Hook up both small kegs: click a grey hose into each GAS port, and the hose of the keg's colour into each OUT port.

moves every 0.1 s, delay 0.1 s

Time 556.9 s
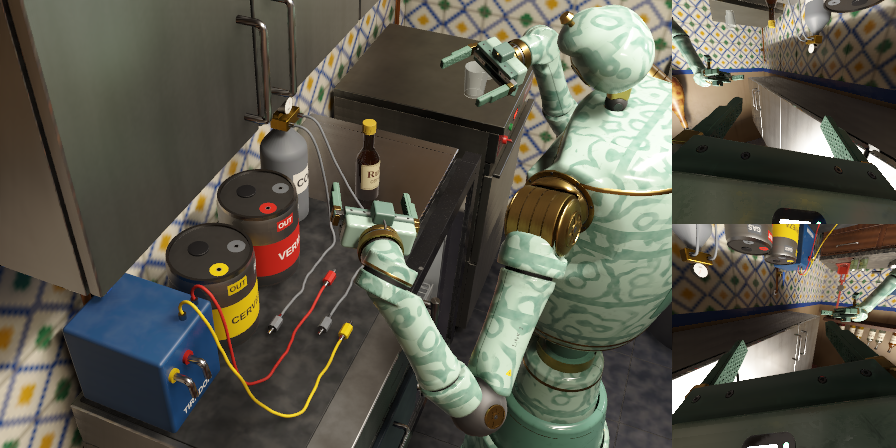C541 R563702598416514448554527420110e642757634 L514698504493507600403477495110e556754437

hold
B499503503
B498510510
B496520520
B494529530
B493536537
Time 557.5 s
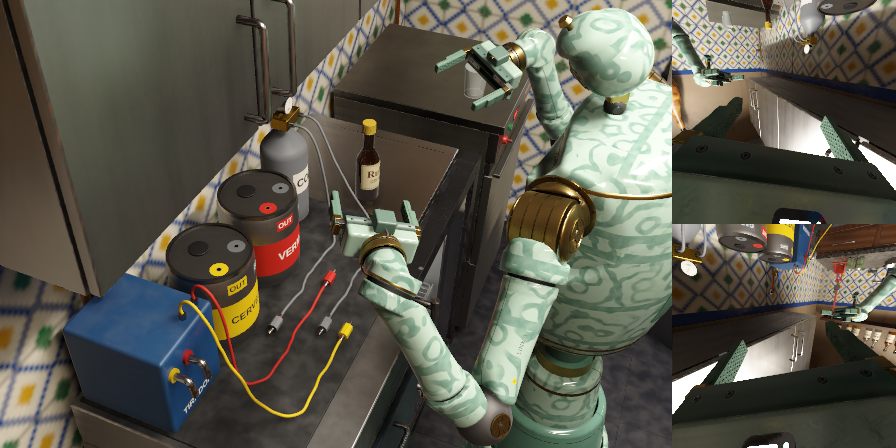C541 R557702588419514444558527423110e634757628 L513698492488507599403477490110e558754427

B492540540
B492540541
B492536537
B493532533
B495524524
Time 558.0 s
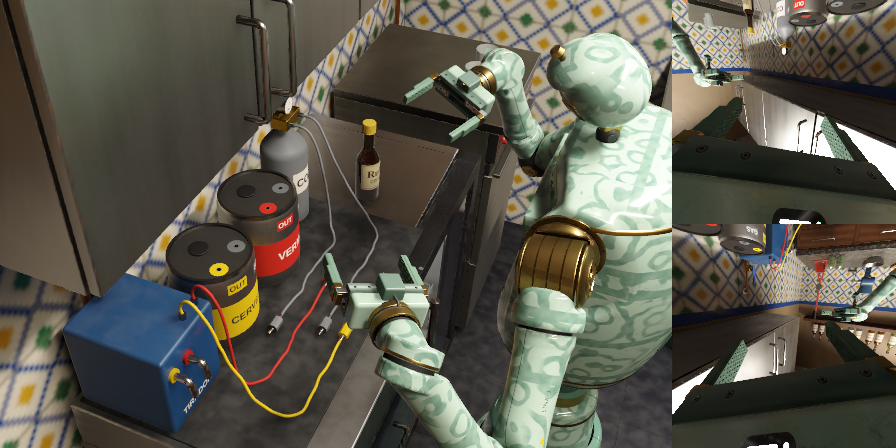C541 R543701561426514434567527431110e616757613 L511698460476507597405477478110e564754404

R501500502 L501499502 B497514514
hold
hold
hold
hold
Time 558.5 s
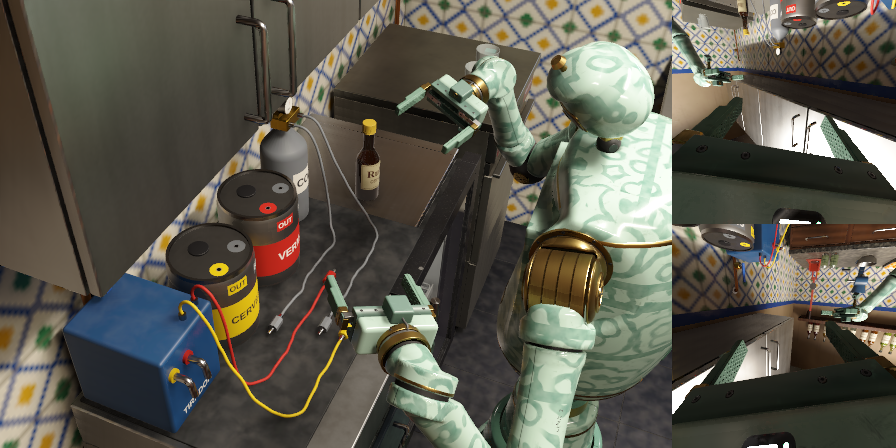C541 R540702555429514431569527433110e609757607 L512698453473507596406477475110e567754396

hold
hold
hold
hold
R500503500e504500507 L500503500e501502499
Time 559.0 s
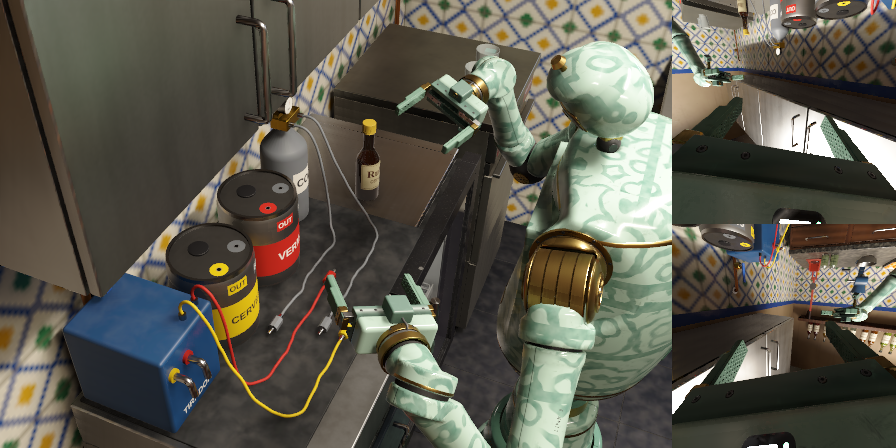C541 R540702554429514431569527433110e609757607 L512698452473507596406477475110e567754396

R499510500e509501515 L500510500e503507497
R499517501e514502525 L500517500e503514497
R498524502e520500530 L500523501e504520498
R496532503499500499500e518510521 L499528500e506523500
R496532503499500498500e508520508 L499527500e504523501
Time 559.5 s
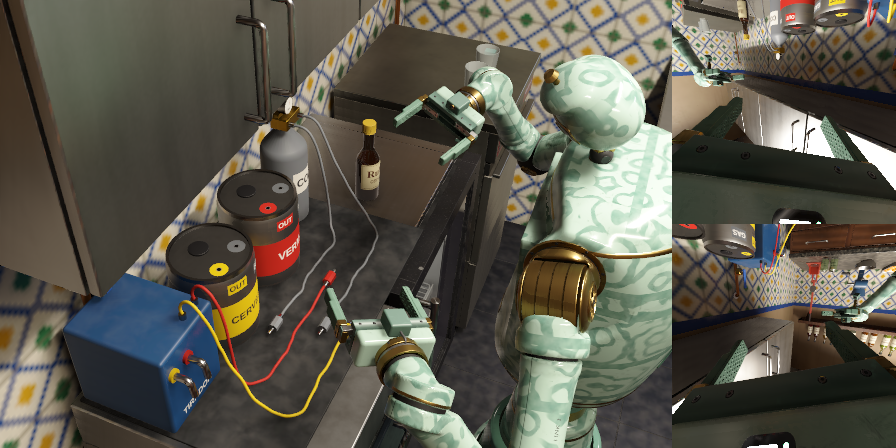C541 R539712555429514431570527433110e617759617 L511708453472507596406477475110e569762395

R496529502499500498500e500525501 L500524500e501522500
R495526502e497524501 L500521500e499521500
R495527502499500498500e498524501 L500521500e500521501
R496527502e498524501 L501521500e500521501
R496527502499500498500e497524501 L501521500e499522501
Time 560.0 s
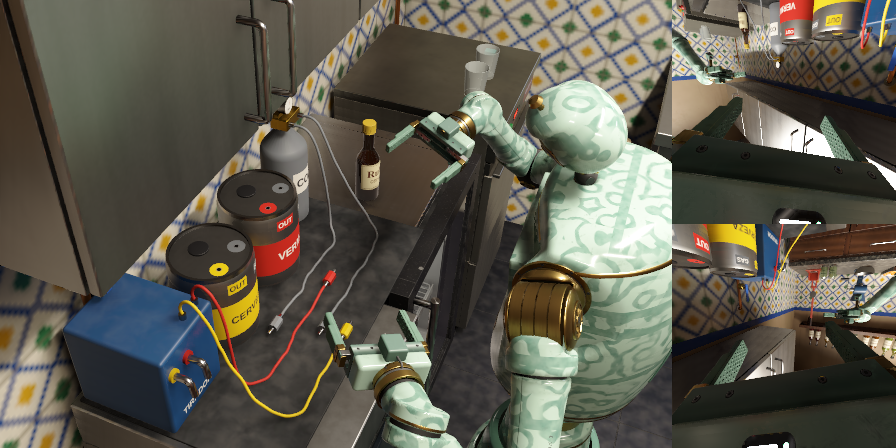C541 R536726556429515431571523433110e617769618 L511719452472507596406477475110e570771395

R495527502e496524501 L500521500e499522501
R494529503499500498500e497525501 L500522500e500523502
R495527503499500498500e495524501 L501520500e499522501
R497518502e491520504 L502513499e495518500
R499509500500500499500e493511503 L502506499
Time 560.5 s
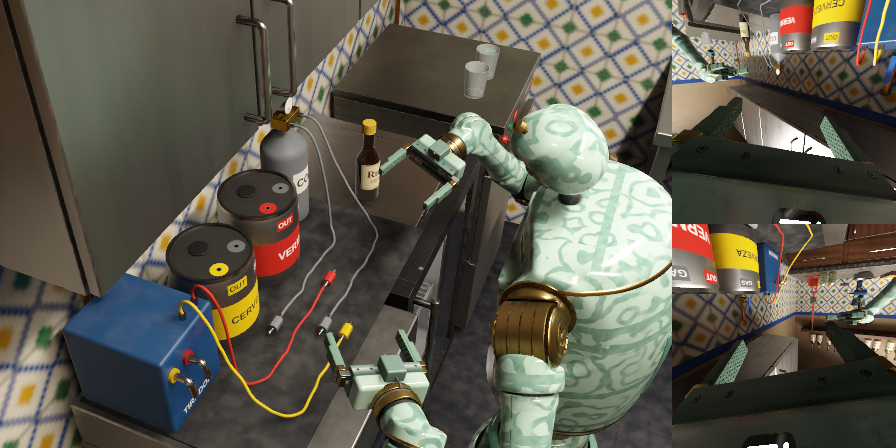C541 R534740557430516431571520433110e614784619 L512730452472507596406477475110e569785396

hold
L501499500
hold
hold
R495501502501500500460
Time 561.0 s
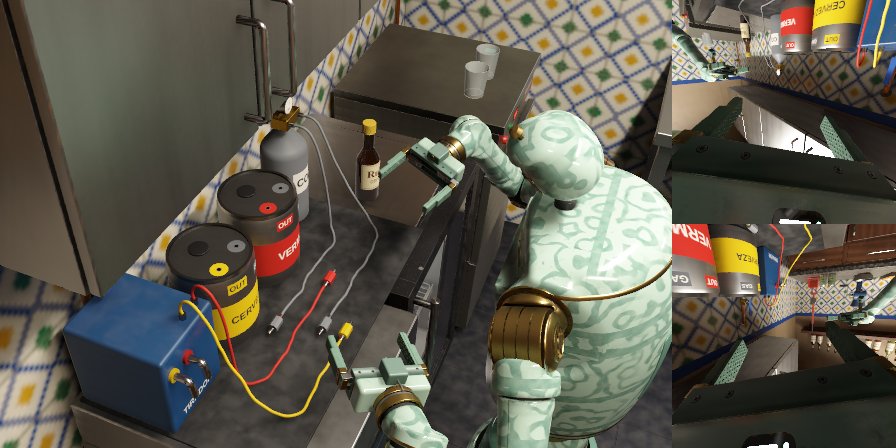C541 R534741557430517431571520433110e614785619 L512730452473507596406477475110e568785395

R490502504502500499460
R482504507503499498460
R474506508505499497460
R465511505509498495464
R461517498512497492500
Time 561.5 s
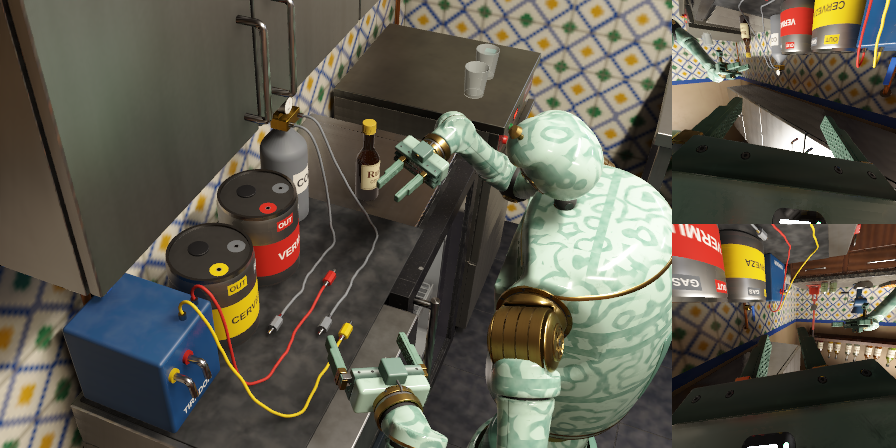C541 R525743560432523431573521435032e609782621 L512730452473507596406477475110e568785395

R463524486515497490500
R470528475516497490500
R473532468516497490500
R473534466515497491500e457487482
R470536468514497491500e459489477
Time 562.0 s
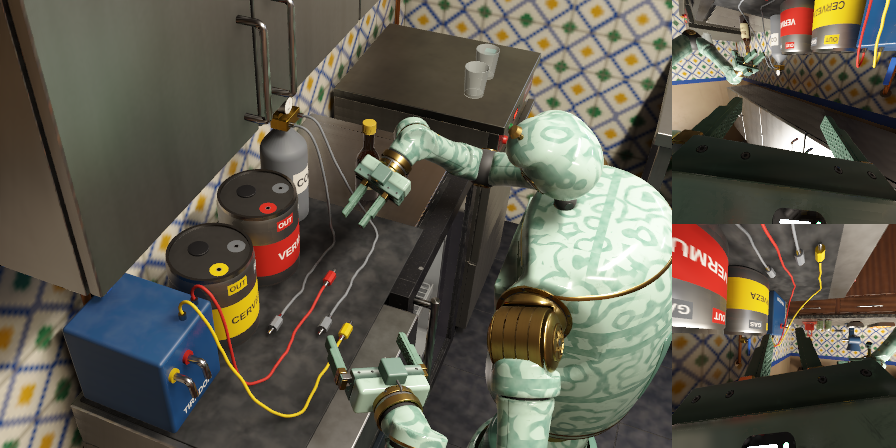C541 R506759549443553437581523446032e584770618 L512730452472507596406477475110e568785395

R467536472513497492500e461489475
R465535476513497493500e464488473
R464536479512498493500
R463535483511498494500
R463534486510498494500
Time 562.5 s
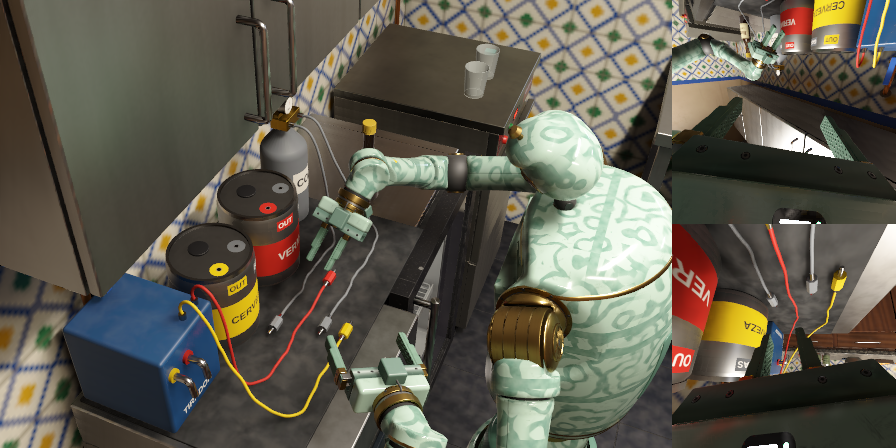C541 R487777537455573448587523455032e565764604 L512730452472507596406477475110e568785395

R467531488509498495500
R473528489507499496500
R480523490505499498500
R485518492503500499500
R490513494
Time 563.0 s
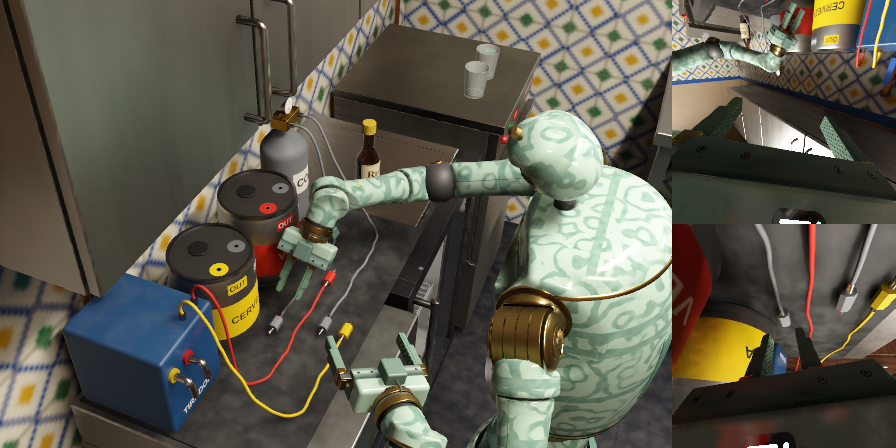C541 R473791532461581456589521460032e556760591 L512730452473507596406477475110e568785395

R495508496500500500500
R499504497
R500501499500500500500
hold
hold
R499501498
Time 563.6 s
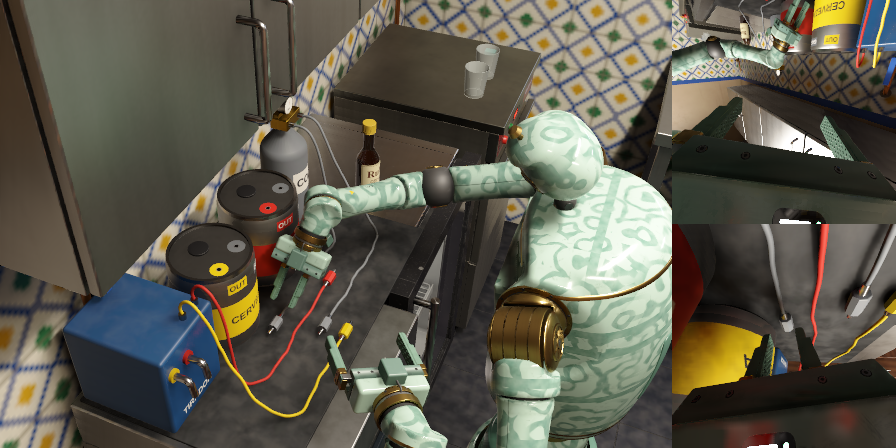C541 R472793531461581456589521460032e555760589 L512730452473507596406477475110e568785395

R498503495
R496507491
R495510489
R494514490501501500500
R495515491
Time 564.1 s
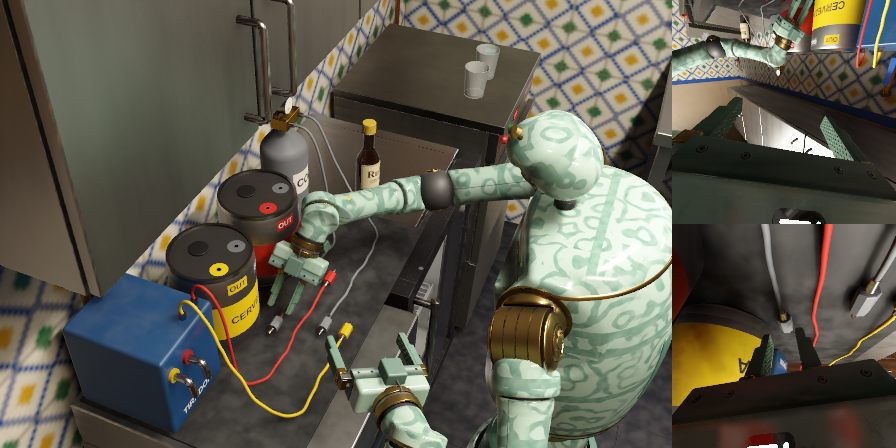C541 R470797527461581456589521460032e554761584 L512730452473507596406477475110e568785395

R496514494
R498512496
R499508498
R500505499
R500501499
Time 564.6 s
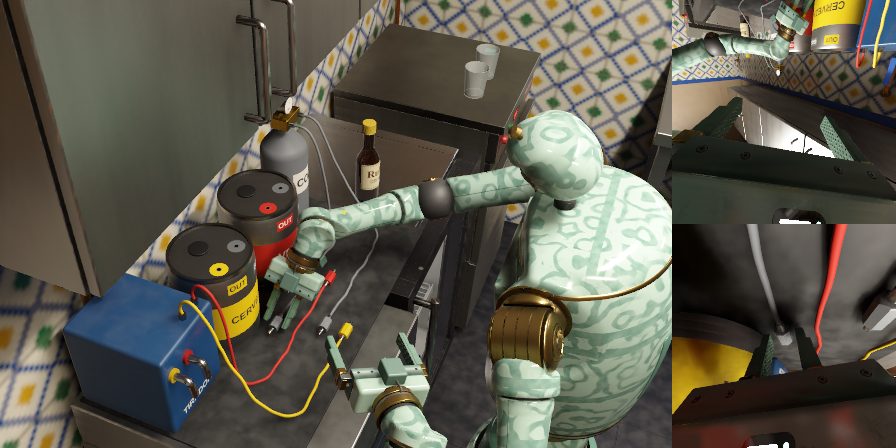C541 R468803525461581457589521460032e554763580 L512730452473507596406477475110e568785395

hold
hold
R501500501500500500468
hold
R500500500
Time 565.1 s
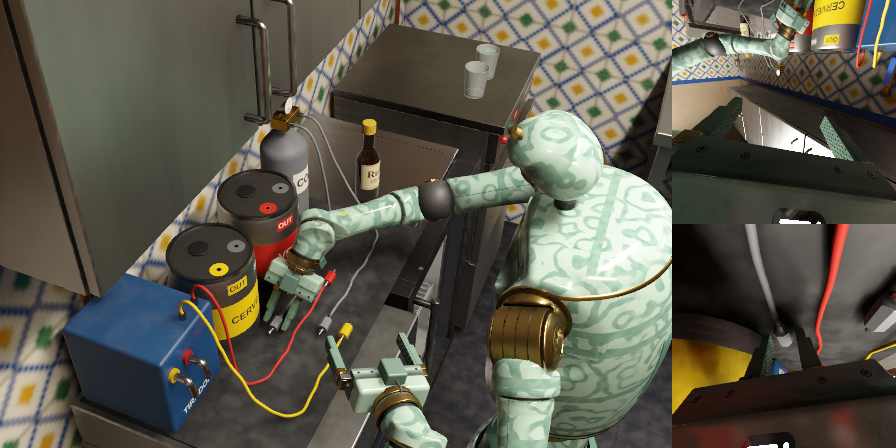C541 R468803525461581457589521460021e554763580 L512730452473507596406477475110e568785395

hold
R501499499
R503497499501499500500
R507493498503498501500
R512487496506496501500
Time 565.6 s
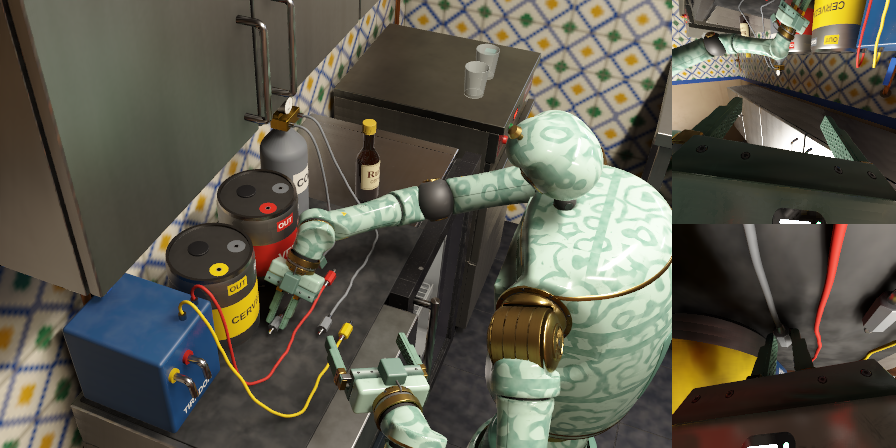C541 R469803525461582457589521460020e554763580 L512730452473507596406477475110e568785395

R518481494509494502500e498491508
R523474495513493502500e497484510
R525470497515492503500
R526467500516491503500
R525467504517490502500
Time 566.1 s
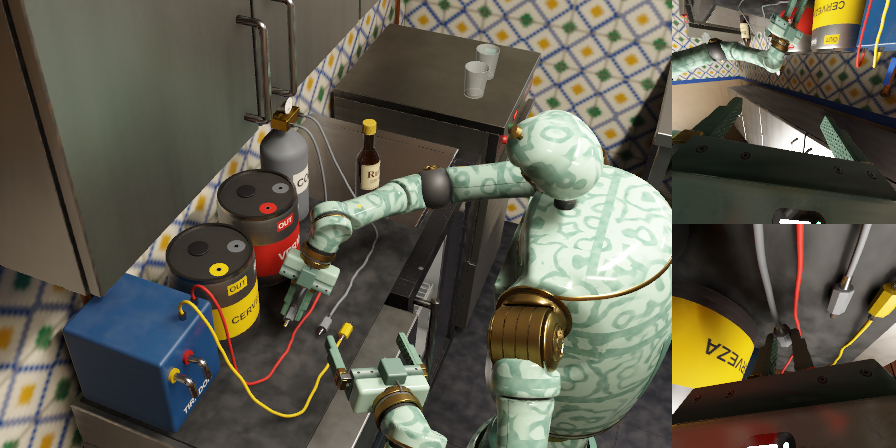C541 R479791522462587470592532477020e552753587 L512730452473507596406477475110e568785396

R522467507517490502500
R520467511517490502500
R518467514517490502500
R515467516517490503500
R513467519517490503500
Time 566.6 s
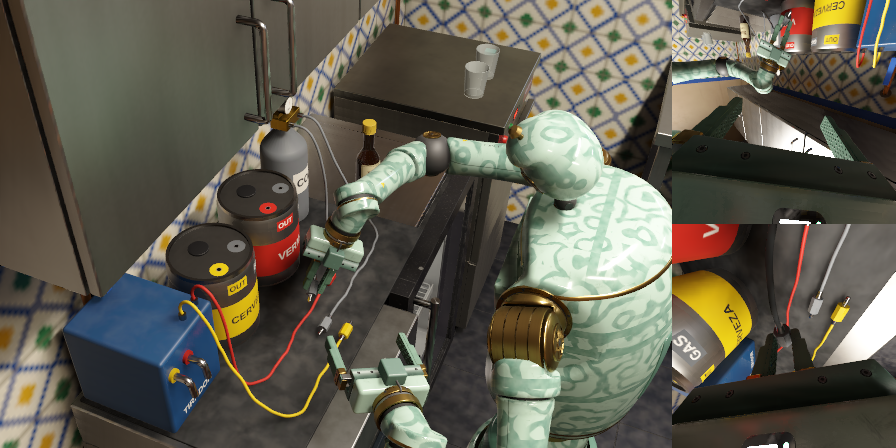C541 R490774527461591490592540504020e551733592 L512730452473507596406477475110e568785396

R511468522517491503500e504465507
R508469524517491503500
R505471526517491503500
R502472527517490502500
R500473528517490502500
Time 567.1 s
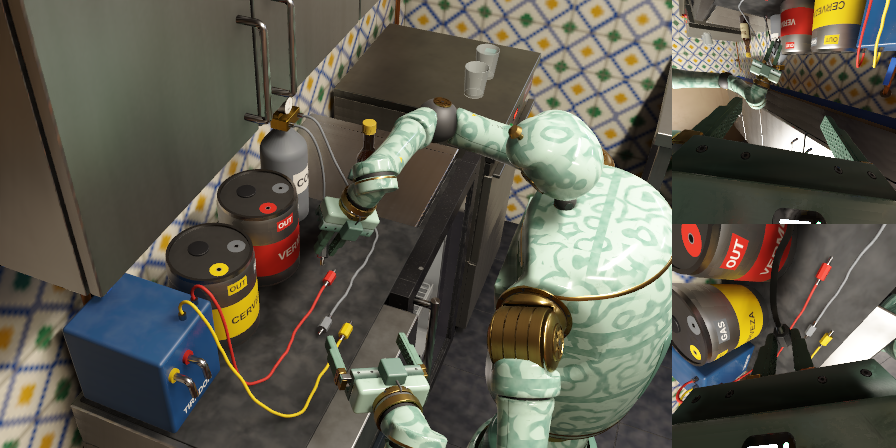C541 R494759539455589510586540532020e554716596 L512730452473507596406477475110e568785396

R498475530517491503500
R495477531517491504500
R492479531517491503500
R489481531516491503500
R486483531517490503500
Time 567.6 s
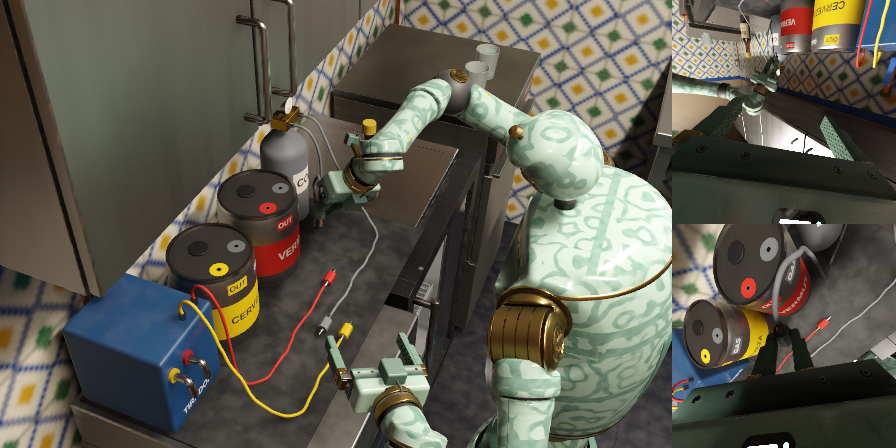C541 R492749553449582526578532554020e559705599 L512730452473507596406477475110e568785396

R484486531517490503500
R482489531517491503500e507495507
R479491530516491504500
R476494528516491504500e504496503
R475496527516491504500e503494500
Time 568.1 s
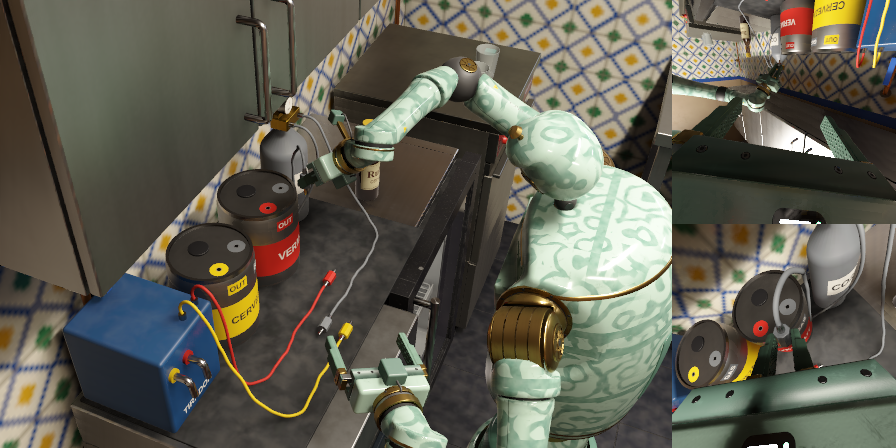C541 R482742570438568539564515576020e563700602 L512730452473507596406477475110e568785395

R477499522514492503500
R480501517512494502500
R484502511508495502500e497500496
R490500506505497502500e500495496
R496499503
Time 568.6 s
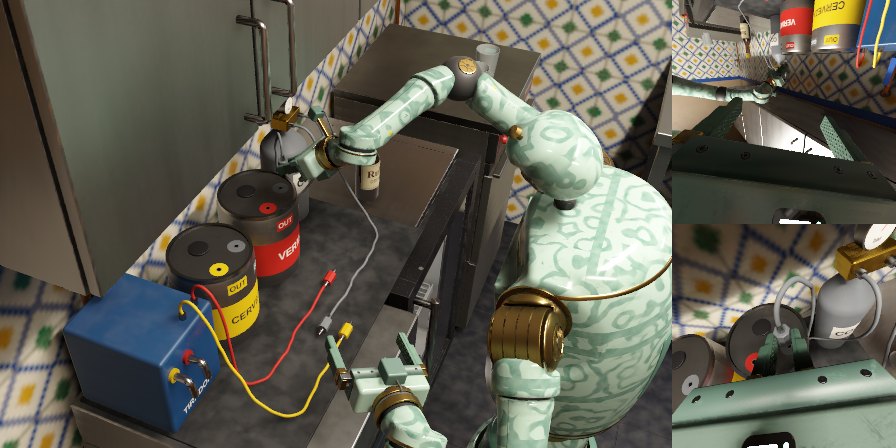C541 R471743580430557544554501584020e563699601 L511730452473507596406477475110e568785395

hold
hold
hold
R501501500
R501503500
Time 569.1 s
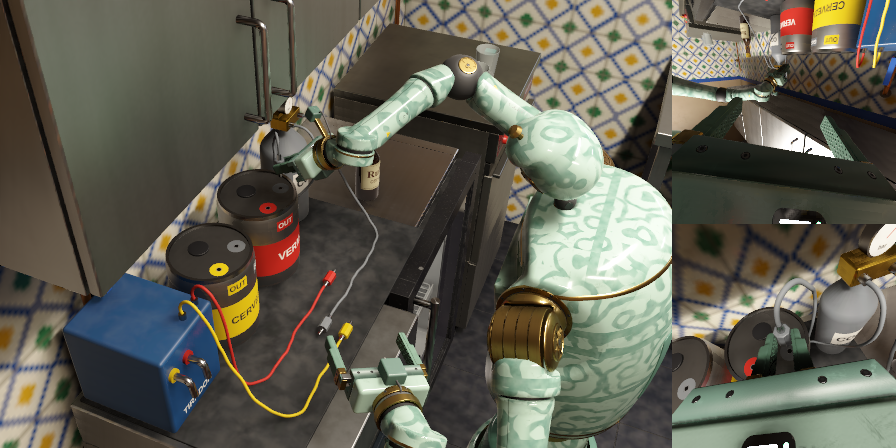C541 R470743580430556544553500585020e563699601 L512730452473507596406477475110e568785396

R500508500
R500512500501499501500
R500513500
R500512500500499501500e500502501
R500510500e500498498
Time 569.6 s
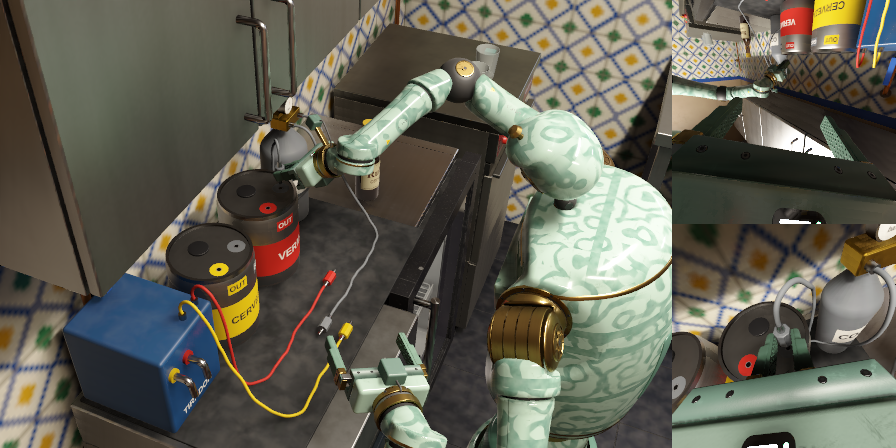C541 R470748580429555544552500585020e562701602 L512730452473507596406477475110e568785395

R501509500e499498497
R500508500
R500510500
R499512500
R499515501
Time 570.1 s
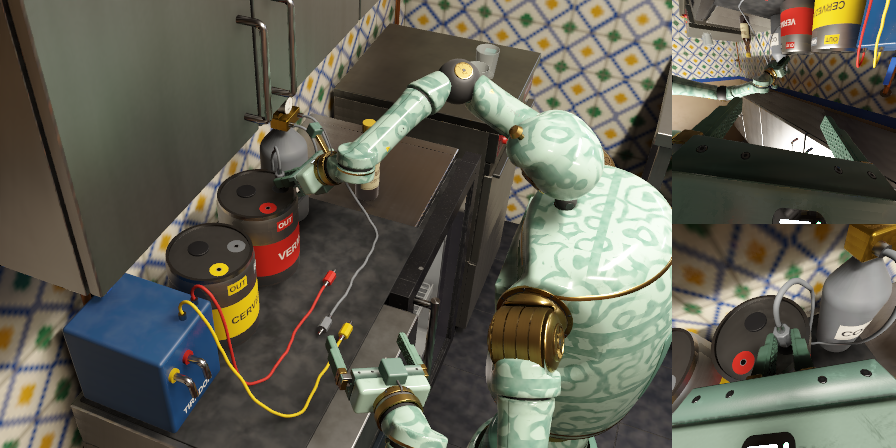C541 R470752580428554544552501585020e562701601 L512730452473507596406477475110e568785395

R498517501
R498520502
R497521502
R497519502
hold
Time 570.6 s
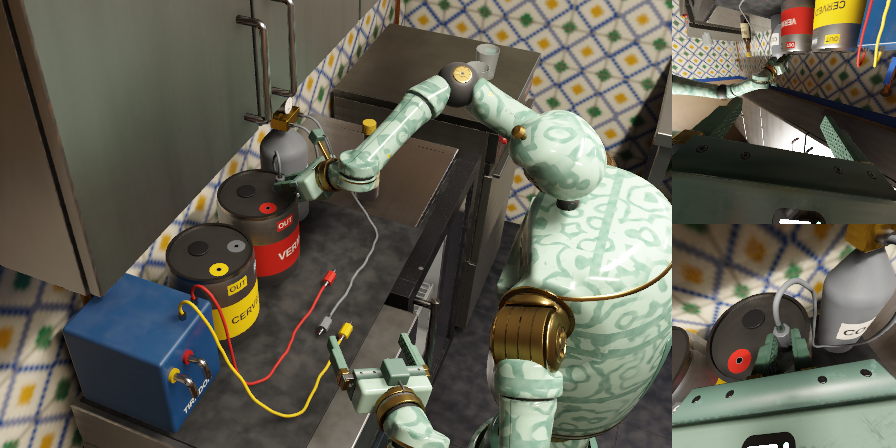C541 R470755580427551545553501585021e561703601 L513730452473507596406477475110e568785396

hold
R498512501
R499507501
R500502500
R501497499
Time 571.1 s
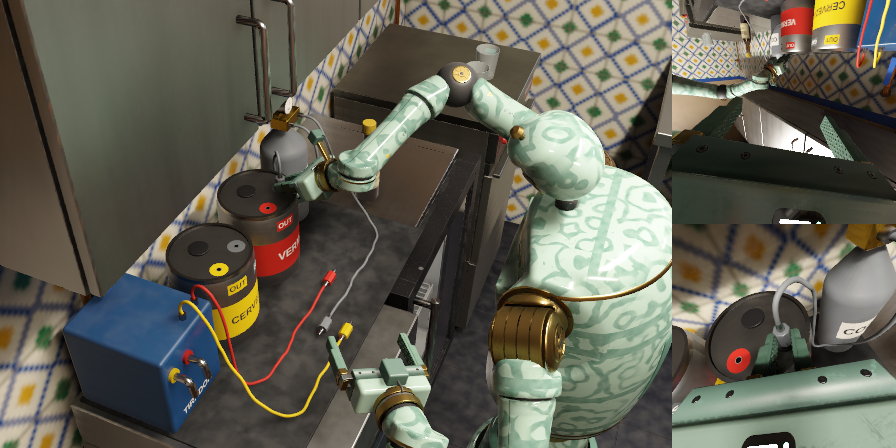C541 R470755580428553544553501585020e561703601 L512730452473507596406477475110e568785396

R501496499
hold
hold
R501499499
hold
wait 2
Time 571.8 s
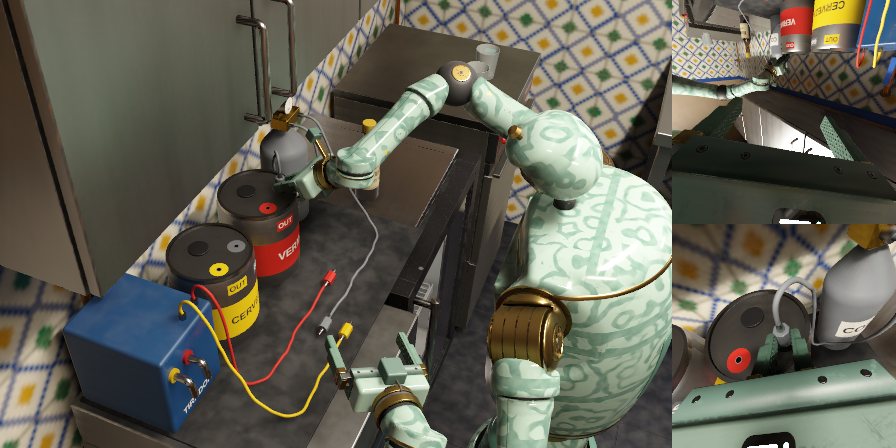C541 R470755580429555544552500585020e561703601 L512730452473507596406477475110e568785395

R501499500
hold
hold
hold
R501499500500500500512
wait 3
R502500500 L500500501500500500460
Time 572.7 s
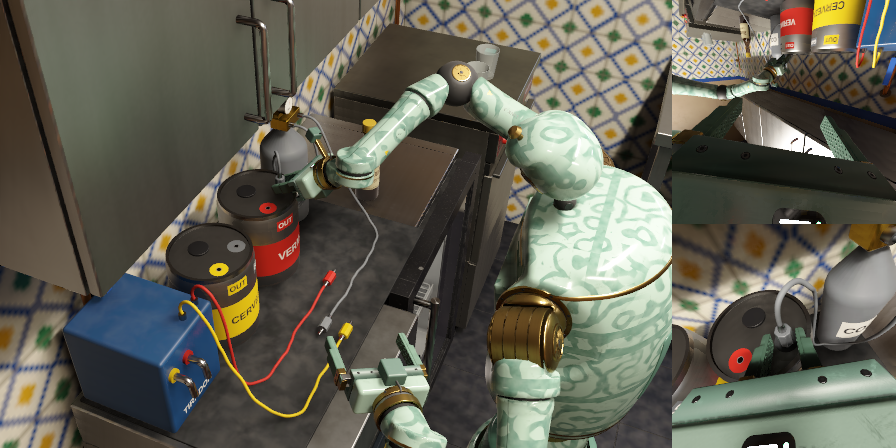C541 R470755580428555543552501585032e561703601 L512730452473507596406477475110e568785395

R505497499 L497500502500500500460
R509492496 L492501505500500500460
R516488492 L484503510500500500460
R521484488499501500500 L477506516500500500464
R527482486496503499500 L472510525
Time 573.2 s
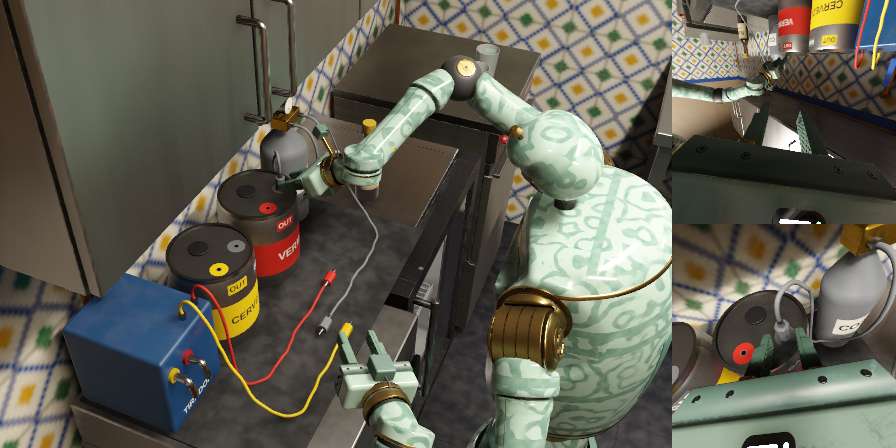C541 R475751578429555544552501585032e563700601 L507731455473507596406477475032e566785395

R533479485492506498500 L470514534
R535481487489508496500 L477518542499499500500
R533485491486510495500 L485521547498500500500
R531490496484511495500 L493523549496501500500
R529492501484511495500 L497525551494503499500
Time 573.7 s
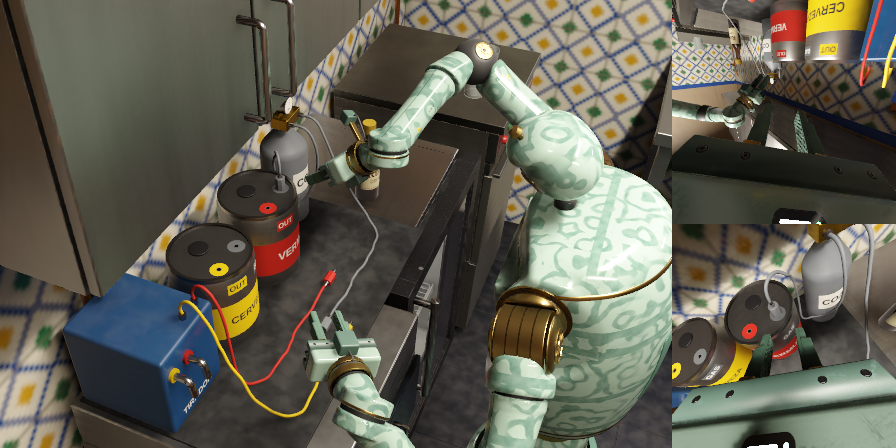C541 R492742571438567541564514575032e571690603 L495741478474509596406477477032e555783397

R528495506484511494500 L501526550491504499500
R528497509484511494500 L503527550489505499500e467485502
R527501514484511495500 L504527550487506498500e460482506
R525504519484511495500 L504527549486507498500e455482512
R525507525484511495500 L503528548484507498500e452485522
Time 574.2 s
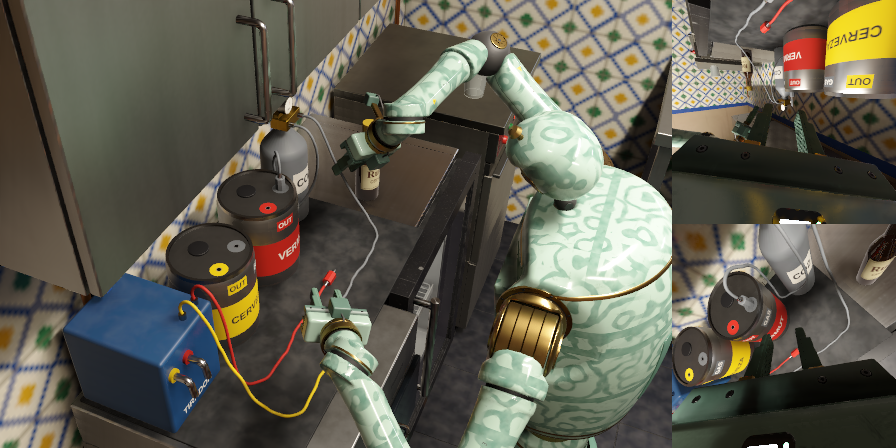C541 R506741577452582530579526556032e580692614 L496755504485528595403476491032e537776399

R524508528484511495500 L502528548484508498500
R524510532484511495500 L501528548484508497500
R523512535484511494500 L500529548483508497500
R522514537485510495500 L499529547483508498500
R520514536486509496500 L499528546483509498500
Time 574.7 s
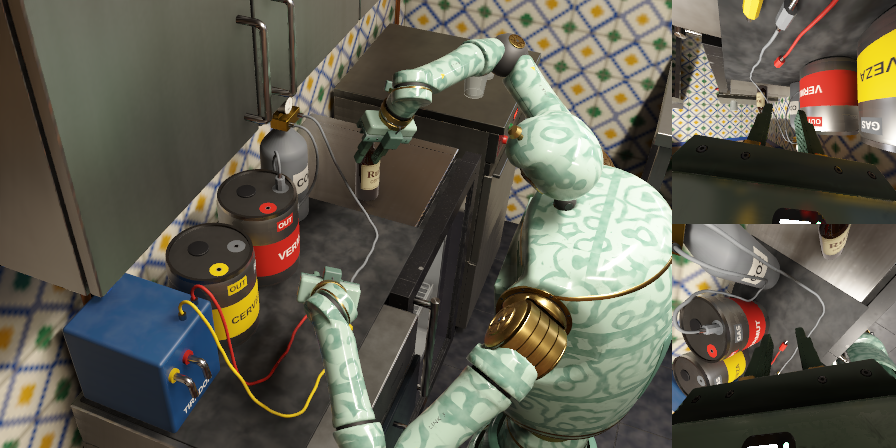C541 R517746592463592515589530533032e591700627 L496768526498552585402480510032e519773416

R517512532489508496500 L498529544483509498500
R513509526491507497500 L497529541483509498500
R509507517494505498500 L497529537483508498500
R506504510496503498500 L498526532484508498500
R503501504 L499522524486507498500
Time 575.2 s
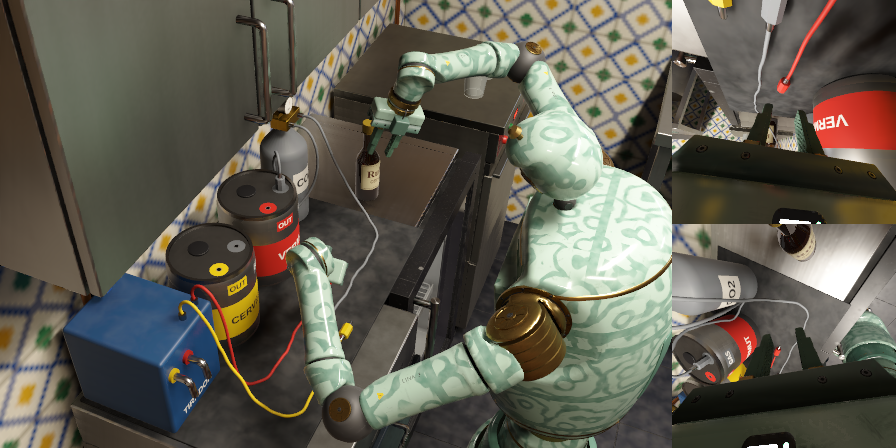C541 R524751605470595503594530516032e604709635 L494785549513576563405491531032e504766448

L500518517488506498500
L502514511490505499500
L502511507493504499500
L502507504495502499500
L502504502497501500500
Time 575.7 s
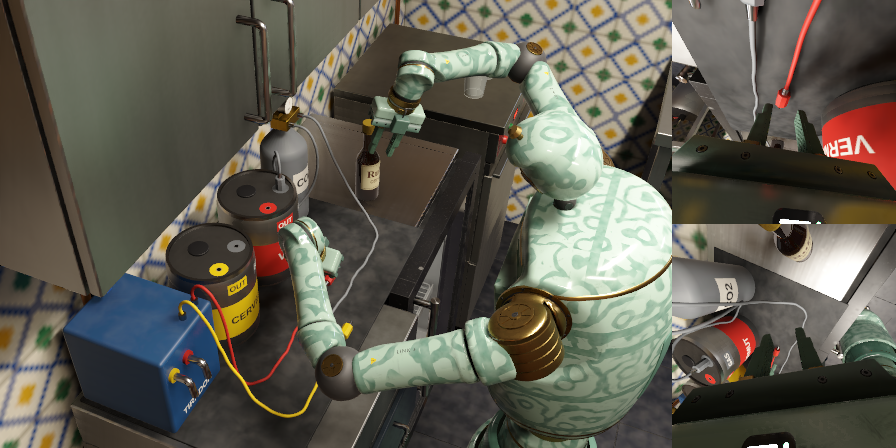C541 R525751606470595503594529516032e604709635 L495793555521585548408499540032e502761460

L501501500
hold
L500499500500500500500
hold
hold
L502502502
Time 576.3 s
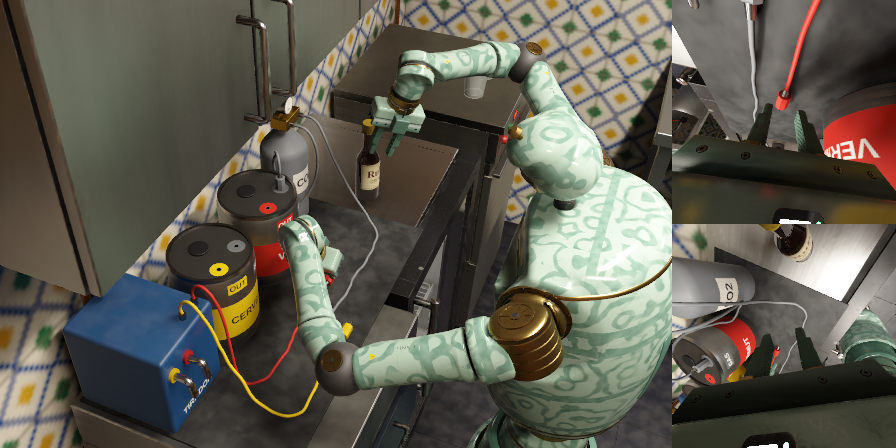C541 R524751606470595503594529516032e604709635 L495793556520586547408500540032e502761461

L504506505
L506512509500501500500
L507517511
L505518509
L504516506
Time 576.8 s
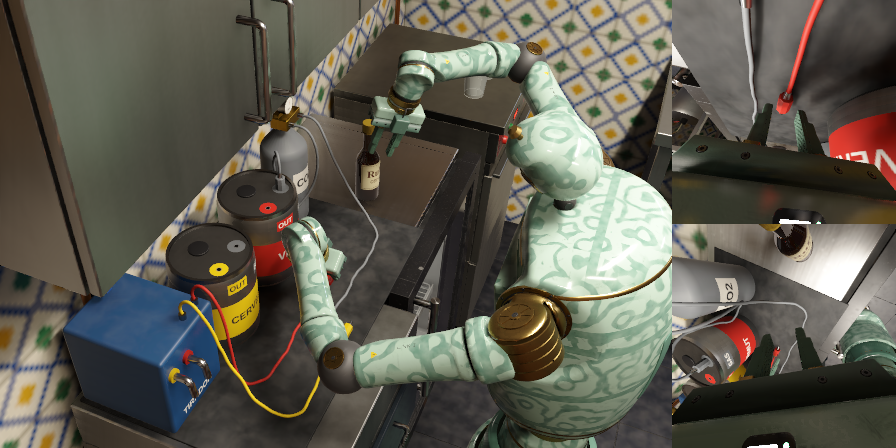C541 R524751606470595503594529516032e604709635 L497798559521586547409500541032e504763464

L502511503500500500500e505509504
L501508501
hold
hold
hold
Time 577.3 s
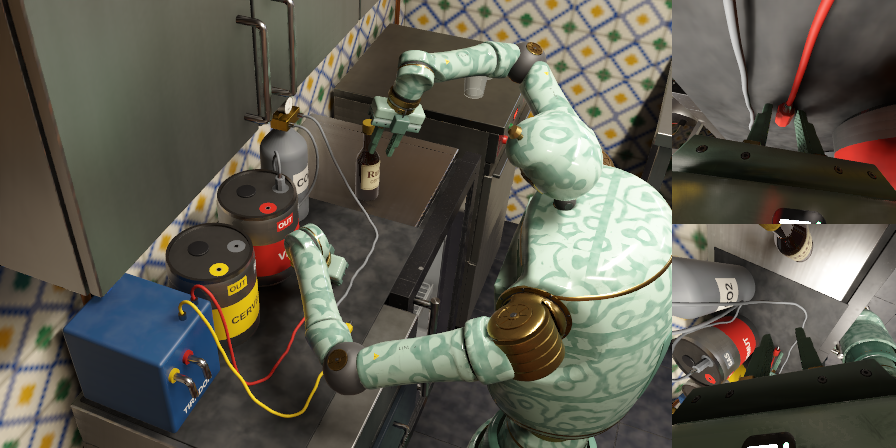C541 R524751606470595503594529516032e604709635 L497803561521586547409500541032e505766466

L501500500500500500468
hold
hold
hold
L501498499500500501500
L501495499499501502500
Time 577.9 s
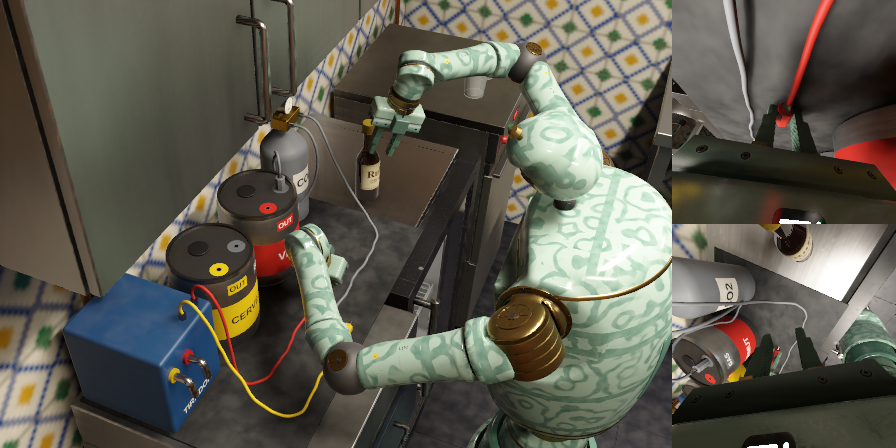C541 R524751606470595503594529516032e604709635 L497803561521586547409500541021e505766466

L502490499498503504500
L503483499496506507500
L504476498495508511500
L504471497494510513500
L503467496493511515500
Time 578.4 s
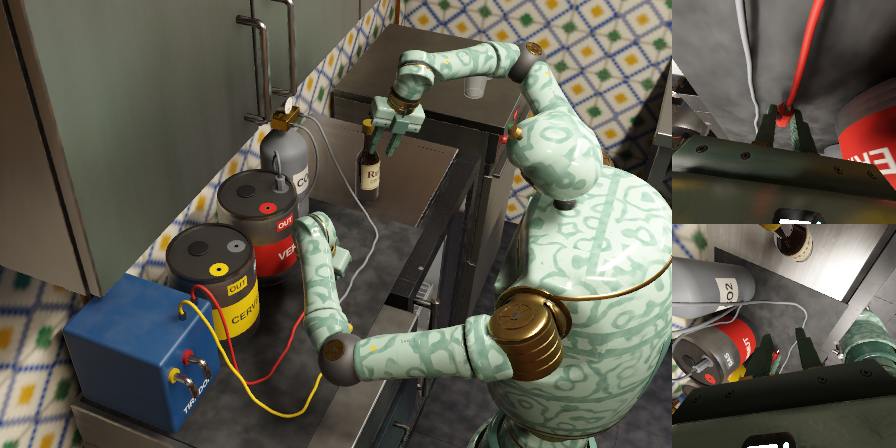C541 R524751606470595503594529516032e604709635 L499796560514591540414491549021e502757468

L502466497493511515500
L501466498493511515500
L500466498492511515500
L499467498492511515500
L498467498493511515500
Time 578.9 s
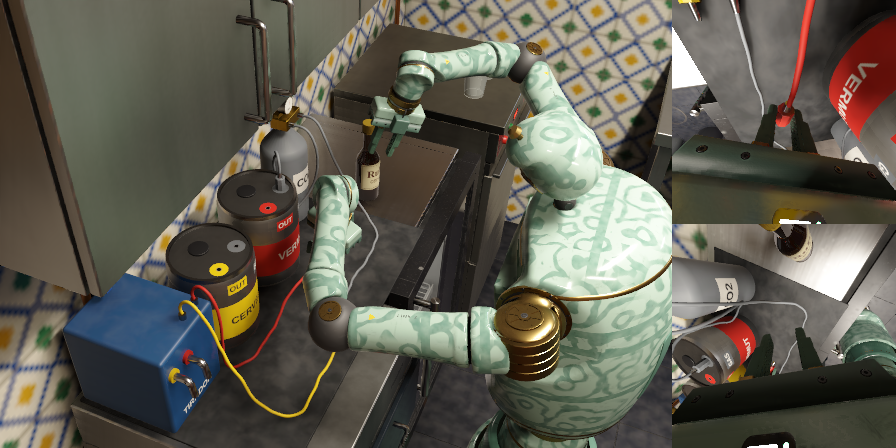C541 R524751606470595503594529516032e604709635 L499780559497596529428478566021e499742472

L496467498493511515500
L494467498493511515500e504466510
L493469499492511515500e505470508
L492471499493511515500e506470508
L491472500493511516500
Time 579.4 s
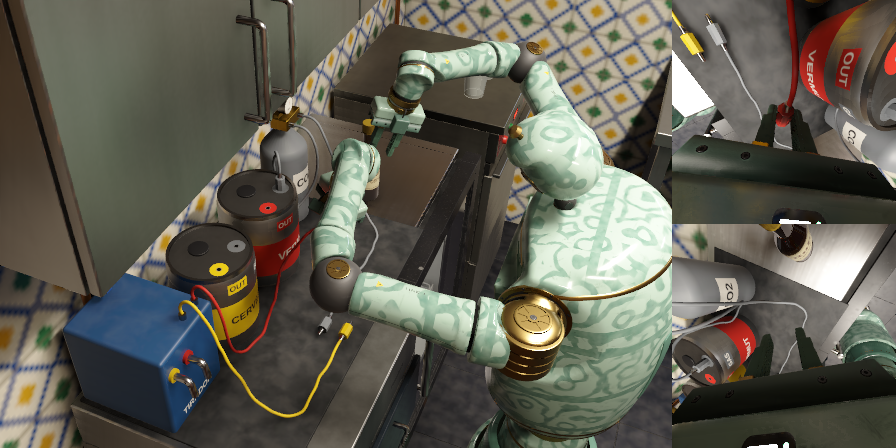C541 R524751606470595503594529516032e604709635 L497764558475595519450471581021e500723476

L489472500493511516500
L488475501493511515500
L486476502493511516500
L485478502493511516500
L483479502492511516500
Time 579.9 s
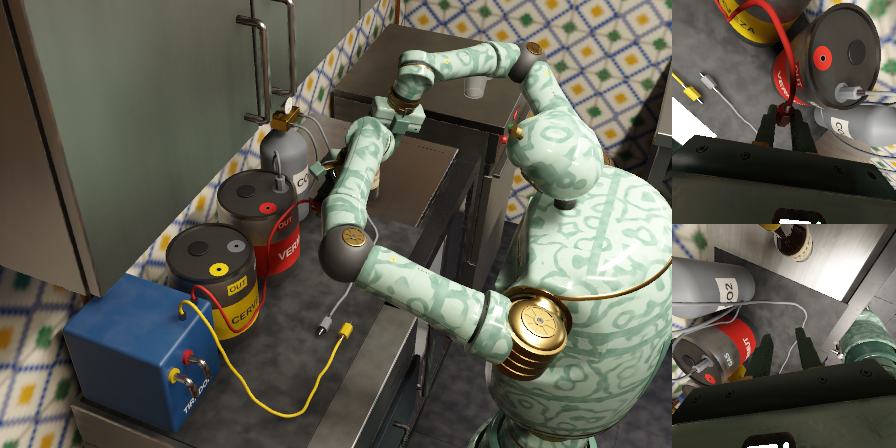C541 R524751606470595503594529516032e604709635 L490750559450585515479471593021e505707479

L482482502492511515500
L480484503493511516500
L479487504493510515500e505489500
L477489505493511516500e505489500
L475492506493511516500e504492501
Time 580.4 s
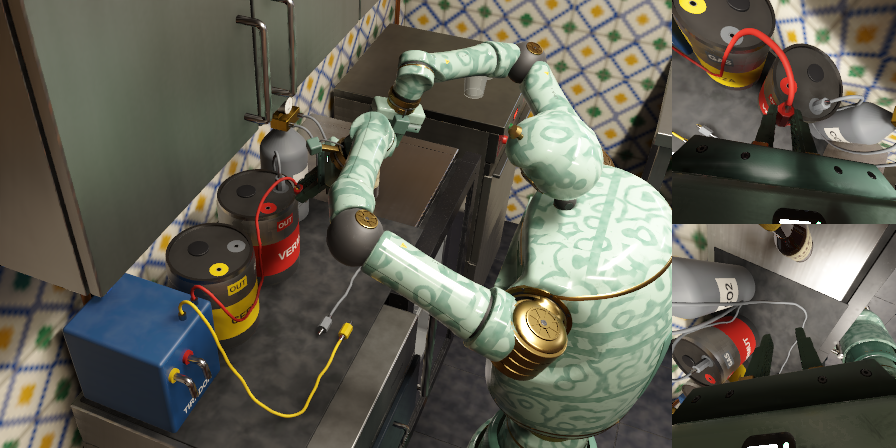C541 R524751606470595503594529516032e604709635 L479742560432571516504482598021e508700480

L474495506493511515500e504492500
L474497506493510514500e503495501
L478499506495509512500e503495501
L483501504496507510500e502497501
L488501503497505507500
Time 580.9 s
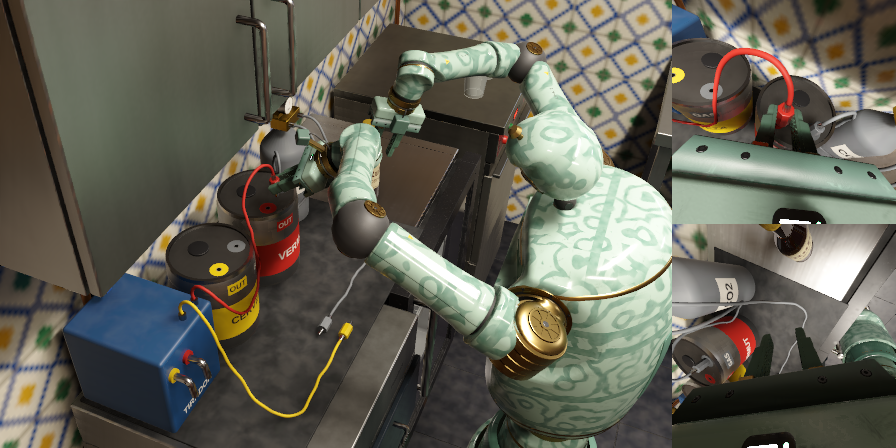C541 R524751606470595503594529516032e604709635 L467741564419555522525496597021e510698480

L494501502
L498500500
hold
hold
hold
hold
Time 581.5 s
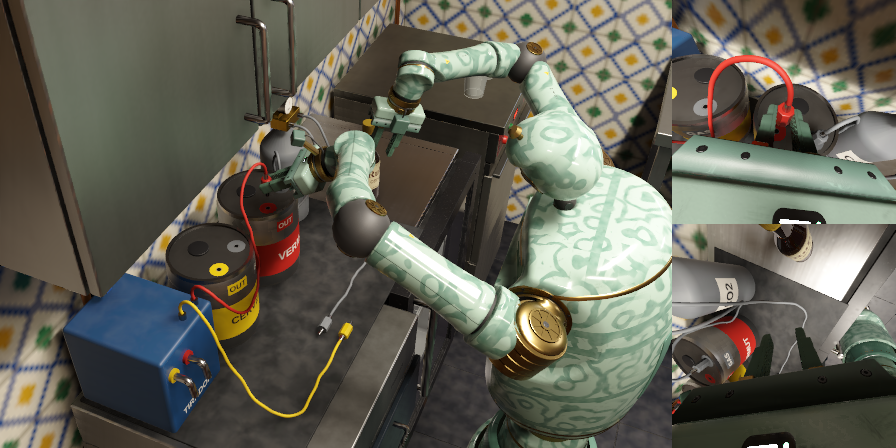C541 R524751606470595503594529516032e604709635 L464741564418552524528500596021e509698480

hold
hold
L501499499
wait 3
L501501500
L501503500500501501500
L500508499
L500511499499500502500
L500513499
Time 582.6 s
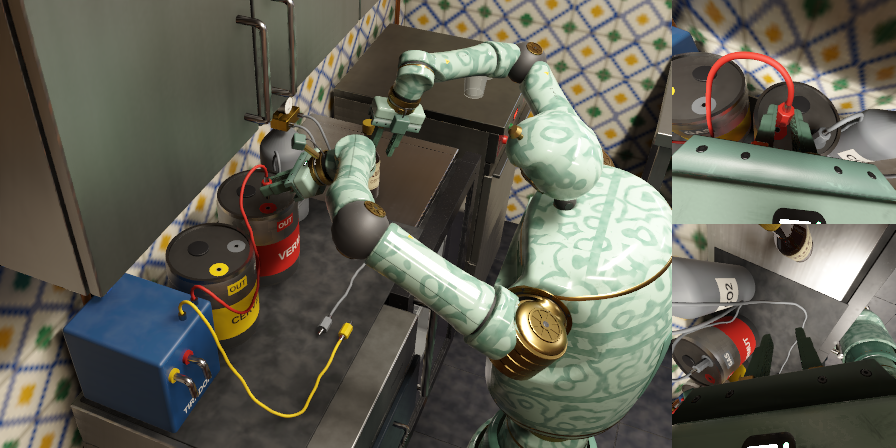C541 R524751606470595503594529516032e604709635 L464744564417551524528500596021e509699480

L501513500e501502505
L500511500500501501500e502499504
L500508499e502498503
L501508499
L500509500
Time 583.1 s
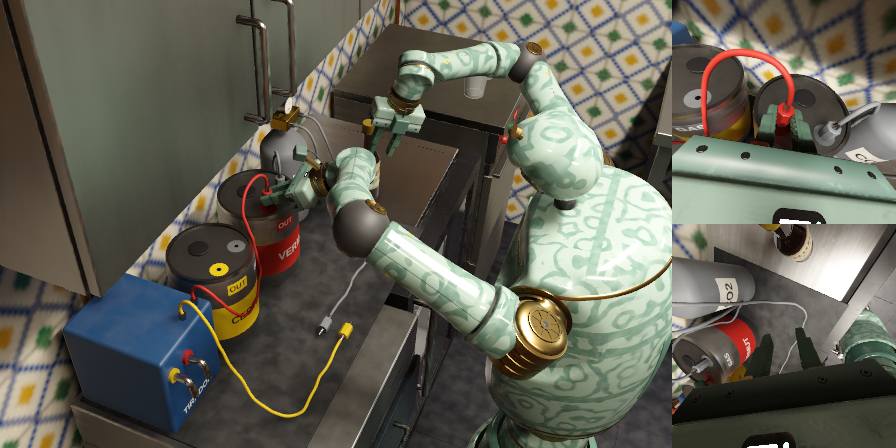C541 R524751606470595503594529516032e604709635 L464750564417550525529501596021e509700482

L500511500
L499516500
L498519501
L497520501
L497522501
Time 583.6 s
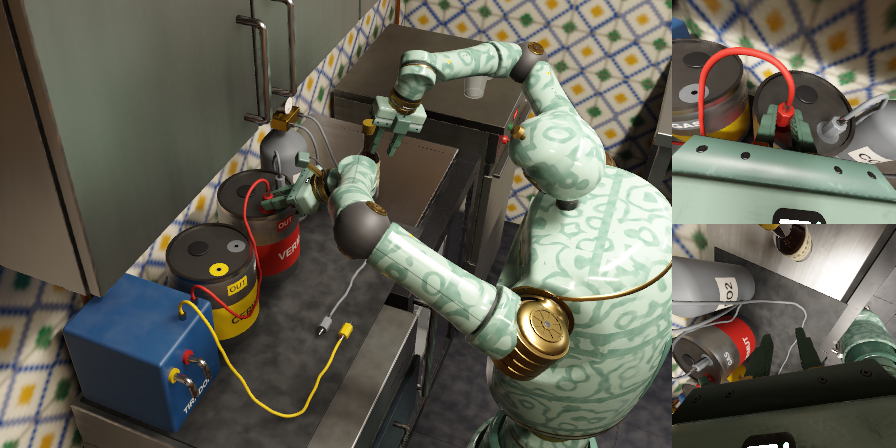C541 R525751605470595503594529516032e604709635 L464753564415547525529501596021e509701483

L496522501
hold
L497519501498500496500
R497501502 L497514500
L498509500
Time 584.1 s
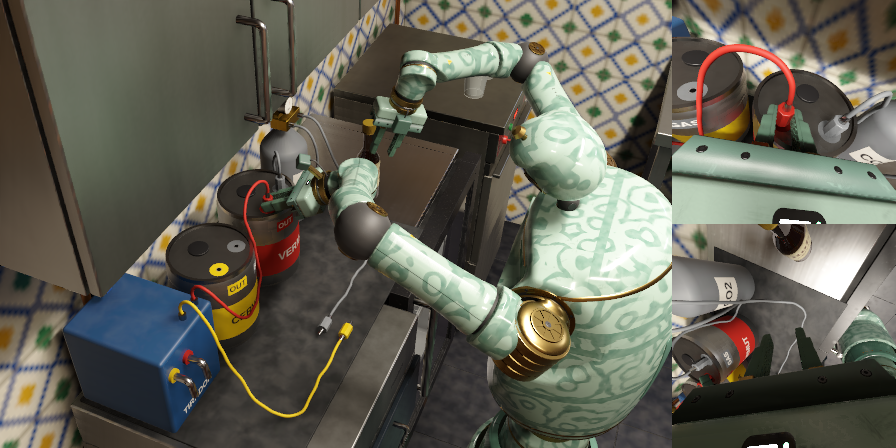C541 R525751605470595503594529516032e604709635 L464753564415547525529501596021e509702483

L500504500
L501499500
L501498500
hold
hold
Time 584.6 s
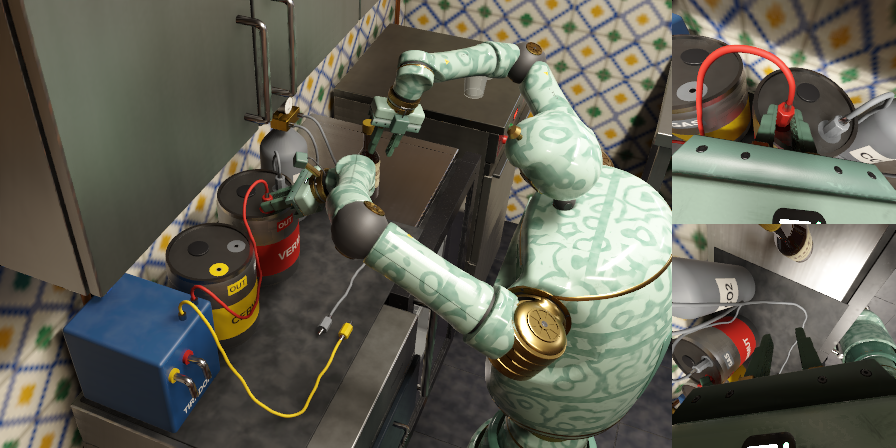C541 R524751606470595503594529516032e604709635 L464753564417549525529501596021e509701483

hold
L501499500500500500500
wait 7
L501499500500500500512
hold
hold
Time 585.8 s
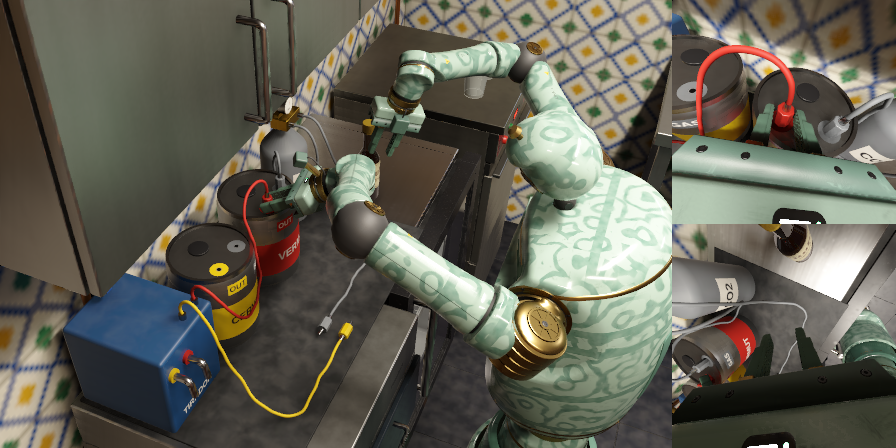C541 R525751606470595503594529516032e605709635 L464753565417549524529501596033e509701483

L502499498
L506496497
L512491496
L519488494
L527484490501498497500
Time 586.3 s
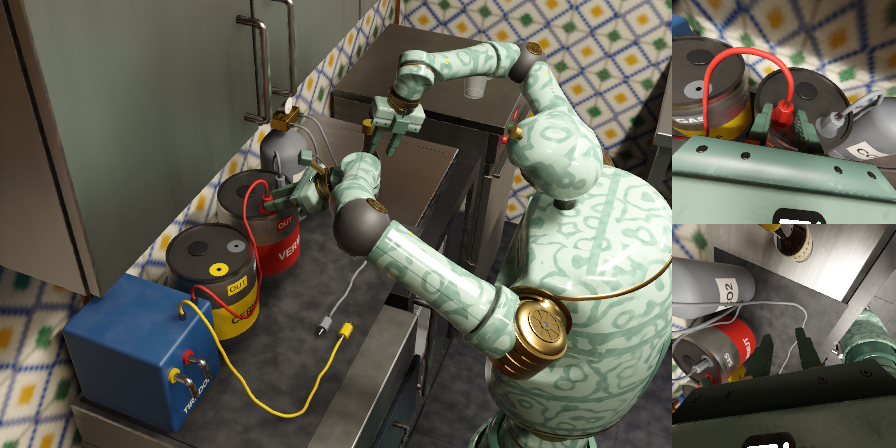C541 R525751606470595503594529516032e605709635 L468750563417549524529501596033e510697482

L534481486503496494500
R500501497 L535480482505493490500
R498503493499501500500 L531483480506491487500
R495506485497502499500 L525487477506490485500
R491510477495503499500 L521489473507489485500
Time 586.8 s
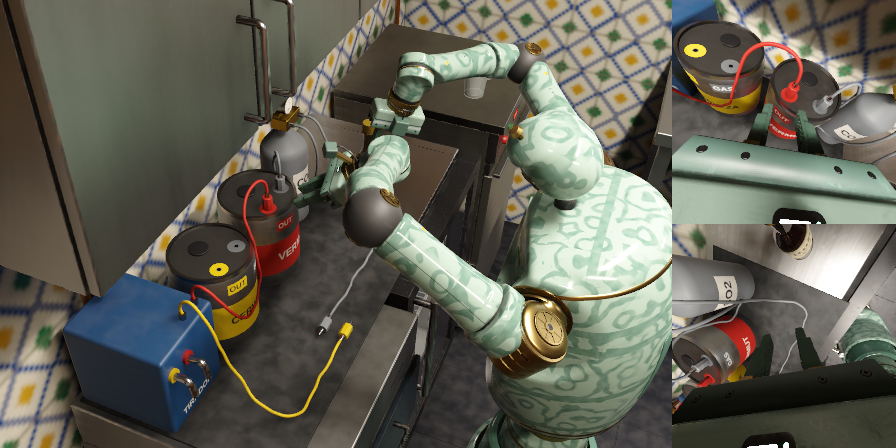C541 R524752604470595502595529515032e604709635 L483742555422560520518491598033e513689476

R488515468494505498500 L517492469507489485500
R486519459492506497500 L513493465507489485500
R484521453491506497500 L508495460507489484500
R483523451490507497500 L504497456507489484500e490508456
R482523451489507498500 L501498453507489484500e491511451
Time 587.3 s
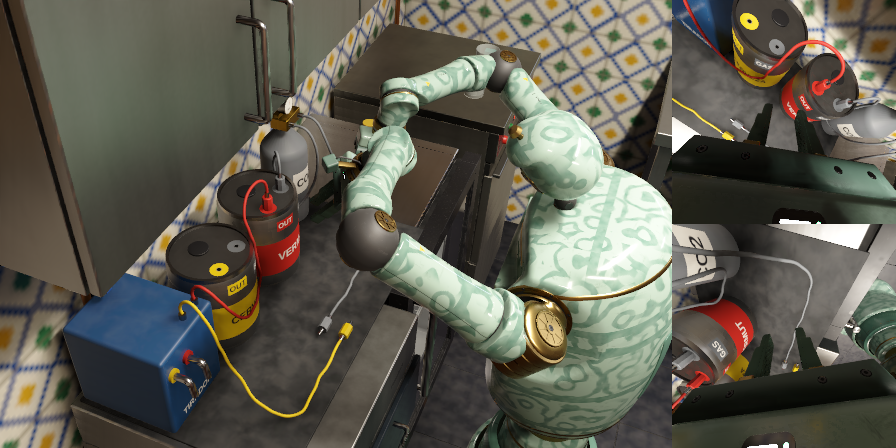C541 R516762582475596491597525500032e587714630 L490738535439578515493476597033e510687456

R482524450489508497500 L498500448507489485500e493515446
R482524450489508497500 L494501446507490485500
R483525450489508497500 L491503445506490486500
R483526452488508497500 L489504446506490486500
R483527453488508497500 L489504446505491487500
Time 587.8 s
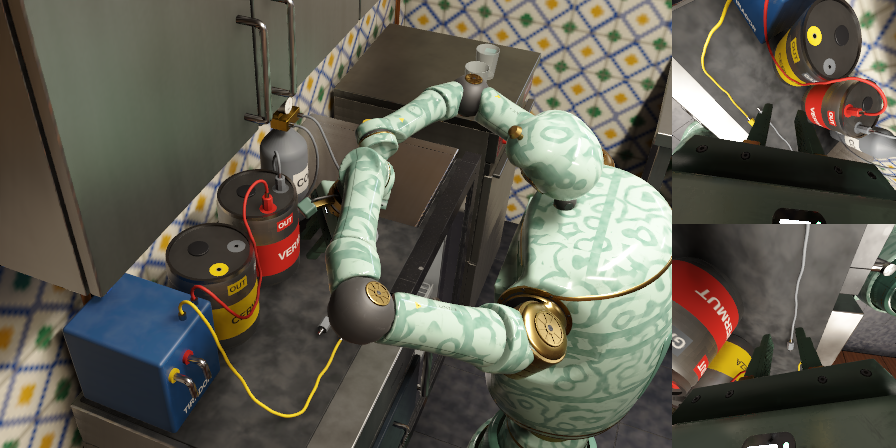C541 R507775557479595475597517482032e570725620 L486739508458589516469469590033e509696427

R483528454487509497500 L487504447505492488500
R483528455486510497500 L487504449505492489500
R485528461487509497500 L488504455504493490500
R487526467488508497500 L490503463503494492500
R490522475491507498500 L493502474502496494500
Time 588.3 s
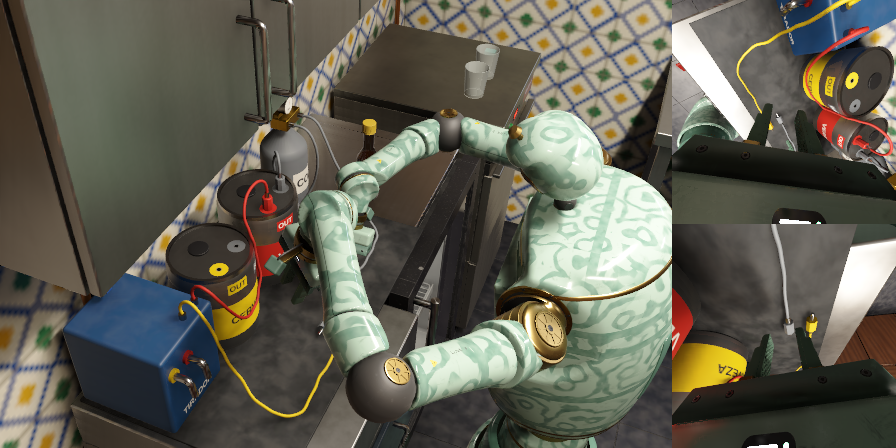C541 R499788537480589459594506466032e561738610 L480740486472594519454469583033e514705409

R493520482494505499500 L496501483501497496500
R495515488496503500500 L498501491
R497510493
R499505497
L501499500
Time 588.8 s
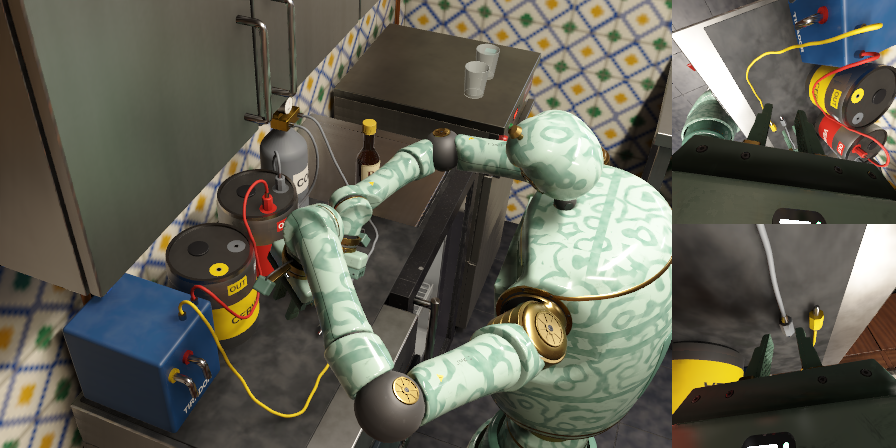C541 R496797529479586453591501460032e559747604 L478741479476595520449470581033e517709404

hold
hold
R500500499
R500501497
R499503494
R499508491500500499500
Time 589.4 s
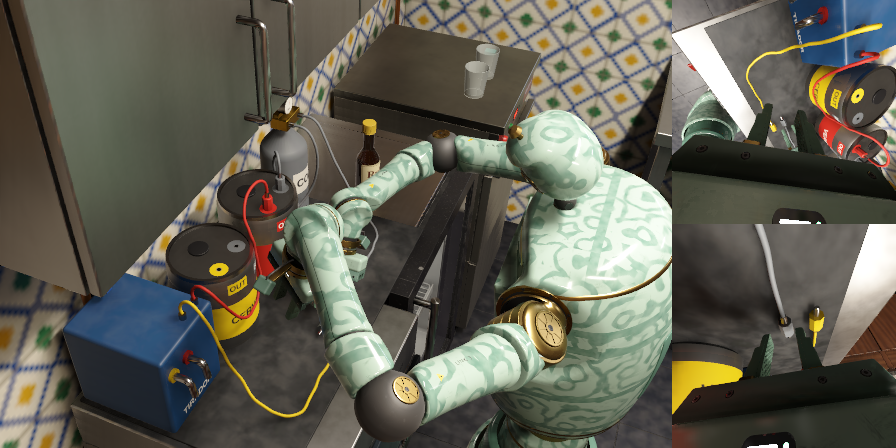C541 R496797528479586453592501460032e559747604 L478741479476595519449470581033e517709404

R498513489
R499515491
R499513494
R500510497
R500506498
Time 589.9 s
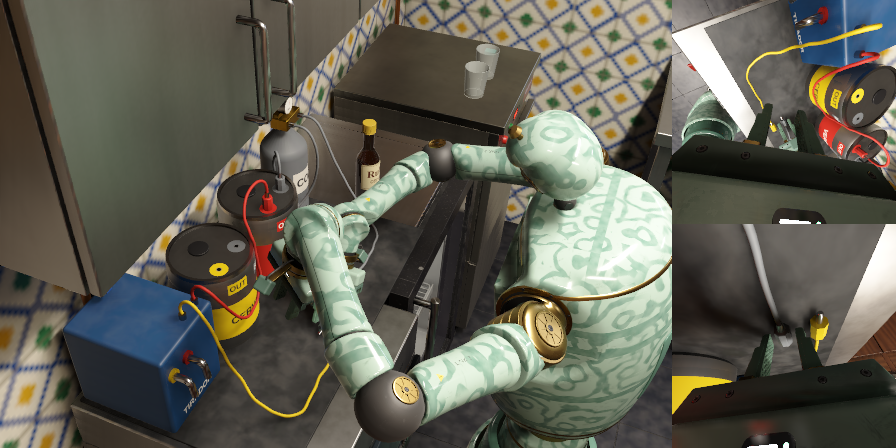C541 R495804524480586453592500460032e557751600 L478741479476595519449470581033e517709404

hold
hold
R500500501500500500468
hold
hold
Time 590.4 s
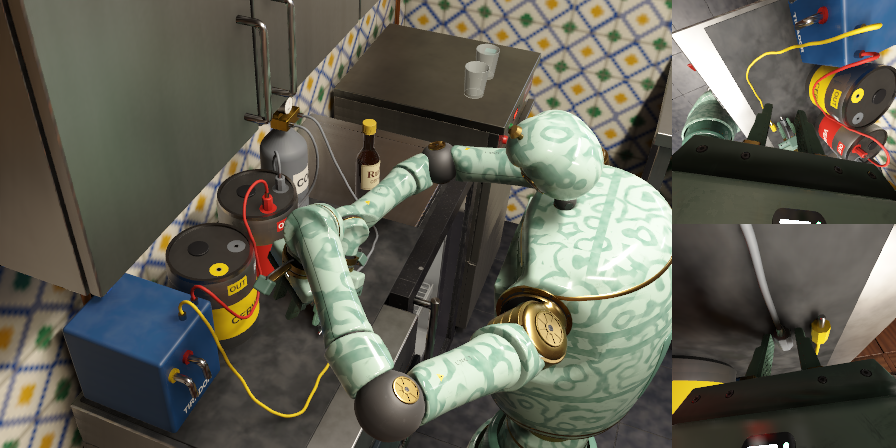C541 R495805524480586453592500460020e557752599 L479741479476595519449470581033e517709404

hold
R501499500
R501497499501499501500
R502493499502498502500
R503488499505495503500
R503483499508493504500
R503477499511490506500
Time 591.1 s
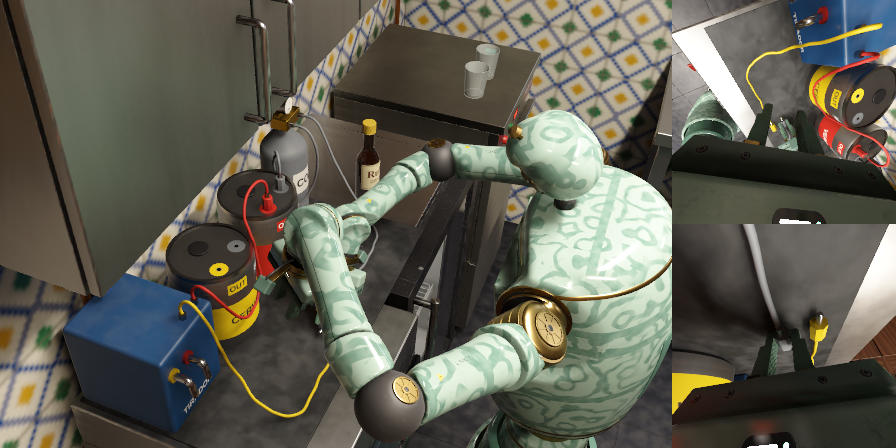C541 R495802524479587456593505464020e556747599 L478741479476595519449470581033e517709404

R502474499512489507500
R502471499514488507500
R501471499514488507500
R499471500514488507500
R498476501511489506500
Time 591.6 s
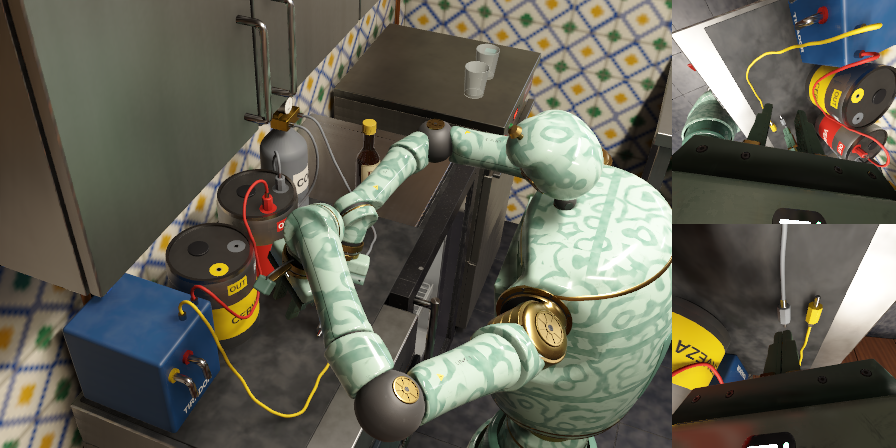C541 R496789523475592471597521484000e553734596 L478741479476595519449470581033e517709404

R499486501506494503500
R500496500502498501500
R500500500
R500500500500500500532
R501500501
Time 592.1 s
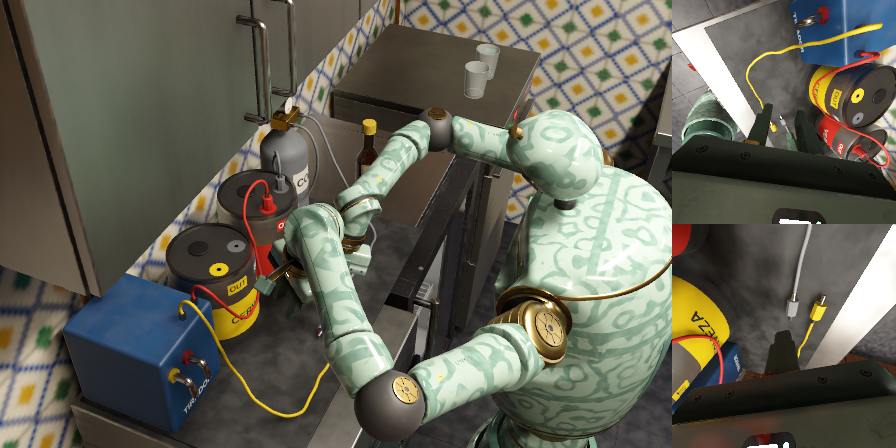C541 R495783524473594478596527497000e552727594 L478741479476595519449470581033e517709404

R501501501498501499500
R502503503496503498500
R502506506494505497500
R502509508492507495500
R503512509490508494500
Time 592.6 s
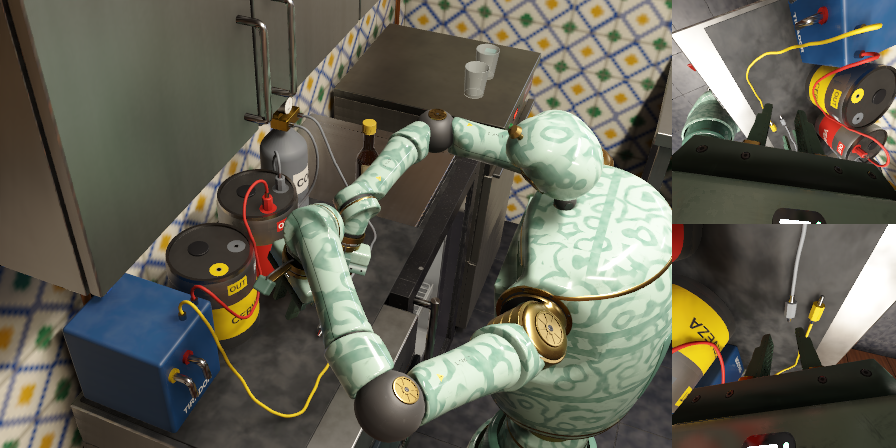C541 R496785525475593473597523490032e553731598 L478741479476595519449470581033e517709404

R502512508488509493500
R502513507487509493500
R501512505488509494500
R501511503490508494500
R501508500492507495500
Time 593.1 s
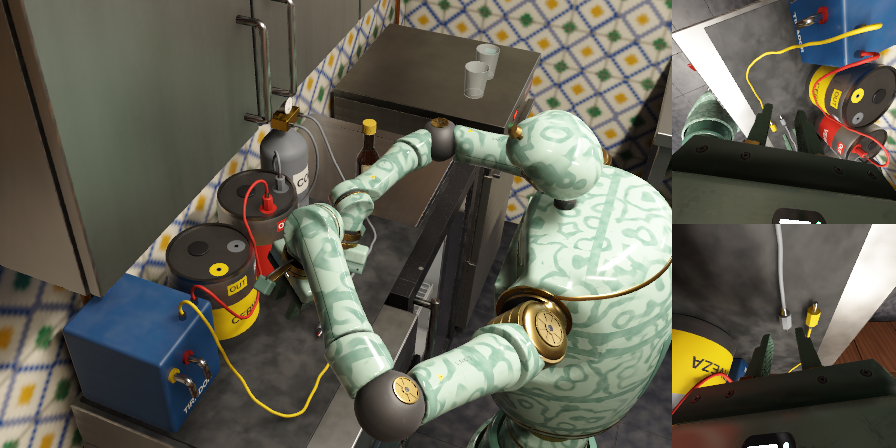C541 R496791529480589460596510473032e557740603 L478741479476595519449470581033e517709404

R501507499494505497500
R500506498496503498500
R499504498497502499500
R500503497
hold
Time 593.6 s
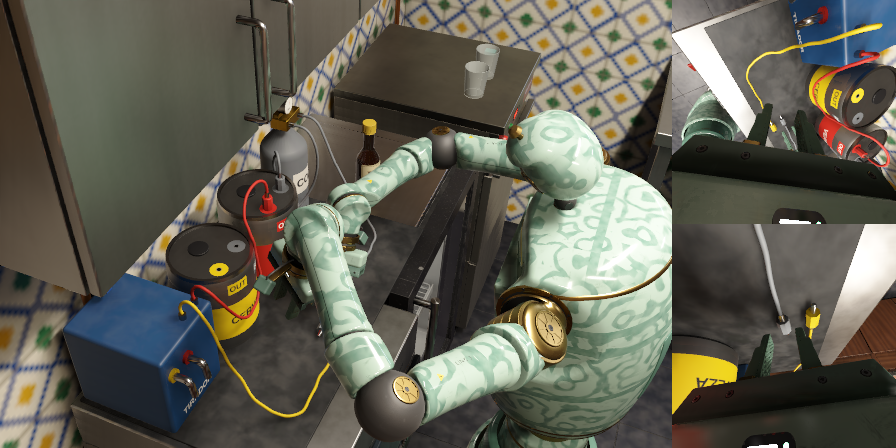C541 R496795528481586452593500464032e558746604 L478741479476595519449470581033e517709404

R501500500500500500500
hold
hold
hold
R499502497
R498505494
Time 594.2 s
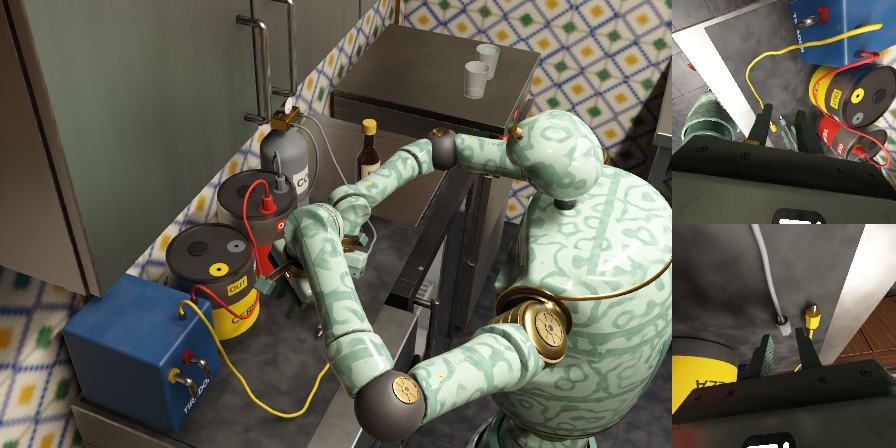C541 R496795528481586452593500464032e558746604 L478741479476595519449470581033e517709404

R497511490
R496516488
R497517490
R498516494
R499511497500500500500
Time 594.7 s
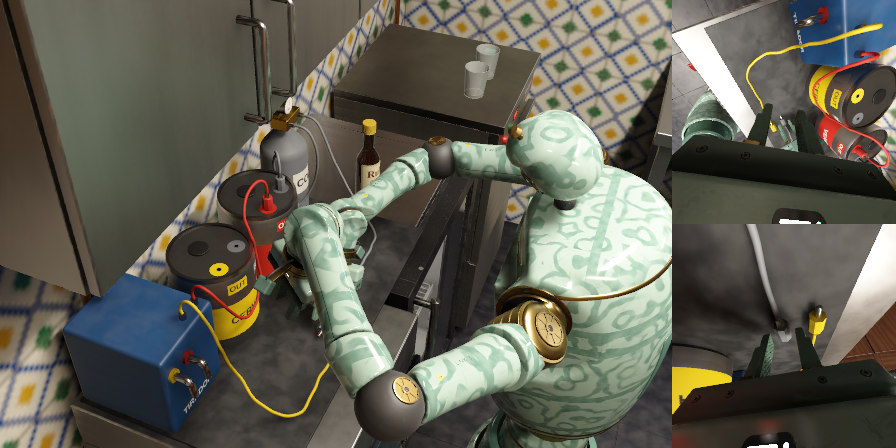C541 R494802523481586452593500464032e556750599 L478741479476595519449470581033e517709404

R500507498
R500503499
hold
R500500500500500500468
hold
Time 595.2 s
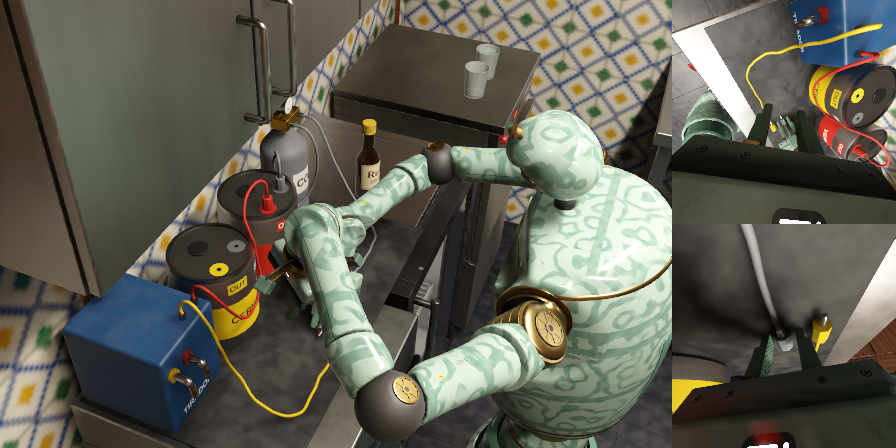C541 R494805523482586452593500464032e556751598 L479741479476595519449470581033e517709404

hold
hold
R501499500
R501497500501499501500
R501494500503498501500
R502489499506496503500
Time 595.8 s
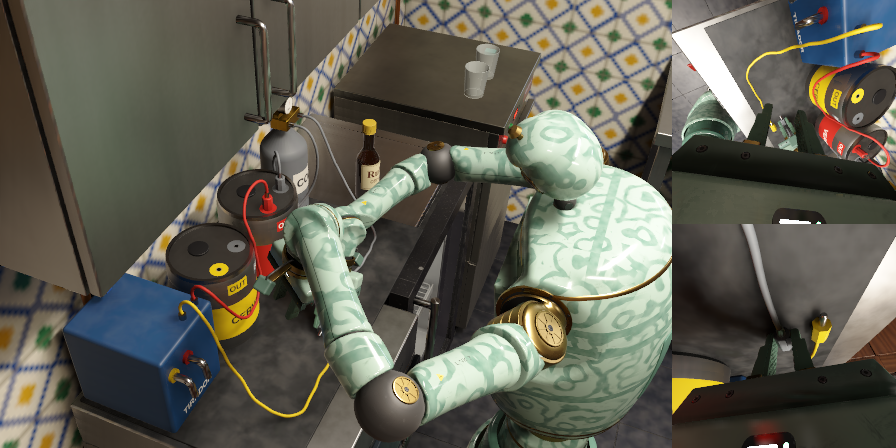C541 R494804523482586453594501466020e556750598 L478741479476595519449470581033e517709404

R503483498508493505500
R503477499510491506500
R503474499512489506500
R502471500513488507500
R501470500514488508500
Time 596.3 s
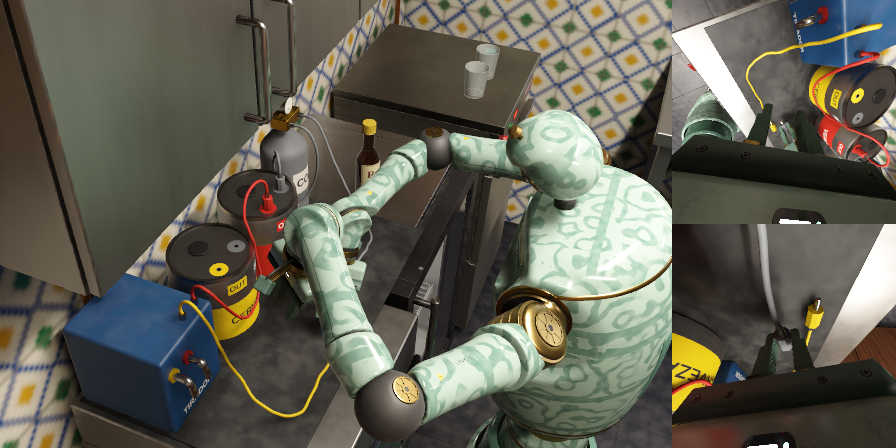C541 R495793522479592466597516483020e553737596 L478741479476595519449470581033e517709404

R499471500514488508500
R498471501514488508500
R496471502513488507500
R495471502513488507500
R493471502513488508500
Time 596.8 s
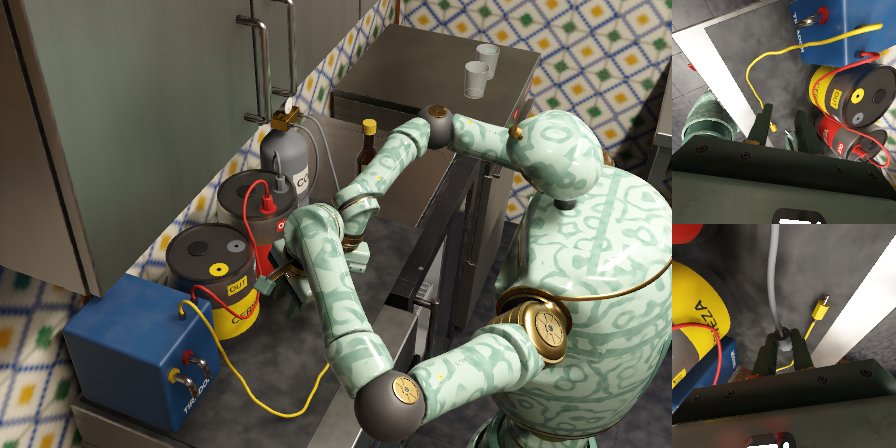C541 R494778523471594483595531511020e551720590 L478741479476595519449470581033e517709404

R493473503514488508500
R491473503514488508500
R490473503514488508500
R489475503513488508500
R488475504513488508500
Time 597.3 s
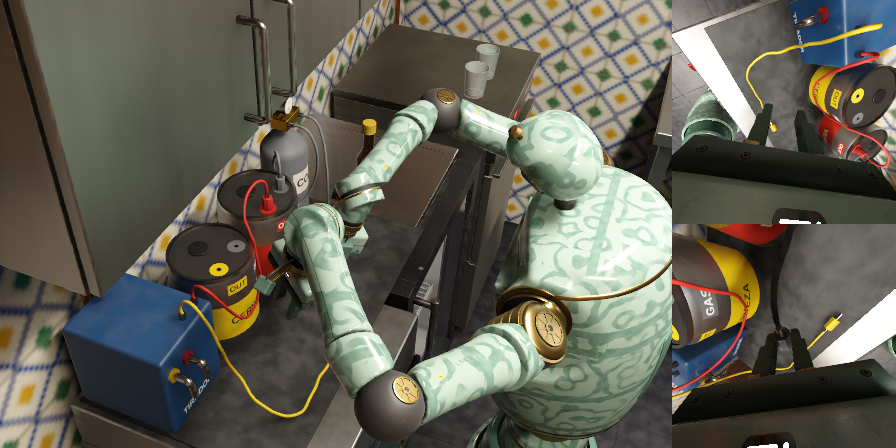C541 R488765525460592498584538539020e552707584 L478741479476595519449470581033e517709404

R486476505513488508500
R485477505514488508500
R484478505514488508500
R483480504513488508500
R481481505513488508500
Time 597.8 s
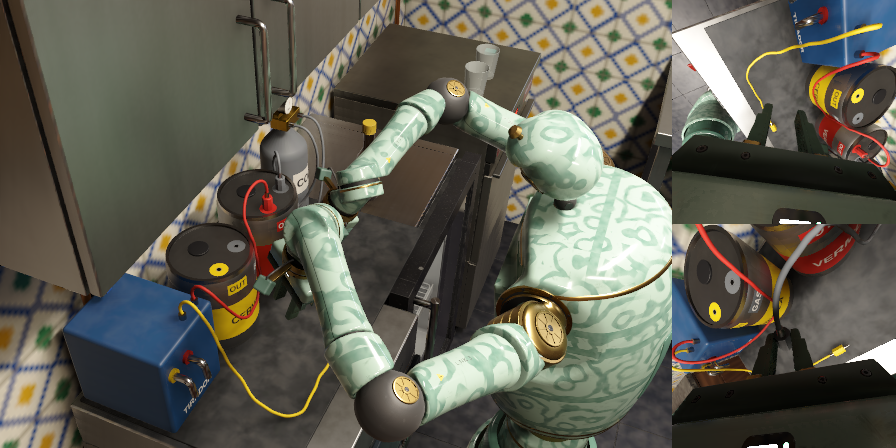C541 R480753527447584509567536565020e554699578 L479741479476595519449470581033e517709404

R481483505514488508500
R480484505514489508500
R479485505513488508500
R478487505513488508500
R477490505514488509500
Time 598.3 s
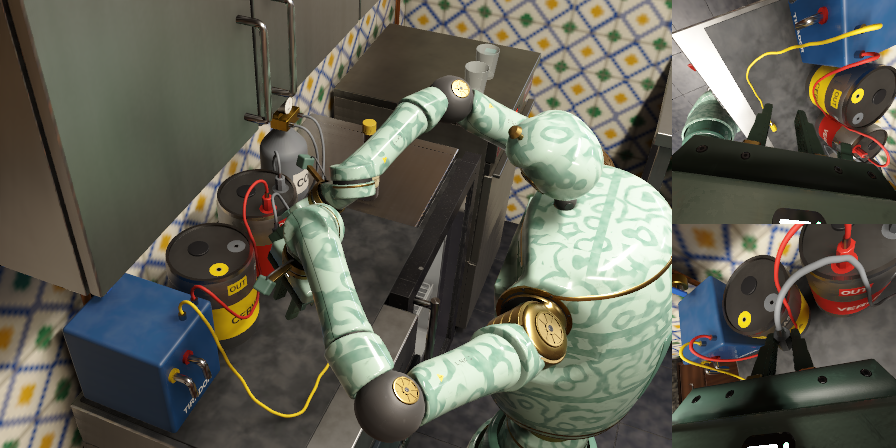C541 R469746530433573515547526585020e554696574 L478741479476595519449470581033e517709404

R476492505514488509500
R475493505513488508500
R475496505513488508500
R475498505513488508500
R478499504511490507500e494513500
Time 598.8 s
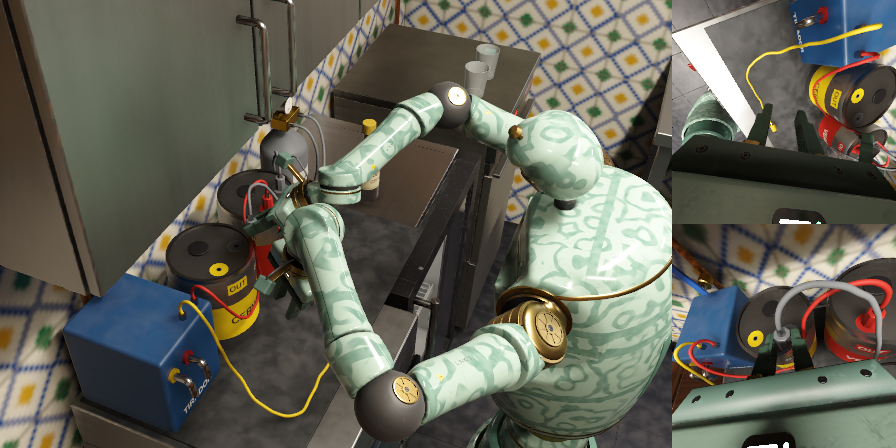C541 R456744532420558514524509597020e553699572 L478741479476595519449470581033e517709404

R481500503509492506500
R487501502507494504500
R492500501504496503500
R497500500502498501500
hold
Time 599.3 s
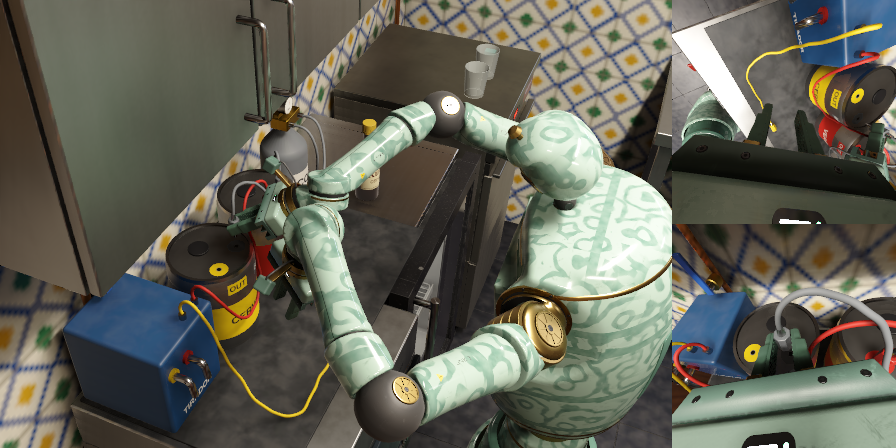C541 R449744533415552512514500599020e551703571 L478741479476595519449470581033e517709404

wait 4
R501499500
hold
hold
R501500500
R501503501
R501507501499500501500
R501510501
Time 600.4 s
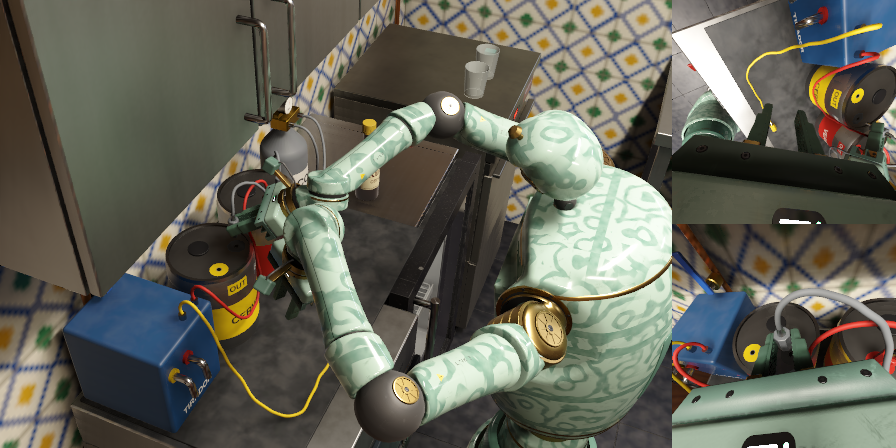C541 R449745533415552512514500599020e551703571 L478741479476595519449470581033e517709404

R501511501
R501510501
R501508500
R501507500
R500508500
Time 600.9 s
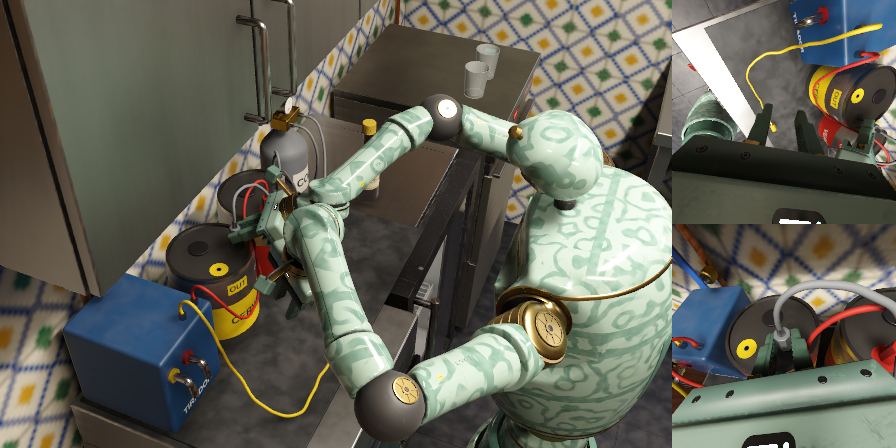C541 R449751534415551512514501599020e550706572 L478741479476595519449470581033e517709404

R499510500
R499512500
R499515500
R498516500
R497519500
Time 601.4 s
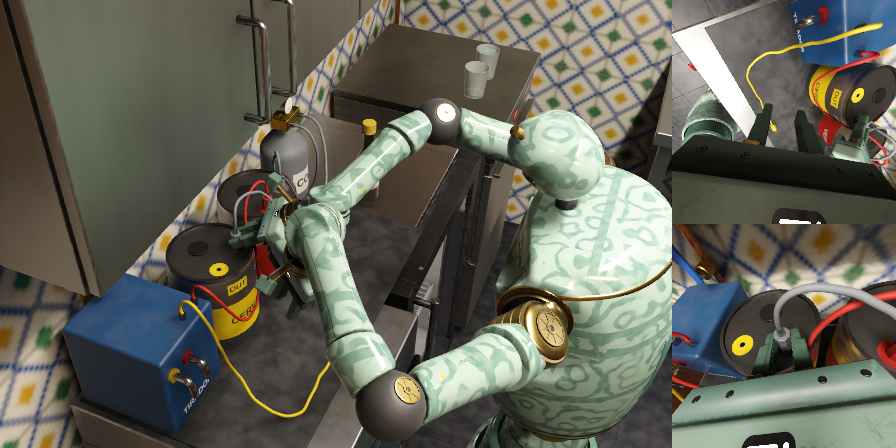C541 R450754534414550512514501599020e549708572 L479741479475595519449470581033e517709404

R497519500
R497519500
hold
R497518500
R498514500
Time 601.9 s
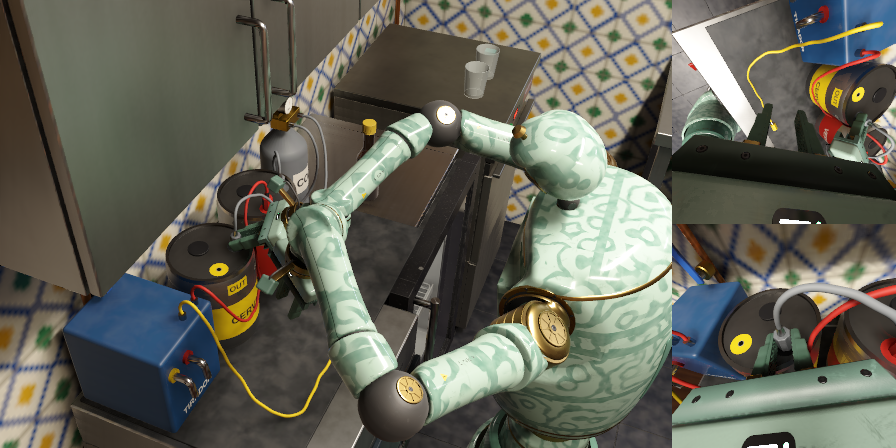C541 R449755534413548512514501599020e549709572 L480741479475595519449470581033e517709404

R499509500
R500503500
R501499500
R501497500
R501497500500500499500
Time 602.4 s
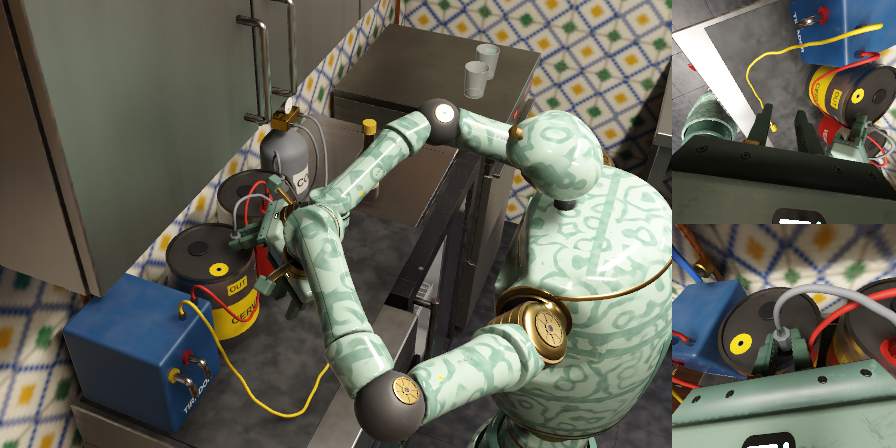C541 R449755534415551512514501599020e549708573 L478741479476595519449470581033e517709404

hold
hold
R501499500
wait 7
R501499500500500500512
hold
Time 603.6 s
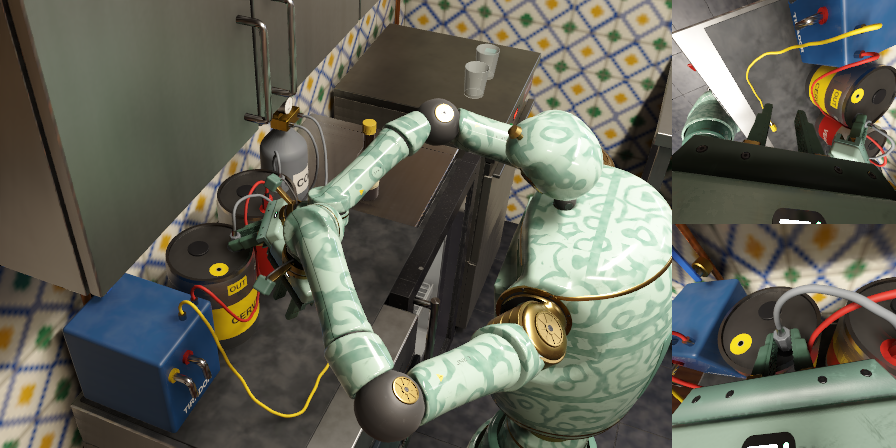C541 R449755534415552511514501599020e549708572 L478741479476595519449470581033e517709404

hold
R503498500
R506496499
R512492499
R518488498
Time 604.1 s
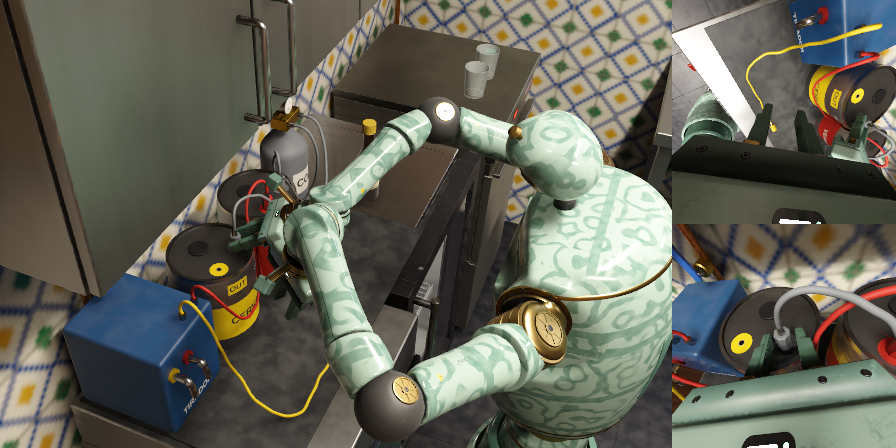C541 R451754533415552511514501599032e550705574 L478741479476595519449470581033e517709404

R527484498 L502502502500499499500
R534480497 L504505504501499498500
R541477499 L508512509502497496500
R545476501 L512519515503495494500
R547478507 L516529522504493491500
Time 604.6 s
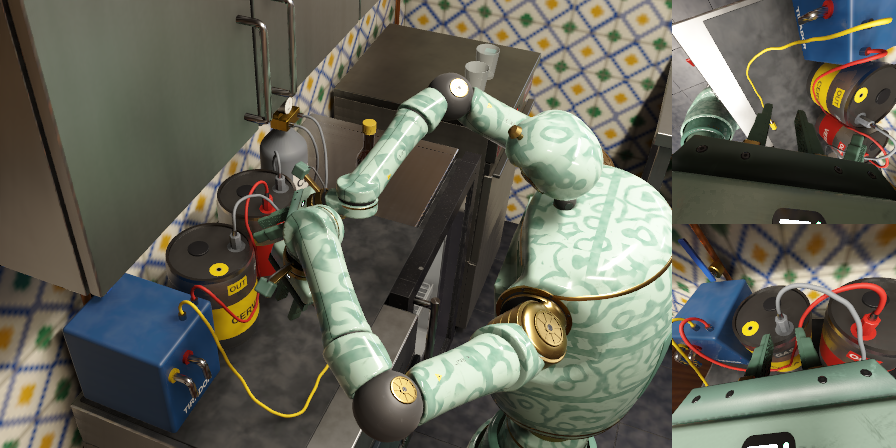C541 R465745532415551511514501599032e556695578 L480743481478595520447471579033e516710404

R546481514 L520536527505491489500
R544486523 L522541530506489487500
R541491532 L523543531506488486500
R534497538 L523543531506489485500
R529501543 L523543532507489485500
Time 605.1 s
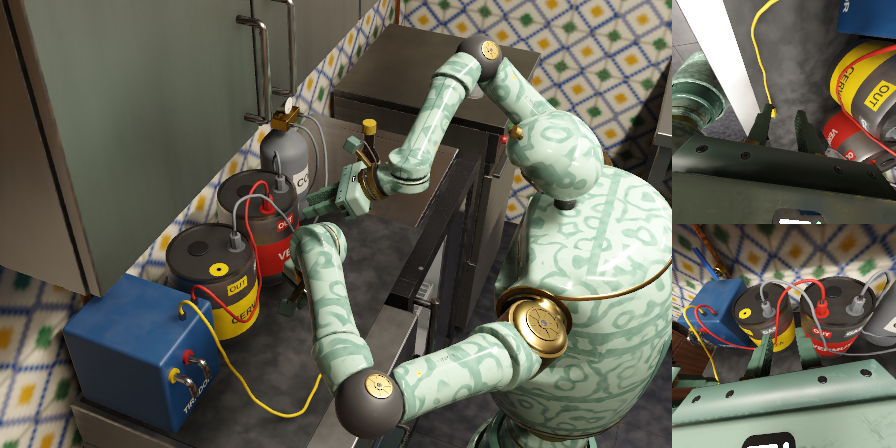C541 R488736541415551511513501599032e570682592 L490762495494596526429478567033e510716410

R523504540 L520542530507488486500
R517505534 L519541528507488486500
R512505525 L517537525507489486500e493522510
R507503516 L513531520506491488500
R504501509 L510527516504492491500
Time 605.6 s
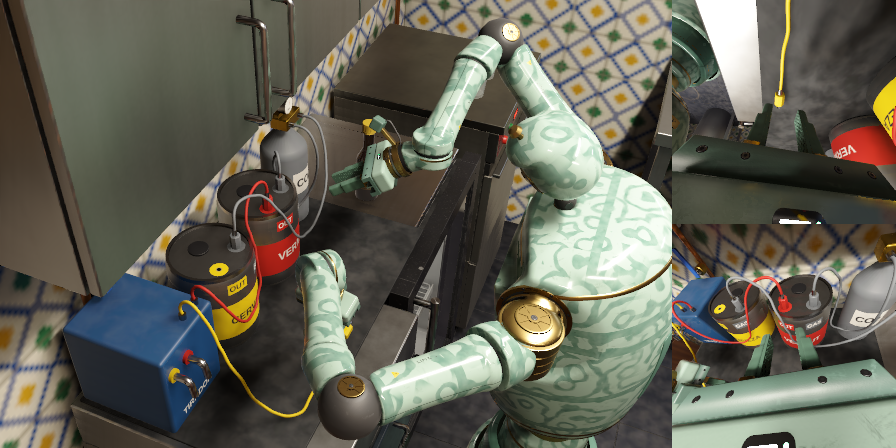C541 R499738559415551511513501599032e584682609 L501785511514591538412494547033e504730418

L507524513503494494500
L505517510502497497500
L503512506
L502506503
L501502501501500500500
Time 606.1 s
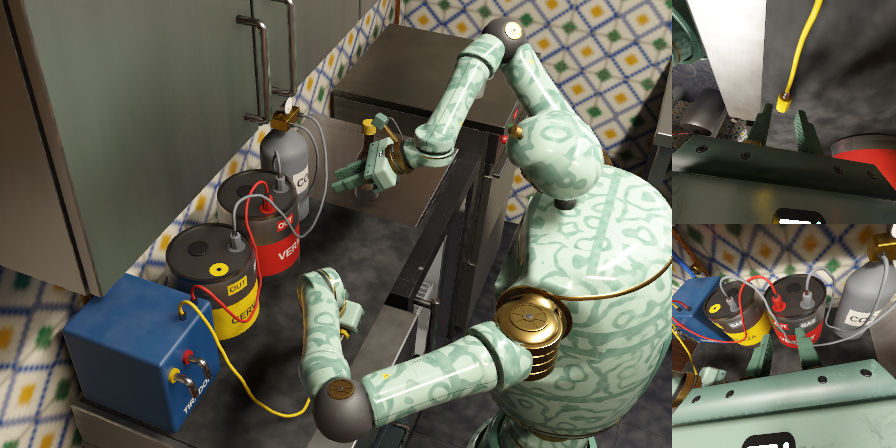C541 R500738561415551511514501599032e584683610 L504794516519589543409500541033e503735421

hold
L500499500500500500500
hold
hold
L501501502
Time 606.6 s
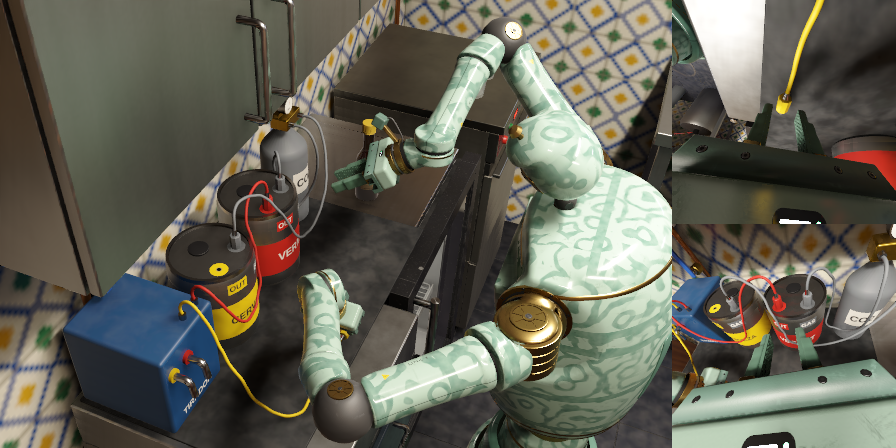C541 R500738561415551511514501599032e584683610 L504795516519588543409500541033e502736421

L503503504
L504507507
L505513510
L505516510
L503516507
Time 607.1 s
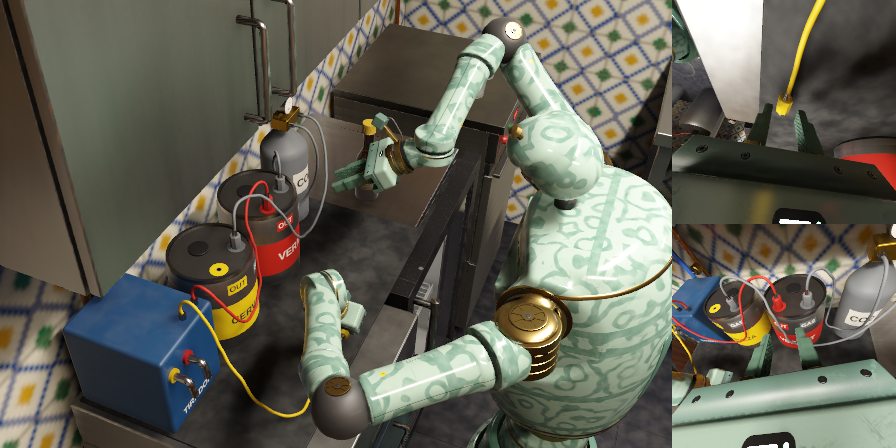C541 R500738561415551511514501599032e584683610 L506798519519588543409500541033e501738424

L502512504
L501508502
L501504501
hold
hold
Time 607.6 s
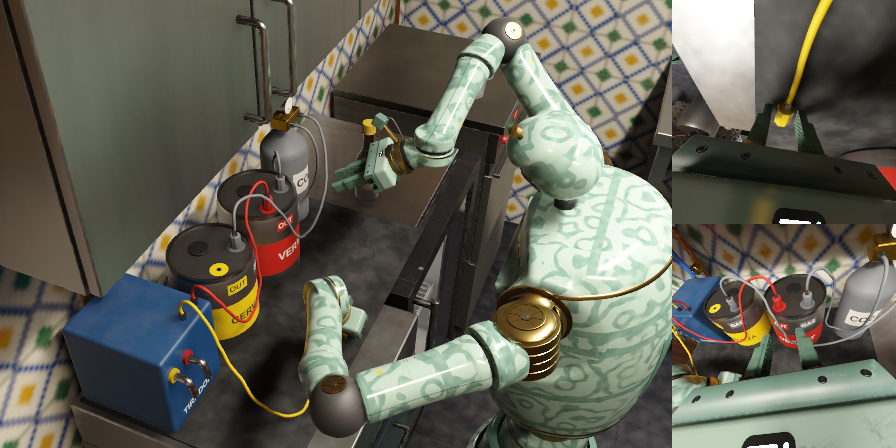C541 R500738561415551511514501599032e584683610 L506804522519588543409500541033e501741427

L500500499500501500468
hold
hold
hold
L501499500
L501497499499501501500
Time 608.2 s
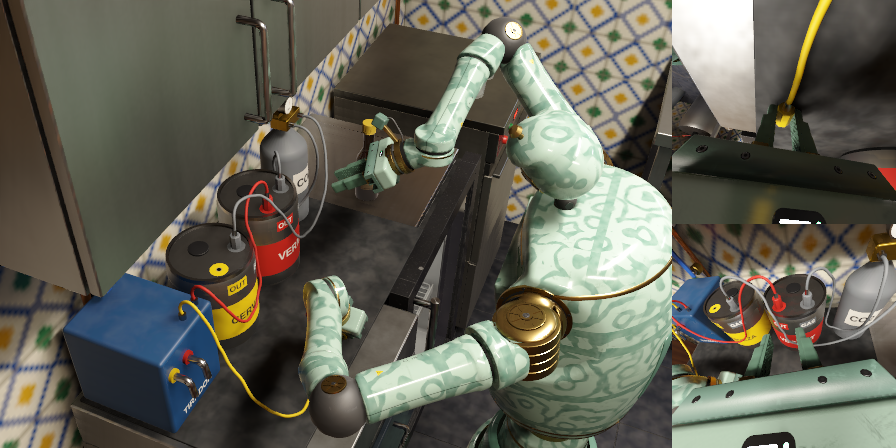C541 R500738561415551511514501599032e584683610 L506804521519588543409500541021e501741427

L501493499499502503500
L502488499499505507500
L502482498498508509500
L501476496497510512500
L499473495496511514500
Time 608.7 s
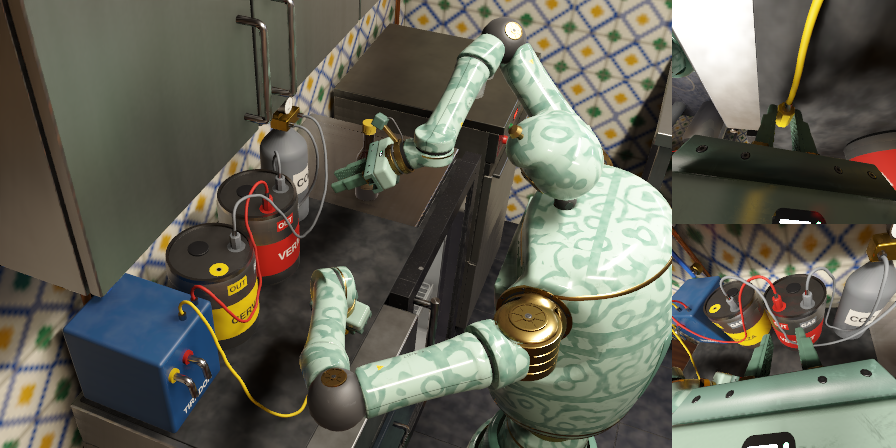C541 R500738561415551511514501599032e584683610 L507797520512591539414490551021e500735427

L497472495496512514500
L495471494496513515500
L492471493496513515500
L490471493496512515500
L488471493496512514500
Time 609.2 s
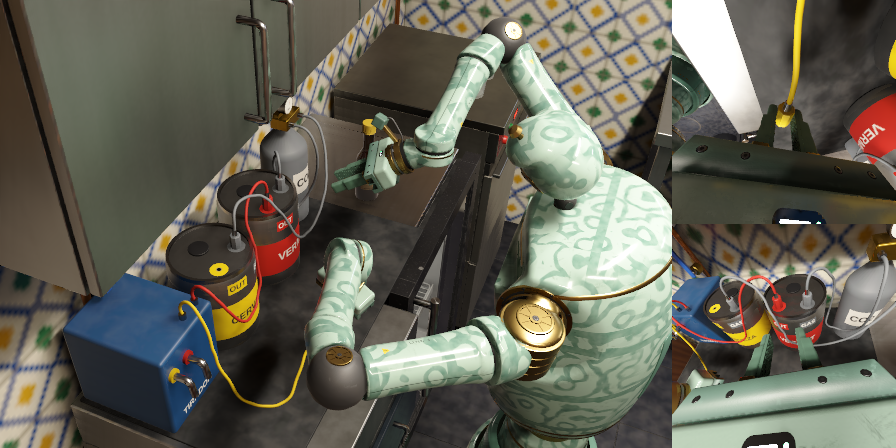C541 R500738561415551511514501599032e584683610 L503782517494595532433473569021e501722427

L487472492497512515500e506474496
L485472492497512515500e506477494
L483472492496512515500e507479493
L480473492496512515500
L479474493496512516500
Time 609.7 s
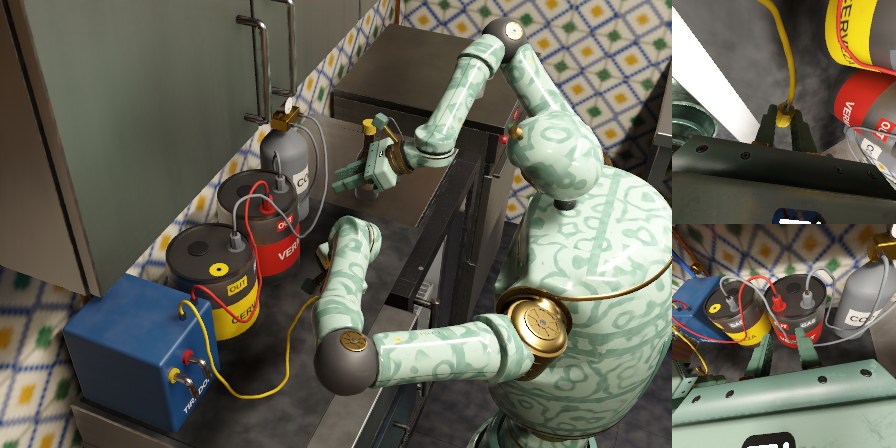C541 R500738561415551511514501599032e584683610 L495768513476592530459463583021e504711424

L478475493496513516500
L478475493496512515500
L476476494496512515500
L475478495496512515500
L474479496496513516500
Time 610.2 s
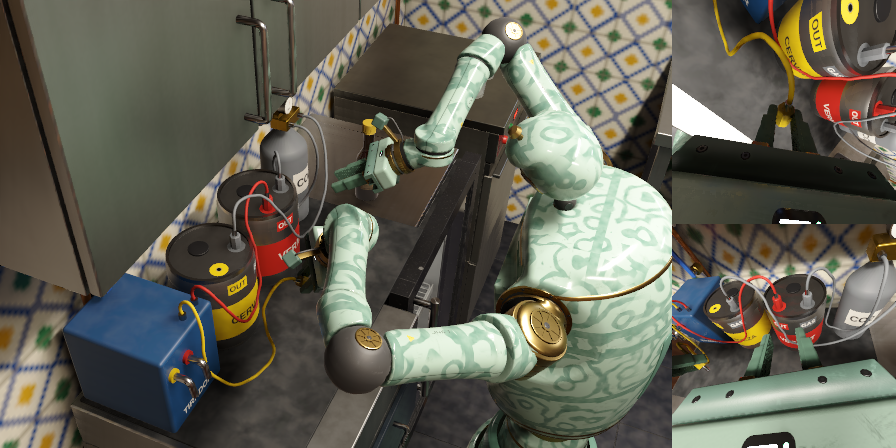C541 R500738561415551511514501599032e584683610 L484757510460586531487461591021e507707421

L475480496497512515500
L474481497497512515500
L473484499496512515500
L472485500496512516500
L473486502497512516500
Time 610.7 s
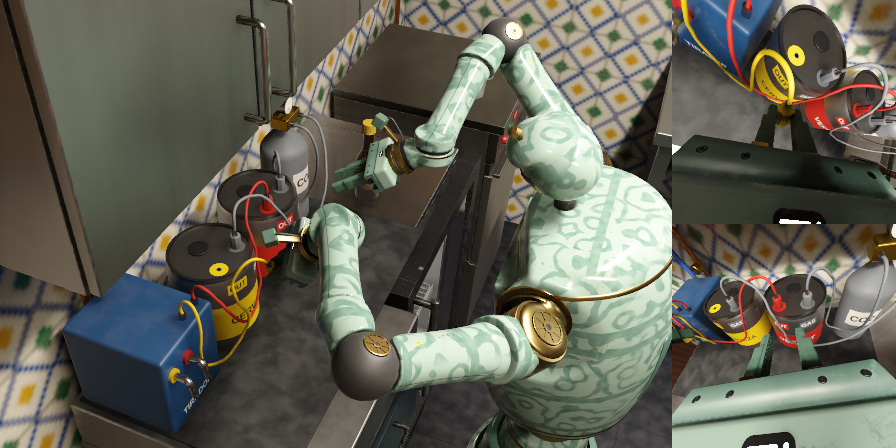C541 R500738561415551511514501599032e584683610 L469747509444574538520468593021e509705417

L473488503497512516500
L473491504496512516500
L473492506496512516500
L474494508496513515500
L475497510497513515500
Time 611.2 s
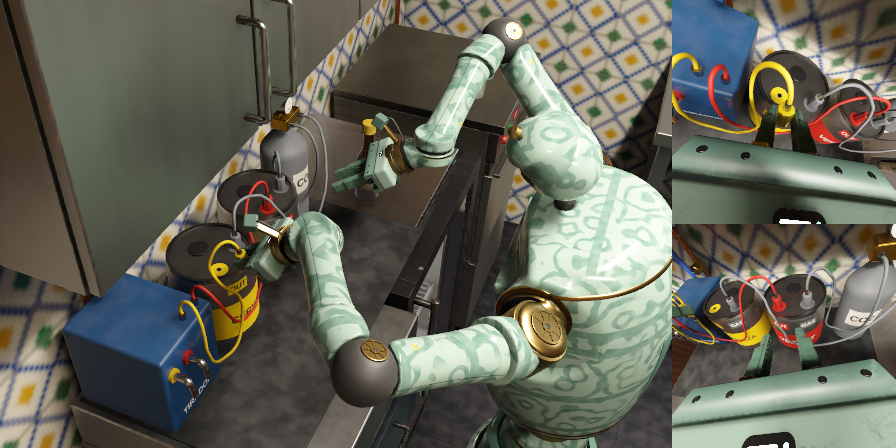C541 R500738561415551511514501599032e584683610 L454743513435560547548484586021e509708416

L477499511497512515500
L480500512497510513500
L484501511498508511500
L490501508499505507500
L495501504499503504500
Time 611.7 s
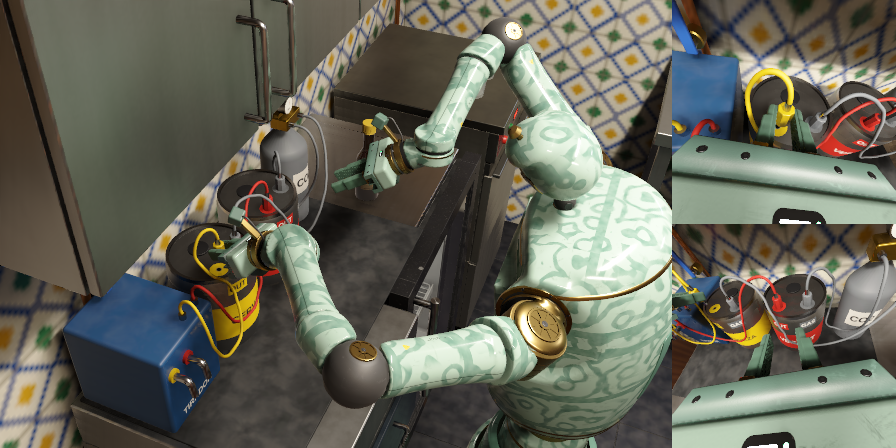C541 R500738561415551511514501599032e584683610 L445743518433549556563498578021e506711419

L498499502499502502500
L500500501500501501500
hold
hold
L501500499500500501500
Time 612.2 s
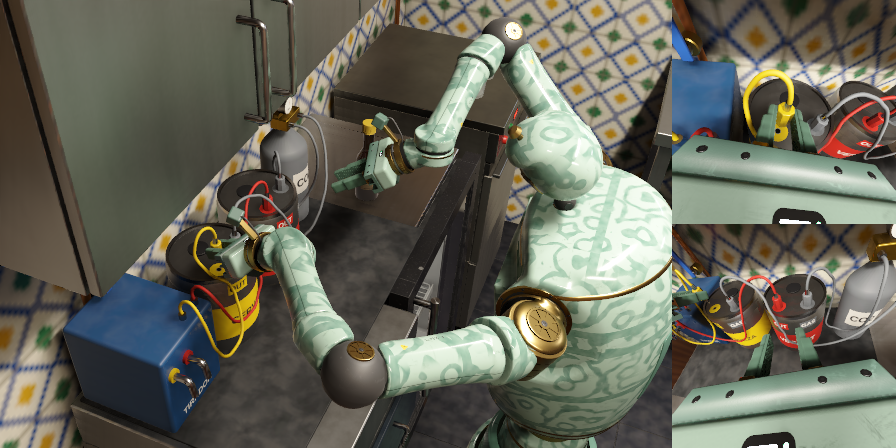C541 R500738561415551511514501599032e584683610 L444743519433547557565500576021e506712419

L500502499
L500506500501500502500
L500509500502500503500e499507498
L501510500502500503500e499507498
L501509499e499505499
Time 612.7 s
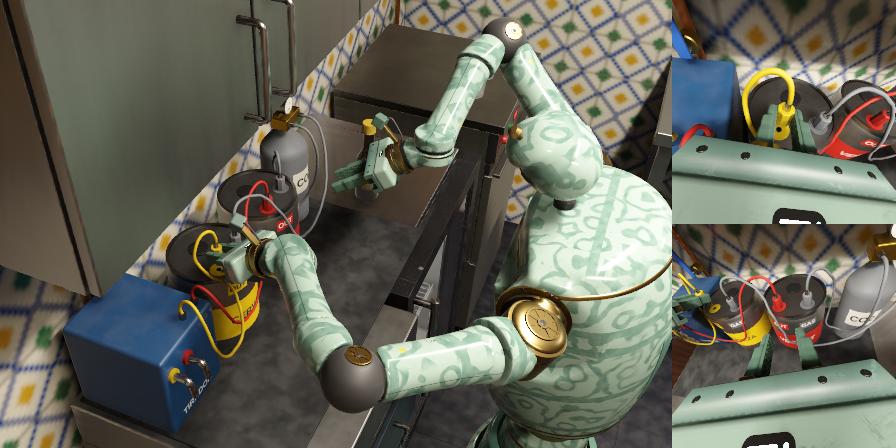C541 R500738561415551511514501599032e584683610 L444747519431543558565501576021e505715419

L501508500
L500508500
L500509500
L500509500
L499513501
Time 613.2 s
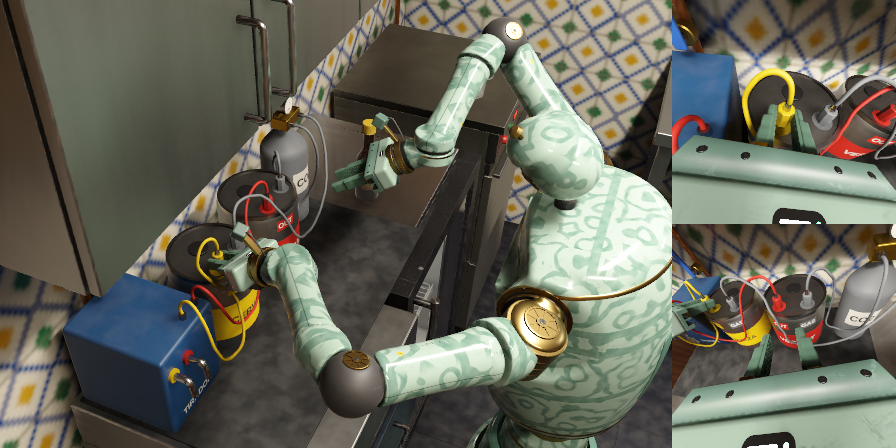C541 R500738561415551511514501599032e584683610 L444750519431542558565501576021e505717419

L498516501
L498517502
L497520502
L497522502
L496524502
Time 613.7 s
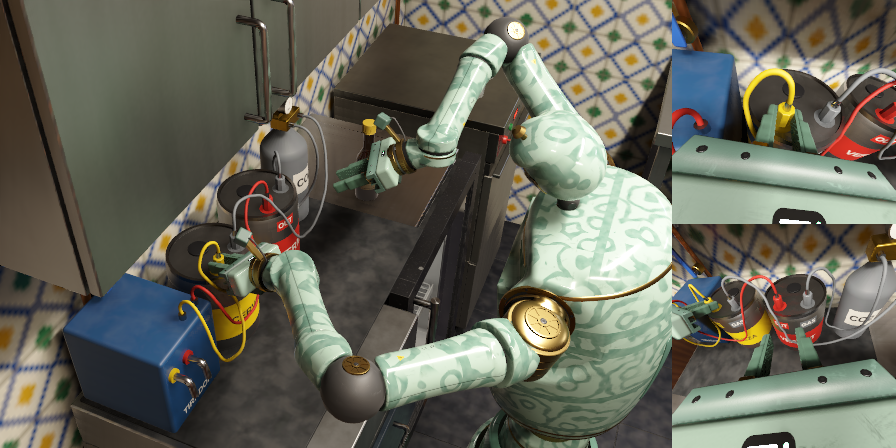C541 R501738560415551511514501599032e584683610 L444752519430540559565501576021e505719419

hold
L497519502497500497500
L498514501
L499509501
L499504500
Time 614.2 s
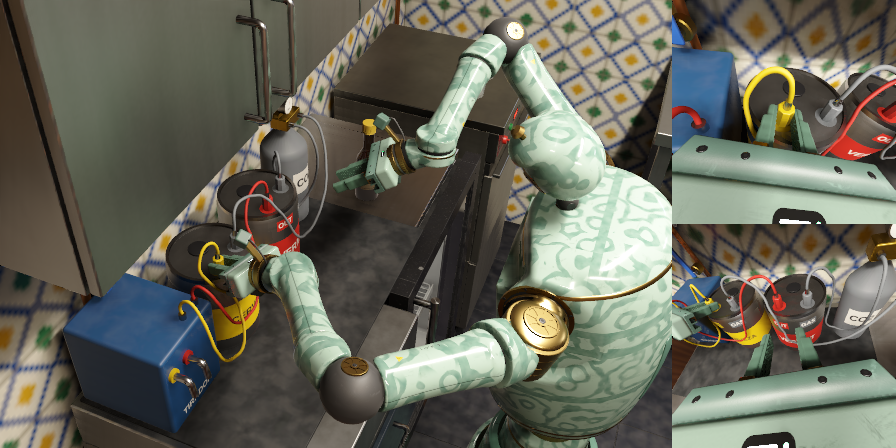C541 R500738561415551511514501599032e584683610 L444753519430540559565501576021e505720419

L500499500
L500498500
hold
hold
hold
L501499500500500500500
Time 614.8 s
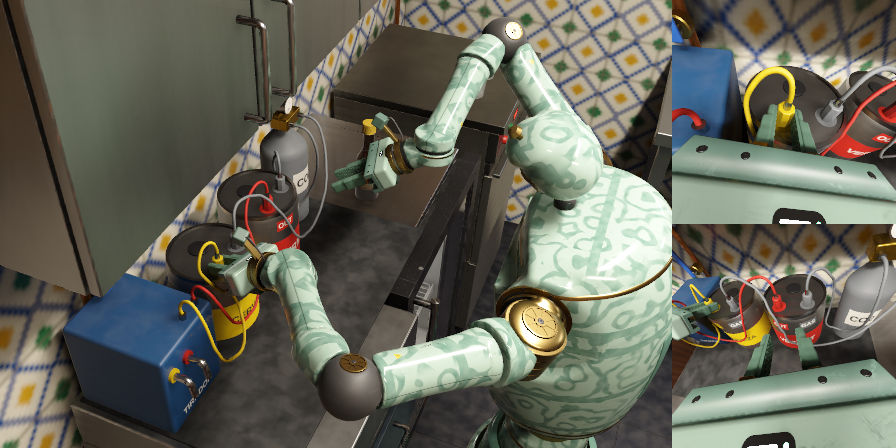C541 R500738561415551511514501599032e584683610 L444753519431543558565501576021e505719419

hold
hold
hold
L501499500500500500512
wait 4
L502499497
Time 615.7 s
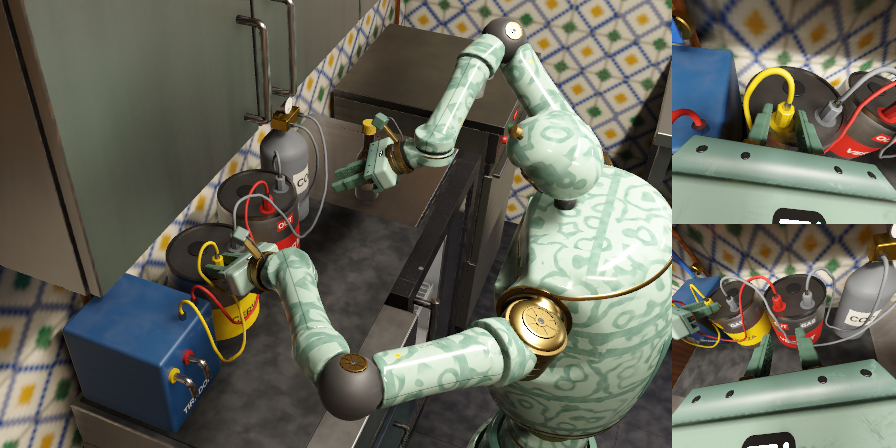C541 R500738561415551511514501599032e584683610 L444753519431543558565501576033e505718419

L506496495
L512492490
L517488486
L523485481
L527483478
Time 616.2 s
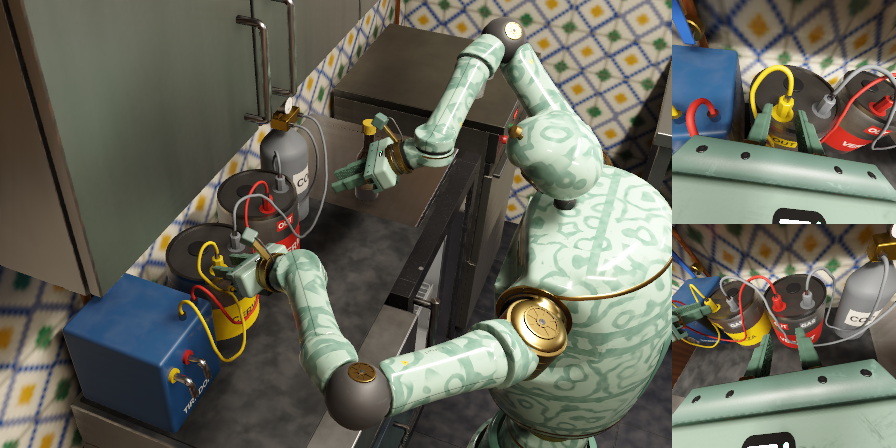C541 R500738561415551511514501599032e584683610 L449749514431543558565501576033e507718414

L526483478
L523486481
L516490487
L510493493
L505496497
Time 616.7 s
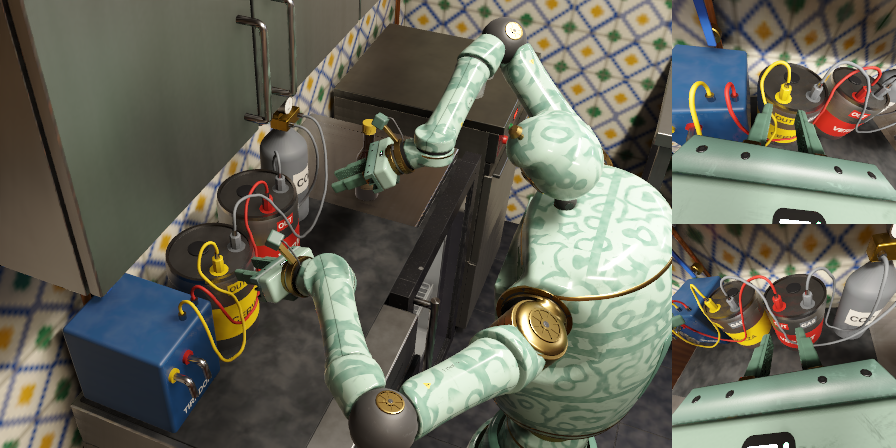C541 R500738561415551511514501599032e584683610 L461742505431543558565501576033e516717402

hold
L501500499
hold
hold
hold
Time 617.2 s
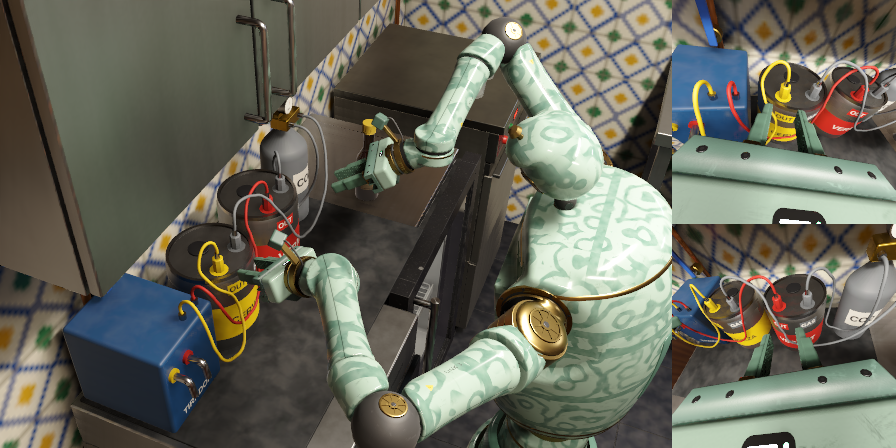C541 R500738561415551511514501599032e584683610 L461742504431543558565501576033e516717401

hold
hold
hold
hold
hold
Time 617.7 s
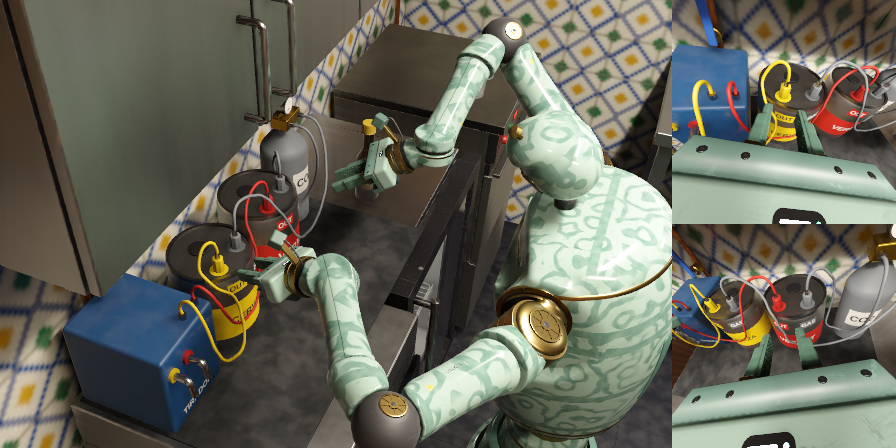C541 R500738561415551511514501599032e584683610 L461742504431543558565501576033e516717401

done
